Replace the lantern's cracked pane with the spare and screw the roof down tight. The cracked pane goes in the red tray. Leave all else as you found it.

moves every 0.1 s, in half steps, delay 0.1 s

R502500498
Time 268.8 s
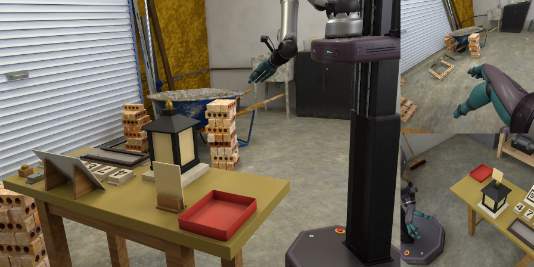C516 R551557654429568516522500598096t515488623i521606624m504606625r487607622l472604602e601456670

hold
Ri501500500r500489501l500498501
Ri502500500m501500500r500458494l502476507
Ri502500500m502500500r502437467l506446496
Rm502500500r503450448l507440468
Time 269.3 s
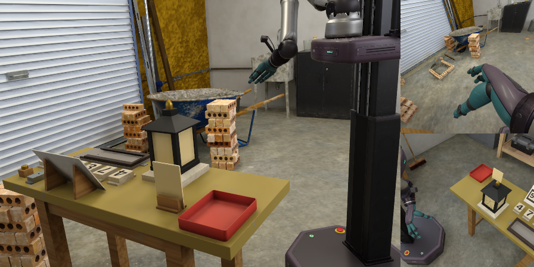C516 R551557654429568516522500598096t515488623i523605624m505606625r488561613l474576609e601456670

Rl505463455
R500498500l501489465
Rl500500486
Rr500501495l500501494
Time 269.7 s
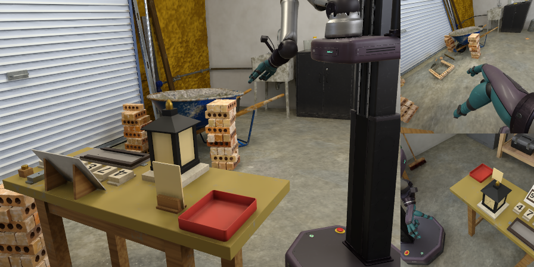C516 R551557654429568516522500598096t515488623i523606624m506606625r490539571l478538563e601456670

hold
R502500500502498498500r500500498
R502504502504498496500r500500499
R502506506508496494500
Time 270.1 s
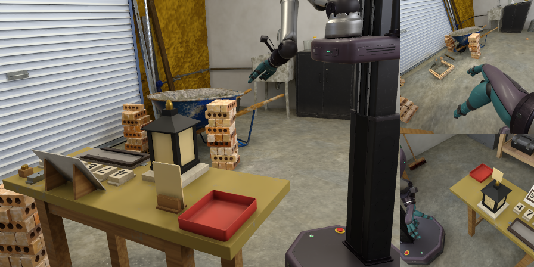C516 R551557654429569516521499598096t515488623i523606624m506606625r490540567l479539560e601456670

R502510512510494490500e482496490
R504512516514490488500e474490485
R503512520518488484500e469486481
R503514524519486479500e463488475
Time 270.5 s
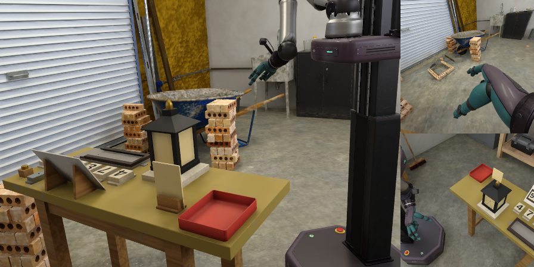C516 R552559657433572517516491598096t515488623i523606624m506606625r490540566l479539560e597455668

R503514528523486477500e459486473
R503516530525484475500e451486469
R501516532525482473500e447486461
R497514530525480473500e441482454
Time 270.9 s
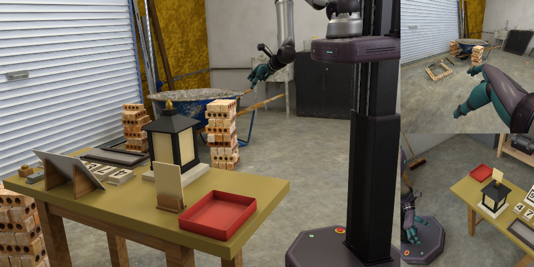C516 R552562662442578522504476597096t515488623i523606624m506606625r490540566l479539560e589453663

R495512526523478473500e439482448
R492512516519480475500e434484440
R490512506513482480500e432484434
R486514494508484482500e430486426
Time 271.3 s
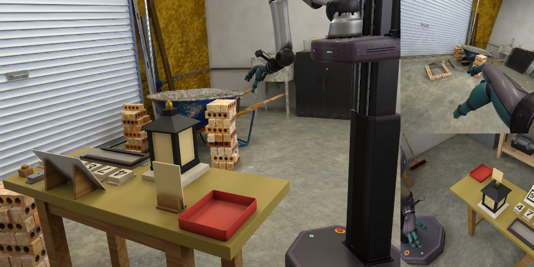C516 R551565666451583525488465593096t515488623i523606624m506606625r490540566l479539560e579450653

R486514482502486484500e430488420
R485516474498488486500e432488414
R487514468494490490500e433490406
R487512464492492490500e439490398
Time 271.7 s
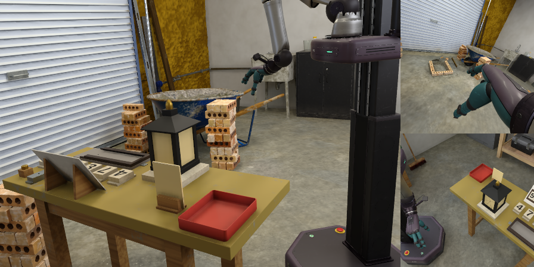C516 R548568662456587521478467592096t515488623i523606624m506606625r490540566l479539560e567448639

R487508462490494492500e443488389
R485504464490496492500e451488383
R485498466492498494500e457488377
R483492466494500494500e467488373
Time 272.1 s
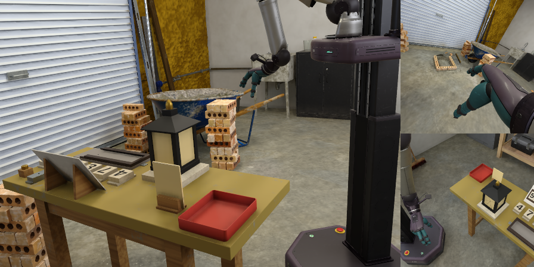C516 R546569656459590514474474593096t515488623i523606624m506606625r490540566l479539560e558446620

R481486466494502496500e474488367
R477480467e484488364
R473474465496502500500e494490360
R473472461496502502500e502492360
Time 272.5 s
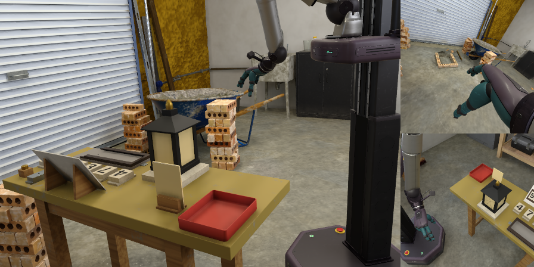C516 R542566650460591512474477594096t515488623i523606624m506606625r490540566l479539560e555444598

R473470457496502504500e512496360
R473470455496502504500e520500359
R473470451496502504500e530502361
R473470447496502504500e538506363
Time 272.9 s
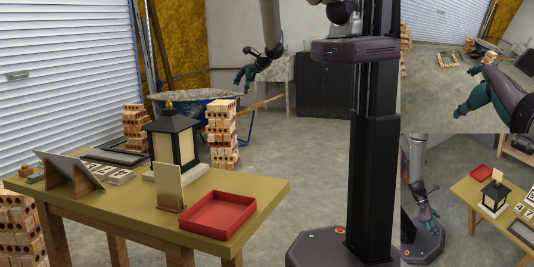C516 R537561642459590510476479595096t515488623i523606624m506606625r490540566l479539560e558444575

R474468443498502506500e548508367
R474466441498500506500e557510370
R474462439498500508500e567510376
R474460437496500510500e575510384
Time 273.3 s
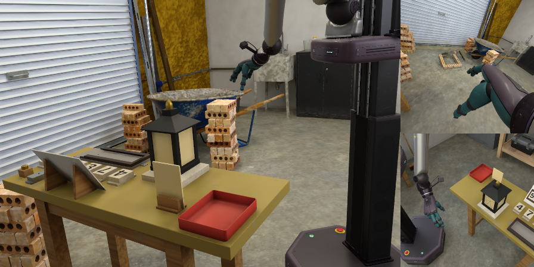C516 R532556632456589508477480595096t515488623i523606624m506606625r490540566l479539560e567445553

R476456435496502512500e583510392
R478454433496502514500e589510400
R480452431494500514500e594510407
R482452430494500514500e598512417
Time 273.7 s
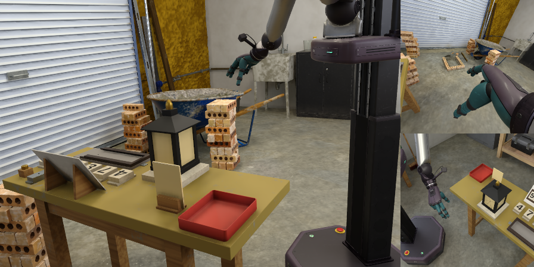C516 R528548620449586507479480596096t515488623i523606624m506606625r490540566l479539560e581446536

R484452430492500516500e600512425
R488452430492500516500e600510435
R490452430490500516500e601510443
R494452430490500516500e601508453
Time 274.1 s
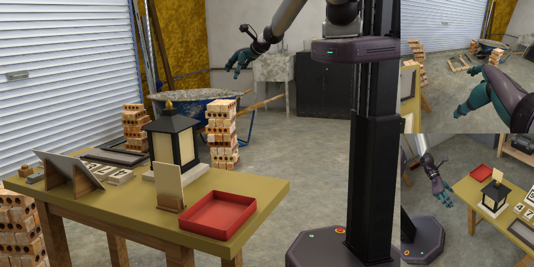C516 R525540608442581503481483597096t515488623i523606624m506606625r490540566l479539560e598448524

R498454432488500516500e601508459
R500456434488500516500e597508467
R502458436488500516500e593508474
R504460440488500514500e589508480
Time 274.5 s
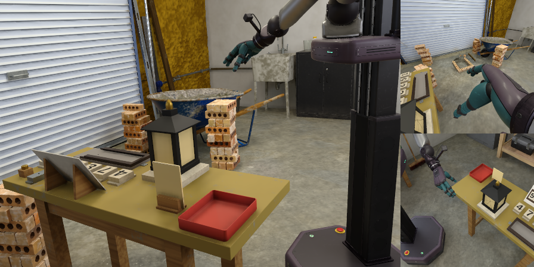C516 R524532596434575498482487598096t515488623i523606624m506606625r490540566l479539560e615449518

R507462444488500512500
R509466448488500512500
R511468452488500512500
R511472456488500510500
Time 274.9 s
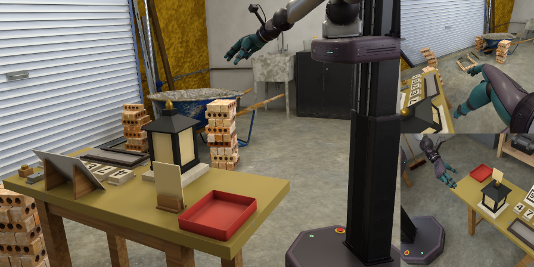C516 R525526586429570493483493598096t515488623i523606624m506606625r490540566l479539560e628450516

R511474462490498508500
R509478466490498506500
R509480472492498506500
R509484476492500506500
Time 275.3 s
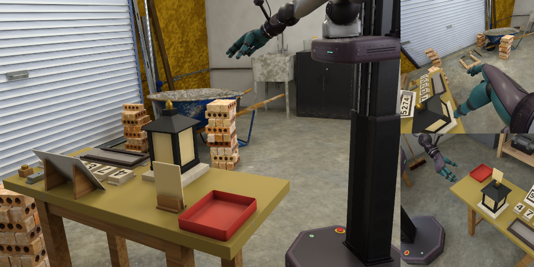C516 R527522579426566489483497598096t515488623i523606624m506606625r490540566l479539560e637450517

R508488482
R506492488496500504500
R504494494
hold
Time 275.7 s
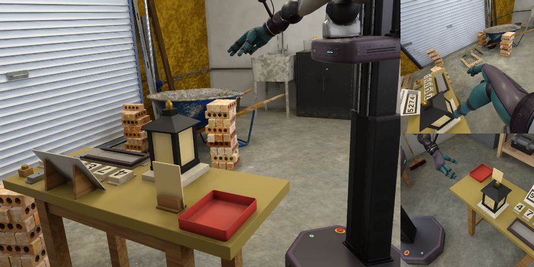C516 R528520576424564487483499599096t515488623i523606624m506606625r490540566l479539560e642451517

hold
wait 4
R500498506
hold
hold
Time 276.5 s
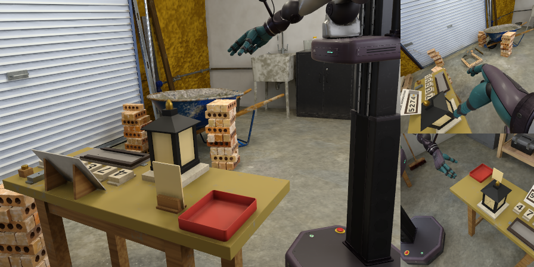C516 R528520577424564487483499599096t515488623i523606624m506606625r490540566l479539560e642451517

hold
R502500502
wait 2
B504495505
B511487514
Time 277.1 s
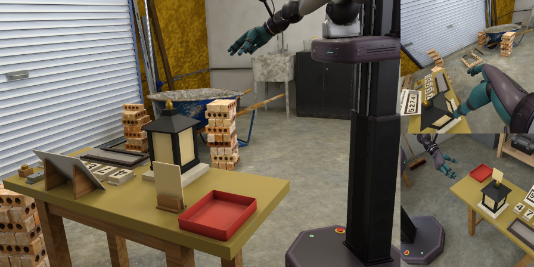C516 R528520577424564487483499599096t515488623i523606624m506606625r490540566l479539560e641451517

B520478524
B527470533
B534462541
B540456549
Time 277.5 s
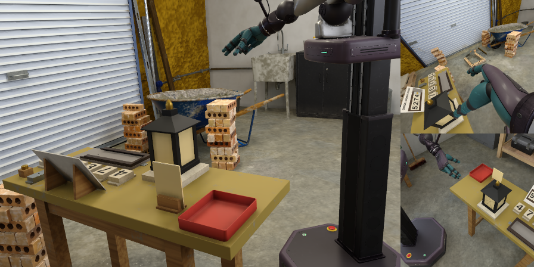C516 R519520576426564482475499597096t515488623i523606624m506606625r490540566l479539560e636450527

B544453554
B546451556
B547450557
B547450556
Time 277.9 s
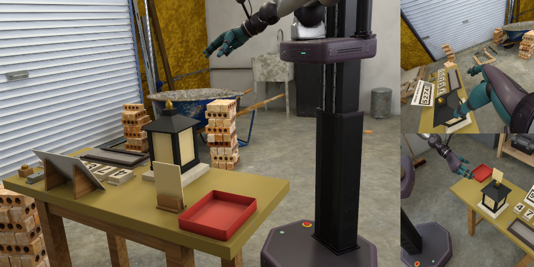C516 R502520573429564470461500592096t515488623i523606624m506606625r490540566l479539560e625451542

B544453553
B540457548
B534463542
B527470534
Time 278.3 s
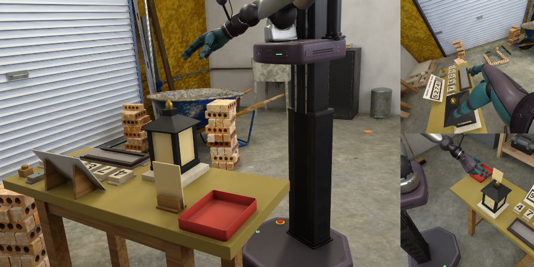C516 R486520567435564460448500585096t515488623i523606624m506606625r490540566l479539560e613451555

B519478525
B511487515
hold
hold
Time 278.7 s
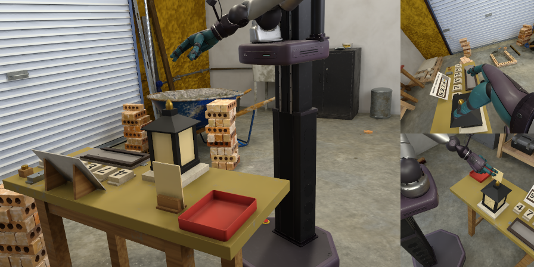C516 R479520564437564456442500582096t515488623i523606624m506606625r490540566l479539560e609451559

hold
hold
hold
hold
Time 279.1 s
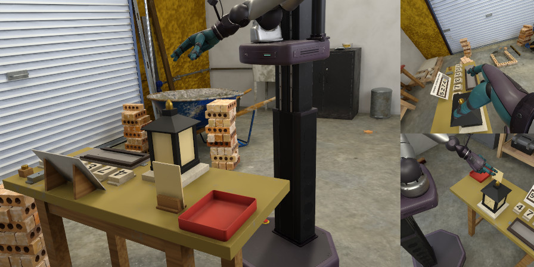C516 R480520563437564456442499582096t515488623i523606624m506606625r490540566l479539560e609451558

hold
hold
R501502503
R498512504e502514501
R498528504e502530501
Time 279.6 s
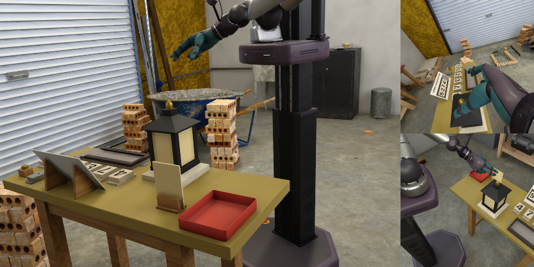C516 R480520563437564456442499582096t515488623i523606624m506606625r490540566l479539560e609451558

R498546504e502548501
R499560502e502560496
R501568503e499564493
R501560503e500558496
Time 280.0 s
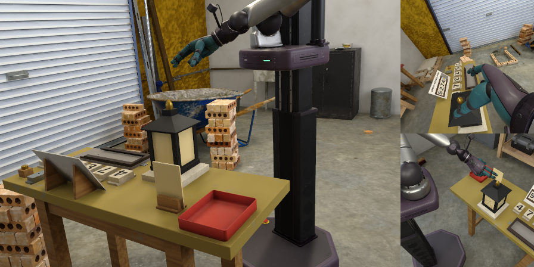C516 R480528564437564456442499582096t515488623i523606624m506606625r490540566l479539560e608460558

R501552503e501552498
R499546502e502548501
R499546502e502550501
R499548502e502550501
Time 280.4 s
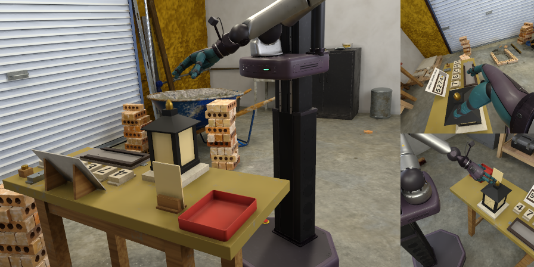C516 R480538563437564456442499582096t515488623i523606624m506606625r490540566l479539560e608468557

R500542504e505550504
R500532504e506540507
hold
hold
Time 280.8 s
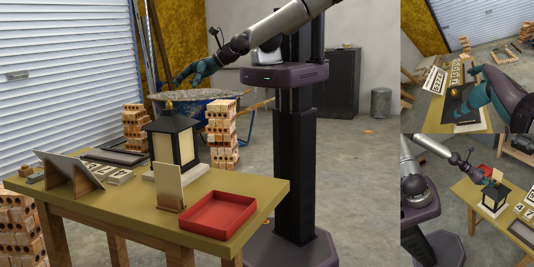C516 R480544564437564456442499582096t515488623i523606624m506606625r490540566l479539560e609475558

hold
R499500502
hold
hold
R493496497503510488500t500504501i500494501m500495500
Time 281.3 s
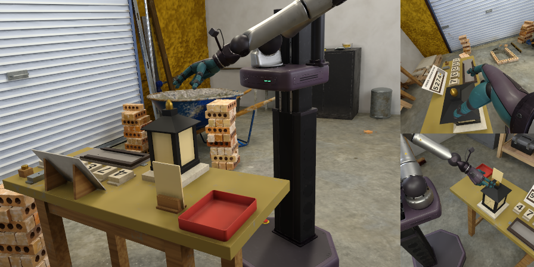C516 R480545564437564456442499582096t515488623i523606624m506606625r490540566l479539560e609475558

R484492491507522475500t500512501i500485501m500488500
R470486483514540454500i501486501m500488500e446496470
R462484477518556438500t500513500i501489500m500488500e399484456
R454482475521572428500t500512500i500489500m500488500e339460453
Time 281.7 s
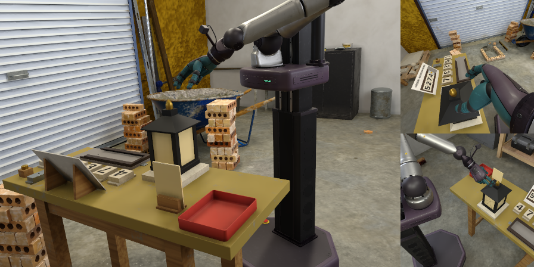C516 R477544561446579472459505591075t515501624i524590626m506593625r490540566l479539560e601475554

R450482476518582425500t500513500i500489500m500488500e298466453
R451486478509594430500t500513500i500489500m500488500
R454496480501604439500t500511500i500494500m500488500
R464512482493612451500t500508500i500494500m500495500
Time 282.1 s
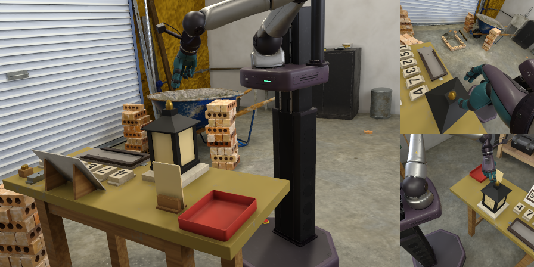C516 R470542558475597499513504599045t515517624i524576626m506577625r490540566l479539560e567473546

R471522487488616462500t500502500i500496500m500495500
R476526490486612472500t500502500
R481524494487602479500t500508499i499495499m500494499r500500499l500500499
R485518495489580484500t500502500i500499500m500499500r500501500l501500500
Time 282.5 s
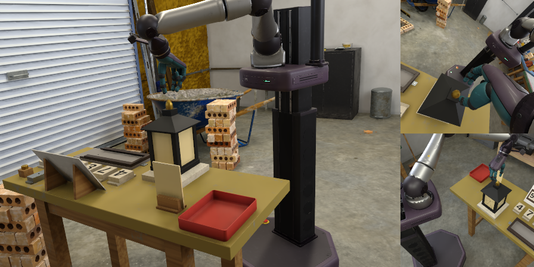C516 R466546555494600503570502571035t515522624i524572625m506571625r490540566l479539560e537480547

R490514498492560488500i500501500m500501500
R494508499494534493500
R497504501495516496500i500501500
Rt500499500
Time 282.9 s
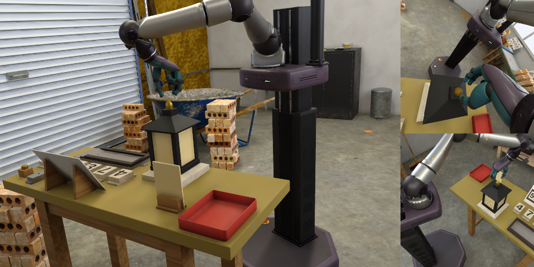C516 R465548554500600501587500550035t515522624i524572625m506572625r490541566l479539560e528482551

R501500503498502499500r500499500
hold
hold
hold
R500514504
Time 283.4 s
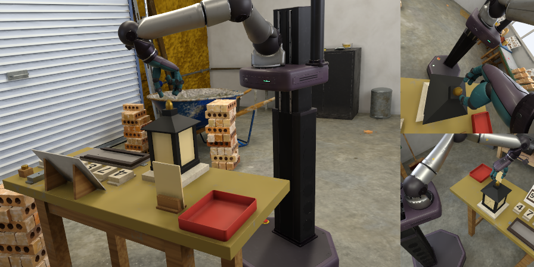C516 R465548554500600500587500549036t515521624i524572625m506572625r490540566l479539560e527482551

R499530506
R498542505
R498544504
R500540504
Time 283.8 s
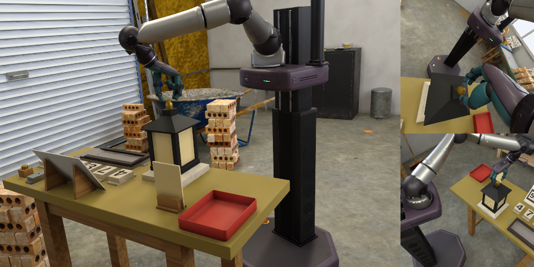C516 R464554555500600500587500549036t515521624i524572625m506572625r490540566l479539560e526485550

R501532503
R501520503
R501510503
hold
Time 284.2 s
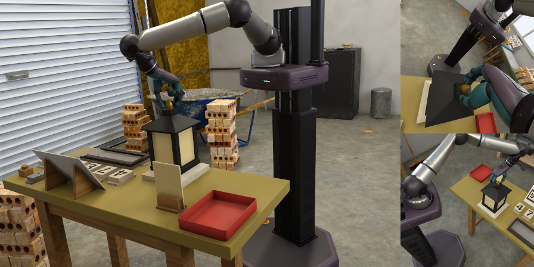C516 R464559555500600500587500549036t515521624i524572625m506572625r490540566l479539560e526486550

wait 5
R501498503
hold
hold
Rt500505500i500495500m500495500
hold
Ri500495500m500495500
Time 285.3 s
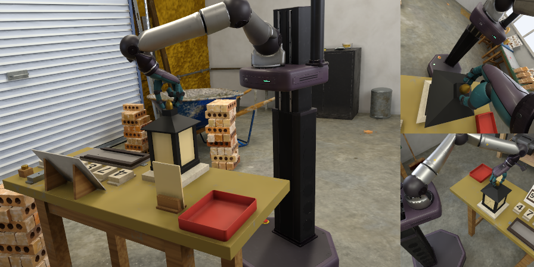C516 R465559555500600500587500549031t515524624i524570626m506570625r490540566l479539560e526486550

Rt500504500i500495500m500495500
Rt500504500i500495500m500495500
Rt500504500i500494500m500495500
Rt500499500i500499500m500495500
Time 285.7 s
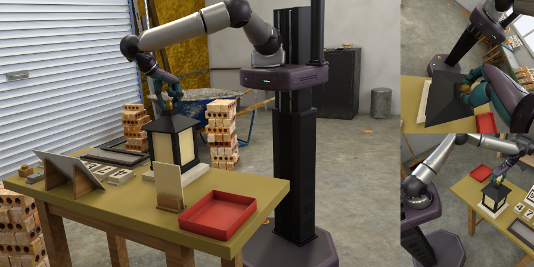C516 R465559555500600500587500549021t515528625i524564626m506564626r490540566l479539560e526486550

Rt500504499i500497499m500498499
Rt501510497i499495498m500497498r500500498l500500498
Rt501514496i499493498m500496497r500500497l500500497
R501498503500476500500m500495498r500500497
R501498503500434500500i499493498m500494498r500500497l501500497
R501498503500392500500r500500497
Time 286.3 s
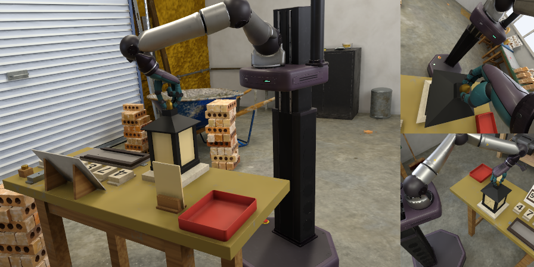C516 R464559555500600500584500555019t515529624i524563626m506563625r490540563l479539557e528486549

R501498503500370500500t501512497r500500497l501500498e600484467
R501498503500362500500t501514497i498492498r500500497l500500498
R499498502500360500500r500500497l500500498
R499498502502360501500l500500498
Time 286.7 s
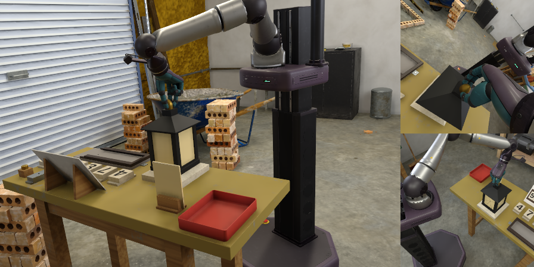C516 R465559555500600499526501597018t515530624i524564626m506563625r491539560l479539554e546482544

R499498502502360501500t501513496m500493497r499501498l500501498
R499498502501360503500
R499498502499360502500
R499498502499360502500r500501499l500501499
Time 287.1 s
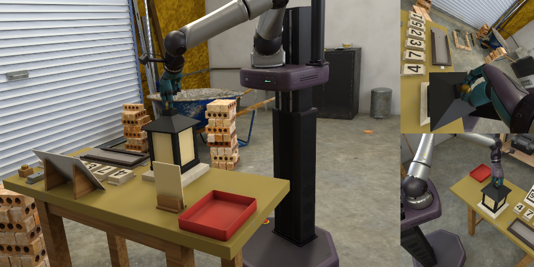C516 R464559555501600500448501585018t515529624i523563626m506562625r490540557l479540552e562469548

R502498501499362502500
R502498501499370502500
R502498501499388502500t502515496m500495498r500502499l500501500
R502498501499404502500
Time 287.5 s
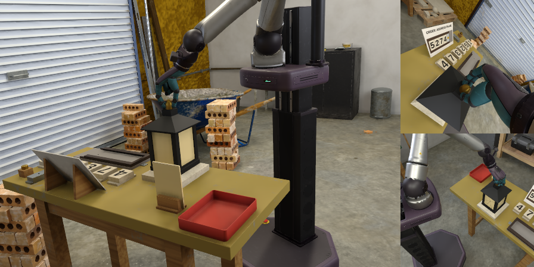C516 R464559555501600500403501523018t515529624i523563626m506562625r490541557l478541551e558449565

R502500501499416502500
R502498501499428502500
R502498501497440501500
R502498501498448499500
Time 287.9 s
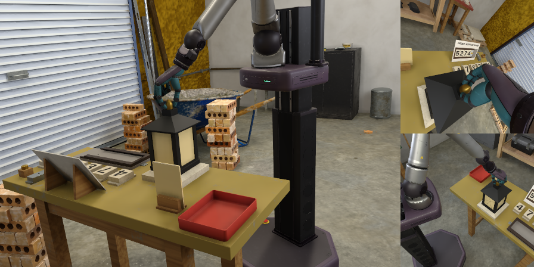C516 R464559555500600501403501475018t515529624i523563626m506562625r490543556l478542551e543439584

R502498501498450499500
R502500501500450500500
R502500501498450499500
R502498501498450499500
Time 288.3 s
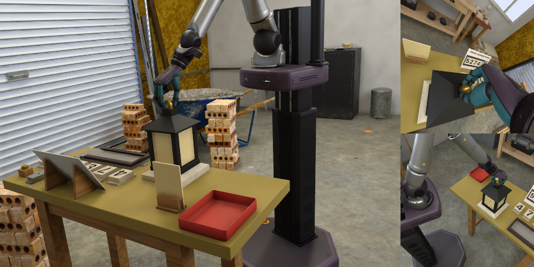C516 R464559555500600501415501448018t515529624i523563626m506562625r490543556l478542551e530437602

R502498501498450499500
R502498501498450499500
R502498501498450499500e429538617
R502498501498446499500
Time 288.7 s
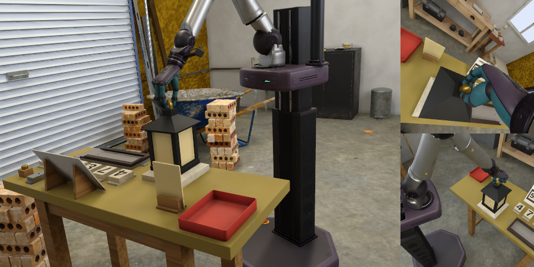C516 R464559555500600501434501425018t515529624i523563626m506562625r490543556l478542551e517441623

R503500499498426499500e415584638
R503500499498402499500
R502498501498382499500e394654641
R500496500498370499500e399660595
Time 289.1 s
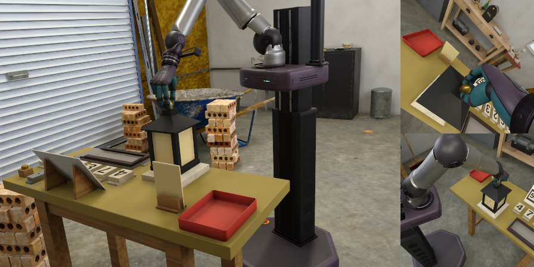C516 R465559555500600501473501404018t515529624i523563626m506562625r490543556l478542551e502458646

R502498501498364499500
R502498501498362499500
R502498501498360499500
R503500499498360499500t500514496
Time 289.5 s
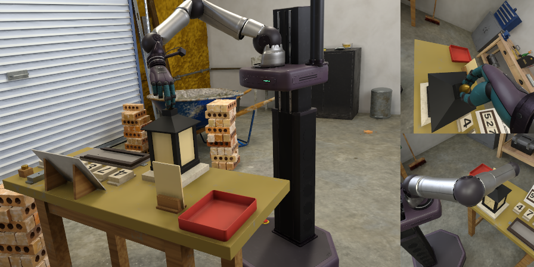C516 R464559555499600500549500413018t516530624i524564626m506563625r490543556l478542551e488481649

R503500499501360498500
R504500500503360499500
R504500500502360501500
R504500500502360501500e488522374
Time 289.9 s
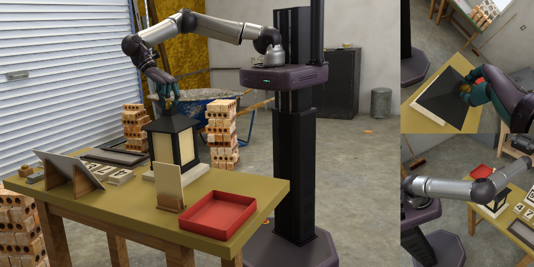C516 R464559555500600499597500475018t516530624i524564626m506563625r490543556l478542551e481490630

R504500502504360502500
R502498501504362502500e509488395
R502498501504396502500
hold
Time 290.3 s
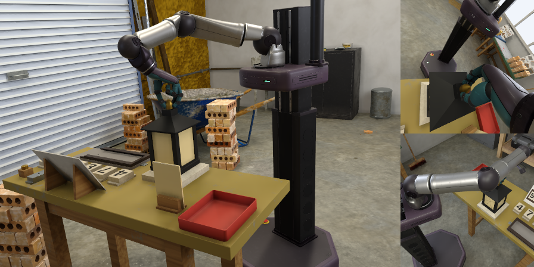C516 R464559555500600499585500553018t515530624i524563626m506563625r490543556l478542551e481490613

R502498501502478501500
hold
hold
hold
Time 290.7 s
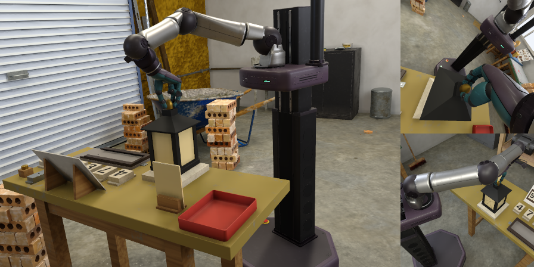C516 R464558555500600500575500566018t515530624i524563626m506563625r490543556l478542551e482489611

hold
hold
hold
R502498501t500513496i499492497
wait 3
R504498502498504499500t500508498i499495499m500496499
R504498502498514499500t500501500i500499500m500499500
R502498501500552500500t500498500i500502500m500502500
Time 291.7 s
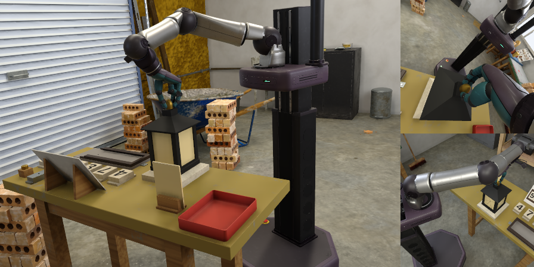C516 R464558555500600500577500564019t515529624i524564626m506563625r490543556l478542551e482489612

R502500501500592500500t500497500i500504500m500504500
R501500503500624500500t500497500i500504500m500504500
R500498504500636500500m500503500
R500496504498638499500m500502500r500500503l501498502
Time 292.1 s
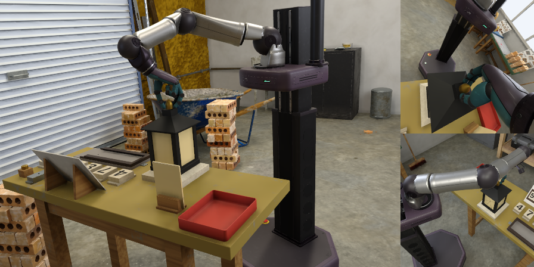C516 R465559554499600500600501510027t515526624i524568626m506567625r490543556l478542551e481488622

R501496503498640499500r500499504l500499503
R501496503498640499500m500501500r500497504l500498506e533456619
R501498503498640499500i499500500r500498505l500499504
R502498501498640499500r500500504
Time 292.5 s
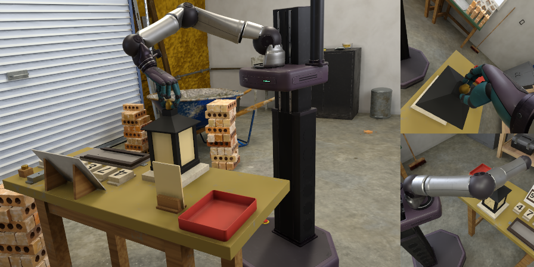C516 R464559555500600501576501435028t515525624i524569626m506569625r490540561l478539556e486481641

R502498501498640499500r500500504l500500502
R504498502497638501500
R504498502497638501500r500500502
R504500502499632502500l501500501
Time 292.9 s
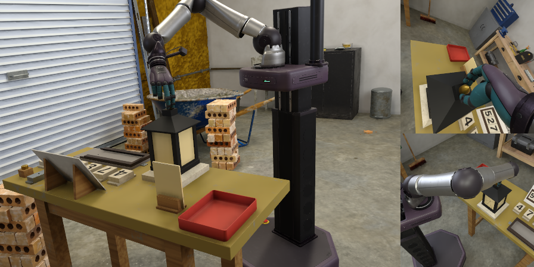C516 R465559554501600501505501400029t515525625i523569626m506569625r490540565l478539558e498463647

R503500503499628502500
R501498503499608502500
R501494503498584504500
R498494504498564504500
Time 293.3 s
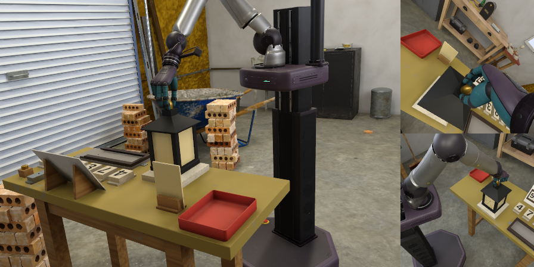C516 R465559554501600500443501418029t515525625i523568626m506569625r490540566l479539559e514443627

R500496504501554503500
R500496504502552501500
R502496501502550501500
R500496500501550503500l500500501
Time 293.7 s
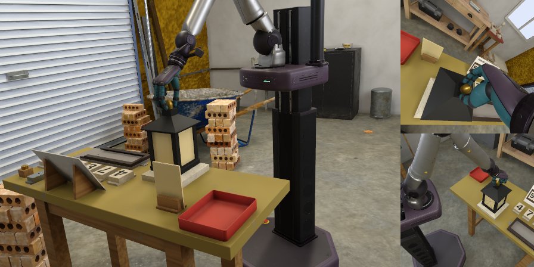C516 R465559555501600500421501439029t515525625i523568626m506569625r490540566l479539559e526437608

R499496502501550503500
R501498503501550503500
R501496503502548501500
R501498503502548501500e583528390
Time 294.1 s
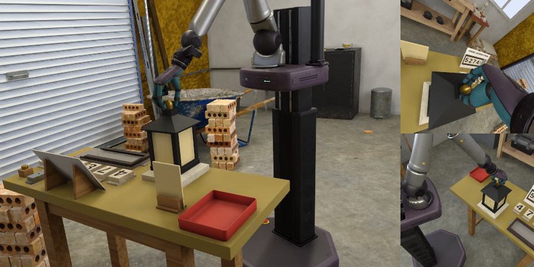C516 R465559555501600500406501465029t515525625i523568626m506569625r490540566l479539560e540438588

R499498502502558501500e590542385
R501500503502572501500
R499498502502582501500
R500496500501598503500
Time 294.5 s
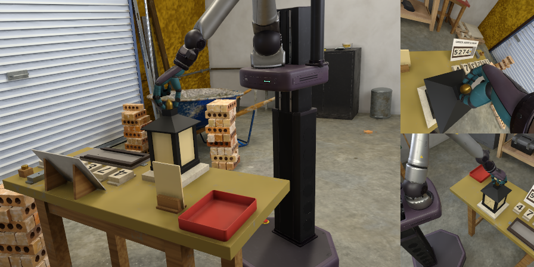C516 R465559555501600500400501502029t515525625i523568626m506569625r490540566l479539560e555447569

R499496502501614503500
R502496501502628501500
R502498501502636501500
R501500503503638499500
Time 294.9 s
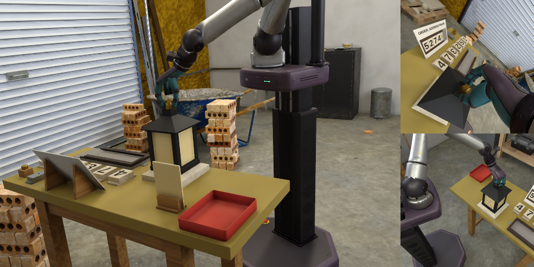C516 R465558554500600499425501566029t515525625i523568626m506569625r490540566l479539560e567469549

R500502504501638498500
R502504505501638498500
R502504505501638498500
R502504505500640496500
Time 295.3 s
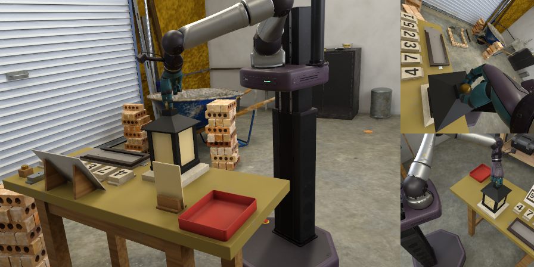C516 R465558554498600500495500600029t515525625i523568626m506569625r490540566l479539560e554484542

R501502507500640496500
R501502507497640497500
R501500507497638497500
R502500505497610497500e412512531
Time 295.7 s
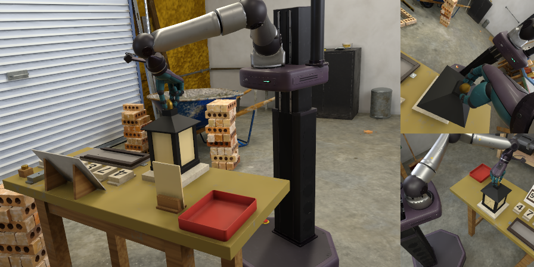C516 R465558554498600500569501572029t515525625i523569626m506569625r490540566l479539560e533489546

R502500505498568495500
R500500504
hold
hold
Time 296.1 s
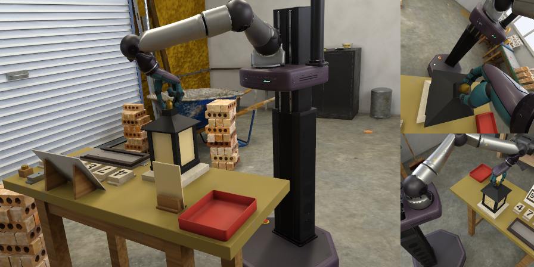C516 R465558554500600500587500549029t515525625i523569626m506569625r490540566l479539560e527489548

hold
hold
hold
R499500506
hold
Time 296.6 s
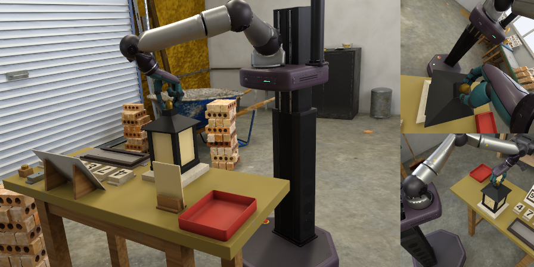C516 R465558554500600500587500549029t515525625i523569626m506569625r490540566l479539560e527489548

hold
hold
Rt500502500i500498500m500498500
R501498503t500505500i500494500m500495500
Rt500505500m500495500
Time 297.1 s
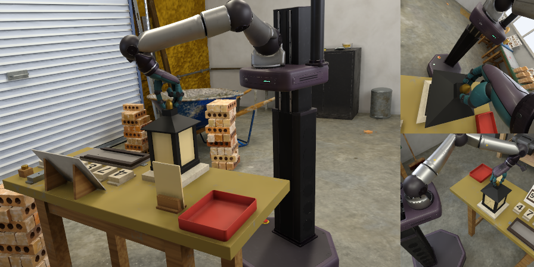C516 R464559555500600500587500549025t515527625i523566626m506567625r490540566l479539560e527490548

Rt500505500i500494500m500495500
Rt500500499i500498500m500494500
Rt500502499i500497499m500499499
Rt500508498i500495498m500498498r500500499l500500499
Rt501514497i499493498m499496498r500500497l500500497
Rt501512497i499494498l501500497
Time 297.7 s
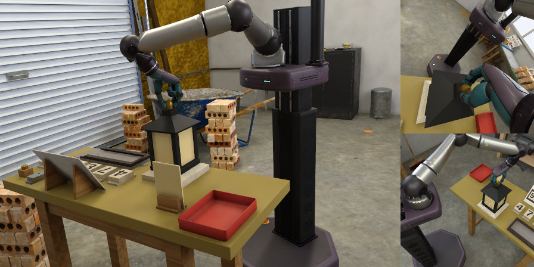C516 R465559555500600500587500549019t515529624i524563626m507563625r490540565l479539559e527490548

R501498503500472500500m500495498r500500497
R501498503500428500500i499493498r500500497l501501498
R501498503499388502500l500500498
R501496503499368502500r500500497l500500498e606490464
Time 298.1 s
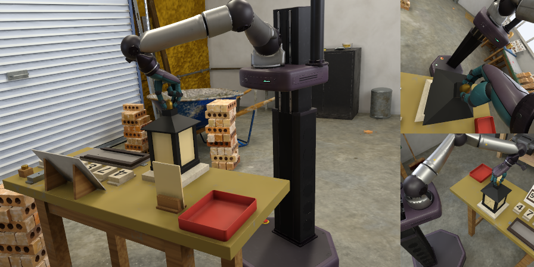C516 R464559555500600500574500567018t515530624i524563626m506563625r490540561l479540556e533489546

R501496503500362500500t501512497i499492498l500500498
R499496502502360501500t501514497i498491498m499494498r500500497l500501498
R499496502502360501500t501514496i498491497l500501498
R499496502502360501500r499501498l500501498
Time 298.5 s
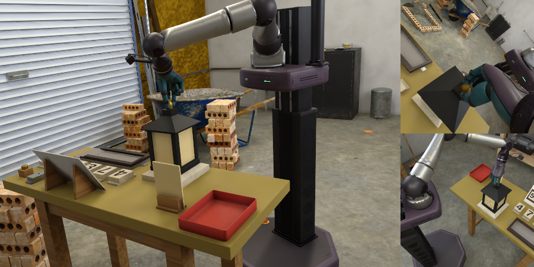C516 R465559555501600499504501600018t515530624i524563626m506563625r491540558l479540553e553484542

R499496502502360501500
R499496502501360503500
R501496503499360502500r500501499l500501499
R501496503499360502500
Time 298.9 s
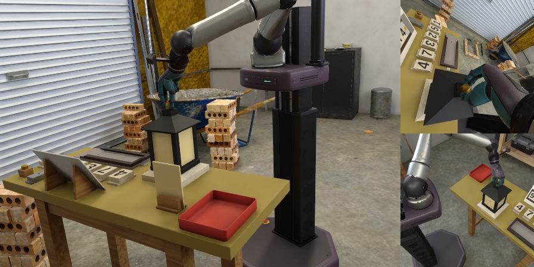C516 R464559555501600500430501572018t514529624i523563625m506562625r490541557l478541552e566468549

R501498503499372502500
R501498503499390502500t502515496i499492498r500502499
R501498503499408502500
R501498503499418502500
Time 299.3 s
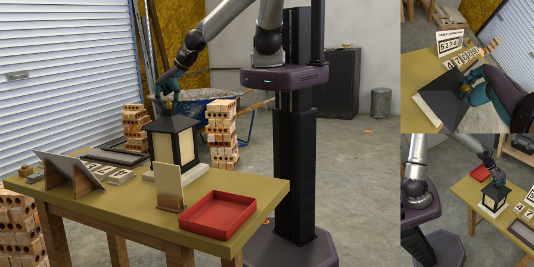C516 R465559555501600501400501508018t516529624i523563625m506561625r490543556l478542551e555447568

R501498503497430501500
R501498503497440501500
R502498501497448501500
R502498501498450499500
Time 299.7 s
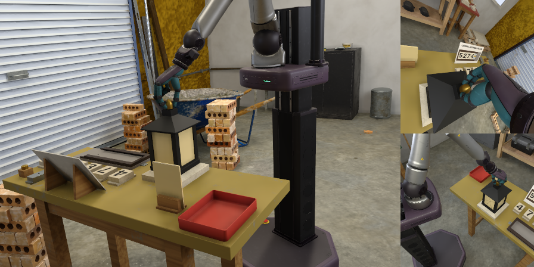C516 R465559555500600501405501467017t516530624i523563626m506562625r490543555l478542551e540438588

R502498501498452499500t500514496m501496498
R502498501498450499500t500510497i499493498m501497499
R502498501498450499500t500511497
R502498501498450499500t500510497
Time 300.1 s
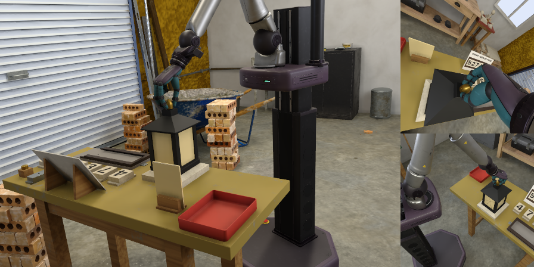C516 R465559555500600501419501442018t515530624i523563626m506562625r490543555l478542551e527437607

R502498501498450499500t501511497
R502498501498450499500t501512497i499492498m500495498e430536614
R502498501498442499500t501511497i499493498m500496498e429550615
R503498499498420499500
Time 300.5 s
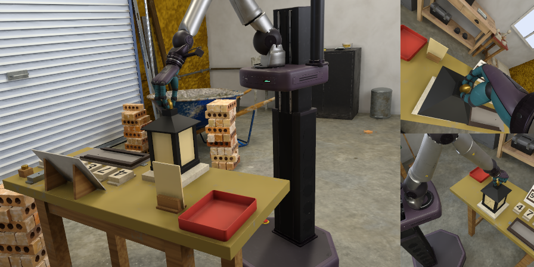C516 R465559555500600501439501421018t515530624i524563626m507562625r490543555l478542551e515442626

R500498500498396499500t501510497e402612643
R500496500498376499500t501511497
R500496500496366498500t502513497i499493498e404642580
R502496501496362500500t502514496i499492498m499495498
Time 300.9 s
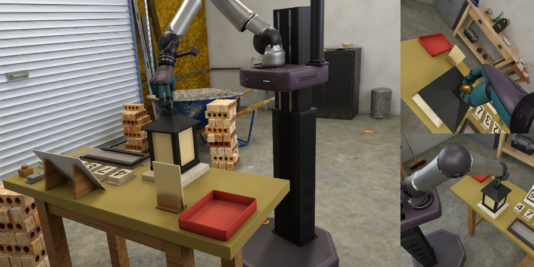C516 R465559555500600501495502400018t515529624i523563626m507562625r490543555l478542551e499462647

R502496501498362499500t502515496
R502498501500360500500t501515496i499491497
R502498501500360500500t501514496m500494498
R503498499500360500500
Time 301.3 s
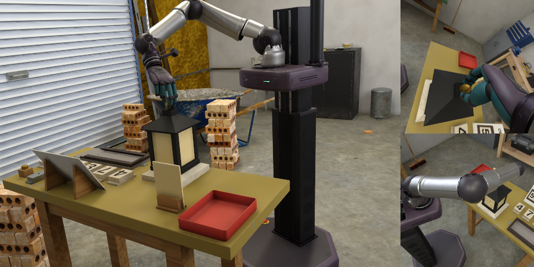C516 R464559555500600500569500427018t515530624i524563626m506563625r490543555l478542551e486480641

R503498499502360501500
R504498500502360501500
R504498502504360502500e487528381
R504498502504362502500
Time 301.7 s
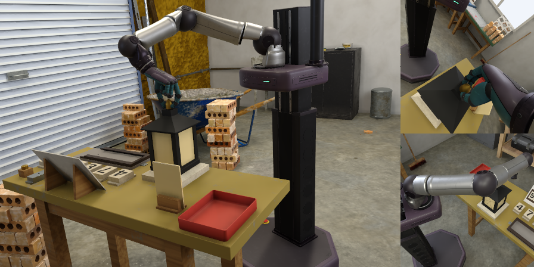C516 R464559555500600498600500500018t515530624i524563626m506562625r490543555l478542551e481488623

R502498501504368502500
R502498501502406501500
hold
hold
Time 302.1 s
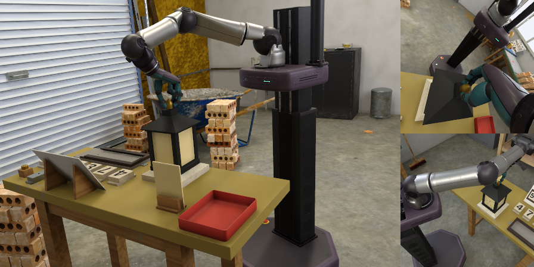C516 R464558555500600500577500563018t515530624i524563625m506562625r490543555l478542551e482488612

R501498503502496501500
hold
hold
R501498503500504500500t501507498i499495499m500497499
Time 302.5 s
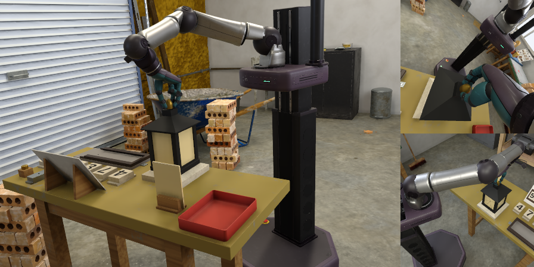C516 R464558555500600500575500566018t515530624i524563625m506562625r490543555l478542551e482488611

R501498503500514500500t499500500i500499500m500499500
R501498503498552499500t500498500i500502500m500502500
R501498503498592499500t500496500i500504500m500504500e492510553
R501498503500624500500t501496500i500505500m500505500
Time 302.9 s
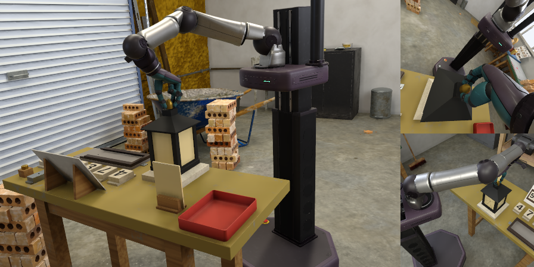C516 R464558555500600500584500554022t514527624i524564626m506564625r490543555l478542551e482488614

R501498503500636500500
R502498501500640500500t500499500i500502500r500499502l500499501
R502496501498640499500m500501500r500498506l501498505e519468620
R502496501498640499500r500498504l500499503
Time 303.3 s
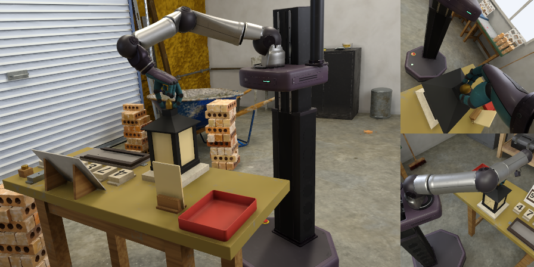C516 R464559555499600501598501480029t515524624i524569626m506568626r490543557l478541552e483485631

R502496501496640498500r500497504l501498505
R502498501498640499500r500498504l500499504
R502498501497640501500
R502498501497638501500l500500502
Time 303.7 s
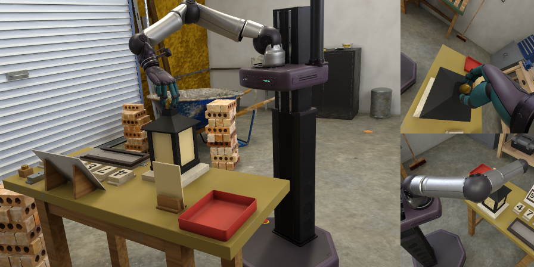C516 R464558555500600501553501415029t515524624i524569626m506568626r490539563l478539558e491473647

R504498502497638501500r500500502
R504500502497634501500l501500501
R504500502499628502500r500501501
R502498501499608502500r500501501
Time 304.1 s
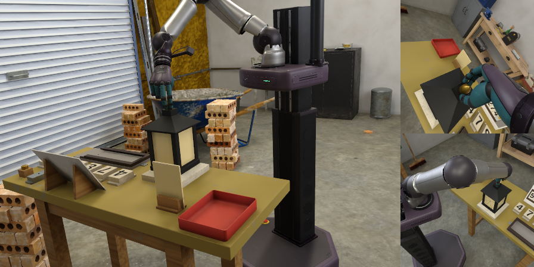C516 R465559555501600501477501403029t515524624i524569626m506568626r490539565l479539559e506451639

R501494503498584504500
R499494502498564504500
R501496503499554502500
R501496503501552503500
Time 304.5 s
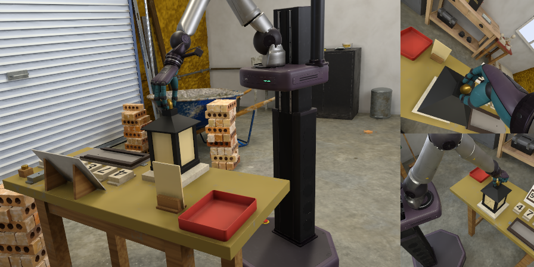C516 R465559555501600500433501425029t515524624i524569626m506568626r490540566l479539559e520439618

R501496503502552501500
R502496501501550503500
R500496500501550503500
R501498503502548501500
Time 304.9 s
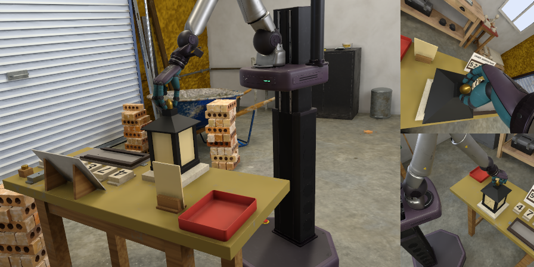C516 R465559555501600500414501448029t515524624i524569626m506568626r490540566l479539559e533437598

R501496503502548501500
R501496503502550501500e583528392
R502498501502558501500
R499500502502572501500
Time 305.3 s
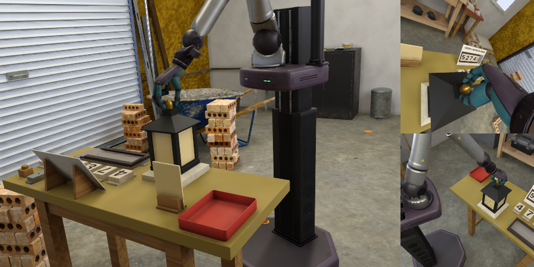C516 R465558555501600500403501474029t515524624i524569626m506568626r490540566l479539559e546440580

R499498502501584503500
R500496500501598503500e599604369
R500496500501614503500
R499498502502628501500
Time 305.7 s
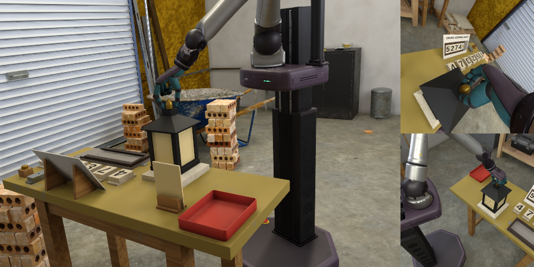C516 R465558555501600500403501524029t515524624i524569626m506568626r490540566l479539559e563455558

R499500502502636501500
R501502503500638500500
R503504503501638498500
R502504505501640498500
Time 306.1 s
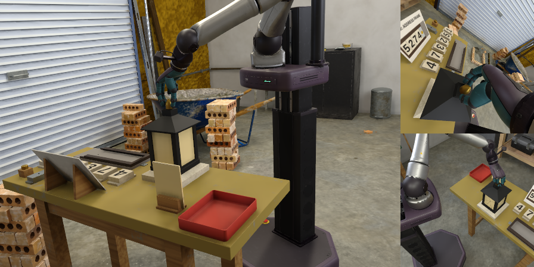C516 R464558554499600499448500585029t515524624i524569626m506568626r490540566l479539559e562476545

R502504505500640496500
R501504507499640497500
R501504507499638497500
R501502507500638496500
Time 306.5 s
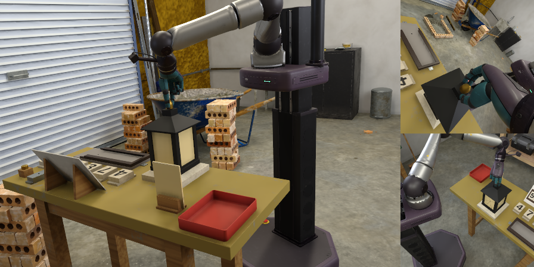C516 R464558554498600500526501597029t515524624i524569626m506568626r490540566l479539559e543485544

R502502505498638495500
R500500504498612495500
R500500504497568497500
hold
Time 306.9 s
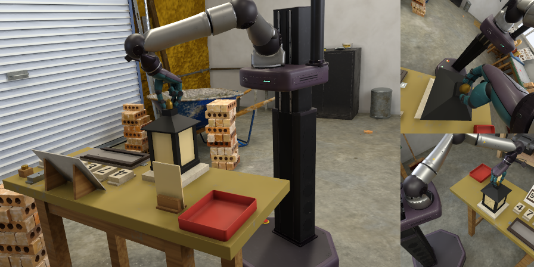C516 R464558554499600501584500555029t515524624i524569626m506568626r490540566l479539559e527488549

R503500503496508498500
hold
R500500504
Rt500505500i500494500m500494500
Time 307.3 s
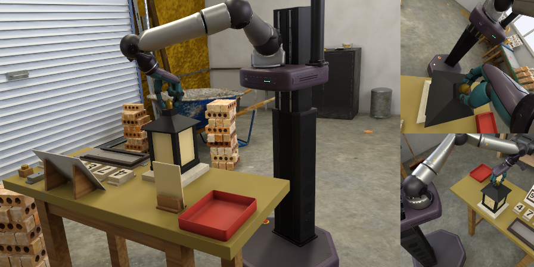C516 R465558554500600500587500549029t515524624i524569626m506568626r490540566l479539559e527487549

hold
Rt500505500i499493500m500494500
Rt500500499i499493500m500494500
Rt500504499i499497499m500498499
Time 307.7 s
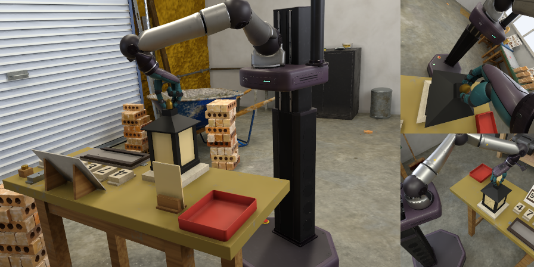C516 R465558555500600500587500549020t515528625i524563626m506563626r490540566l479539559e526487549

Rt501510498i499495498m500496498r500500498l500500498
Rt501516496i499494497m500494496r500500497
Ri499493497l501500497
R501498503500490500500t501515496i499491497m500492497r500500497
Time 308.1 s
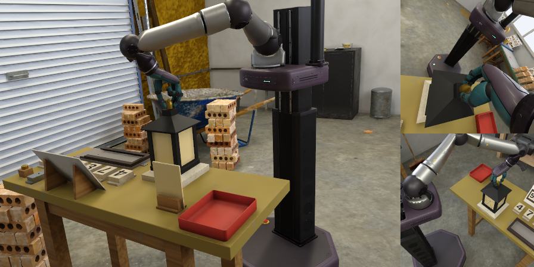C516 R464558555500600500587500549018t515529624i524563625m506562625r490540563l479539557e526487549

R500498504500450500500r500500497l501500498e530506482
R501498503500408500500r500500497l500500498
R501498503500376500500
R501498503500364500500r500500497l500500498
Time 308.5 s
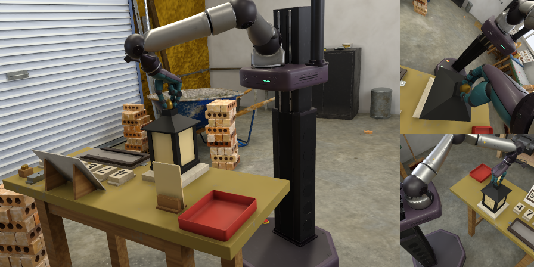C516 R465558555500600499560500580018t515529624i524562625m507562625r491540560l479539555e535487546

R499498502502360501500e619468478
R499498502502360501500l500501498
R499496502502360501500r499501498l500501498
R499496502502360501500
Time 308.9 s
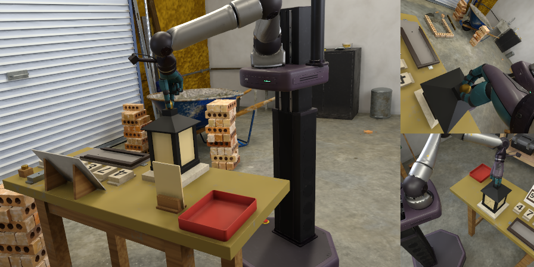C516 R465558555501600499484501599018t515529624i524562625m507562626r490540558l479540552e554479544

R499496502501360503500
R499496502499360502500t502515496i498492498r500502499l500501499
R499498502499360502500
R501498503499366502500
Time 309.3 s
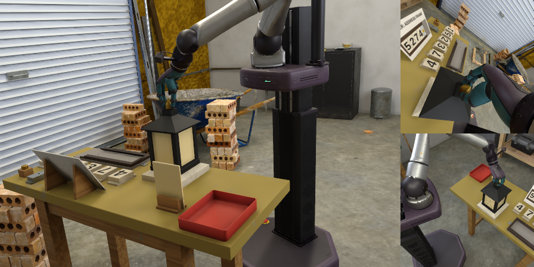C516 R464558555502600500417501556018t515529624i524562626m507562625r490542556l478541551e564463553

R501498503499380502500
R502498501499396502500
R502500501499408502500
R502498501499424502500
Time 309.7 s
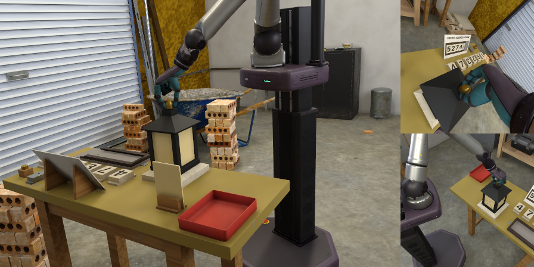C516 R464559555501600501400501494018t516529625i524562626m507561625r490542556l478541551e552444573

R502498501497436501500
R502498501497446501500
R501498503497450501500
R501498503498450499500
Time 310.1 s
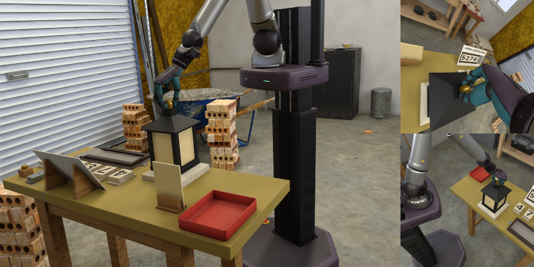C516 R464558555500600501409501459018t516529624i524562626m507561625r490542556l478541551e538437592

R502498501498450499500
R502498501498450499500
R502498501498450499500
R502498501498450499500e425526620
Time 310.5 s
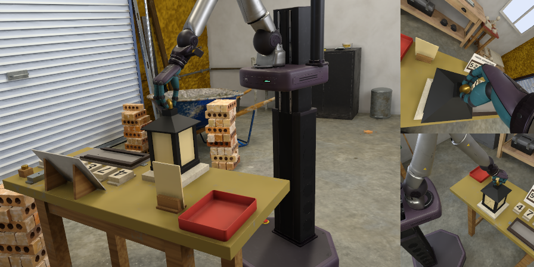C516 R464558555500600501424501435018t516529624i524562626m507562625r490542556l478541551e525438611

R502498501498448499500
R502498501498446499500t500515495r500501500e432544610
R502500501498426499500e419570630
R502498501498404499500
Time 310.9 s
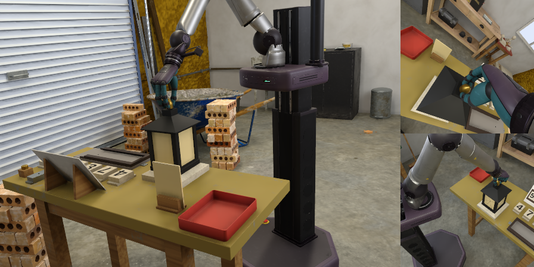C516 R464558555500600502449502414018t515529624i524562626m507562625r490543556l478541551e513444630

R502498501496382498500e398628632
R501496503496370500500
R502496501496362500500
R502498501497360501500
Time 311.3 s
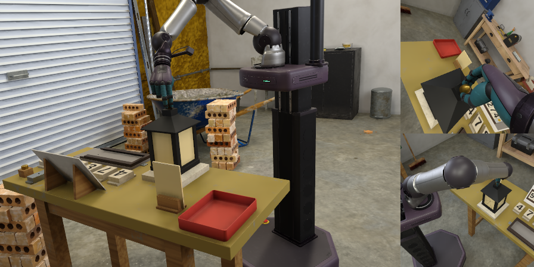C516 R464558555500600500519500402018t515529624i524562626m507562626r490543556l478541551e496466648

R502498501500360500500
R502498501500362500500
R502498501501362498500
R502498501503360499500
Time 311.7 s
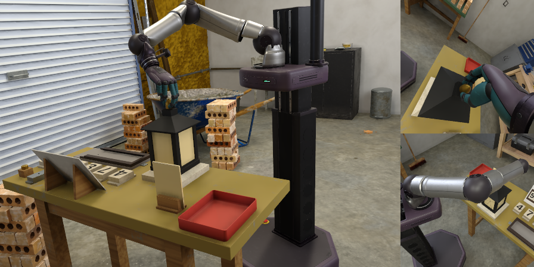C516 R464558555500600499584500446018t515529624i524562626m507562626r490543556l478541551e485482639

R502498501502360501500
R502498501502360501500
R502498501502360501500e496520391
R502498501504362502500
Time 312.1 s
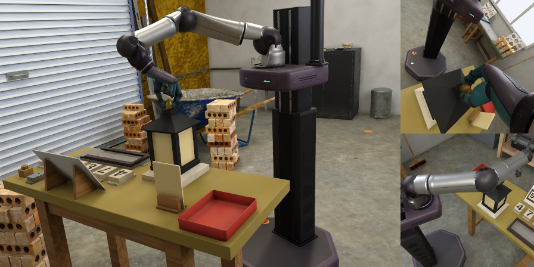C516 R464558555501600499597500524018t515529624i524562626m507562626r490543556l478541551e481488619

R502498501504394502500
R502498501502438501500
hold
hold
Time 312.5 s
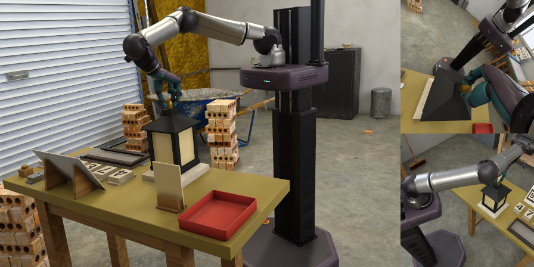C516 R464558555501600500576500566018t515529624i524562626m507562626r490543556l478541551e482488611

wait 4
R502498501
hold
hold
R502498501500504500500t500509498i500495499m499495498
R502498501500514500500t500502500i500499500m500499500
R502498501500550500500t500498500i500501500m500502500
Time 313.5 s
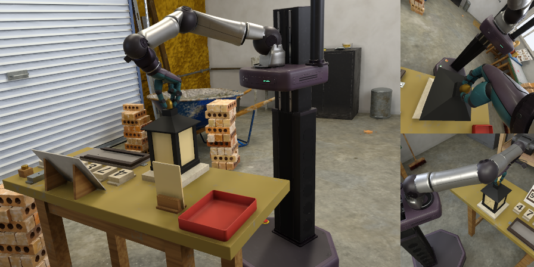C516 R464558555501600500576500565018t515529624i524562626m506562626r490543556l478541551e482488611

R502498501499592502500t500497500i499504500m500503500e492508549
R502498501500622500500t500495499i499507499m500506499r500500501l500500501
R501498503500636500500t500496500i499506499r500497503l500499503
R501498503498638499500t500499500r500498506
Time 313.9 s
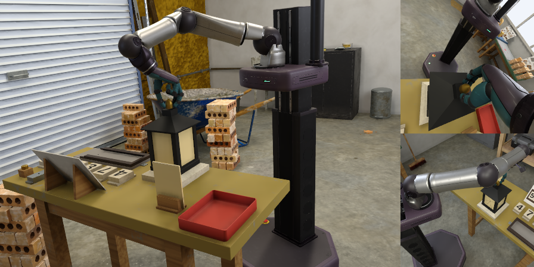C516 R465558554500600500598500519028t515525624i523568626m506567625r490543557l478541551e481488622

R501498503498640499500i500501500m500501500r500500504l501498505
R501496503498638499500i501499500r500500503l500500503e533454617
R501496503498638499500r500500502l500500503
R502498501498638499500i500499500l500500502
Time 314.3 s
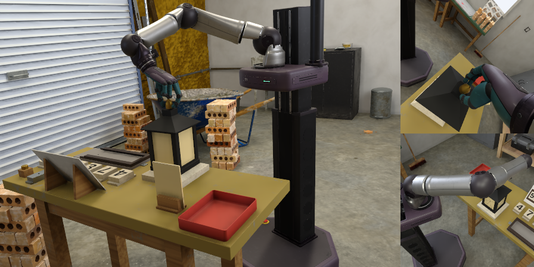C516 R464558555500600501582501443030t515524624i524570625m506569625r490541562l478540556e486480640

R504498502498640499500r500500502
R504498502497640501500r500500502l500500501
R504498502499638502500l500500501
R504500502499632502500r500500502
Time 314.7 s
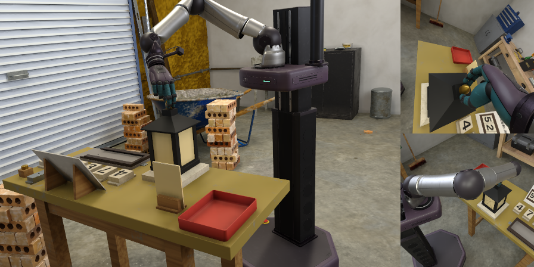C516 R465558554501600501515501401030t515524624i523569625m506569625r490541564l478540558e499462647

R504502502499626502500r500499501
R501500503499606502500l501499501
R501496503498584504500
R500494504498564504500
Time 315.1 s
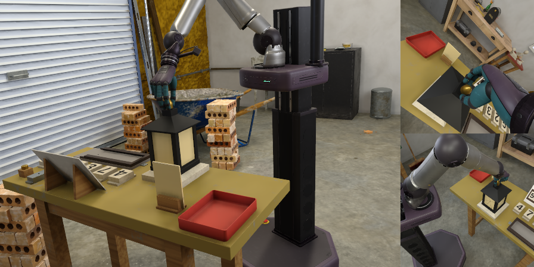C516 R465559554502600501448501415030t515524624i523569625m506569625r490540566l479539559e515443627

R500494504501554503500
R501496503501550503500
R502496501502550501500
R502496501501550503500
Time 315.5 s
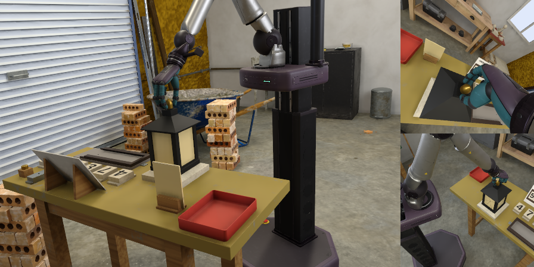C516 R465559555501600500423501436030t515524624i523569625m506569625r490540566l479539560e527437608

R501496503502548501500
R501498503501548503500
R501498503502548501500
R499498502502548501500e581526389
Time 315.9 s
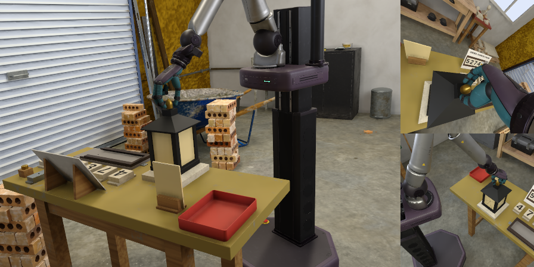C516 R465558555501600500408501461030t515524624i523569625m506569625r490540566l479539560e540438589

R499498502502558501500e588540384
R500498504502572501500
R501498503502584501500
R500496500501598503500
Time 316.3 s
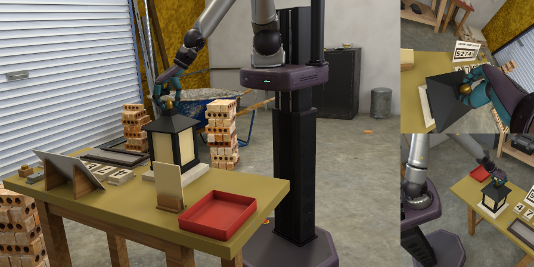C516 R465558555501600500400501495030t515524624i523569625m506569625r490540566l479539560e555446569

R500496500501614503500
R500498500502628501500
R502500501502636501500
R501502503503638499500
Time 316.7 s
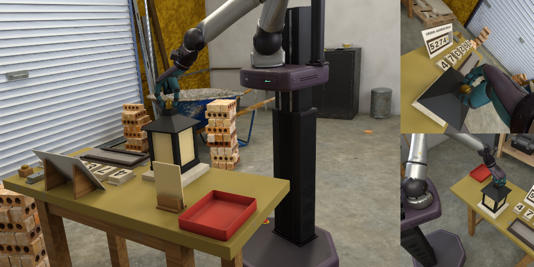C516 R464558554500600499418501558030t515524624i523569625m506569625r490540566l479539560e567468549

R502502505503640499500
R502502505501640498500
R502504505499640497500
R501504507499640497500
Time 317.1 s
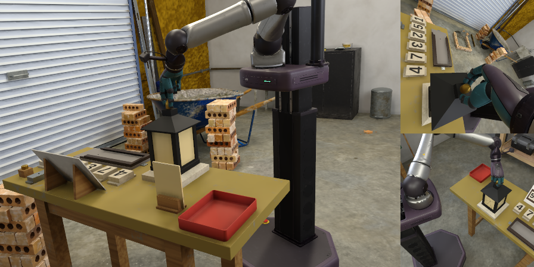C516 R465557554498600500486500599030t515524624i523569625m506569625r490540566l479539560e554483542

R501504507498638495500
R501502507498638495500
R501502507498638495500
R501500507498612495500e414514532
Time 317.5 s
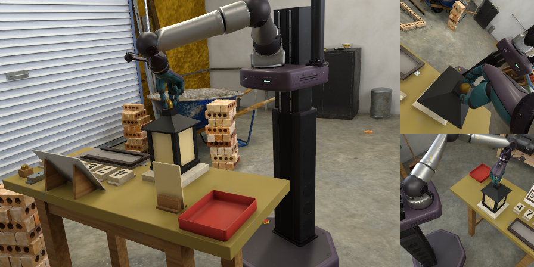C516 R465558554498600500561501579030t515524624i523569625m506569625r490540566l479539560e533488546

R501500507498568495500
hold
hold
R501500503
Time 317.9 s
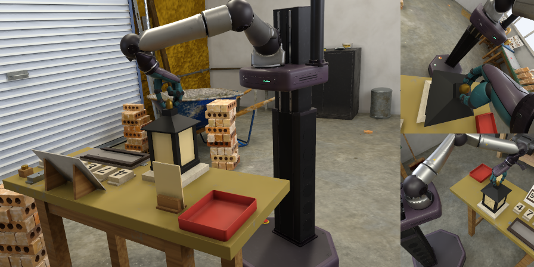C516 R465558554500600500587500549030t515524624i523569625m506569625r490540566l479539560e527489548

hold
Rt500504500i500495500m500495500
hold
Ri500495500m500495500
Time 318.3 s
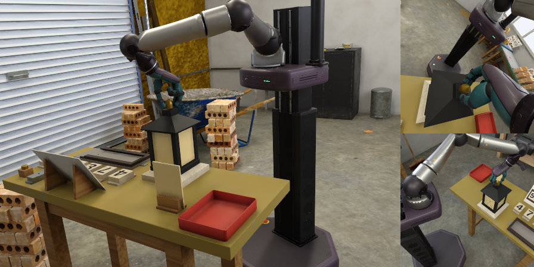C516 R465558554501600500587500549025t515526624i524566625m506567625r490540566l479539560e527489548

Rt500503500i500495500m500495500
Rt500499500i500501500m500495500
Rt501500500i500499500m500499500
Rt501506499i499496499m500498499l500500499
Rt501511497i499493498m500496497r500500497l500500497
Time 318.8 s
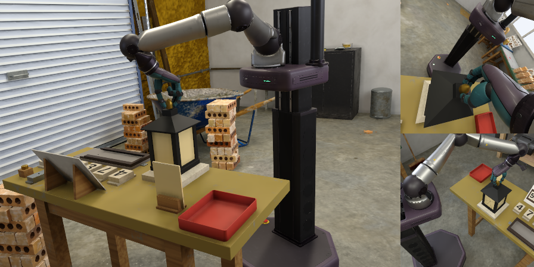C516 R465558554501600500587500549020t515528624i524564626m506563626r490540566l479539559e527489548

R499500502500490500500t500506499i500496499m500497499l501500497
R501500503499452502500t500506499i500495499m500497499r500500497
R501498503499408502500t500507498m500496498r500500497l501501497
R501498503499376502500t501509498i499494498m500495498
R499498502502364501500t501510498i498493498m499494498r500500497l500500498
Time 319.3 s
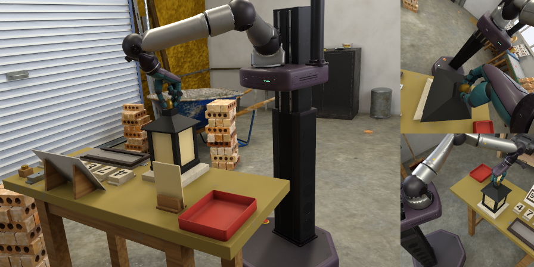C516 R465558554500600499568501573019t515529624i524563626m506563625r491540561l479539555e535488545

R499498502502360501500t501511497r500500497l500500498e622472477
R499496502502360501500t500512497i499492498m500493498l500500498
R499496502502358501500m500493497r499501498l500501498
R499496502502360501500
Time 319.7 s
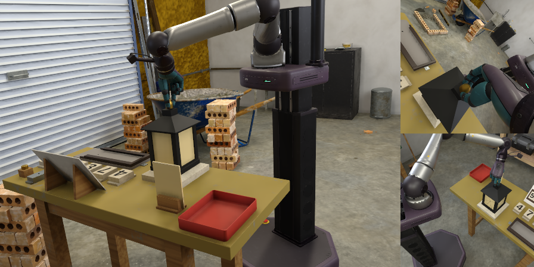C516 R465558555501600499495501600018t515530624i524563626m506563625r491540558l479540553e555481543

R499496502501358503500l500501499
R500496500501360503500t502511497r500501499l500501499
R500496500499360502500
R500498500499364502500
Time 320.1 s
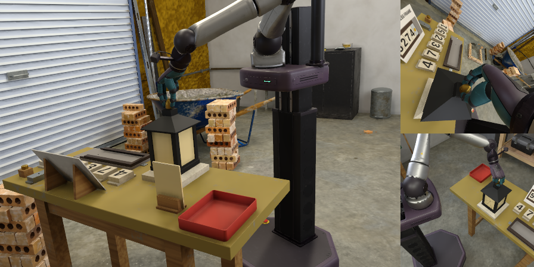C516 R465558555501600500423501564018t514529624i524562626m505562625r490541557l478541551e566465551

R500498500499378502500r500502499l500501500
R502498501499396502500
R503498499499408502500
R503498499497424501500t502513496i498494498m501495498
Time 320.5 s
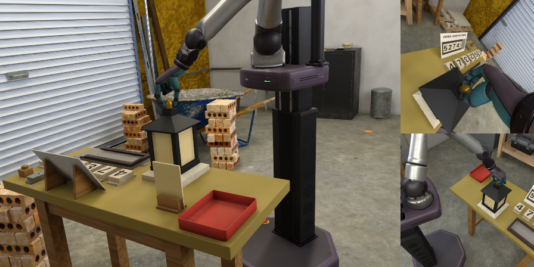C516 R465558555501600501400501500018t515529624i524562625m505562625r490543556l478542551e553445572

R503498499497436501500
R503498499497446501500
R503498499497450501500
R503498499498452499500
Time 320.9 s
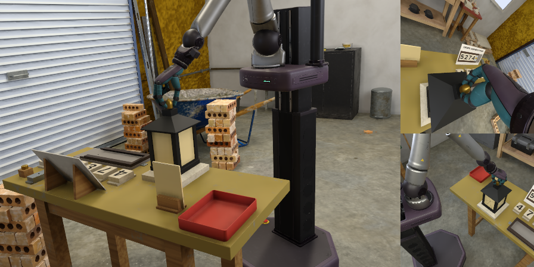C516 R464558555500600501407500463018t515529624i523562625m506562625r490543556l478542551e538437591

R503498499498452499500
R503498499498450499500
R503498499498448499500
R503496499498448499500e426522618
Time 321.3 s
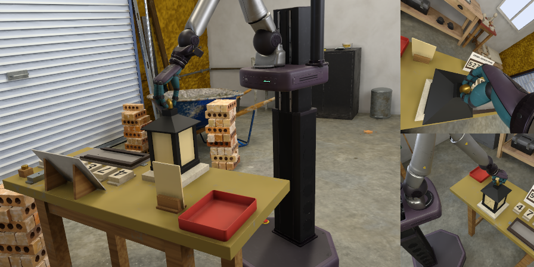C516 R464558555500600501421501438018t515529624i523562625m507562625r490543556l478542551e525438610

R503496499498448499500
R503496499498448499500
R504498500498430499500
R503498497498408499500e409592637
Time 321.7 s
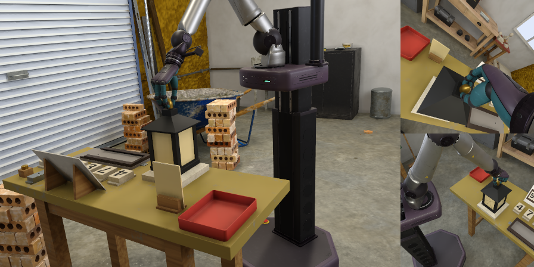C516 R464558555500600501444501417018t515529624i523562625m507562625r490543556l478542551e514444629

R503496499498388499500
R503496499496374498500
R503496499496366498500
R502496501498362499500
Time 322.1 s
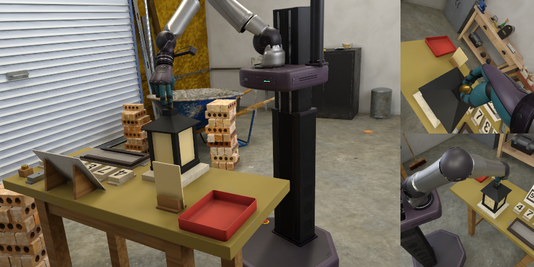C516 R464558555500600501505501400018t515529624i523562625m507562625r490543556l478542551e497464648

R503496499498360499500
R503498499500360500500
R504498500500360500500t499513497m499495499
R504498500500360500500
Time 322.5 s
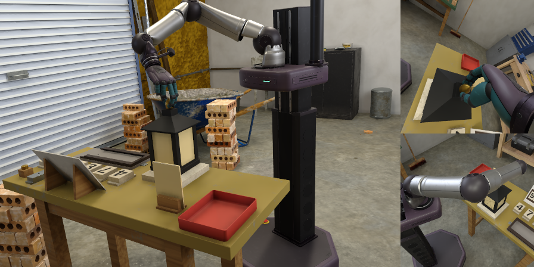C516 R464558555500600500576500435018t516529624i523563625m507562625r490543556l478542551e485481639

R504496500502360501500
R503496499502360501500
R503494499504360502500
R503494499504362502500e501510398
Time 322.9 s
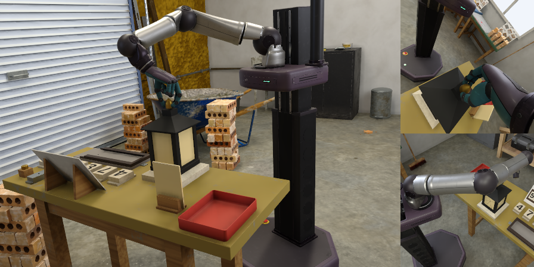C516 R464558555500600498599500510018t515530624i523563625m506563626r490543556l478542551e482487620

R503492499504386502500
R503492499504428502500
hold
hold
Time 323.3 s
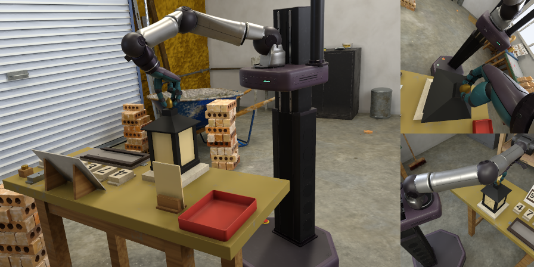C516 R464557555501600499576500564018t514530624i523563625m506563626r490543556l478542551e482487612

hold
hold
hold
R505482493500508500500
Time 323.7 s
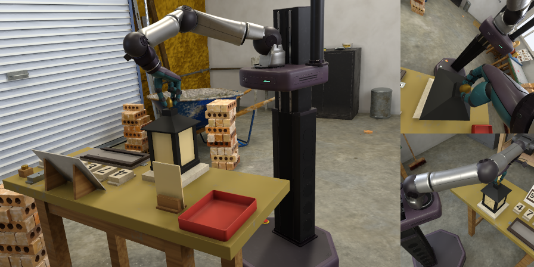C516 R464557555500600500575500566018t514530624i523563625m506563626r490543556l478542551e482487611

R508468486500522500500
R515464467500552500500
R520474450500582500500
R525484433500608500500
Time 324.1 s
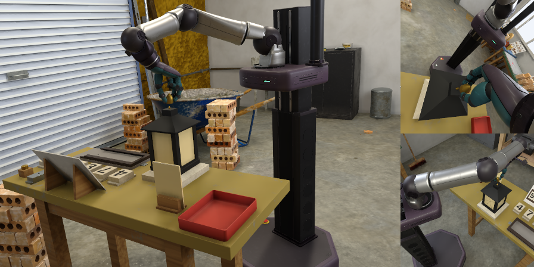C516 R466552550500600500589500546018t514530624i523563625m506563626r490543556l478542551e483486611

R529490425500624500500e496498533
R531492420498634499500t501512496m500493497
R534496419498636499500
R533504416498638499500
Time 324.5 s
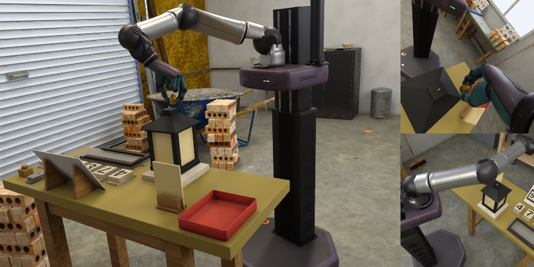C516 R471551537500600501597501474018t515530624i523563625m506563626r490543556l478542551e483484617

R533516414498636499500
R533534414497638501500
R533550414497636501500
R534566419497634501500
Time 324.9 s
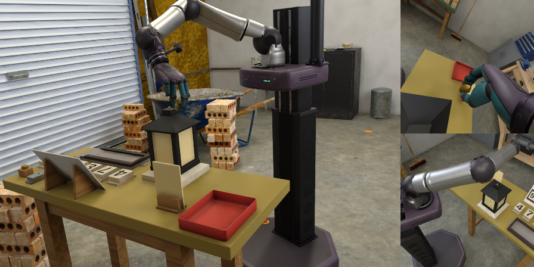C516 R476556522500600502549502413018t515529624i523562625m506563626r490543556l478542551e488473621

R532574422497628501500
R527572440497610503500
R518564455497590503500
R514558469497576503500
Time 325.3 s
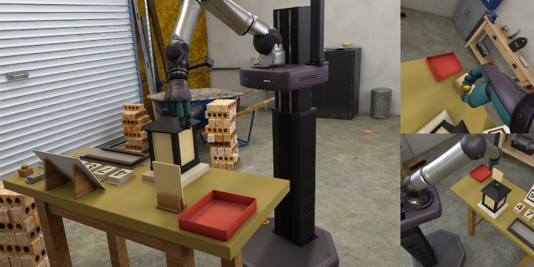C516 R481569510501600502485502401018t515529624i523562625m506563626r490543556l478542551e501459601

R511558474498570504500
R509562480498568504500
R506568485500568504500
R501576492500570504500e647544335
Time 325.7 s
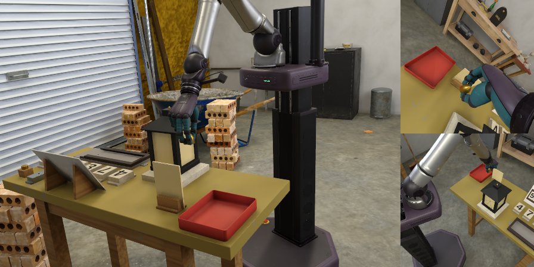C516 R483580506502600500447501415018t515529624i523562625m506563626r490543556l478542551e519456576

R500582496500572504500e659572336
R499598497500580504500
R500612500501590503500
R499620502500592504500
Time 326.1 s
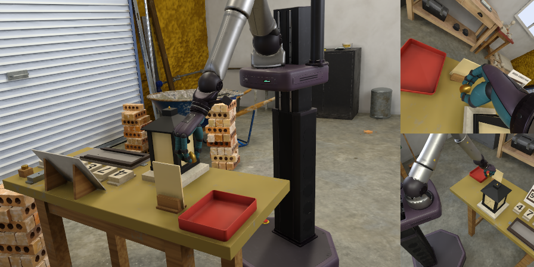C516 R483597505502600500415502448018t515529624i523562625m506563626r490543556l478542551e546472549

R500616500500584504500
R501604498500562504500
R503590499500536504500
R501568503
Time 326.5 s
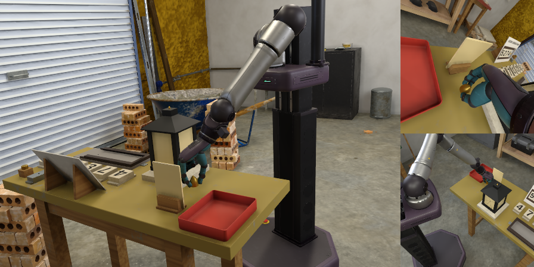C516 R483615505501600500401501485018t515529624i523562625m506563626r490543556l478542551e568503536

R500548504
R500528504
hold
hold
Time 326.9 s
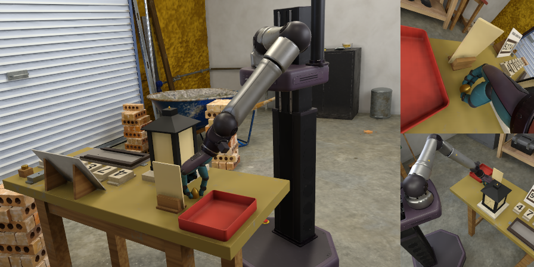C516 R483622505500600500401500487018t515529624i523562625m506562625r490543556l478542551e570510536

hold
R501502503500502500500t500509498i500496499m500496499
R501500503500504500500t500502500i500499500m500499500
Rt500499500i500501500m500501500
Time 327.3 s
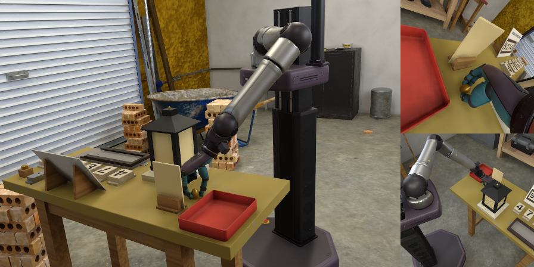C516 R483622505500600500401500488019t514529624i524562625m506563625r490543556l478542551e570511536

R501496503500504500500t500497500i499504500m500503500
R499474502500500500500t500495500i500507500m500507500
R499444502500496500500t500482500i500520500m500519500r500499502l500500503
R501410503502494501500t501486500i500516500m500516500r500498506l501498505
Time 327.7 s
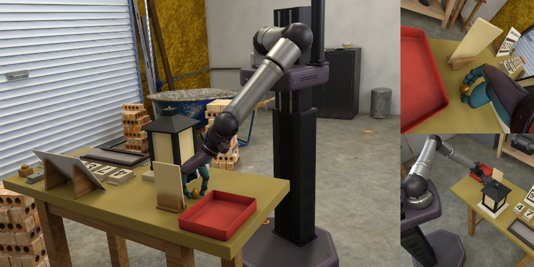C516 R483619505500600500401500488036t514521624i524572626m506572626r490543556l478542552e571508536

R504388506505492502500i500509500m500509500r500499504l501497506
R507368510514484508500t500498500r500497504
R514356513522474514500r500498503l500500502
R516348518531464520500r500499503l500500502
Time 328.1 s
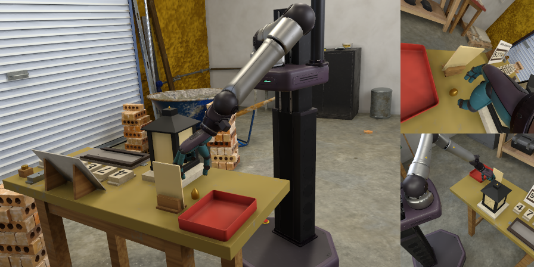C516 R483598506495600506402497480054t515512624i523581626m506581626r490539563l479539558e576493539

R521344522536460522500r500500502
R519344526542456525500r500500502
R515348535543454526500r500501502
R505364559546450529500l500500501
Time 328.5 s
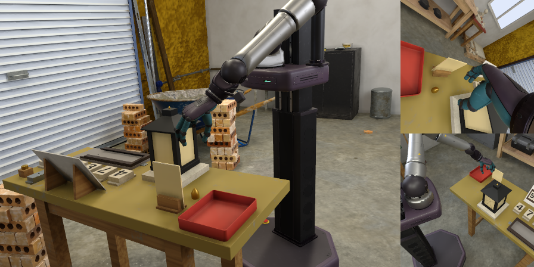C516 R486572510478594525411491455054t515512624i523581626m506581626r490539565l479539559e588478547

R489386589546448529500
R470426618544450528500
R456462634542454525500
R449492639538460523500
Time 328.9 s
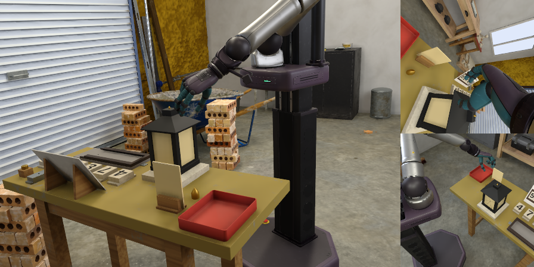C516 R481557528454581537430493429054t515512624i523581626m506581626r490540566l478539560e592467555

R450504633532464521500
R461508609525472518500
R471508581519480513500
R484504547
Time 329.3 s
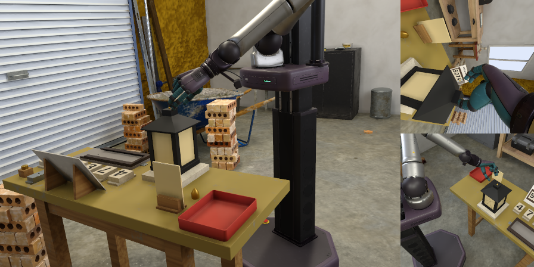C516 R473557547439568540445499417054t515512624i523581626m506581626r490540566l478539560e589468553

hold
hold
hold
hold
R492508509
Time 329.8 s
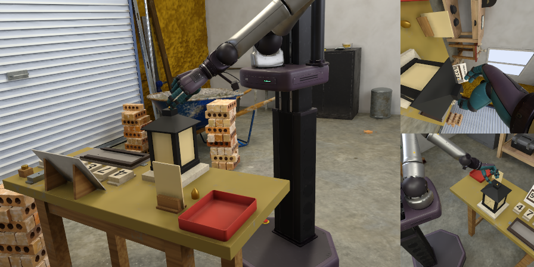C516 R472557550437567540446500416054t515512624i523581626m506581626r490540566l478539560e588468553

R482516516
R474524524
R472526525
R474524524
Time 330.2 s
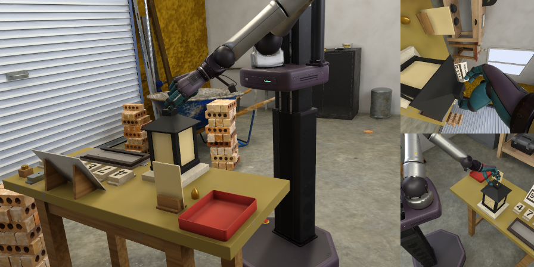C516 R469561552438567540446500416054t515512624i523581626m506581626r490540566l478539560e584471550

R476522520
R485514515
hold
hold
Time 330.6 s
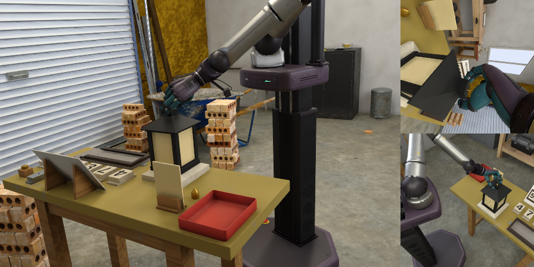C516 R465564555438567540446500416054t515512624i523581626m506581626r490540566l478539560e579473547

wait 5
R498500504
hold
hold
hold
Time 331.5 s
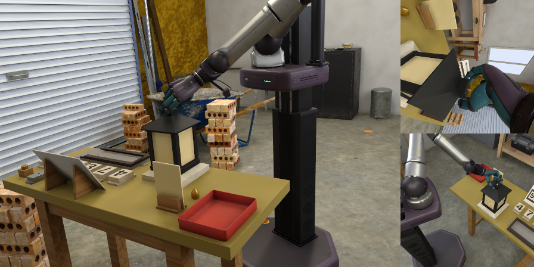C516 R465564555438567540446500416054t515512624i523581626m506581626r490540566l478539560e579473547

hold
Rt500505500i500495500m500494500
hold
Rt500505500i500495499m500494499
Rt500504500i500494500m500494500
Rt500504500i500495500m500495500
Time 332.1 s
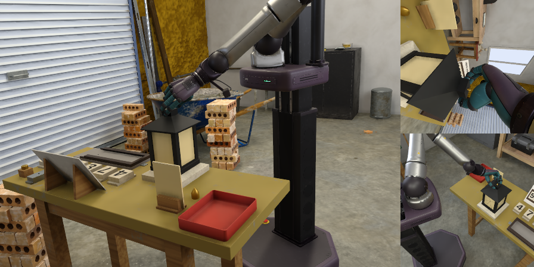C516 R465564555438567540446500416043t515517624i523575625m506575625r490540566l478539560e579473547

Rt500504500i500495500m501500500
Rt500504500i500501500
Ri500497500m500496499
Rt501511498i499492499m499492498r500500498l501500498
Rt502518496i499488498m499488497r500500497
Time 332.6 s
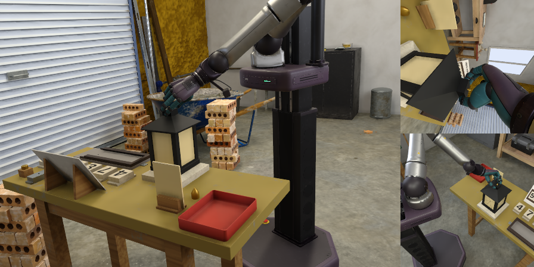C516 R465564555438567540446500416036t515521625i524572626m506572625r490540566l479539559e579473547

R500488504t502521495i499488497l501500497
R500470504t502522495i499487497m500488497r500500497
R501450503t501522494r500500497l500500497
R501432503r500500497
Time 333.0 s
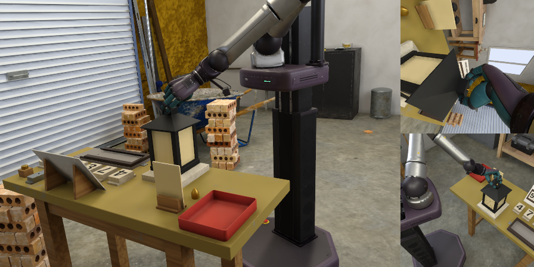C516 R465561555438567540446500416035t516521625i524571626m507571626r491540562l479539556e579470549

R503416503r500500497l500500498
R501398503r500500497l500501498
R518398493
R546410474r499501498l500501498
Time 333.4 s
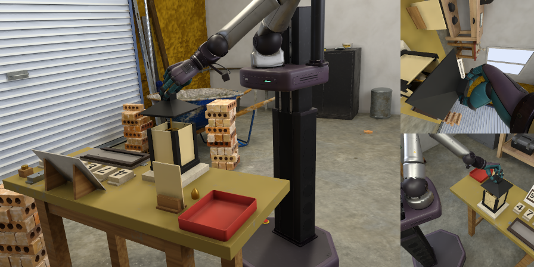C516 R466545555438567540446500416034t516521624i524571626m507571626r491540558l479540553e581456560

R584438454
R615464437
R632488429t499522494r500501499l500501499
R635504426
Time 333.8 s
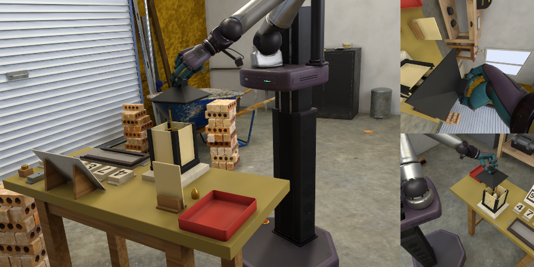C516 R482538545438567540446500416034t516521624i524571626m507571626r490541557l478541552e600455570

R629526430
R617554438r500502499
R593586452
R565610465
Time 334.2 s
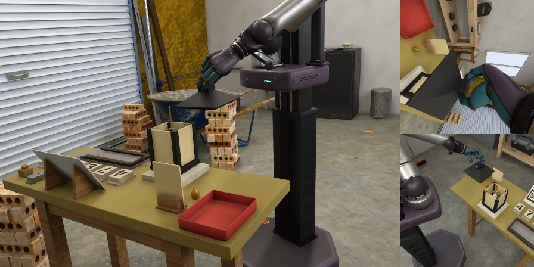C516 R502545534437567540446500416034t515521624i524571626m507571626r490543556l478542551e617467572

R539626480
R518634493
R507636499
R501636503
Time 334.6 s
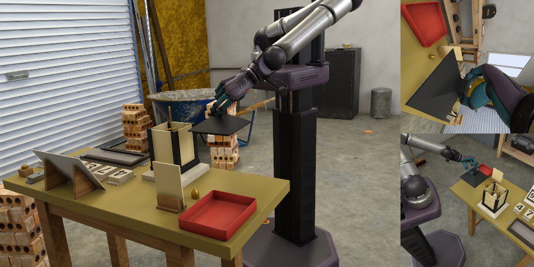C516 R508568531437567540446500416034t515521624i524571626m507571626r490543556l478542551e623486564

R500634504
R501634503
R501630503
R501624503
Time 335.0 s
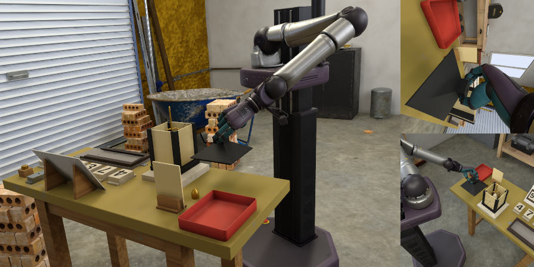C516 R508591531437567540446500416034t515521624i524570626m507571626r490543556l478542551e624507559

R500604504
R500578504
R501552503
R502534501
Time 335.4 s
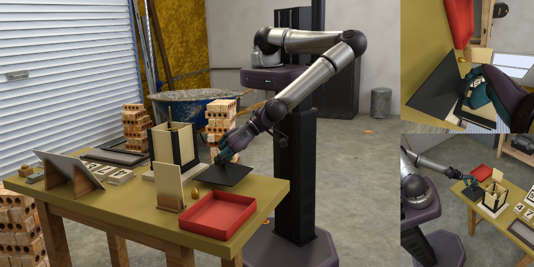C516 R507606531437567540446500416034t515521624i524571626m507571626r490543556l478542551e623522559

R502522501
hold
hold
R499498502
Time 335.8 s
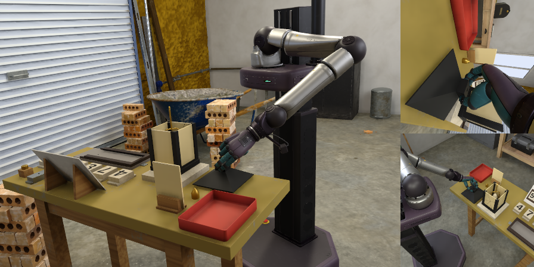C516 R508609531437567540446500416034t515521624i524570626m507571626r490543556l478542551e623525559

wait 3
R501500503t501517497i499491498m499491497
Rt500506499i500497499m500497499
R501500503498502499500t500499500i500501500m500501500
R499498502497502501500t500497500i500503500m500503500
Rt500495500i500505500m500505500
R502494501499502502500t500495500i500506500m500507500r500498504l501498502
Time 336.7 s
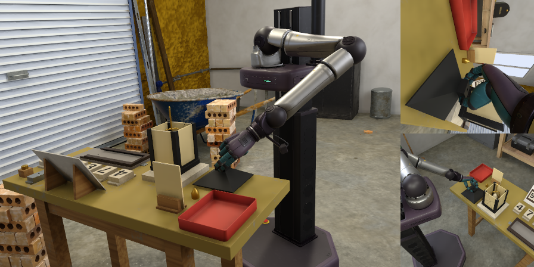C516 R508609531437567540445499416041t515518624i524574626m507574626r490543556l478542551e623526559

R505476498500500500500t500498500i500504500m500504500r500499503l500499503
R512450499503498499500r500498507l500498506
R517416512t500501500r500500504
R522390529r500500504l500500503
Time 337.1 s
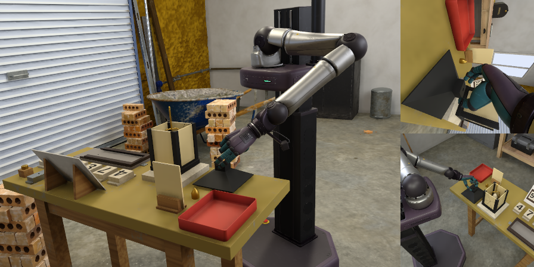C516 R509603531437567540446500416048t515515624i524578626m507578626r490541562l478539557e625519560

R523370552i500499500r500500502l501500502
R520364570501500498500r500500502
R500370590
R473386606r500499501l500500501
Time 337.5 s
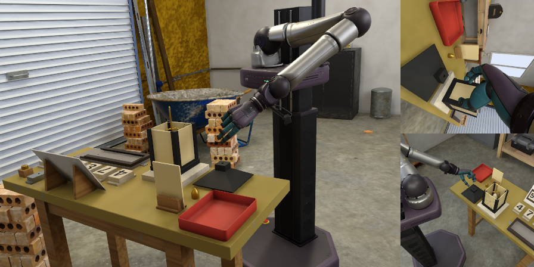C516 R512581541438567540446500416047t515516624i524577626m507578626r490541565l479539559e628496566

R440418616500500500500r500499501
R412448621
R391472618498500499500e390468417
R380486609
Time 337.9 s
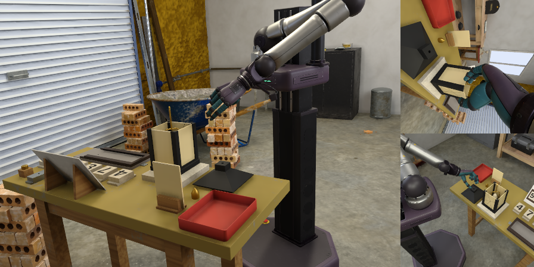C516 R500569560438568540446500416047t515516624i524577626m507578626r490540566l479539560e618484561

R371498574
R368506538
R383510503
R410508491
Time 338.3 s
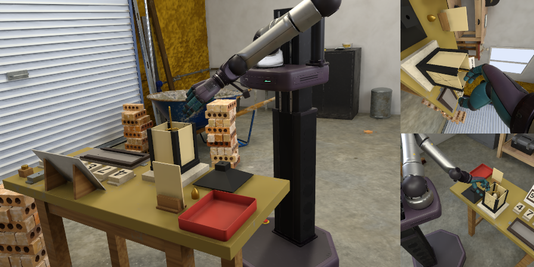C516 R478570569438568540446500416047t515516624i524577626m507578626r490540566l479539560e590484545

R450504489500500500500
R478500495
hold
R499500502
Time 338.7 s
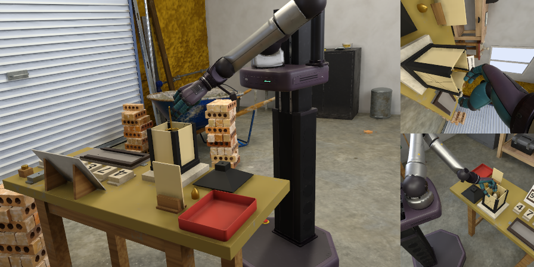C516 R472571567438568540446500416046t515516624i524577626m507578626r490540566l479539560e584484543

Rm500499499
hold
hold
R501510503t500506500i500493500m500494500
R501522503t500512500i500487500m500489500
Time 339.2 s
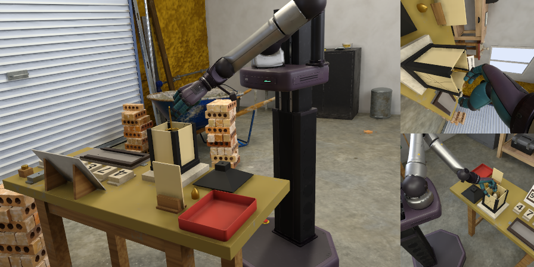C516 R472571567438568540446500416045t515516624i524577626m507576625r490540566l479539560e583485543

R501530503t500512500i500493500m500489500
R500532500t500504500i500494499m500495500
R500532500498500499500t500504500m500498500
R500534500t500504499i499495499m500498499
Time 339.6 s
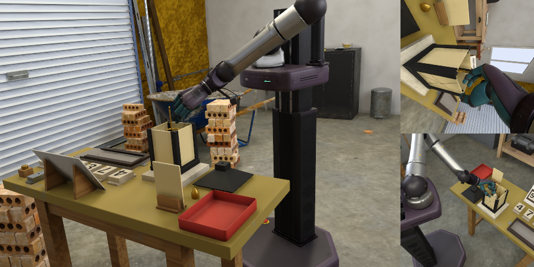C516 R472576567438568540446500416024t515527625i524566625m507565625r490540566l479539560e583491541

R501532503t500502500i500499500m500499500
R501530503t501507498i499497499m499496499r500500499l500500499
R501520503t501500500i500501500m500501500r500500501l501500500
Rt500499501i500501501m500501501r500500501
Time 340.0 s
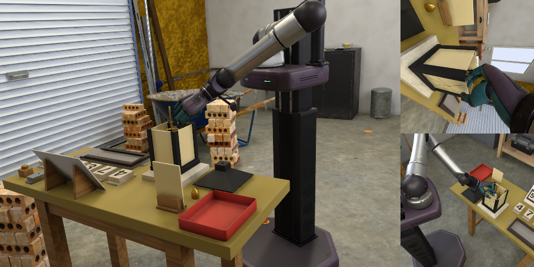C516 R472581567439568539446500416015t515532624i523562624m506563624r490540565l478539559e583496539

Rt499497501l500500501
hold
hold
Rt500506500i500494500m500494500
hold
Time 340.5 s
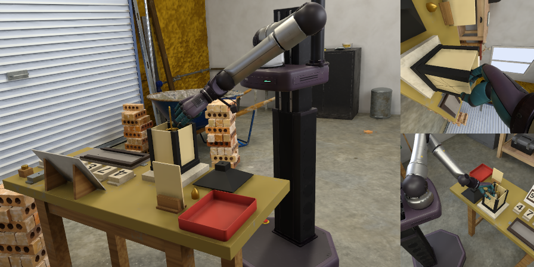C516 R472582567439568539446500416017t515531625i524563626m506563626r490540566l478539560e583497539

Ri500493500m500494500
Rt500505500i500493500m500494500
Rt500505500i500493500m500494500
Rt500505499i500494499m500494499
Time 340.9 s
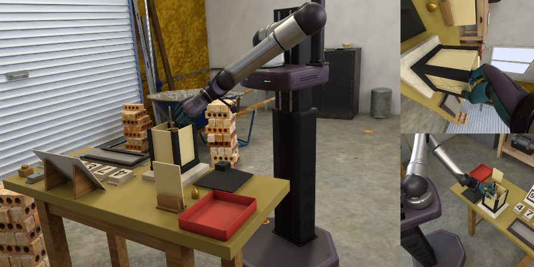C516 R472582567439569539446500416002t515537625i524554626m506555626r490540566l478539560e583497539

Rt501509497i499493498m500495498r500500499l500500499e504506500
Rt504529486i496485493m499487492r500500497l500500498e516518498
Rt507544472i493476487m498479486l501500497e522532499
Rt508548466i492474484m496477484r500500497e524536500
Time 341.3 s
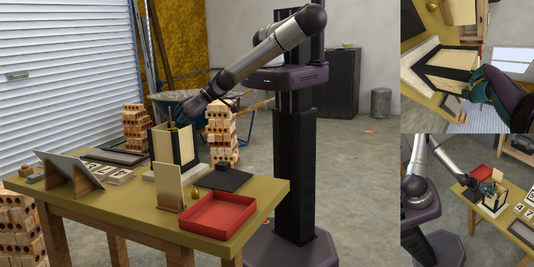C516 R472582567439569539446500416000t516540624i524552626m508552625r490540564l479539558e584499539

R499486502t508548466i492473484m496477484r500500497l501501497e519514502
R501470503m497476484r500500497e513482506
R501452503500502500500r500500497l500500498e506450511
R501438503r500500497l500500498e504428517
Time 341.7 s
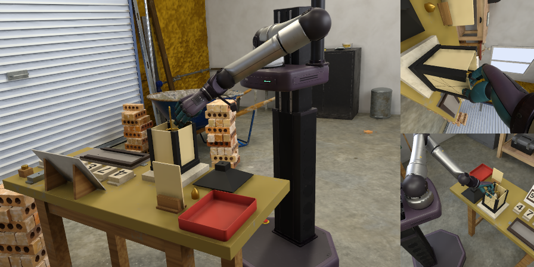C516 R472578567439569539446500416000t515540624i524552626m506553625r490540561l479540555e586499540

R499420502e504406526
R501402503r500501497l500501498e504386541
R501390503
R501386503
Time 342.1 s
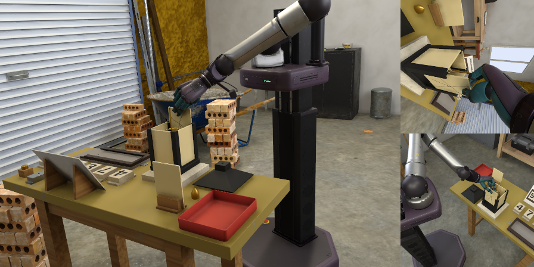C516 R472564566439569539446500416000t515540624i524552626m506553625r491541557l479541552e587481546

R500386504r499501499l500501499
R507388499
R541412481499500502500
R580442457i492472484r500502499l500500499
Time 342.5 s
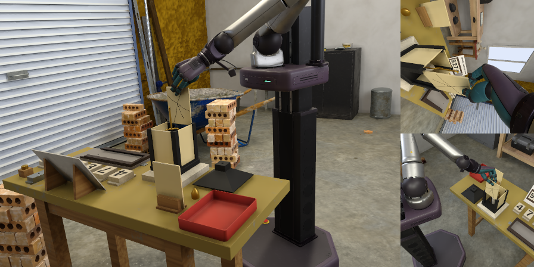C516 R473545566439569539445500416000t515540624i524552626m506553625r490542556l478542552e590459561

R615472433497500503500
R624488417494500504500
R612498401490500507500
R590502385488500508500
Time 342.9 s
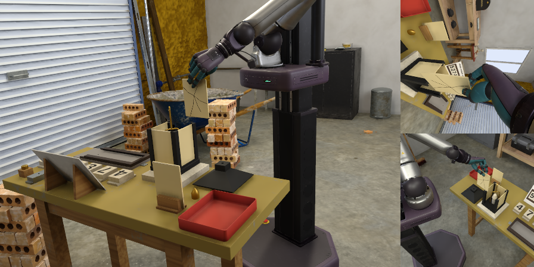C516 R493542552437568537446496416000t515540624i524552626m507553625r490543556l478542551e611459574

R562506365485500509500
R538508355484500511500
R523512348483500510500
R515512347482500512500
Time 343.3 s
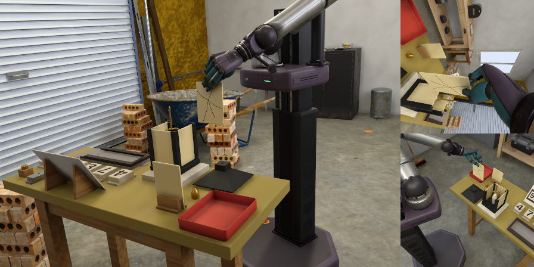C516 R501543528433567532446485417000t515540624i524552626m507553625r490543556l478542551e620471571

R512512348482500512500
R510512349482500512500e497584446
R509520351482500512500e487588444
R506530352480498511500
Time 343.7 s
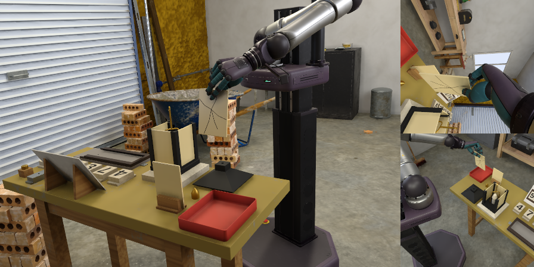C516 R503545502429566525447473420000t515540624i524552626m507553625r490543556l478542551e619485561

R501554363480498511500
R495580378482498512500
R487608400482500512500
R482624418484500512500
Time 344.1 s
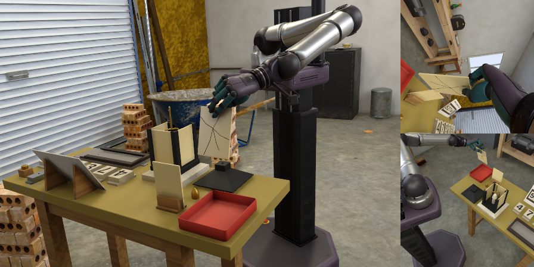C516 R502557479425563518449462423000t515540624i524552626m507553625r490543556l478542551e615507552

R479632434484498511500
R479630443485498509500
R482610457489498506500
R488582468491498505500
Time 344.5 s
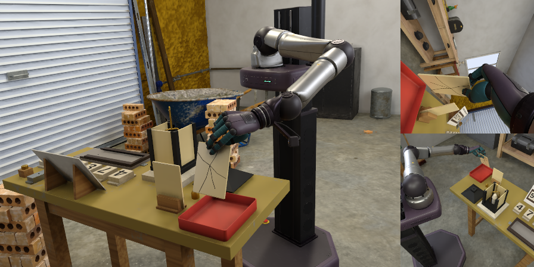C516 R498579468421560513452453426000t514540624i524552626m507553625r490543556l478542551e606532548

R492546483
hold
R500502500497500501500
hold
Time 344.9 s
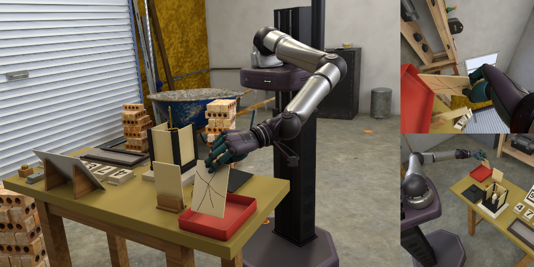C516 R497585466420559511453450427000t514540624i524552626m507553625r490543556l478542551e603538548

hold
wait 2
Re499490497
Re495480491
Re493466486
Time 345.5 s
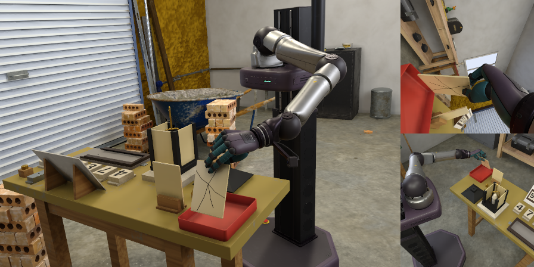C516 R497585465420559511453450427000t514540624i524552626m507553625r490543556l478542551e603537548

Re491462485
R501498503t510547467m497475483e487454481
Re486452483
Re480450480
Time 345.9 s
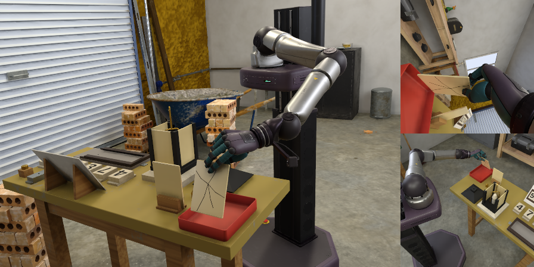C516 R497585466420559511453450427000t514540624i524552626m507553625r490543556l478542551e601530545

R501500503e482456486
R500514504491498505500e491502496
R500534504484494511500e499550508
R499552506481492513500e498578514
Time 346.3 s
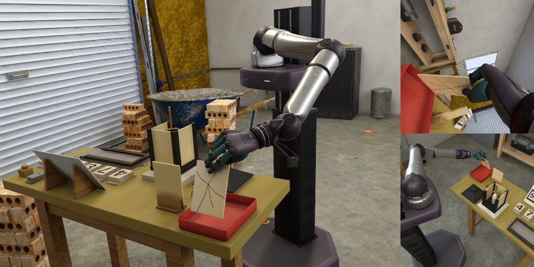C516 R497586466419558510454448428000t514540624i524552626m507553625r490543556l478542551e599528544

R499558506484494511500e492572514
R500550504490496507500e484548506
R498536504e481526498
R501520503
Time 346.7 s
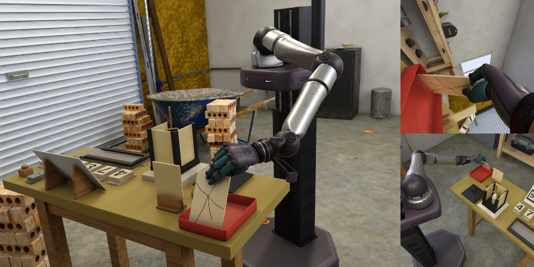C516 R497595466416554502459440431000t514540624i524552626m507553625r490543556l478542551e598538545

hold
hold
R501498503
hold
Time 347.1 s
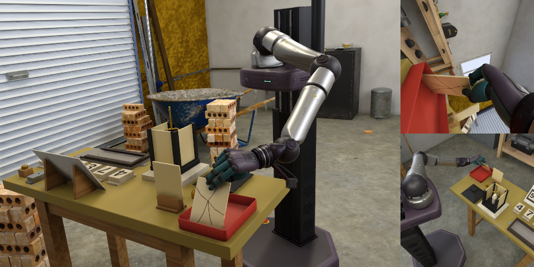C516 R497597466416554502460439431000t514540624i524552626m507553625r490543556l478542551e597538545

hold
Rt506529486i495484493m498485492
Rt501503499i500498499m500498499
Rt499498500i499502500m499502500
Rt498497500i497504500m498504500
Rt499492500i499510500m499509500r500499502l500499501
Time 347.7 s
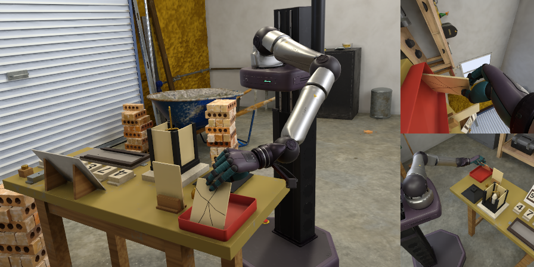C516 R497597466416554502460439431002t515537624i525553626m507555626r490543556l478542551e597538545

Rt500487500i499515500m500512500r500498504l500499504
Rt501487500i499511500m500509500r500497505l500499503
Rt501491500i499505500m500504500r500499506l501499505
Rt501495499
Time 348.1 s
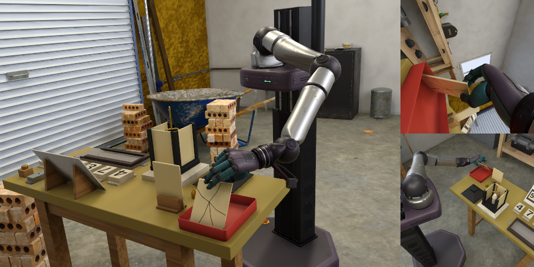C516 R497597466416554502460439431028t515523624i524567626m507566626r490541560l478540554e597538545

Rt500499499r500501503l500501503
Rt500501500r500500502l500500502e493492495
R498498504t500503500e484474486
Rt500504500r500499501e473456477
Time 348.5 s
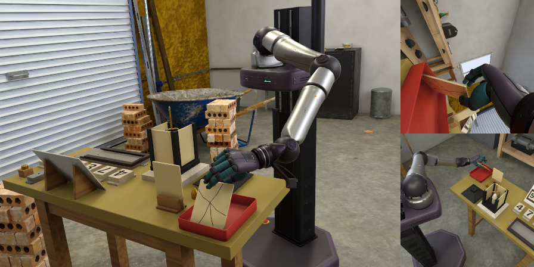C516 R497597466416554502460439431031t515520624i524567626m506567626r490541565l478540558e596537545

Rt500504500r500499501l501500501e466446474
Rt500504500e457442473
Rt499504500r500500501l500499501e454444475
Rt499504500e449446477
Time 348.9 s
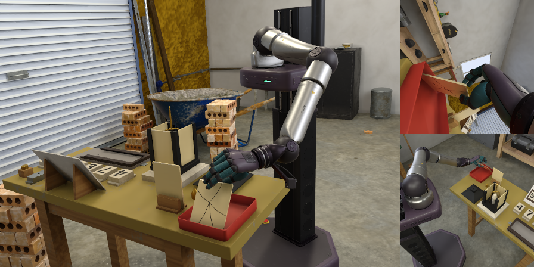C516 R497597466416554502460439431027t516524624i524567626m506567626r490540566l479540559e590527540

R501498503e443450479
Re436452481
Rl501500500e429458482
Re427458487
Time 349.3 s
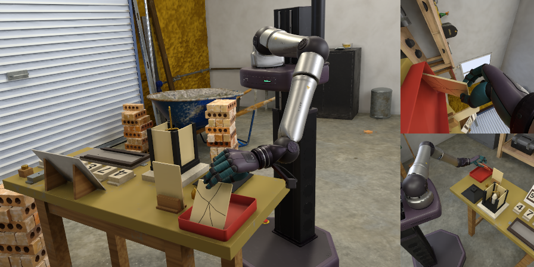C516 R497598466416553502460439431025t515527624i524567626m506567626r490540566l478539560e580519537

Re422464489
hold
hold
hold
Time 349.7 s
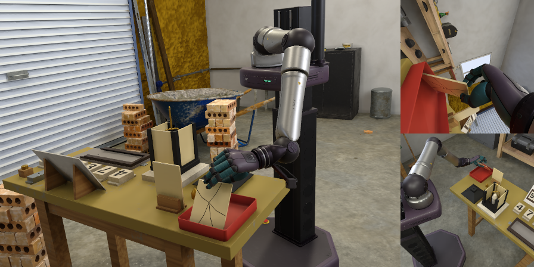C516 R497598466416554502460439431025t515527624i524567626m506567626r490540566l479539560e571514536

Rt501500500
R501498503499500497500
R505504509501498487500
R510512517503492473500e377432507
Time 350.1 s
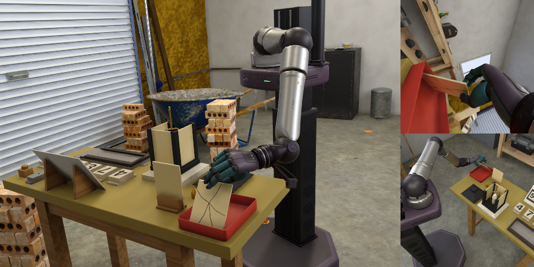C516 R497598466416554502459440431025t515526624i524567626m506567626r490540566l479539560e570514536

R515526531501484457500e315418517
R516538538495476447500t499500500e313416527
R520542535485470441500
R518550534482470442500
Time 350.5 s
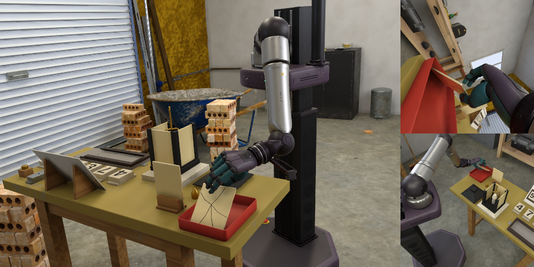C516 R499604470431572495453450427025t515526624i524567626m506567626r490540566l479539560e545501539

R513554530486474443500
R504552526489476445500
R500546520497480448500
R500538515504486451500
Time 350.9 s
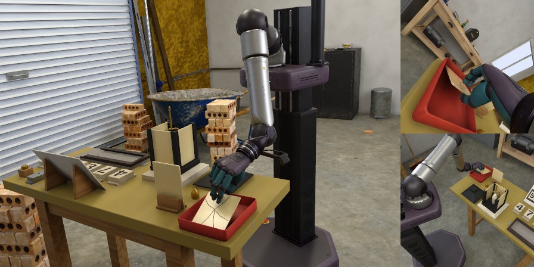C516 R502613474459589480450459423026t515526624i524567626m506567626r490540566l479539560e533497544

R502524516515492461500
R504510515524496469500e478476516
R508500517528498475500e504468506
R509492515527498479500t500504499i500497499
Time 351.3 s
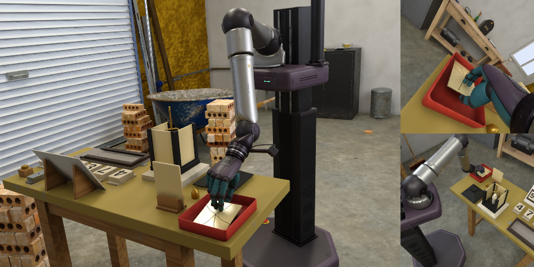C516 R503618476480597487447478418029t515524625i524568626m506567626r490540566l479539560e527494547

R509492510520500485500t500503500
hold
R501496503503500497500i500501500
hold
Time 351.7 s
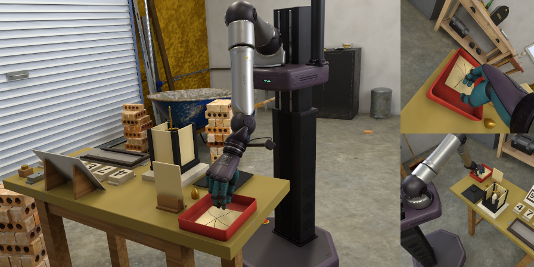C516 R505617478488599498446492417024t515527625i524566625m506567626r490540566l479539560e530491546

hold
hold
R502476505i500499500m500499500
R501452507
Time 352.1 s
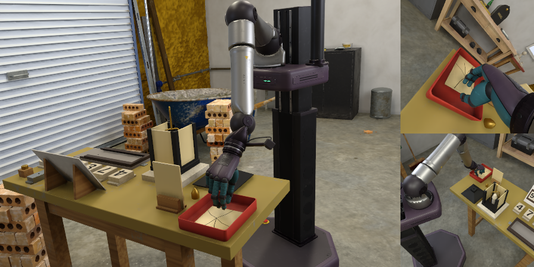C516 R505617478488599497446491416024t515528625i524567625m506567626r490540566l479539560e530490546

R499422508503500503500
R491410511506500507500e560426507
R477402512513502515500e595428498
R463398510518502523500e591438501
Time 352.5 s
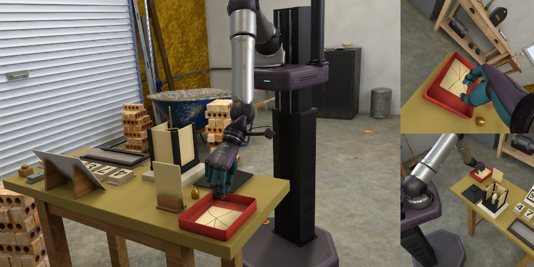C516 R504605479486599499446492416023t515528625i524566625m506566626r490540566l479539560e538479548

R449394511524504530500e566444509
R437388514530504537500e529450519
R418398523537504540500e500466520
R399422532542504545500e483492510
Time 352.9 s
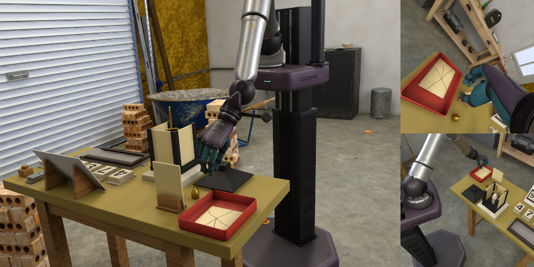C516 R494587481469594513445493416023t515528625i524566625m506566626r490540566l479539560e546470550

R384456536542504545500
R378490538538504543500
R391510535531504538500
R415516528522504529500
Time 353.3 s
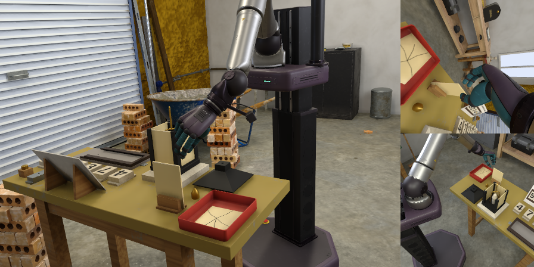C516 R474580487448578534444499417023t515528625i524566625m506566626r490540566l479539560e542475548

R445510520515502520500
R471504511
hold
hold
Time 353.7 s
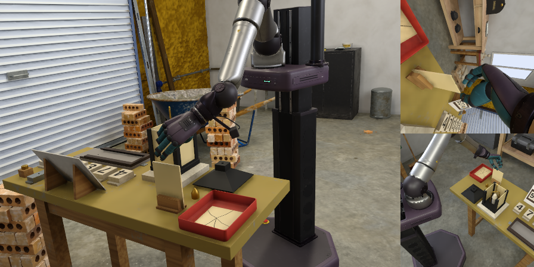C516 R464581491440568542443500418023t515528625i524566625m506566626r490540566l479539560e541480546

hold
hold
R499514502500496500500
R497528501499494502500
R497540501499494502500
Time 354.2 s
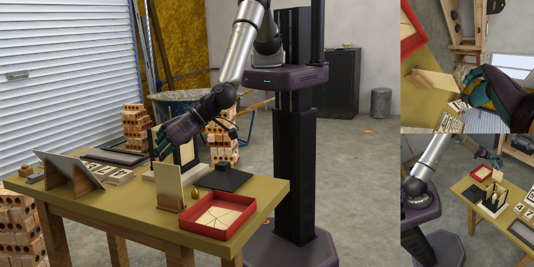C516 R464583490439568541444500417023t515528625i524566625m506566626r490540566l479539560e541481546

R497542501
R499538502498498499500
R501536503
R501522503
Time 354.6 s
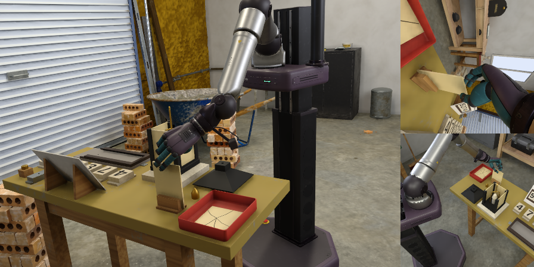C516 R463590490438568539446500416023t515528625i524566625m506566626r490540566l479539560e541487544

hold
hold
hold
Rt500506500i500496500m500494500
hold
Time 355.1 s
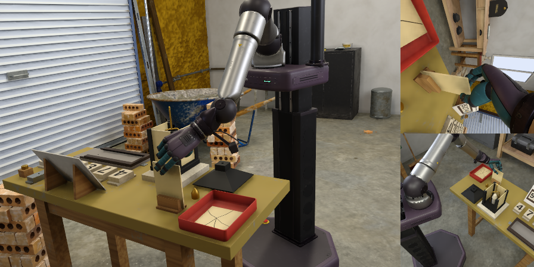C516 R464592490438568539446500416021t515529625i524565625m506564626r490540566l479539560e541488543

Rt500506500i500496501m500494500
Rt500505499i500496500m500494499
Rt500505500i500495500m500494500
Rt500504500i500494500m500495500
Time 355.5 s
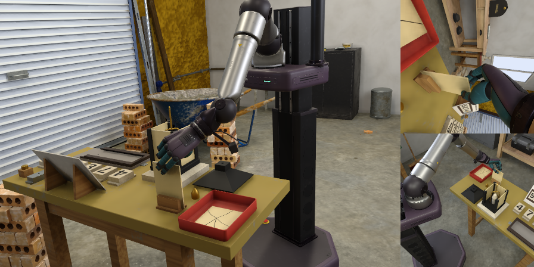C516 R464592490438568539446500416006t515536624i524559626m506556625r490540566l479539560e541488543

Rt500504500i500495500m500495500
Rt500500499i500494500m500499500
Rt501510496i499495498m499495497r500500499
Rt504530486i497486493m498486491r500500497l500500498
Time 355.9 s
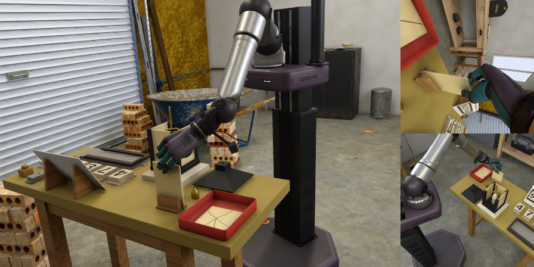C516 R464592490438568539446500416001t515537624i524553626m506553626r490540566l479539560e541488543

Rt507545472i495479488m498478486
Rt509548467i494477487m500476484r500500497l501500497
R499490502t509547467r500500497
R499478502i495477487r500500497l501501497
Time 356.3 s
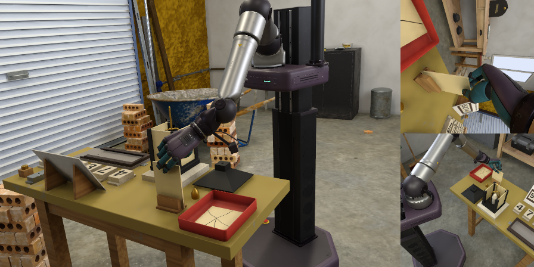C516 R464592490438568539446500416000t515541623i523553625m505553625r490540562l479539557e541488543

R499460502t508546468r500500497
R501444503i494477486r500500497l500500498
R501436503l500500498e494456519
R501436503r500501497l500500498
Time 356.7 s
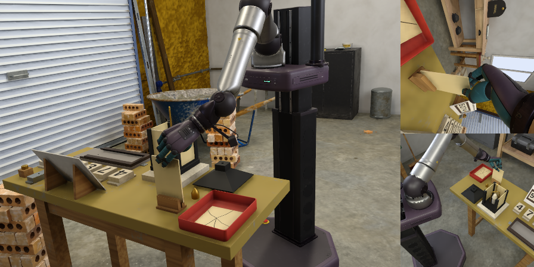C516 R463585490438568539446499416000t515541623i524553625m506553625r491540559l479539554e541482545

R501450503
R501470503
R501486503m498475483r499501499l500501499
hold
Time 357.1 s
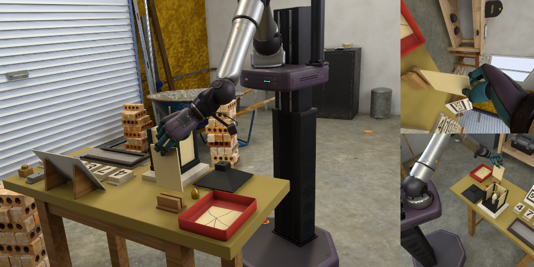C516 R463579490438568539446500416000t515541623i524553625m506553625r490541557l479540552e541478547

hold
R510476517t507545468r500502499l500501499
R519450530501498503500
R533414549500496504500
R542392564499494506500
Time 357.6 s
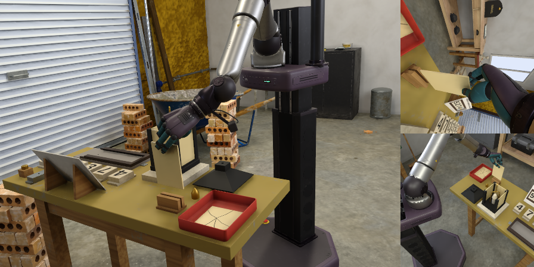C516 R465574493438568539446499416000t515541623i524553625m506553625r490543556l478541551e544471550

R549380578499494506500
R554382591499494506500
R560396603500496504500
R564412618500498504500
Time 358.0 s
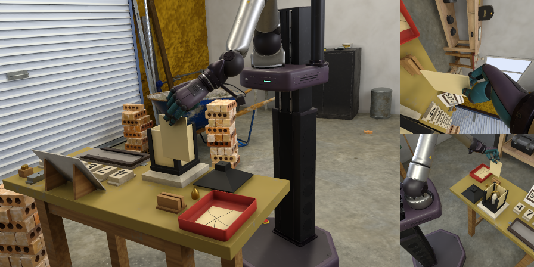C516 R473555505434566536450497414000t515541623i524553625m506553625r490543556l478541551e554451563

R568436628
R569454635
R571470641502500501500
R566478643
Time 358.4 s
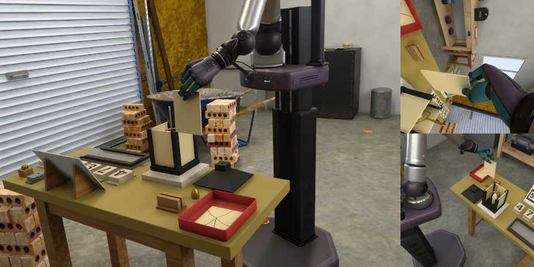C516 R484544526432565535451496413000t515541623i524553625m506553625r490543556l478541551e561438581

R548484644
R520488638
R479494622
R444500602
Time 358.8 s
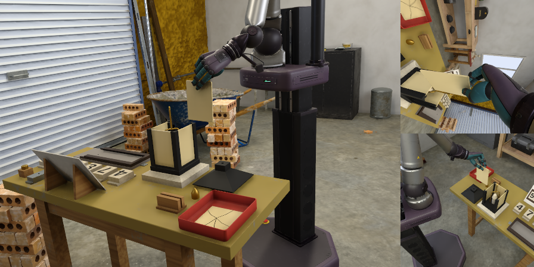C516 R491541549432564535451496413000t515541623i524553625m506553625r490543556l478541551e562431597

R418504582
R411508568
R422510553
R439510539
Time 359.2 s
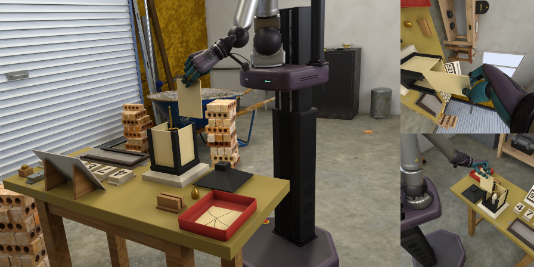C516 R479542563432564535451496413000t515541623i524553625m506553625r490543556l478541551e557431598

R464506523
hold
hold
Rt506545469
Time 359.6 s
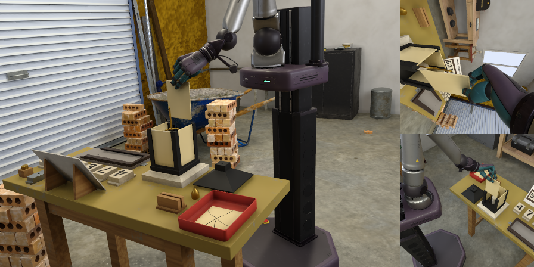C516 R472543566432564536451496413000t515541623i524553625m506553625r490543556l478541551e555432597

hold
hold
R501504503499498502500
R501510503
R501514503499496502500
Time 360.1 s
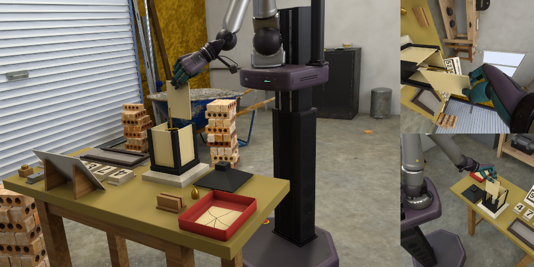C516 R472544566432564535452496413000t515541623i524553625m506553625r490543556l478541551e554432596

R501514503
R501510503
R503508503
R505504502500496500500
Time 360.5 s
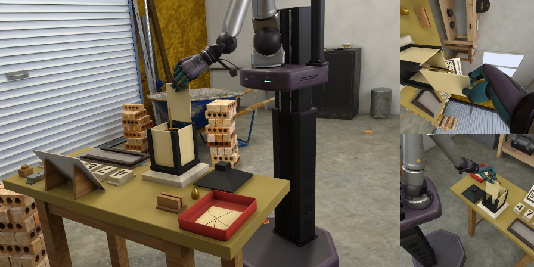C516 R472546566431564534453496412000t515541623i524553625m506553625r490543556l478541551e552433594

R509502504500494500500
R509500504500492500500
R507500503
R505504502
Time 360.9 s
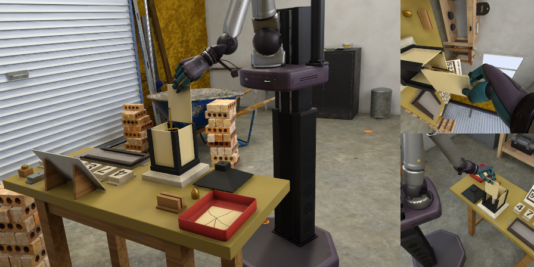C516 R473547566430564532456496410000t515541623i524553625m506553625r490543556l478541551e552433595

R501508503
R500508504500504500500
R500504504500508500500
R503502503500510500500
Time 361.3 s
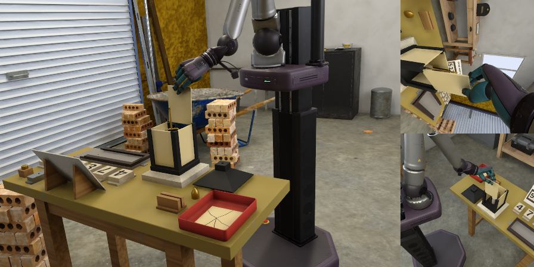C516 R473548566430564533454496411000t515541623i524553625m506553625r490543556l478541551e551433593

R502500505498510499500
R498504505497506497500
R490506507496502494500
R488510508496498494500
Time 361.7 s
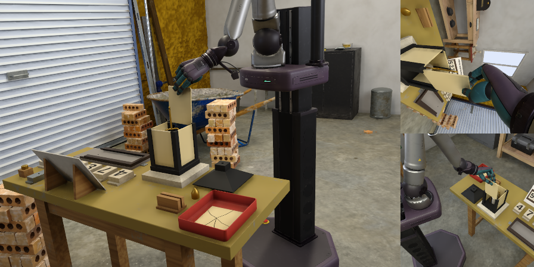C516 R473549567432565535451495413000t515541623i524553625m506553625r490543556l478541551e551434592

R488510508494498493500
hold
R498502505
Rt505544470i494476486m497475482
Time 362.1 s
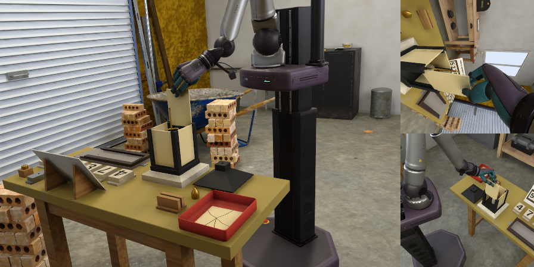C516 R472551567434568533451495413000t515541623i524553625m506553625r490543556l478541551e549434592

hold
hold
R501520503
R501544503
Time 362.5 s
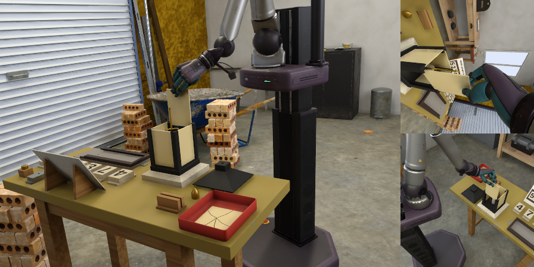C516 R472551567434568533451495413000t515541623i523553625m506553625r490543556l478541551e548434592

R501570503e451544428
R499580502e444556419
R501586503e442566418
R501586503e442572424
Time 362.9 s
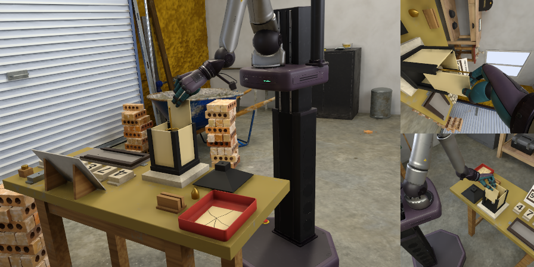C516 R471564567434568533451495413000t515541623i523553625m506553625r490543556l478541551e539443579

R503582503
R501574503
R501560503
R501542503
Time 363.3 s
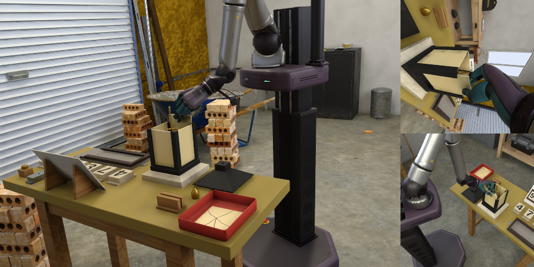C516 R471577567434568533452495413000t515541623i523553625m506553625r490543556l478541551e531455569

R503530503
R503522503
R500516504
hold
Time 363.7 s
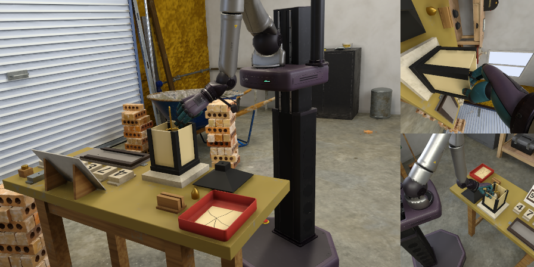C516 R472582567434568533452495413000t515541623i523553625m506553625r490543556l478541551e528459566

hold
hold
Rt501525488i498487494m499486492
Rt501500500i500499500m500499500
R501500503498502499500t500498500i499502500m502502500
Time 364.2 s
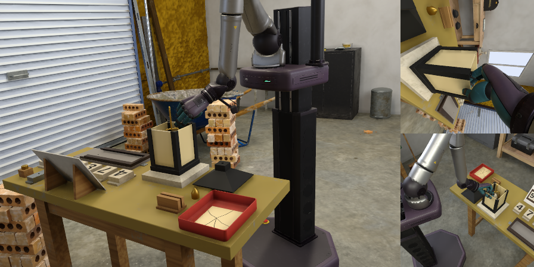C516 R472582567434568532452495413000t514540623i524553625m503553625r490543556l478541551e528460566

R500500504t501497500i500504500m504504500
R500500504497502501500t501491500i500511500m501511500r500499502l500499501
R501500503t501476500i501525499m501525499r500497503l501497503
Rt500476501i500523500m500524500r500499505l501498505
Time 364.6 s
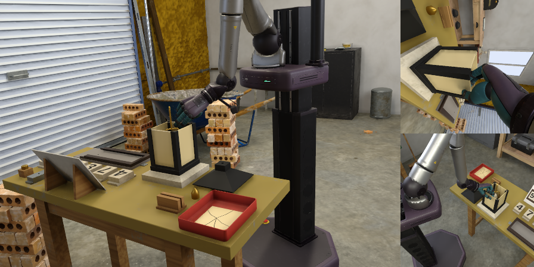C516 R472582567434568533451494413014t515533624i524562625m506562625r490542557l478541551e527460566

R502496501m500515500r500499503
R502476496i500511501r500500502
R506454492503498499500t500498500i501511501r500499505l500501503e537452525
R520432480i501511501l500500504e563432534
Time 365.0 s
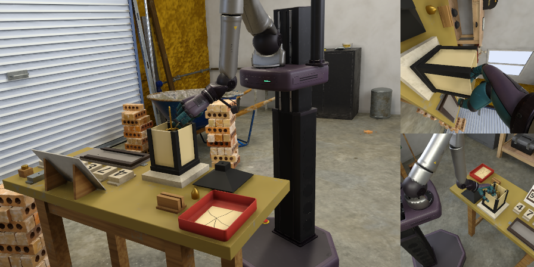C516 R472581568434568533451494413052t515512624i523577625m507581625r490541561l479539556e529457567

R536426468504500500500i501505500l500500503e585428535
R563442441503504499500i500498500e596446516
R585468417503504497500i500496500r500500501e599470493
R602490398503504497500e596492477
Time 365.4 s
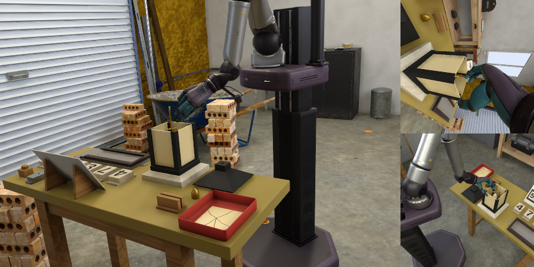C516 R479570561435568534450496413056t515512624i524584626m507582625r490540565l478539559e544447571

R608502394505504498500
R607516396504506500500
R602534403503506499500
R588566419503506499500
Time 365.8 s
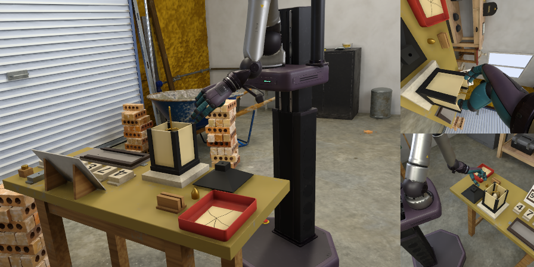C516 R496571543436567537448498415055t515512624i524582626m507582625r490540566l478539559e557450565

R571596433
R551620455503502499500
R533626469
R521606483
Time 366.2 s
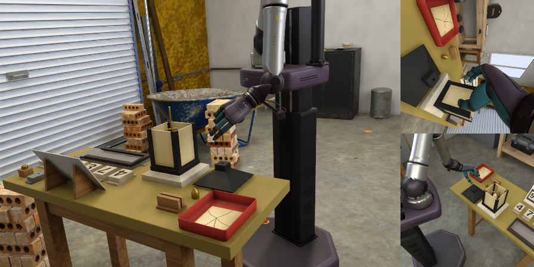C516 R508587531437567540446500416055t515512624i524582626m507582625r490540566l478539559e561466550

R515580491
R509544495498500499500
hold
R500504500
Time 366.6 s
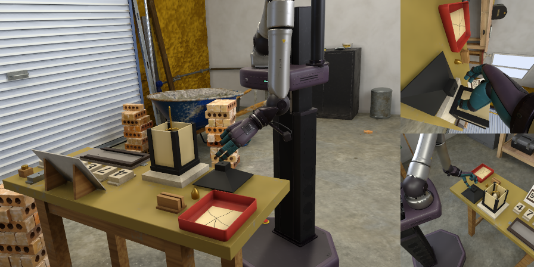C516 R510600529437567540446500416055t515512624i524582626m507582625r490540566l478539559e562476545

hold
hold
hold
R498512505
R494524508500502500500
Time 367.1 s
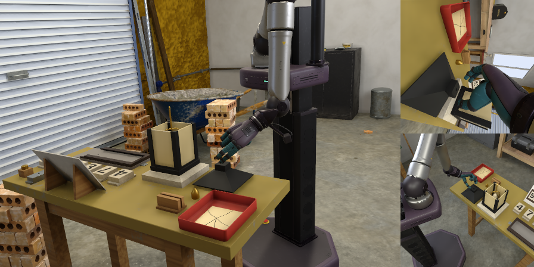C516 R510601529438567540446500416055t515512624i524582626m507582625r490540566l478539559e562476544

R493536510
R492538509
R493538510
R494532508
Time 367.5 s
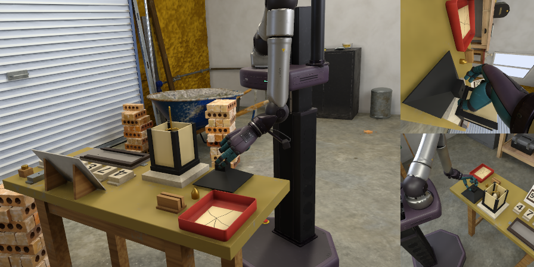C516 R509607530438567541445500416055t515512624i524582626m507582625r490540566l478539559e561483542

R497522507
hold
R499502502
hold
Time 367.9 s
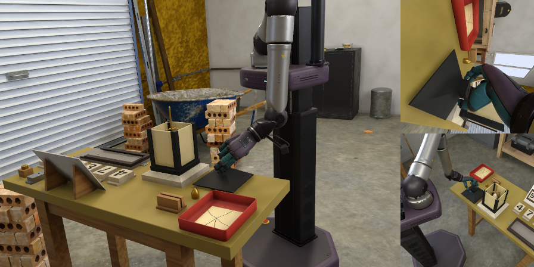C516 R508610531438567541445500416055t515512624i524582626m507582625r490540566l478539559e560485541

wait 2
Rt500505500i500495500m500495500
hold
Ri500495500m500495500
Rt500504500i500494500m500495500
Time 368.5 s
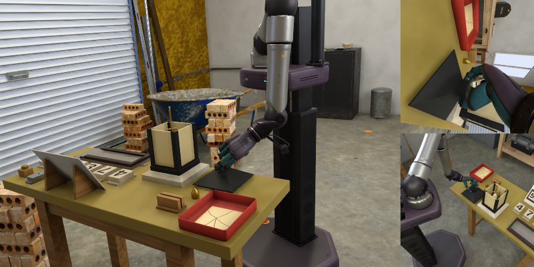C516 R508610531438567541445500416045t515516624i524577626m507577625r490540566l478539559e560485541

Rt500504500i500494500m500495500
Rt500504500i500494500m500495500
Rt500504500i500498500m500495500
Rt500501500i500497500m500499500
Rt501509498i499494498m500496498r500500499l500500499
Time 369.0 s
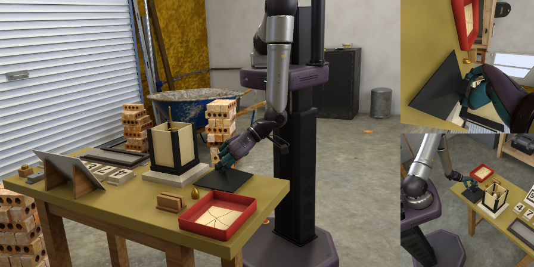C516 R508610531438567541445500416037t515520624i524571626m507572625r490540566l478539559e560485541

Rt501517496i499490497m499493497r500500497l501500497
Rt502522495i498488497m499490497
Rr500500497l501501497
R501488503i499488497m500490497r500500497l501500498
R501470503r500500497l500500498
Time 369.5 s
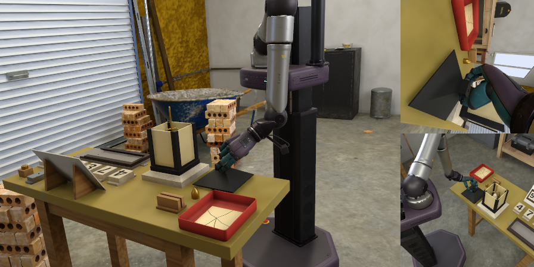C516 R508610531438567541445500416035t515521624i524571625m506571625r490540562l479540556e560485541

R499444502r500500497l500500498
R499414502
R499386502t500521494r500501497l500501498
R501362503
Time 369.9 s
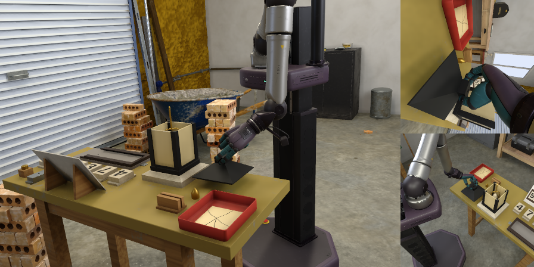C516 R508598531438567540445500416035t516521624i524571625m507571625r490540559l479540553e561474546

R501350503
R501344503t500521495r499501499l500501499
R501344503
R498342504
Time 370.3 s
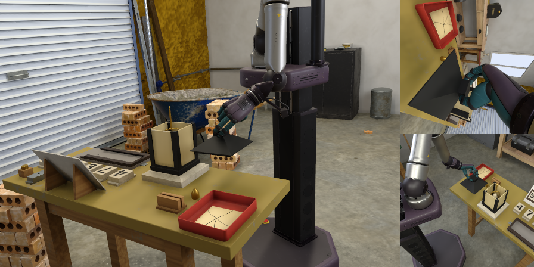C516 R508573531438567540445500416035t515521624i524571625m507571625r490541557l478541552e561452562

R487346510r500501499l500500499
R470350518
R445368535
R417392549
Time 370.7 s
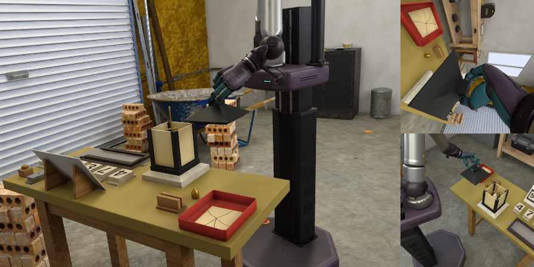C516 R504548533438567540445500416035t515521624i524570625m507571625r490542556l478541551e561437584

R394424562
R377454570
R370478576
R368490577
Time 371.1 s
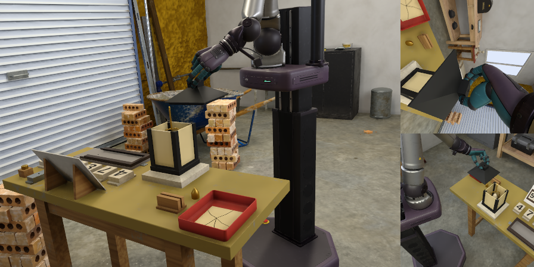C516 R485538543438567541445500416035t515521624i524570625m507571625r490542556l478541551e557432595

R381508572
R404530558
R438550541
R469556521
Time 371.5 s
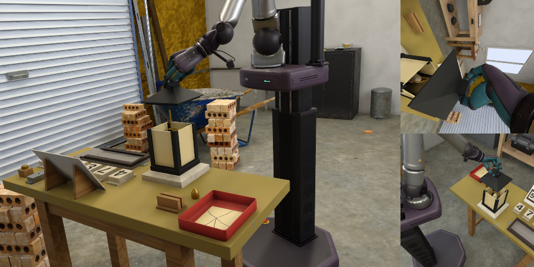C516 R467542554438567541445501416035t515521624i524570625m507571625r490542556l478541551e550434592

R490546509
R500526504
hold
hold
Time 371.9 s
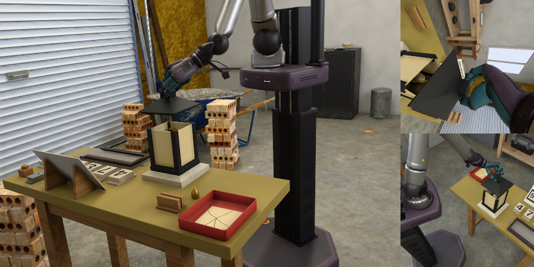C516 R465549554438567541445500416035t515521624i524570625m507571625r490542556l478541551e547436588

hold
hold
R500512500501500503500
R500526500
R500538500
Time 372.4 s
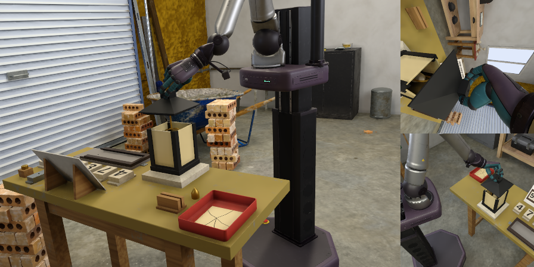C516 R465550554438567541445500416035t515521624i524570625m507571625r490542556l478541551e545438586

R499540502
R501540503
R501540503
R501540503
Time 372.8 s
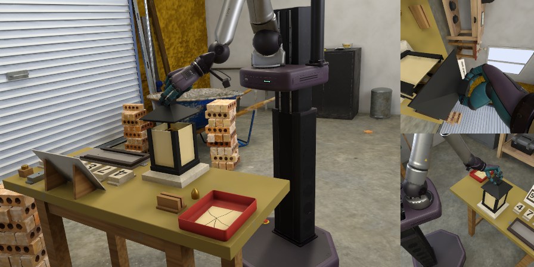C516 R465557554437566541445500416035t515521624i524570625m507571625r490542556l478541551e541442581

R501536503
R501530503
R501522503e491518476
R501514503e496512483
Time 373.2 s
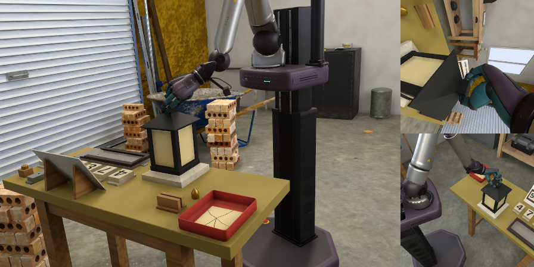C516 R465563554437566541445500416035t515521624i524570625m507571625r490542556l478541551e538445577

hold
hold
hold
Rt500511498i499494499m500495499
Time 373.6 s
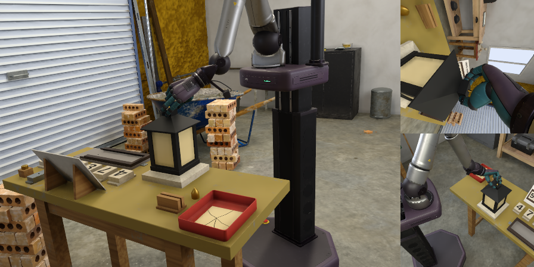C516 R465564554437566541445500416035t515520624i524570625m507571625r490542556l478541551e538446576

R500502504500502500500t501500500i501500500m500499500
R500500504499502502500t500498500i500502500m500502500
Rt500496500i500504500m500504500
R500500504497502501500t500496500i500504500m500505500
R501496503t500497500i500503500
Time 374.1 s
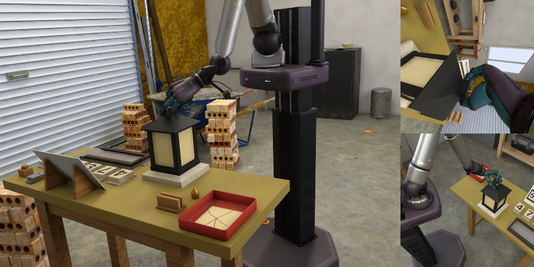C516 R465565554437566541444499417043t515517624i524574625m507575625r490542556l478541551e538446575

R510478498500500500500t500499500i500503500r500500503l500499504
R519456487m500501500r500499504l500499503
R529442469496510500500t500501500r500498507l501498506
R534444447487526501500l501500503
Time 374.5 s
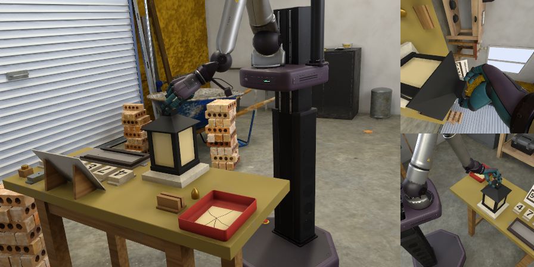C516 R467559552437566542443498418046t515516624i524577625m507577625r490541561l478540555e542443578

R539458417473552501500r500499505l500500503e535504480
R543474392461574500500r500500502l500500502e518526453
R547486379452592501500r500500502e504548432
R550494376449600502500e496564420
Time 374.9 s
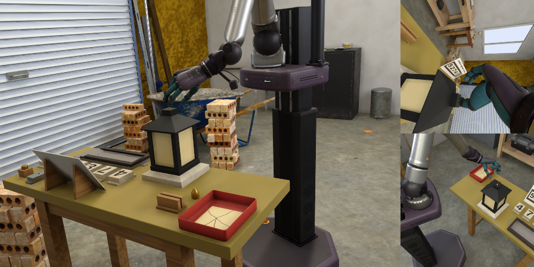C516 R474554536453575548418484445046t515516624i524577625m507577625r490540565l478540558e547445573

R550508382447604501500l501500501
R543524392447604501500
R531550411445604502500
R520576426445604502500
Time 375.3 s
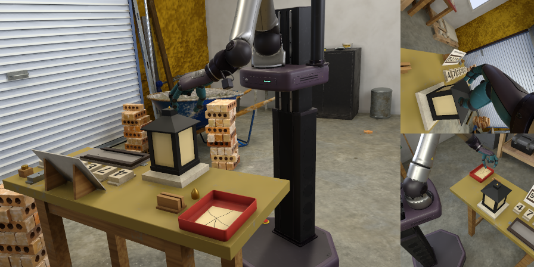C516 R483557516481589542403475508046t515516624i524577625m507577625r490540566l479540559e544460558

R507604449445604502500
R496628465446604503500
R488644482449600502500e434622462
R488654488451592502500e433618475
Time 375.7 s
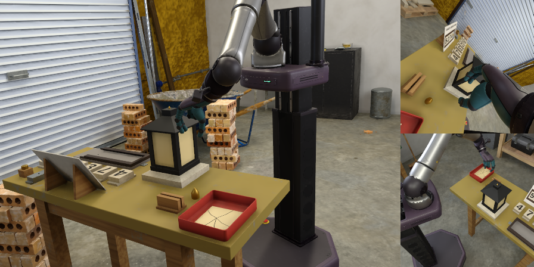C516 R484578507498598518428486568046t515516624i524577625m507577625r490540566l479540559e536480548

R490654493462568501500e445614482
R495650498475544502500e462614481
R497626501
R501596503
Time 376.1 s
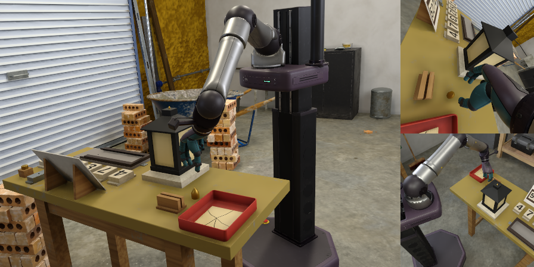C516 R483603505500600501454499589046t515516624i524577625m507577625r490540566l479540559e529499545

R500556504
R501524503498500499500
hold
R501500503
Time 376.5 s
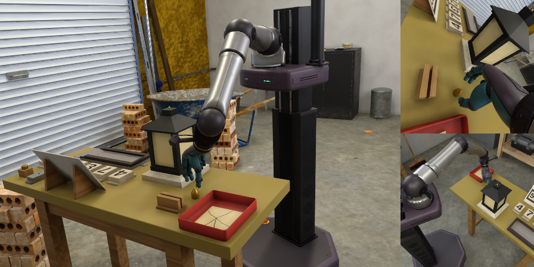C516 R483611505500600500454500589046t515516624i524577625m507577625r490540566l479540559e528504544

hold
hold
hold
R501514503t500505500i500495500m500495500
R500528500
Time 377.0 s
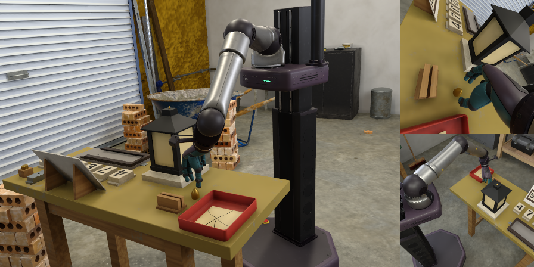C516 R483611505500600500454500589044t515517624i524576625m507576625r490540566l479540559e528505544

R502540501t500505500i500495500m500495500
R500540500t500501500i500499500m500499500
R501538503t501506499i499497499m500497499r500500499
R501532503t500502500i500498500m500499500r500501500
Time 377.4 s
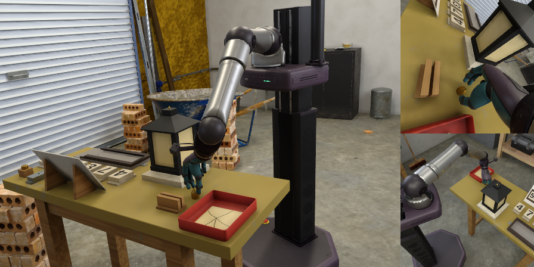C516 R483618505500600500454500589034t515522624i524571625m507571625r490540566l479540559e528512544

R501522503t501506499i499496500m499496499r500500499
Rt500498500i500502500m499500500r500500501
Rt500498500i500501500m500501500
hold
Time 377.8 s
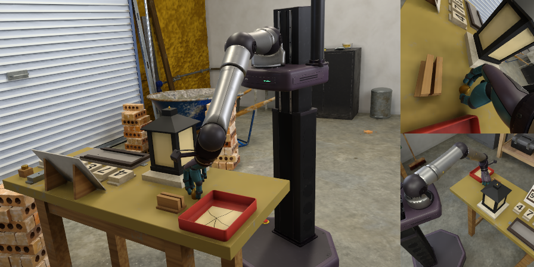C516 R483621505500600500454500589032t515523624i524571625m506570625r490540566l479540559e528514544

Rl500499500
hold
Rt500504500i500496500m500496500
hold
Ri500496500m500496500
Rt500503500i500496500m500496500
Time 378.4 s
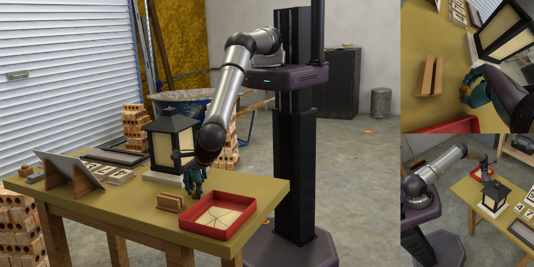C516 R483621505500600500454500589025t515526624i524567625m506567625r490540567l479539559e528514544

Rt500498500i500496500m500496500
Ri500496500m500496500
Ri500495500m500501500
Ri500495500m500501500
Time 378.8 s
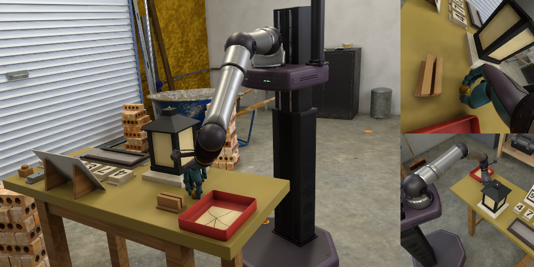C516 R483621505500600500454500589023t515524624i524562625m506563625r490540567l479539559e528514544

Ri500499500m500500501
Rt500505499i500499499m500497499r500500499
Rt500507499i499498499m500496499r500500497l500501498
Rt500505499i499499499m500498499l501500497
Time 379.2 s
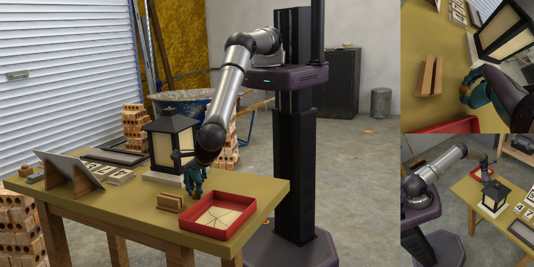C516 R483621505500600500454500589021t515526624i524561625m506562625r490540565l479539559e528514544

R501488503i499497499m500498499r500500497l501500497
R501474503t501505499m500497499r500500497l500500498
R499450502500496500500t501506499i500496499r500500497l500500498
R500426504500486500500t501507499r500500497l500501498
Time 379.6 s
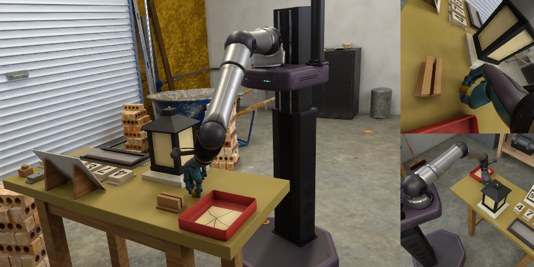C516 R483618505500600500454500589020t515526624i523561625m506562625r490540562l479539555e528511544

R499402502500462500500t501508499i500496499m500497499r500500497l501501498e516386509
R501388503500428500500t501509499i499495499m500496499l501501498e527352518
R501378503500398500500t501510498r500501497l500501498e536332533
R501374503500378500500i499494498m499495498e538326552
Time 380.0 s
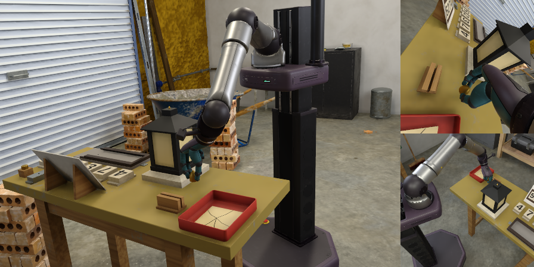C516 R482601505500600500427500568020t515527624i524561625m507562625r490540558l479541553e532488546

R499372506500370500500t501511497i499492498m499493498l500501499e534332572
R500374511500368500500r499501499l500501499e523346587
R498380519500368500500e509362603
R494388528500368500500e494378613
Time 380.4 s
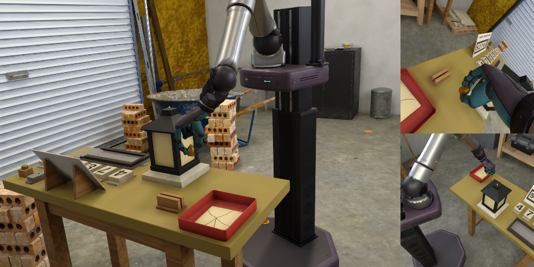C516 R482580506500600500400500498019t515526624i524559625m506560625r490541557l478542551e536461560

R494406534500380500500t501513497i499494498m500495498r500502499e477406612
R493430536498402499500e465434600
R493450532498422499500e445458594
R490460528498432499500e425476600
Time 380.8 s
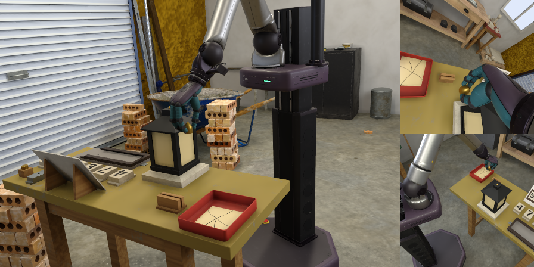C516 R481567511500600501420501440019t515526624i524559625m506560625r490543556l478542551e532447577

R488464527498438499500e401490616
R487466529498440499500e384508635
R489468530498442499500e375530646
R489470530498442499500e374552652
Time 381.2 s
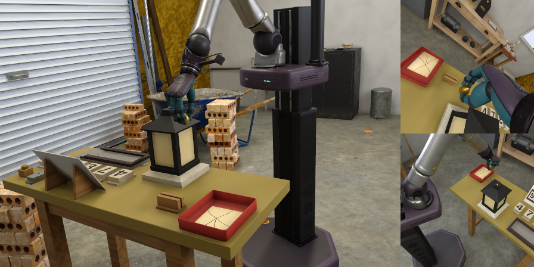C516 R479562516500600501447501415019t515526624i524559625m506560625r490543556l478542551e515447598

R488468527498442499500e382570649
R485466533499434497500e379602656
R485462539499424497500
R482460547497412497500
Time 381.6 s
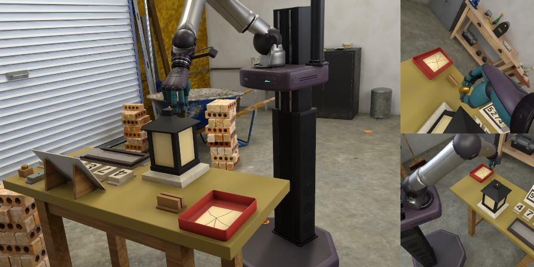C516 R477557521499600502483502402019t515526624i524559625m506560625r490543556l478542551e496461623

R478458556497396497500
R476462564498382495500
R476470568500372496500
R478480569500366496500e459616473
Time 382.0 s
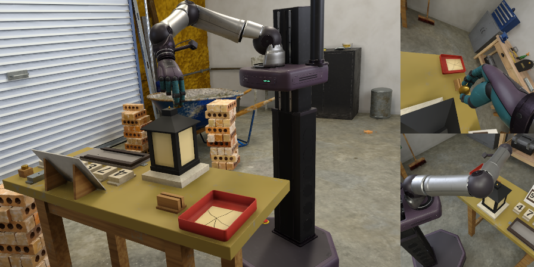C516 R473551530498600500545501411019t515526624i524559625m506560625r490543556l478542551e483486637

R482490566500364496500
R483498564502364495500
R483502563504366495500
R483504563503366497500e496504404
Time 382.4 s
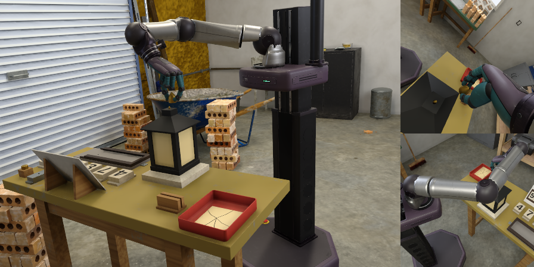C516 R469550541498600499595501469019t515526624i524559625m506560625r490543556l478542551e479497627

R483504563503366497500e512460409
R482502562503370497500e524428416
R483502558503384497500e524430436
R486506551503406497500
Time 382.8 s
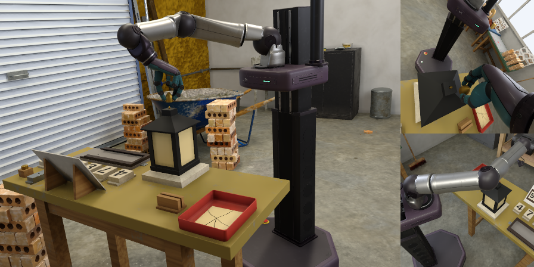C516 R466550551499600498591501542019t515526624i524559625m506560625r490543556l478542551e482488614

R491518535503438499500
R497528521503466499500
R500526509
hold
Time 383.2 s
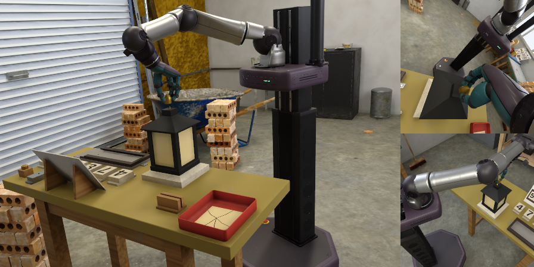C516 R464554555500600499575500566019t515526624i524559625m506560625r490543556l478542551e482487613

hold
R501500503502500501500
hold
hold
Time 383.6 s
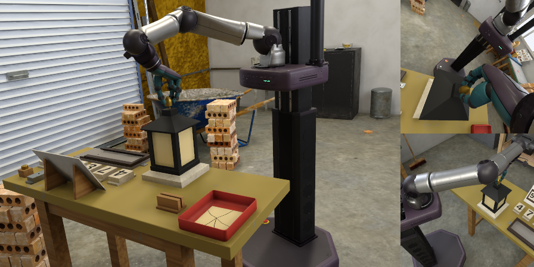C516 R464555555500600500575500566019t515526624i524559625m506560625r490543556l478542551e482487612

hold
R504498502
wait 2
R507500503
R509500504
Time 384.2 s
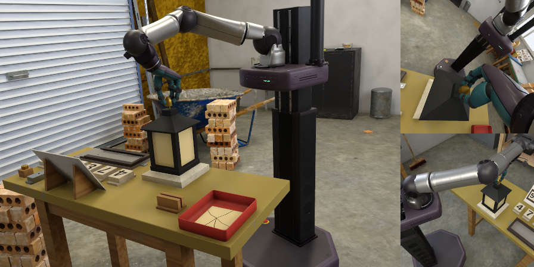C516 R465555555500600500575500566019t515526624i524559625m506560625r490543556l478542551e482487612

R507502503
R504502502
R502504501
R502506501
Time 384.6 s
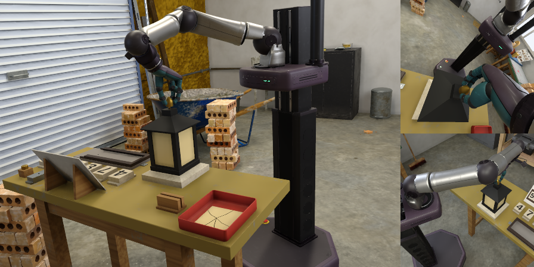C516 R465556555500600500575500566019t515526624i524559625m506560625r490543556l478542551e482487613

R502506501
hold
hold
R501502503
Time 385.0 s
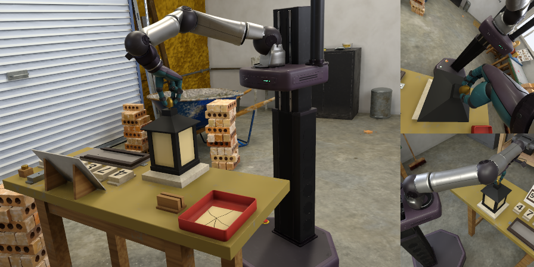C516 R465556555500600500575500566019t515526624i524559625m506560625r490543556l478542551e482487612

R501498503
R504498502
R504500500
R505500502
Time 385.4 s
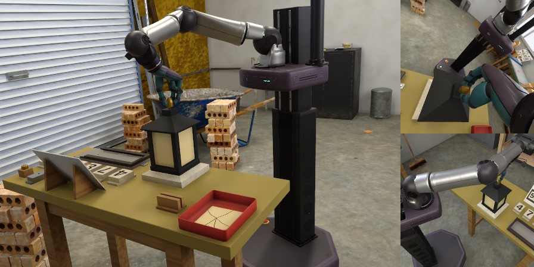C516 R466556555500600500575500566019t515526624i524559625m506560625r490543556l478542551e482487612

hold
R502500505
R500500504
R498500505
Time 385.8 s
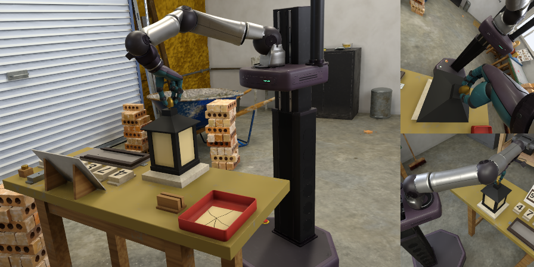C516 R466556555500600500575500566019t515526624i524559625m506560625r490543556l478542551e482487613

hold
R497500503
R497500501
R498500499t503513497m500494497
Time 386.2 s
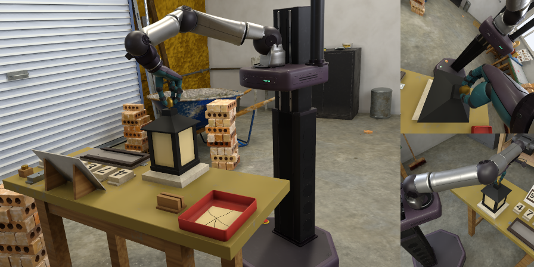C516 R465556556500600500575500566019t514526624i524559625m506560625r490543556l478542551e482487613

R499500497
R502500496
R503498497
R505498498
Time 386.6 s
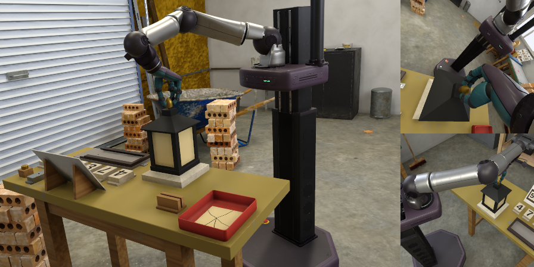C516 R465556555500600500575500566019t516526624i524560625m506560625r490543556l478542551e482488612

R507498499
R506498501
R507498503
R505498504
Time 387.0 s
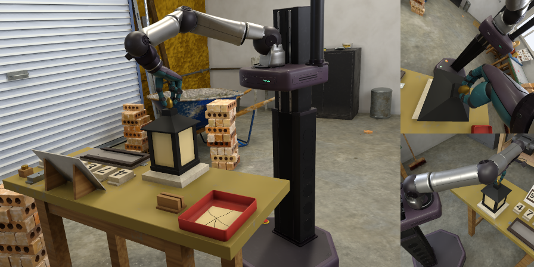C516 R465556555500600500575500566019t516526624i524560625m507560625r490543556l478542551e482487612

R502498505
R500500504
R501502503
R501502503
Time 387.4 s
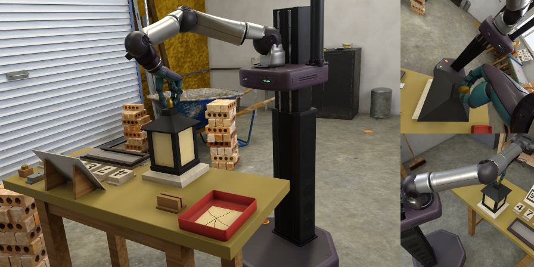C516 R465556555500600500575500566019t516526624i524559625m506560625r490543556l478542551e482487612

Rt500513497m500496498
hold
hold
R503500503t500516496m499495498
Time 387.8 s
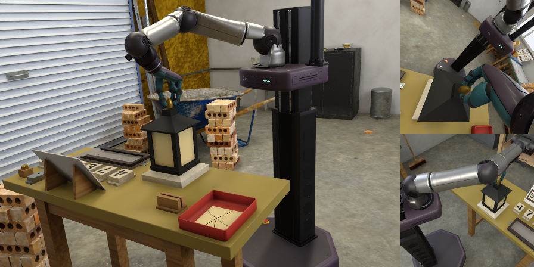C516 R465557555500600500575500566019t516526624i524559625m507560624r490543556l478542551e482487612

R502502501500508500500i498493498
R502504501500544500500e496512520
R500502500498588499500m500494498
R500500500498622499500
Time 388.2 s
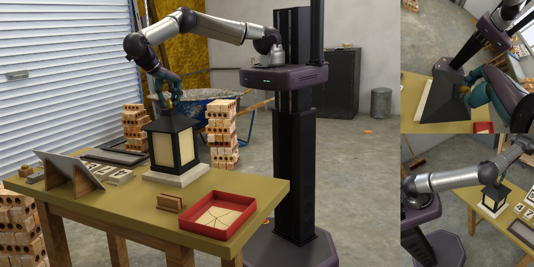C516 R465557555500600500587500549018t515526624i524560626m506560624r490543556l478542551e481488615

R500500500498636499500e498498593
R500500500500640500500
R500500500500640500500
R498500499498640499500
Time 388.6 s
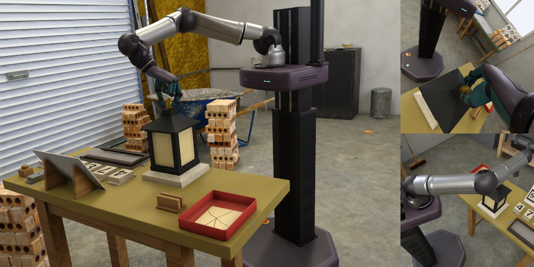C516 R465557555499600501596501472018t514527624i524560626m506560625r490543556l478542551e483486632

R497500501498640499500e543446611
R497498501498640499500
R497498501498640499500
R497500501497640501500
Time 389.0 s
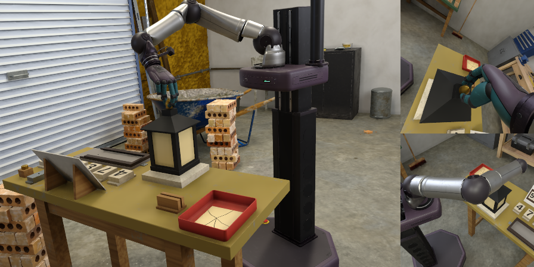C516 R465557554500600501546501411018t515527624i524560626m506560625r490543556l478542551e491475648

R497500503499640502500
R498500504499634502500
R498502504500628500500
R499500506499608502500
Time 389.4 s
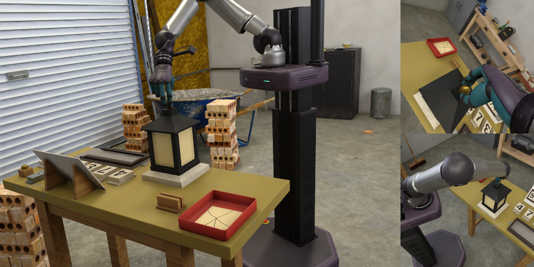C516 R464558554501600501470501405018t514527624i524560626m506560625r490543556l478542551e506452640

R499500506499584502500
R500500504501564503500
R500500504501554503500
R500500504502550501500
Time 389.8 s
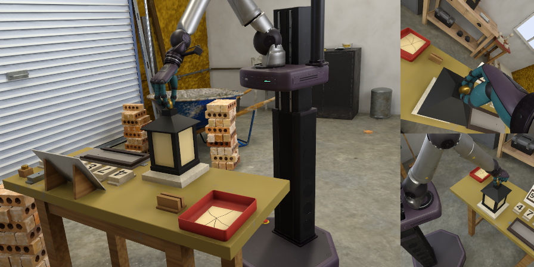C516 R464558554501600500432501427018t514527624i524560626m506560625r490543556l478542551e520439619

R500500504502550501500
R499500506502550501500
R500500504502550501500
R501500507502550501500
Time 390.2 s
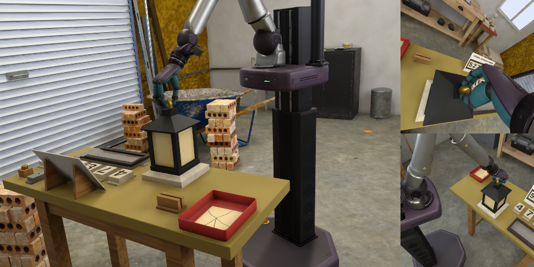C516 R464558555501600499413501450018t515527624i524560626m506560625r490543556l478542551e532437600

R502500505502550501500
R502500505502550501500e581524389
R502500505502558501500
R501500507502570501500t503515496i498492497e592554376
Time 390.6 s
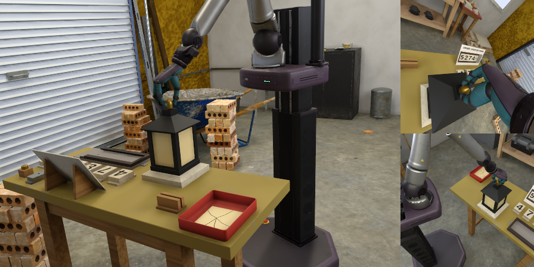C516 R464558555501600499402501478018t515527624i524560626m506560625r490543556l478542551e546440582

R501498507504582502500
R502498505504598502500e590588376
R502498505502614501500
R502498505502628501500
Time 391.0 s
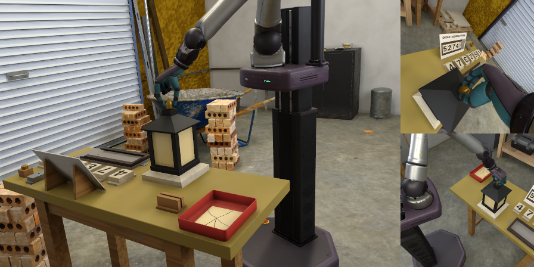C516 R464558555501600499405501532019t516527624i524560626m506560625r490543556l478542551e561453561

R502498505502636501500
R502498505502638501500
R503498503500640500500t500515496
R503500503500640500500
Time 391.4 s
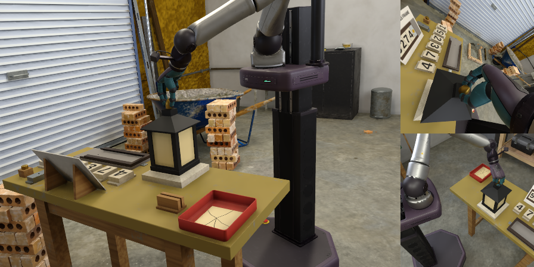C516 R464558555499600500456500590018t516527624i523560626m506560625r490543556l478542551e560471547

R503500503499640497500
R503500503499638497500
R503500503499638497500
R504500502499638497500
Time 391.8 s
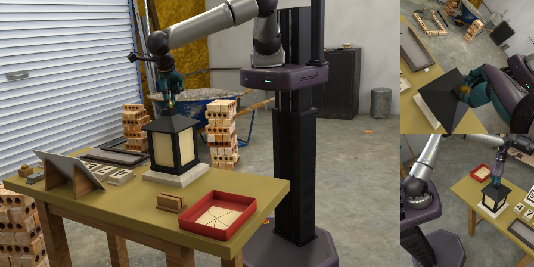C516 R465558555499600500535500594018t515527624i523560626m506560625r490543556l478542551e542482545

R504500502497638497500
R501500503497612497500e419518530
R501498503496568498500
R501498503498528499500
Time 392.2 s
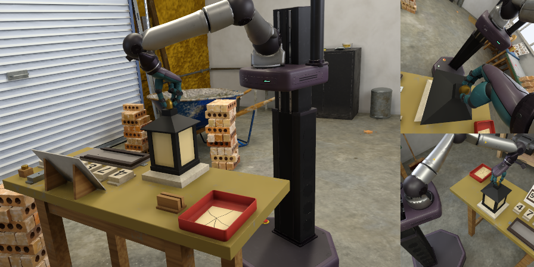C516 R465558555500600501586500552018t515527624i523560625m506560625r490543556l478542551e527486549

hold
hold
Rt501515496i499493498
R501500503498496499500t500507499i500497499m500497499
R501500503498486499500t500499500i500501500m500501500
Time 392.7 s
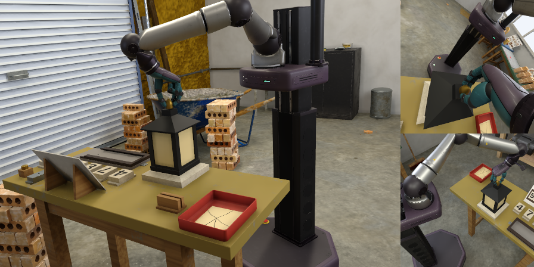C516 R465558555500600500587500549019t515527624i524560626m506560625r490543556l478542551e527486550

R498500504500448500500t500498500i500502500m500502500
R497500503500408500500t500496500i499504500m500504500
R497498501500378500500t500496500i500504500m500504500
R498496499500366500500t500498500i500503500m500503500
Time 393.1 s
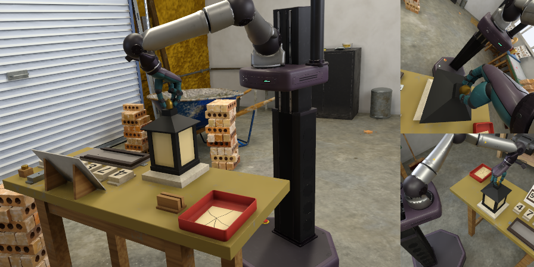C516 R465558555500600500567500574025t515523624i523563626m506564625r490543556l478542551e534484547

R499496502500362500500t500501500i500505500m500504500r500499502l500499501e618464480
R499496502502360501500t500503500r500497503l501498503
R500496504501360503500r500497504l501497504
R501496503501360503500m500501500r500499506l500499505
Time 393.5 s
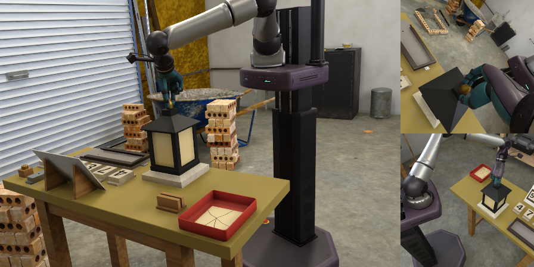C516 R464558555501600499494501600030t515524624i523569626m506568625r490541558l479540553e553477545

R501498503501360503500
R501498503501360503500r500499503l501499503
R501498503501360503500r500500502l501500502
R501498503499364502500r500500502
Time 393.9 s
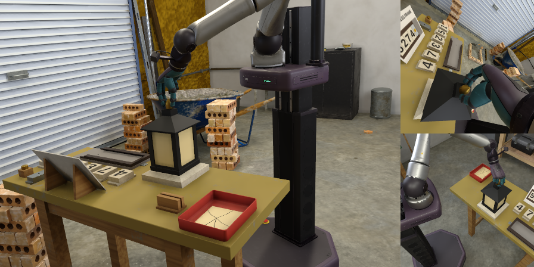C516 R464558555501600500423501564029t515524624i523569626m506568625r490540564l479539558e563461554

R504498502499378502500l500500501
R502498501499396502500r500500501l500500501
R502498501497410501500
R502496501497422501500
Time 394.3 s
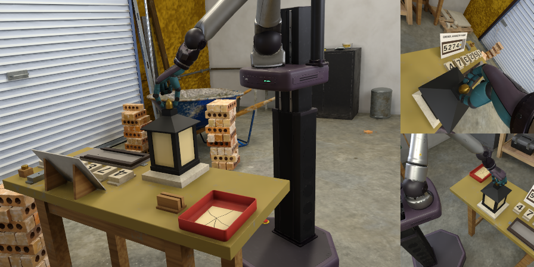C516 R464558555501600501400501500029t515524624i523569626m506568625r490540566l479539559e552444573

R501494503497436501500
R501494503497444501500
R501496503497450501500
R499496502497452501500
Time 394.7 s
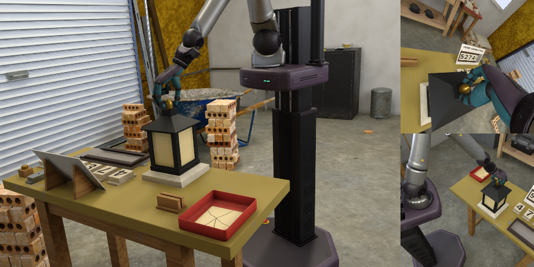C516 R465558555501600501407501463029t515524624i523569626m506568625r490540566l479539559e538437592

R499496502498452499500
R499496502498452499500
R499496502498450499500
R501496503497450501500e426526623
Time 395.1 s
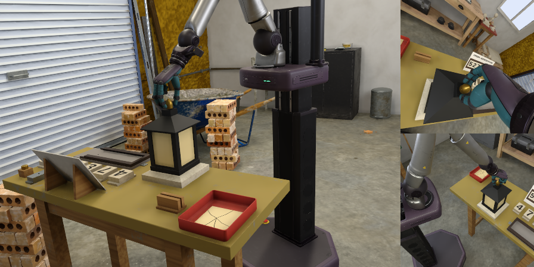C516 R465558555500600501421501438029t515524624i523569626m506568625r490540566l479539559e525437611

R501496503497450501500
R499496502498452499500e435542609
R500498500498438499500e424564622
R502500501499416497500
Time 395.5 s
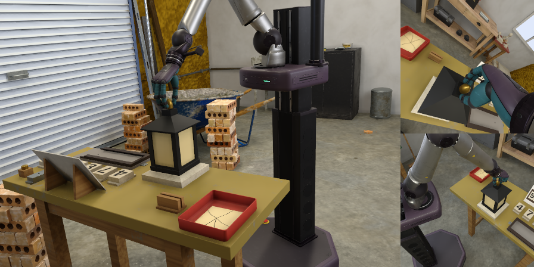C516 R465558555500600501443501418029t515524624i523569626m506568625r490540566l479539559e514444630

R500498500496394498500
R498496504496378498500
R498496504496368500500
R501498503498364499500
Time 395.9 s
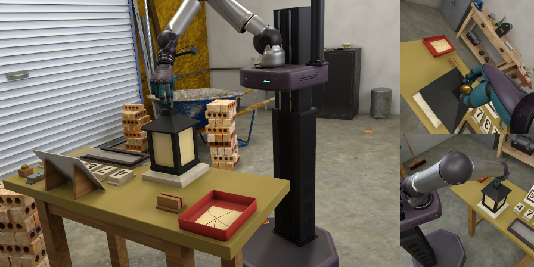C516 R464557555500600501500501400029t515524624i523569626m506568625r490540566l479539559e497467651

R502500501500362500500
R504502500501360498500
R505504498501360498500
R507504499503360499500
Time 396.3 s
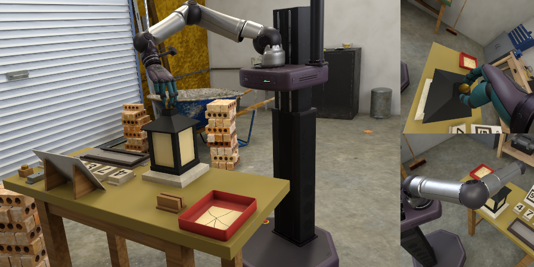C516 R464557556499600499572500430029t515524624i523569626m506569625r490540566l479539559e485485643

R505502498503360499500
R507502499504360500500
R505502498504360500500e489522375
R505500498504360502500e504494386
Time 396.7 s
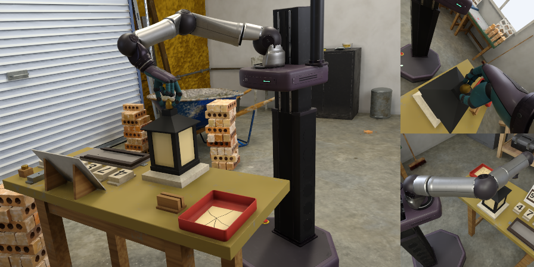C516 R464558556500600498600500504029t515524624i523569626m506569625r490540566l479539559e481491624

R505498498504374502500
R504498500504414502500
hold
hold
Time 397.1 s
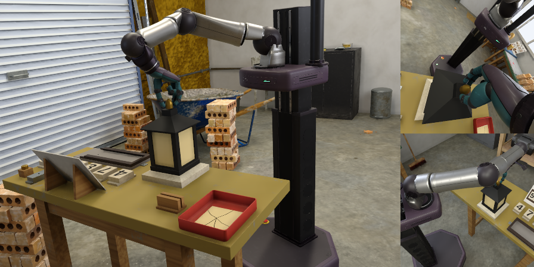C516 R464557555500600499577500563029t515524624i523569626m506569625r490540566l479539559e482488613

hold
hold
hold
hold
R504500500
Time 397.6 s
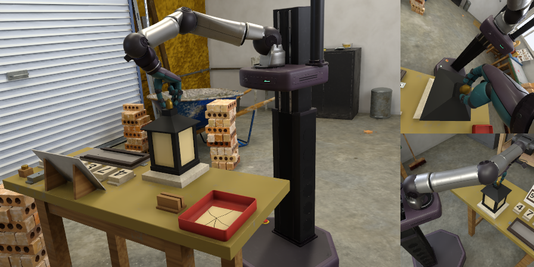C516 R464558555500600500575500566029t515524624i523569626m506569625r490540566l479539559e482488612

hold
R504500500
hold
hold
Rt500505500i500494500m500495500
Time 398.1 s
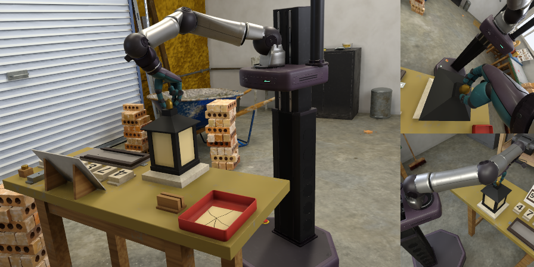C516 R465558555500600500575500566029t515524624i523569626m506569625r490540566l479539559e482488612

hold
Rt500505500i500494500m500495500
Rt500499500i500494500m500495500
Rt500499500i500499500m500495500
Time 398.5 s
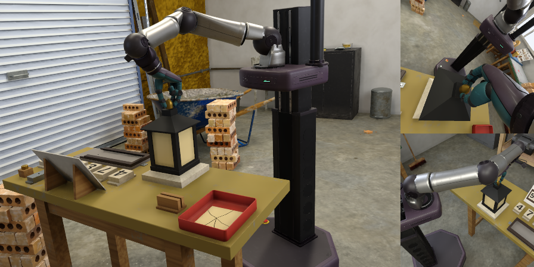C516 R465558555500600500575500566021t515527625i524563626m506563626r490540566l479539559e482488612

Rt500506499i500497499m500499499
Rt501513497i499496498m500498498r500500498l500500498
Rt501516496i499493498m500496498r500500497l501500497
R502498501500512500500m500495498r500500497
R504498502500554500500i499492498m500494498r500500497l501501497
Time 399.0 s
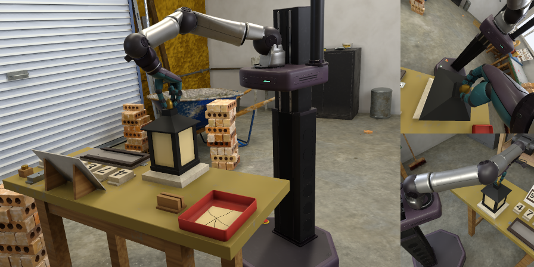C516 R465558555500600500576500566019t515529624i524563626m506563625r490540563l479539557e482488612

R503498503500596500500t501514496r500500497
R501498503500626500500r500500497l500500498
R501498503498636499500t502516496m499494498r500500497l500500498
R501498503498640499500t503516496l500500498
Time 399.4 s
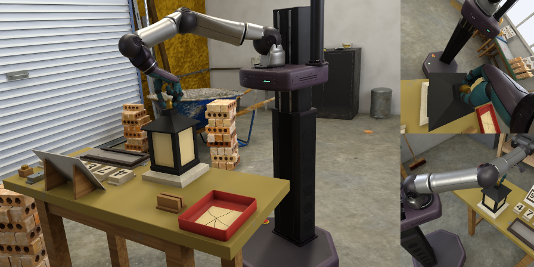C516 R465558555499600501598501518018t514529624i524562626m507562625r490540560l479540554e481487622

R501496503498640499500r500501498l500501498e522466619
R502498501498640499500t504515496i498492497r500501498l500501498
R502496501498640499500
R504496502498640499500
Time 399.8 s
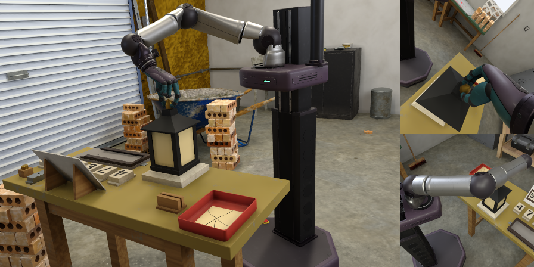C516 R465558555500600501581501441018t514529624i524562626m506562625r490541557l479541552e486480641

R504496502498640499500m500494497r499501499l500501499
R504496502497640501500
R504498502499638502500
R504498502499632502500r500502499
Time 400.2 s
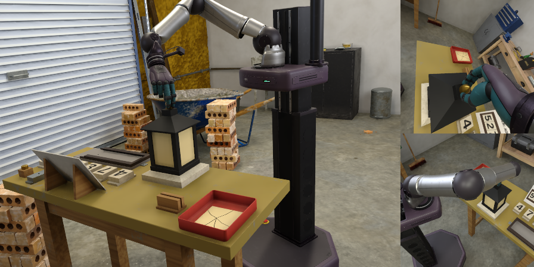C516 R465558555501600501513501401018t514529625i523562625m506562625r490542556l478542551e499462647

R504498502499624502500
R504498502499602502500
R503496503499578502500
R503496503501560503500
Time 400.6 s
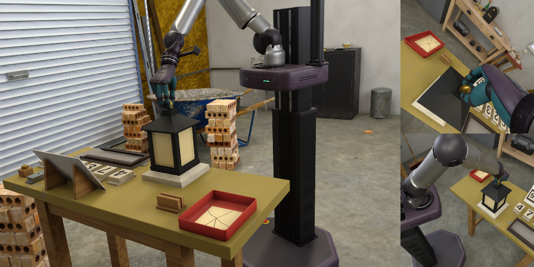C516 R465558555501600500447501415018t514529624i523562625m506562625r490543556l478542551e515443627

R503498503501552503500
R504498502501550503500
R504498502501550503500
R504498502502550501500
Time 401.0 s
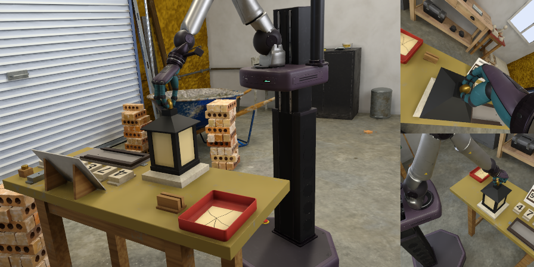C516 R465558555501600500424500436018t514529624i524563625m506562625r490543556l478542551e526437609

R504498502502550501500
R503496503502548501500
R503496503502548501500
R504496502502548501500e583526390
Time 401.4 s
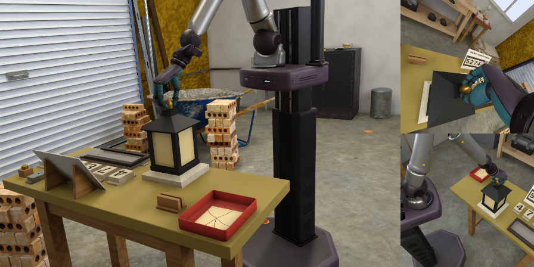C516 R465558555501600499408501460018t515530624i524563625m506562625r490543556l478542551e539437590

R504498502502558501500
R504498502502570501500e600556373
R502496501504580502500
R502496501504594502500
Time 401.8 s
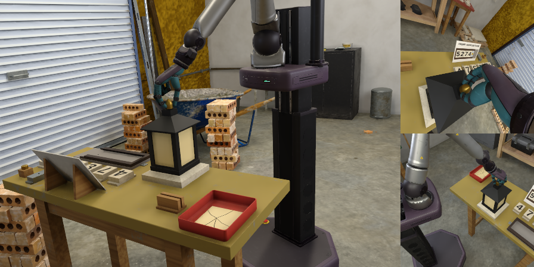C516 R465558555502600499400501494018t515530624i524563626m506563625r490543556l478542551e554445570

R502496501504610502500e583616375
R502496501501626503500
R501496503501636503500
R501496503502638501500
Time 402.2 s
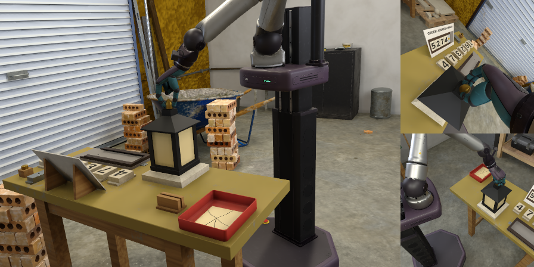C516 R465558555501600499417501556018t515530624i524563625m506563625r490543556l478542551e565465551

R501496503503640499500
R501496503501640498500
R501498503501640498500
R501498503501638498500
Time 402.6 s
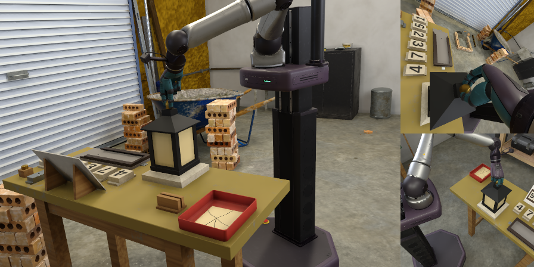C516 R465558555499600499484501599018t515530624i524563626m506563625r490543556l478542551e553480543

R503498503501638498500
R503498503499640497500
R503498503499640497500
R502496505497616497500
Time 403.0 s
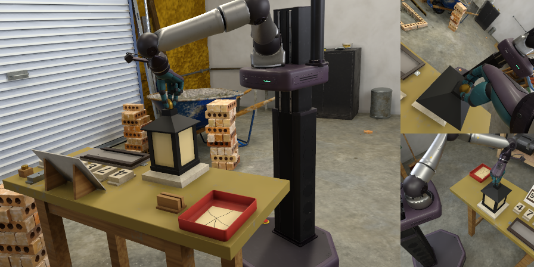C516 R465558555498600500560501580018t516530624i524563625m506562625r490543556l478542551e533486546

R502496505499572497500
hold
R503496503
hold
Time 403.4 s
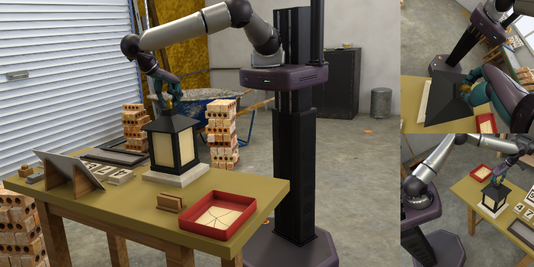C516 R465558555499600501587500549018t515529625i524563625m506562625r490543556l478542551e527487549

hold
R503496503498496499500t502511497i499493498m500496498e497508497
R503496503498486499500t501504499i500498499m500498499
R503498503498448499500t500499500i500501500m500501500
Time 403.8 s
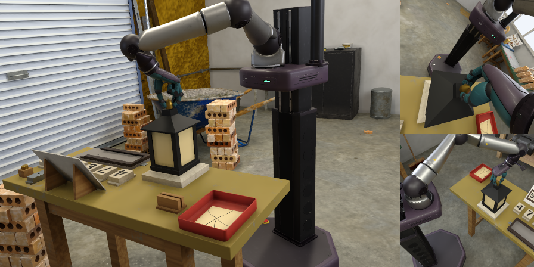C516 R465558555500600500587500549019t515529625i524563625m506562625r490543556l478542551e527487549

R501498503500408500500t500497500i500503500m500504500
R501498503500376500500t499496500i500505500m500505500
R501496503502364501500m500504500e609476471
R501496503502360501500m500503500r500498502l500499502
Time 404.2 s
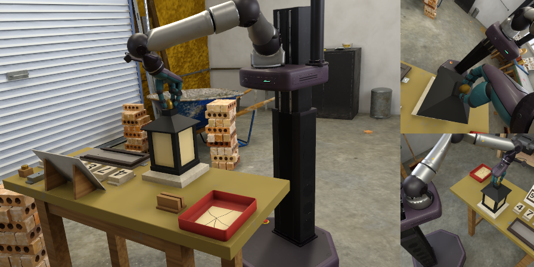C516 R465558555500600499551501586027t516525625i524567625m506566625r490543556l478542551e540485545

R499496502502360501500t500500499r500499504l500499503
R499496502502360501500t500501500r500498507l501497504e618446506
R499498502502360501500l501499505
R501498503501360503500r500500504
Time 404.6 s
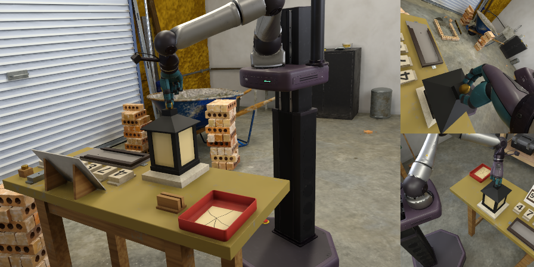C516 R465558555501600499474501596029t515524624i524568625m506568625r490541561l478539554e559476545

R501498503501360503500r500500502l500500503
R503498503501360503500r500500502
R503500503501364503500l500500502
R503500503499378502500r500500502
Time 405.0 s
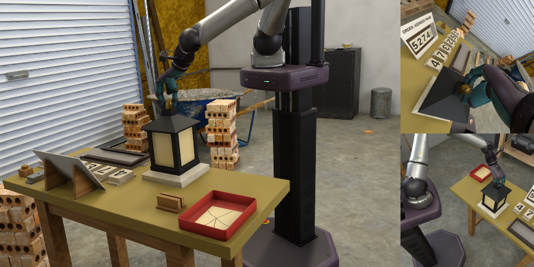C516 R465558555501600500412501547029t515525625i524568625m506568625r490541564l478539558e564457557

R501498503499396502500r500499501
R502496501497408501500
R500496500497422501500
R500494500497434501500
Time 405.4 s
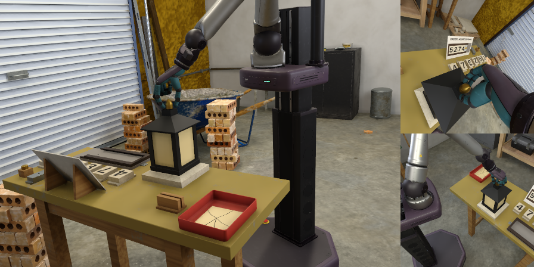C516 R465559555501600501401502488029t515525625i524568625m506568625r490540566l478540559e548441578

R500494500497444501500
R502496501497448501500
R501496503497450501500
R501496503497452501500
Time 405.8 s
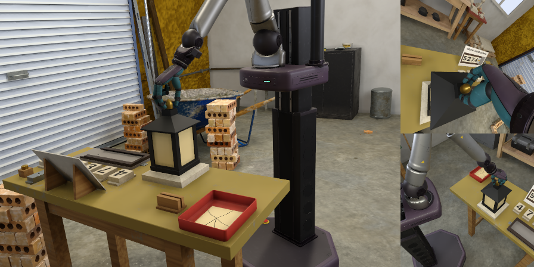C516 R465559555501600501410501456029t515525625i524568625m506568625r490540566l478540559e535437597

R499496502497450501500
R499496502498450499500
R499496502498450499500e422524623
R499496502498450499500
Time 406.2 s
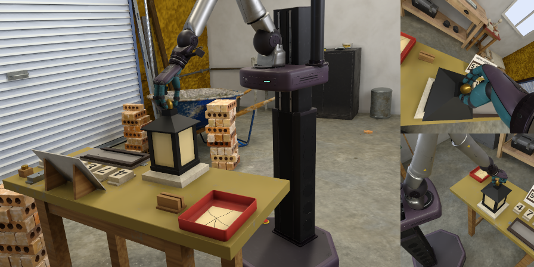C516 R465558555500600501427501432029t515525625i524568625m506568625r490540566l478540559e522439616

R500496500497448501500e434540611
R502498501498432499500
R502498501498410499500e408600643
R499496502498390499500
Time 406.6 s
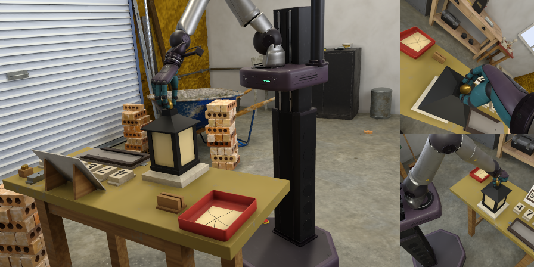C516 R465558555500600501454501411029t515525625i524568625m506568625r490540566l478540559e509448636

R497496503496376498500
R498496504496368498500
R499500502498364499500
R501502503498362499500
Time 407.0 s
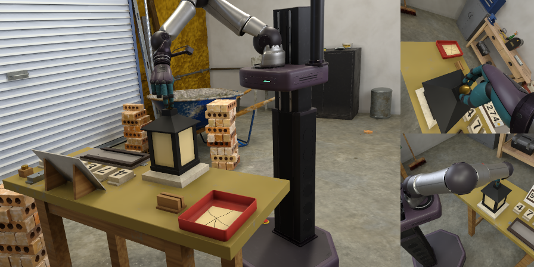C516 R465558555500600500523500403029t515525625i524568625m506568625r490540566l478540559e493472651

R504502502501360498500
R504502500503360499500
R506502501503360499500
R507502499503360499500
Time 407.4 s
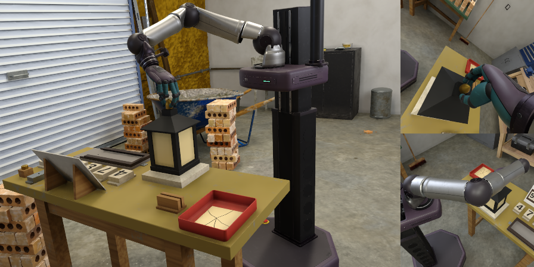C516 R464558555499600499586500450029t515525625i524568625m506568625r490540566l478540559e483486637

R506502501503360499500
R505502498504360502500
R504502500504360502500e500510395
R505500498504382502500
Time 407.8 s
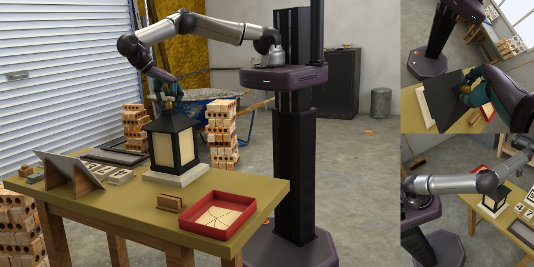C516 R464558555500600498596500528029t515525625i524568625m506568625r490540566l478540559e481490618

R504498500504424500500
R503498499
R502500501504488502500
R502500501
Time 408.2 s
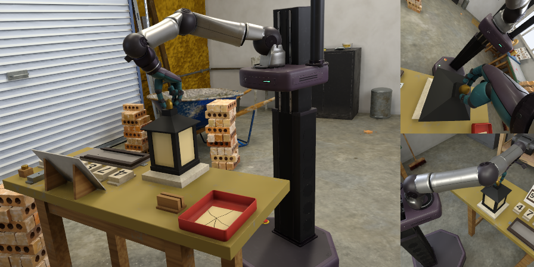C516 R465558555501600499576500565029t515525625i524568625m506568625r490540566l478540559e482489612

hold
Rt500506500i500495500m500496501
hold
Rt500503500i500495500m500495500
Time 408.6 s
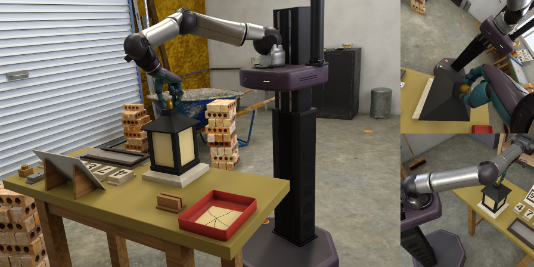C516 R465558555500600500575500566025t515527625i524566625m506567626r490540566l478540559e482489612

Rt500500499i500495500m500494499
Ri500499500m500494500
Rt500503499i500499500m501500500
Rt500510498i499497499m500499499
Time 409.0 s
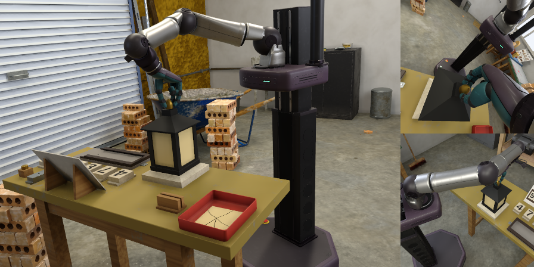C516 R465558555500600500575500566021t515526624i524563626m506562626r490540566l478540559e482489612

Rt501514497i499495498m500497497r500500497l501500497
R501498503500506500500t501511498m500496498
R501498503500542500500t501511497r500500497
R501498503500586500500i499495499r500500497l500500498e493508545
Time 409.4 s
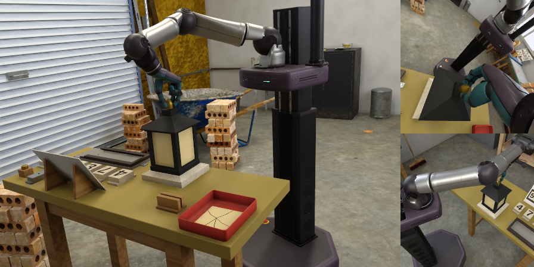C516 R465558555500600500579500562019t515528624i524563625m507562625r490540563l479540557e482489613

R501498503500620500500m499495498l500500498
R503498503500634500500t502512497i499494498r500500497l500501498
R503498503498638499500t502514497i499493498m500494498r500500497l501501498e505486612
R501498503498640499500t503515496l500501498
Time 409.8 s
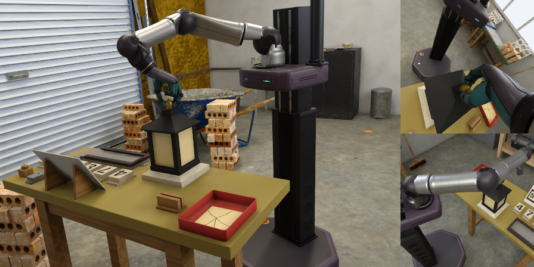C516 R465558555499600501600501494019t514528624i524562625m506562625r490540559l479540554e481488626

R501498503498640499500r500501498l500501498
R502496501498640499500m499493497l500501498
R504496502498640499500
R504496502498640499500t504515496r500501499e568412578
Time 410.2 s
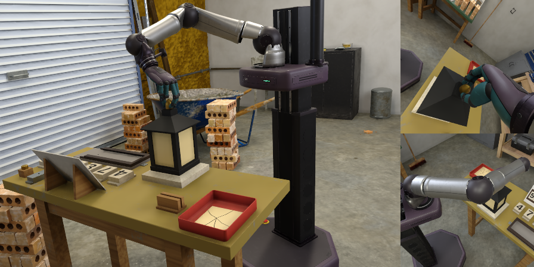C516 R465558555500600501565501424018t514529624i524562625m506562625r490541557l479542552e487480645

R504498502498640499500
R504498502497640501500
R504498502499634502500r499501499
R505500502499626502500
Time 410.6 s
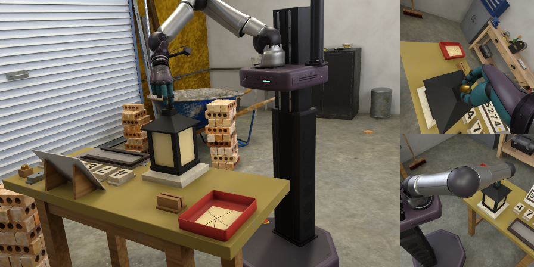C516 R465558555501600501490501401018t514529624i524562625m505562625r490542557l479542551e501459647

R504498502499608502500
R504496502499586502500
R504496502499566502500
R504496502499554502500
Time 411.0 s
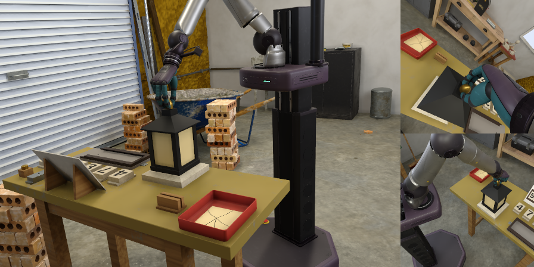C516 R465558555501600500439501421018t514530624i524562625m505562625r490542556l478542551e516442625

R504498502501552503500
R504498502501550503500t504514496i498492497r500501499
R504496502502550501500
R504496502502550501500
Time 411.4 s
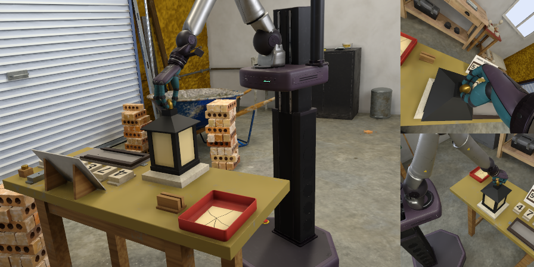C516 R465559555501600500418500442018t515530624i524563625m505562625r490543556l478542551e528437606

R504496502502548501500
R504496502501548503500
R502496501501548503500
R502498501502554501500e584532388
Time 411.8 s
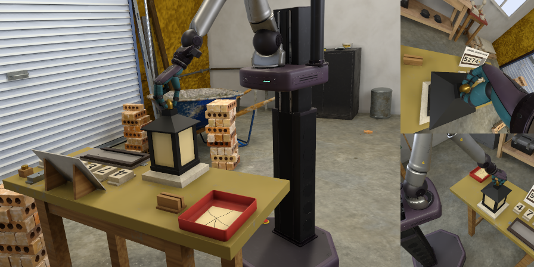C516 R465559555501600500405501467018t516530624i524563625m505562625r490543556l478542551e541438587

R502496501502566501500
R502496501502578501500e598564377
R502496501501592503500
R502496501501608503500e584600378
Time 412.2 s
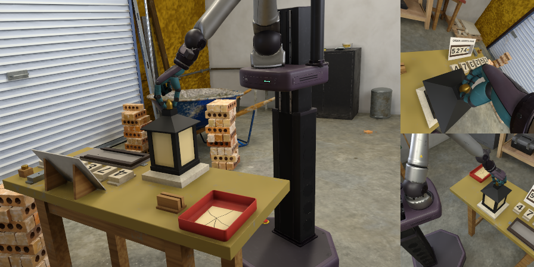C516 R465559555501600500400501509018t516530624i524563625m505562625r490543556l478542551e556447568

R502496501501624503500
R500496500502634501500t501513497
R500496500502638501500
R501496503502640501500
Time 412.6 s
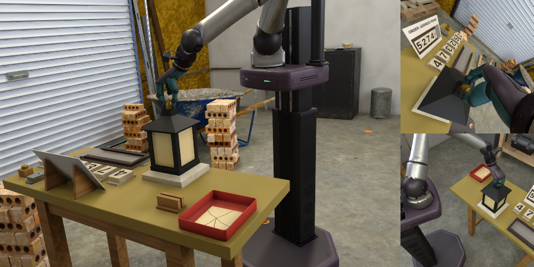C516 R465558555500600499433501574018t515529624i524563625m505562625r490543556l478542551e563466550

R501496503502640501500
R501496503501640498500
R501496503501640498500
R503498503499640497500
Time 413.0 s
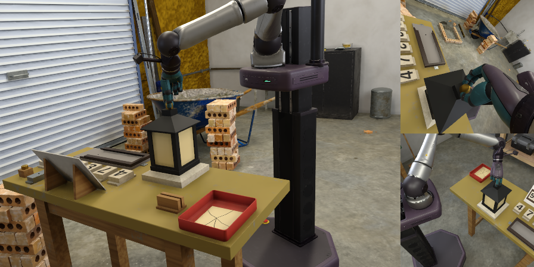C516 R465558555499600500508500600018t515530624i524563625m505562625r490543556l478542551e548480544

R503498503499638497500
R503498503499638497500
R502496505499626497500
R502496505499586497500
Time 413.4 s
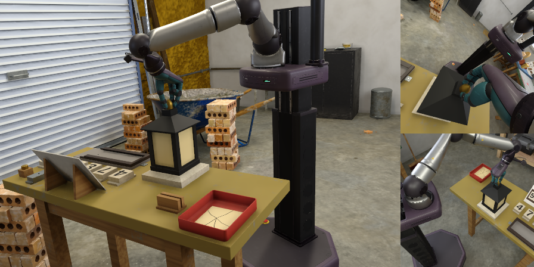C516 R465558555499600500577501564018t516529625i524563625m505562625r490543556l478542551e530485548

hold
R503496503
hold
hold
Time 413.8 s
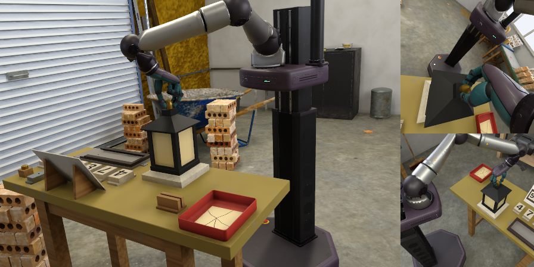C516 R465558555500600500587500549018t515529625i524562625m505562625r490543556l478542551e526485550

R503496503500496500500t501510498i499495499m500496499
R503496503500486500500t500502500i500499500m500499500
R503498503500450500500t500499500i500502500m500502500e530506482
R501498503500408500500t500497500i500504500m500504500
R501498503500378500500t500496500i500505500m500505500
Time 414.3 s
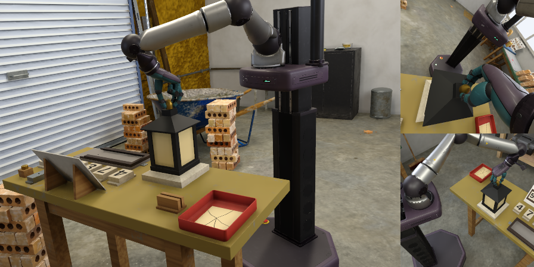C516 R465558555500600500579500562022t516527625i524564625m505563625r490543556l478542551e531485548

R502496501501364498500i500503500
R501496503503360499500i500502500r500499502l500499502
R499498502502360501500t500500499m501501500r500499503l501497503e620456492
R499498502502360501500m501501500r500498507l501498505
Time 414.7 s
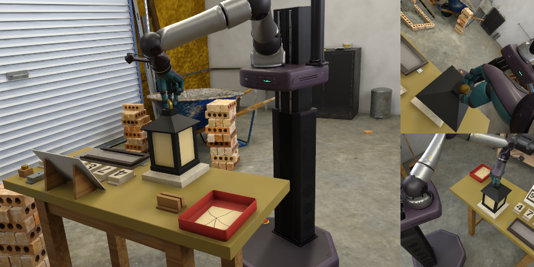C516 R465558555500600499514501599029t516524625i524568625m505567625r490542557l478541552e549479545

R501496503502360501500r500500505l500499503
R501496503502360501500t499501500m500501500r500500503l500500502
R501498503499360502500r500500502l500500502
R501500503499360502500r500500502
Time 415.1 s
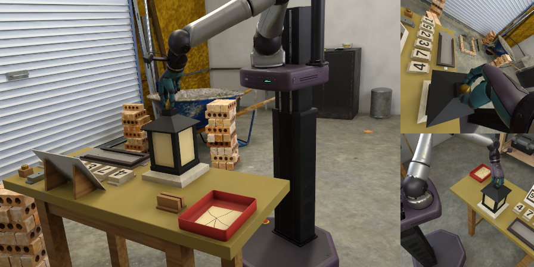C516 R465558555501600500438501578029t515524624i524568625m506568625r490541562l478539556e563466551

R501500503499364502500r500500502l500500502
R503500503499378502500r500500502l500500502
R504498502499394502500
R502498501497406501500r500499501l501500501
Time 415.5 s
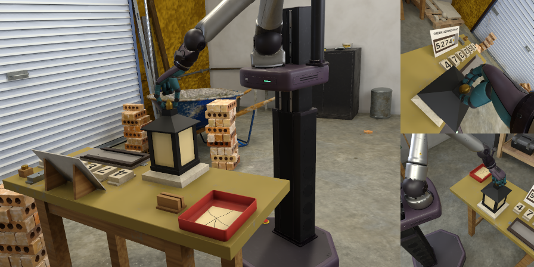C516 R465559555502600501401502514028t515525624i524568625m506569625r490541565l478539559e556447568

R502496501497420503500
R499494502497434503500
R502494501497444501500
R502496501497450501500
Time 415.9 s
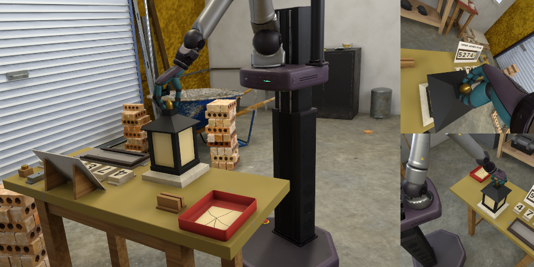C516 R465559555501600501405501469028t515525624i524568625m506569625r490540566l479539559e541438588

R499496502498452499500
R499496502497450501500
R499496502498450499500
R499496502497450501500
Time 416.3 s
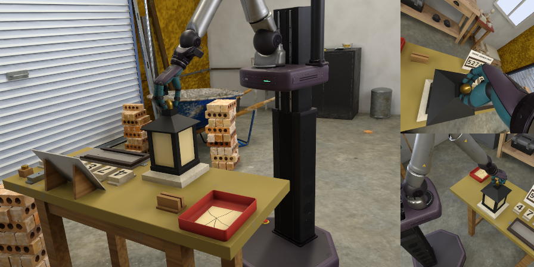C516 R465559555500600501418501443028t515525624i524568625m506569625r490540566l479539559e528437606

R499496502498450499500e423528626
R499496502498450499500
R499496502498448499500e431546618
R502498501498430499500
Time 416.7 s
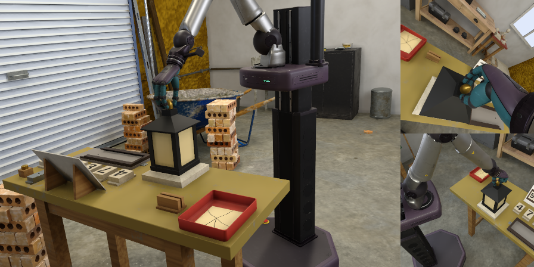C516 R465558555500600501438501422028t515525624i524568625m506569625r490540566l479539559e516442626

R502498501498408499500e403612652
R499496502496388498500
R497494503496374498500
R498496504496366498500
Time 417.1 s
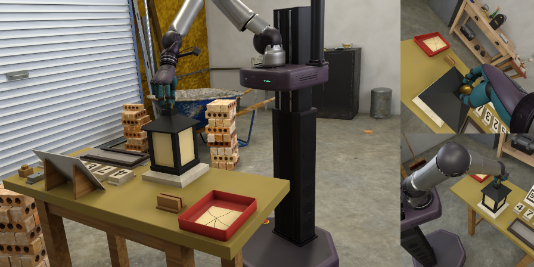C516 R465558555500600501487501401028t515525624i524568625m506569625r490540566l479539559e499463649

R501500503498362499500
R504502502498362499500
R504504500501362498500
R504504500503362499500
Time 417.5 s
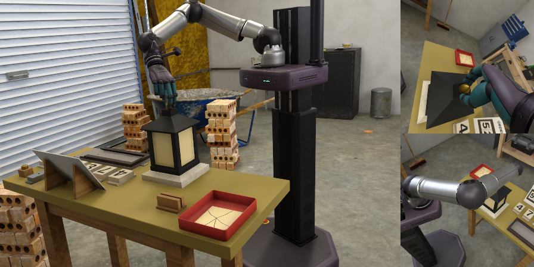C516 R464558555499600499561500421028t515525624i524568625m506569625r490540566l479539559e486484647

R505502498503360499500
R507502499503360499500
R507502499503360499500e482530372
R507502499504360502500
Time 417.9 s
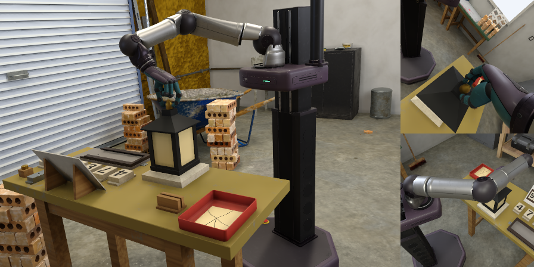C516 R464558555500600498599500490028t515525624i524568625m506569625r490540566l479539559e480491627

R504500500504360502500e508486388
R504498500504384502500
R504498500504428500500
hold
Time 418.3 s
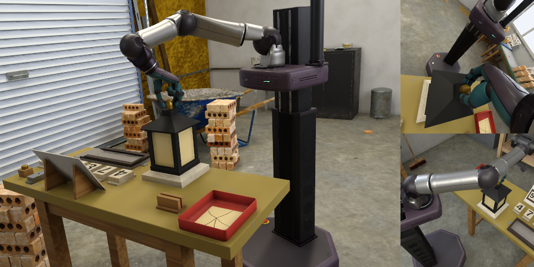C516 R465558555500600498580501560028t515525624i524568625m506569625r490540566l479539559e482489613

R502500501
hold
hold
Rt500505500i500495500m500495500
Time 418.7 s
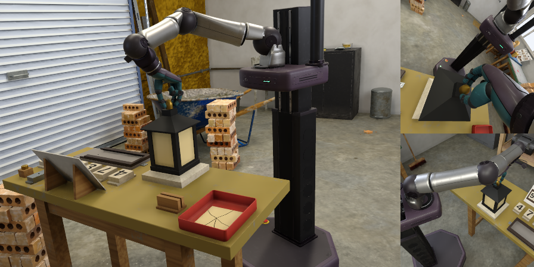C516 R465558555501600500575500566028t515525624i524568625m506569625r490540566l479539559e482489612

hold
Rt500505500i500495500m500495500
Rt500499500i500495500m500495500
Ri500499500m500495500
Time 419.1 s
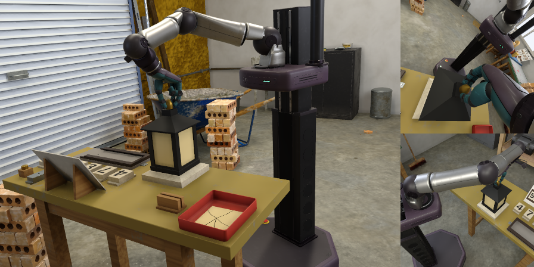C516 R465558555501600500576500566021t515528625i524564626m506564625r490540566l479539559e482489612

Rt501507498i499498499m500499499
Rt501514497i499496498m500498498r500500498l500500498
Rt502518495i499494498m500495497r500500497
R504498502500506500500t501516496i499493498r500500497l501500497
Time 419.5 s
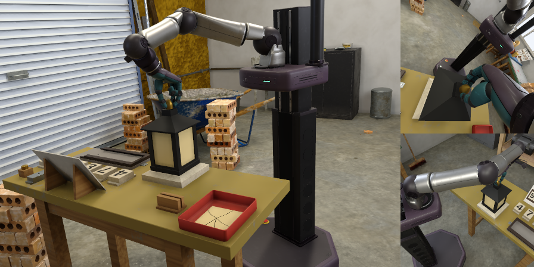C516 R464558555500600500576500566019t515529624i524563625m506563625r490540564l479539558e482489612

R504498502500544500500r500500497
R503498503500588500500r500500497l501501498
R503498503500622500500r500500497l500500498
R503498503500636500500e499494598
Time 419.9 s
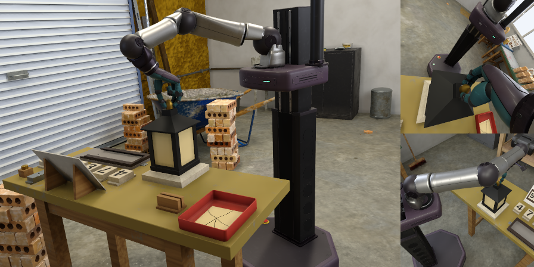C516 R464558555500600500595500532019t514529624i524562625m506563625r490540561l479540555e481489618

R504498502500640500500t502515496r500501497l500500498
R502498501498642499500
R502498501498640499500t503515496r500501498l500501498
R502498501498640499500
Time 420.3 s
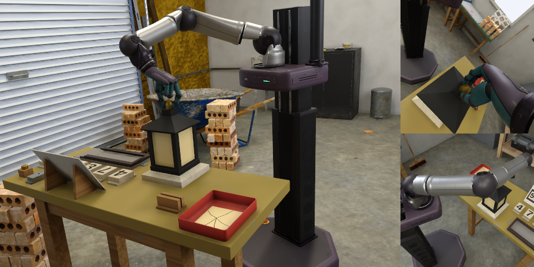C516 R465558555499600501589501454018t514529624i524562625m506563625r490541558l479540553e484484636

R502498501498640499500r499501498l500501498
R502498501498642499500
R504498502498642499500
R504498502498640499500t503515496r500502499l500501500
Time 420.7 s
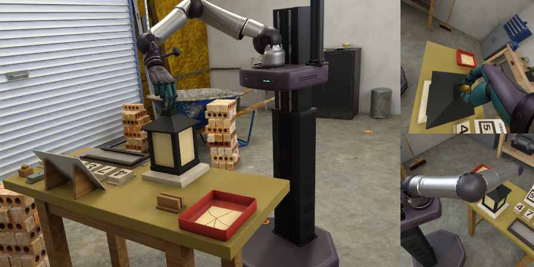C516 R465558555500600501527501404019t514529624i524562625m506563625r490542556l478541551e494469648

R504498502499634502500
R504500502499628502500
R504498502499608502500
R504498502499584502500
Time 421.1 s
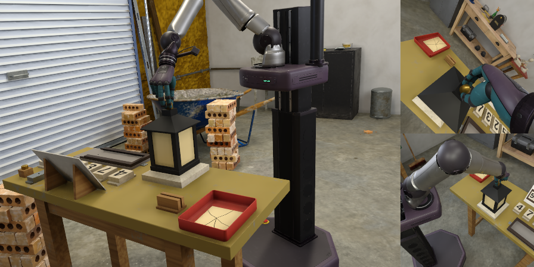C516 R465559555501600501455501411018t514529624i524562625m506563625r490543556l478542551e510446633

R503498503499564502500
R503498503499556502500
R503498503501554503500
R504498502502552501500
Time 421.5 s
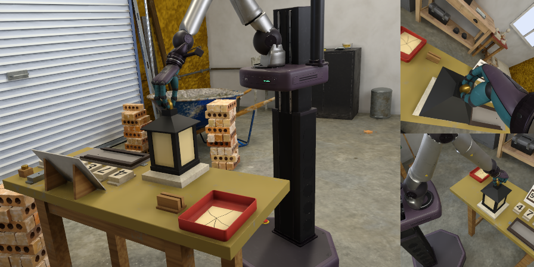C516 R465559555501600500427501432018t514530624i524563625m506564625r490543556l478542551e523438614

R502498501502550501500t504514496m499492497
R502498501500550500500
R501498503501550503500
R501498503501550503500
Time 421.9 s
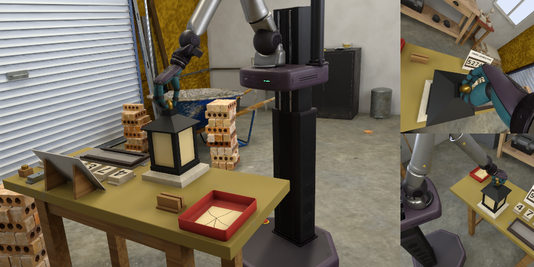C516 R465559555501600500410501456018t515530624i524563625m505563625r490543556l478542551e535437595

R502498501501550503500
R502498501502558501500e594542380
R502498501500570500500
R501496503502578501500
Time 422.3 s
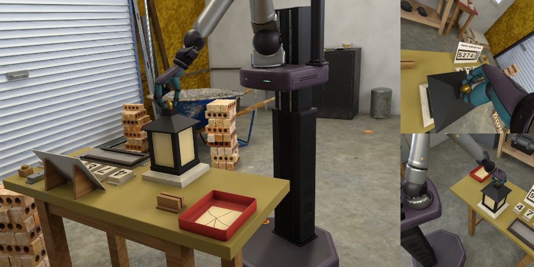C516 R465559555501600500401501487018t516530624i524563625m505563625r490543556l478542551e550443575

R501496503501592503500
R502496501501610503500e590622371
R502496501501626503500t501513496i498492498m501494498
R500496500502634501500
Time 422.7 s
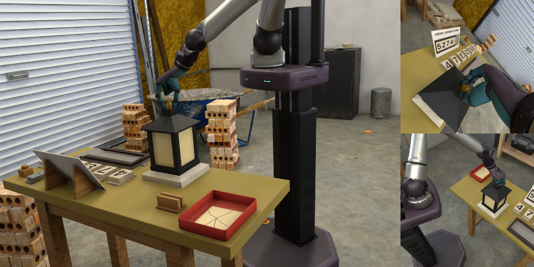C516 R465559555501600499411501546018t516530624i524563626m506563625r490543556l478542551e565461554

R499496502502638501500
R501498503502638501500
R501498503500640500500
R501498503501640498500
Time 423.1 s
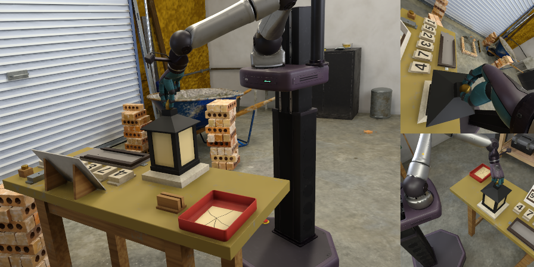C516 R465559555499600500471500596018t516530624i524563626m507563625r490543556l478542551e559480543

R500498504499640497500
R500498504499638497500
R502498505499638497500
R502498505499640497500e384524534
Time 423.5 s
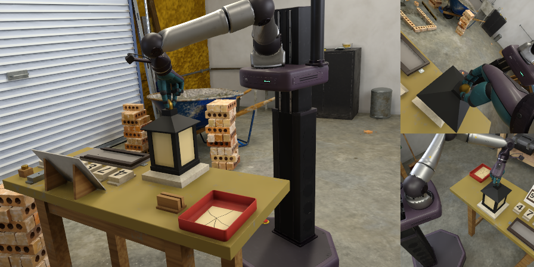C516 R465559555499600500550500587018t516530624i524563626m507563625r490543556l478542551e539487544

R502498505499620497500
R500496504499576497500t500514496
hold
R503496503496510498500
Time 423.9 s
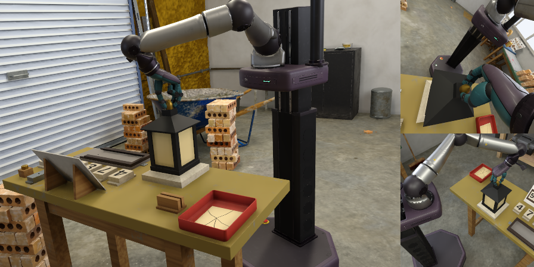C516 R465559555500600501587499550018t514529624i524562626m507563625r490543556l478542551e527489548

hold
hold
R501498503498496499500t502512497i499495498m499495498
R501498503500488500500t501505499i500498499m500498499
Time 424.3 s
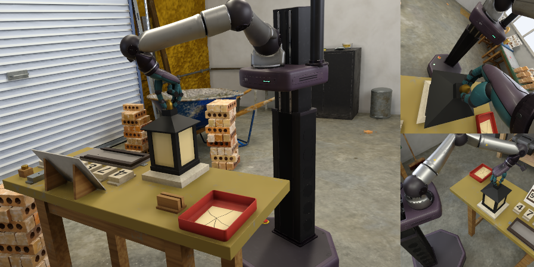C516 R465559555500600500587500549019t514529624i524562625m506563625r490543556l478542551e527489548

R501498503500456500500t500499500i500501500m500501500
R501498503498424499500t500497500i500503500m500503500
R501496503498398499500t499495500i500505500m500505500e574496471
R501496503500388500500t499497500
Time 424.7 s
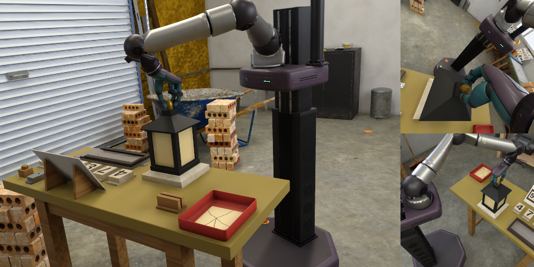C516 R465559555500600500566500576025t514525624i524565625m506566625r490543556l478542551e534488546

R501496503500384500500t500499500i500504500r500499502l500499501
R500498504500384500500m500501500r500496503l501498505
R498496504500384500500t501501500m500501500r500499505l500499503
R498498504502390501500r500499503l501498503
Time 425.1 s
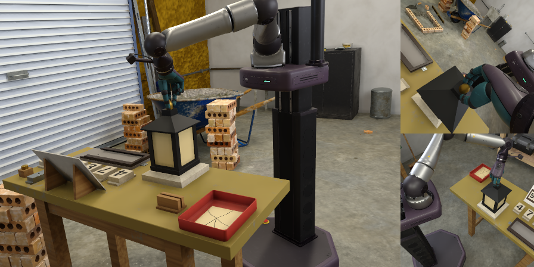C516 R465559555500600499506501600029t514524624i524569625m506568625r490540559l478540555e550484542

R501496503502420501500r500501505l501498503
R501498503
Rr500501503
Rr500500502l500500501
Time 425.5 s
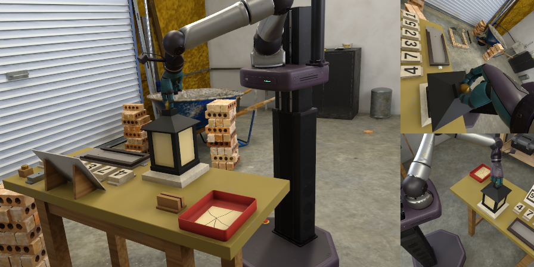C516 R465558555500600500471500596029t515525624i524569625m506569625r490541564l479538558e558479543

R500498504500498500500
Rl500501501
Rr500499501
R501500503t500505500i500495500m500496500r500499501l500501501
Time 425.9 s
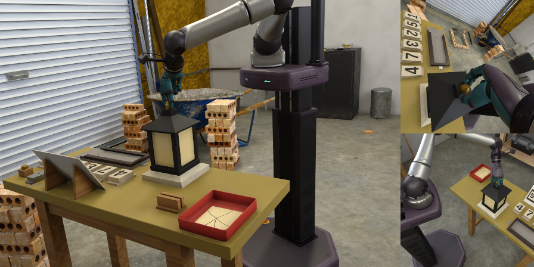C516 R465558555500600500471500596029t515525624i524569625m506569625r490541565l478539559e559479543

hold
Rt500505500i500495500m500495500
Rt500499500i500495500m500495500
Rt500499500i500499500m500495500
Rt501512497i499494498m500496498r500500499l501500499
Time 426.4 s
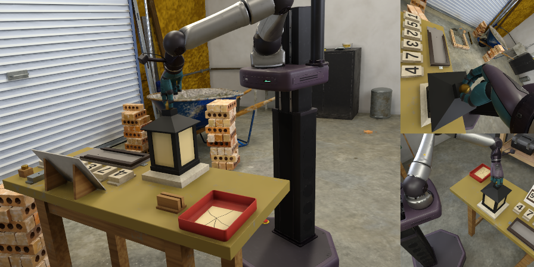C516 R465558555500600500471500596021t515527625i524564626m507563626r490540566l478539559e559479543

Rt503526491i498489496m499491495r500500497l501500497
Rt503530488i497486495m499489494
R501498503500516500500t503528489r500500497l501500497
R500498504500546500500t503528489i497484495m500488495r500500497
R500498504500572500500i498484494m500487494r500500497l500500498
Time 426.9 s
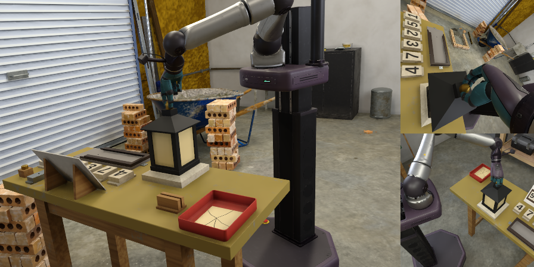C516 R465559555500600500475500597017t514531624i524564625m506563625r490540562l479539556e557481543

R500498504500588500500t505529488i498484494r500500497l500500498
R500498504498592499500t507531487i497484494m499486494r500500497l500500498e416538502
R500498504498594499500t508532486m498485493l500501498
R502498505498594499500r500501498l500501498
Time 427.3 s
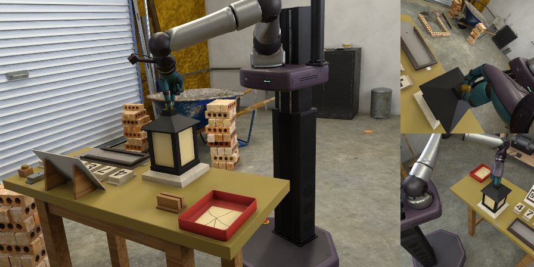C516 R465559555500600500524500597017t511531624i524563625m507563625r490540559l479539553e544487543

R503498503498594499500t510532486m499485493
R505496504499594497500
R505496504499594497500t513531487i497484494r499501499l500501499
R505496504499576497500
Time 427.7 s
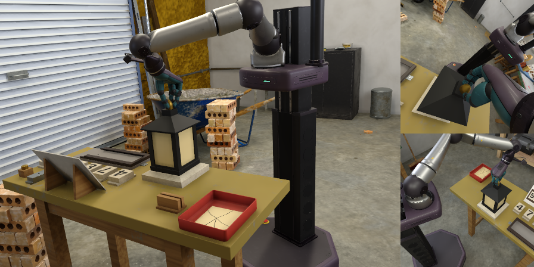C516 R464559555500600500570500571015t508532623i524562625m506562624r491541557l479540552e531489547

R502496505500548500500
Rt516531487m499488495r500502499l500501500
hold
Rt518531486i497483494
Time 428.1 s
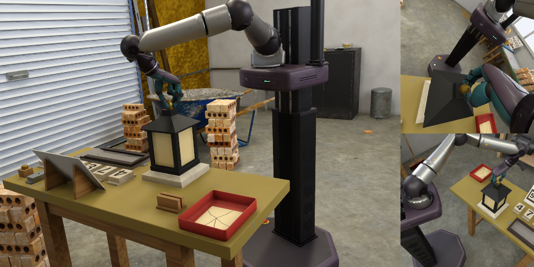C516 R465559554500600500587500550013t508532623i524562625m505558623r490542556l478542551e527488548

Rt517532486i497482493m501493497
Rt513524491i498486495m501495498
R498498510500502500500t504508498i499495498m500498499
Rt499499500i500501500m499501500
R498498510500504500500t500497500i499503500m499503500
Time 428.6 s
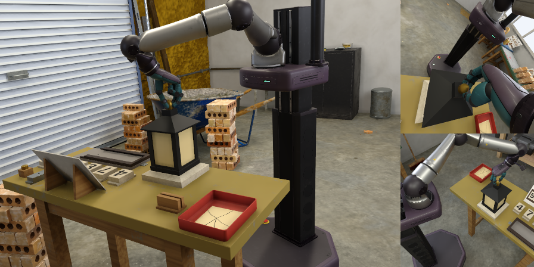C516 R465559554501600500587499549014t508531623i524563625m505557623r490543556l478542551e527488548

Rt501496500i500505500m499505500
R498498505499504502500t505483500i500516500m500519501r500498503l501498503
R498496504t508476500i500518500m501529501r500497504l500499503
R499476502499498502500t507481500i500514500m502521501r500500505l500499504e503498499
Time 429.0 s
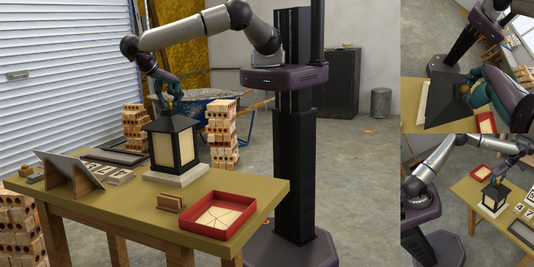C516 R465558555500600500588500547038t510520624i524575626m504571624r490542558l478541553e526488549

R503454503499494502500t503493501m501508501r500499503l500499502
R510430507504484506500t501501501r500500502l501498504
R520420513508472512500m500498500r500500502l501499504
R536420522516448524500r500500502
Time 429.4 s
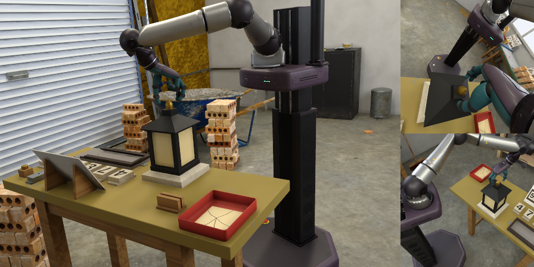C516 R465551555498600501586501551061t515508625i524584625m506585625r490541562l478539557e531484548

R552426532522428534500r500500502
R564430537528414541500r500500502l500500501e707460476
R569432541531408544500r500500502e726470493
R565436542530412542500
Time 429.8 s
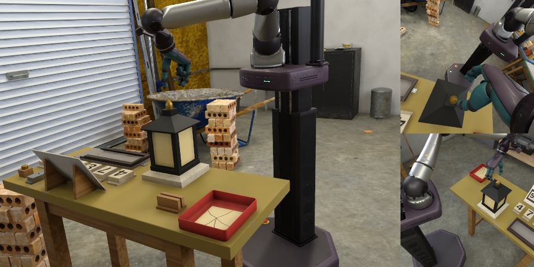C516 R473539560477597508558507581060t515509625i524584625m506584625r490541565l479539559e562476544

R557444540527420538500
R544456535521438531500
R531468524516454522500
R518482514510474513500
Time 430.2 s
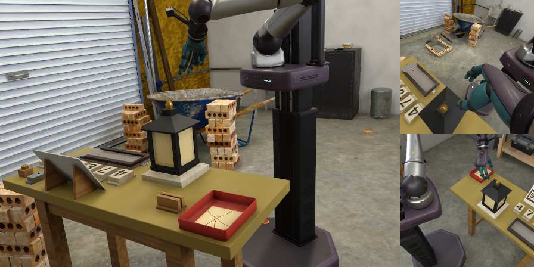C516 R481529566454589505516503599060t515509625i524584625m506584625r490541566l478539560e591474550

R508492508
hold
hold
hold
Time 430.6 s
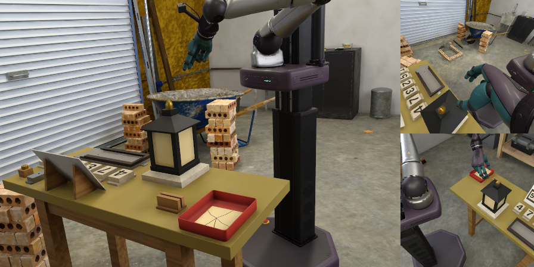C516 R482528567451587504508500600060t515509625i524584625m506584625r490541566l478539560e594474551

R501498503
hold
hold
R498498504
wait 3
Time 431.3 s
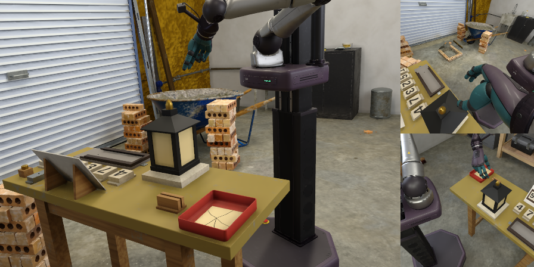C516 R482528567451587504509500600060t515509625i524584625m506584625r490541566l478539560e594474551

hold
hold
hold
hold
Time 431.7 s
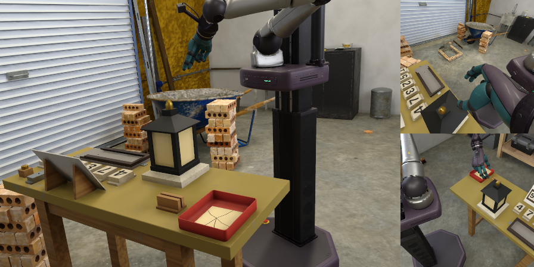C516 R482528567451587504509500600060t515509625i524584625m506584625r490541566l478539560e594474551

hold
hold
hold
hold
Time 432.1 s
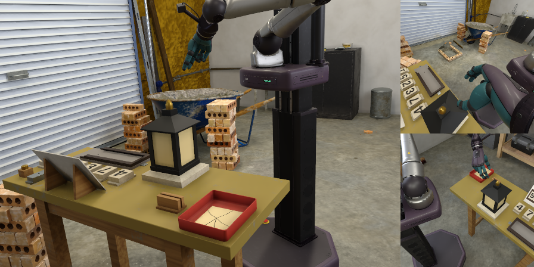C516 R482528567451587504509500600060t515509625i524584625m506584625r490541566l478539560e594474551

done
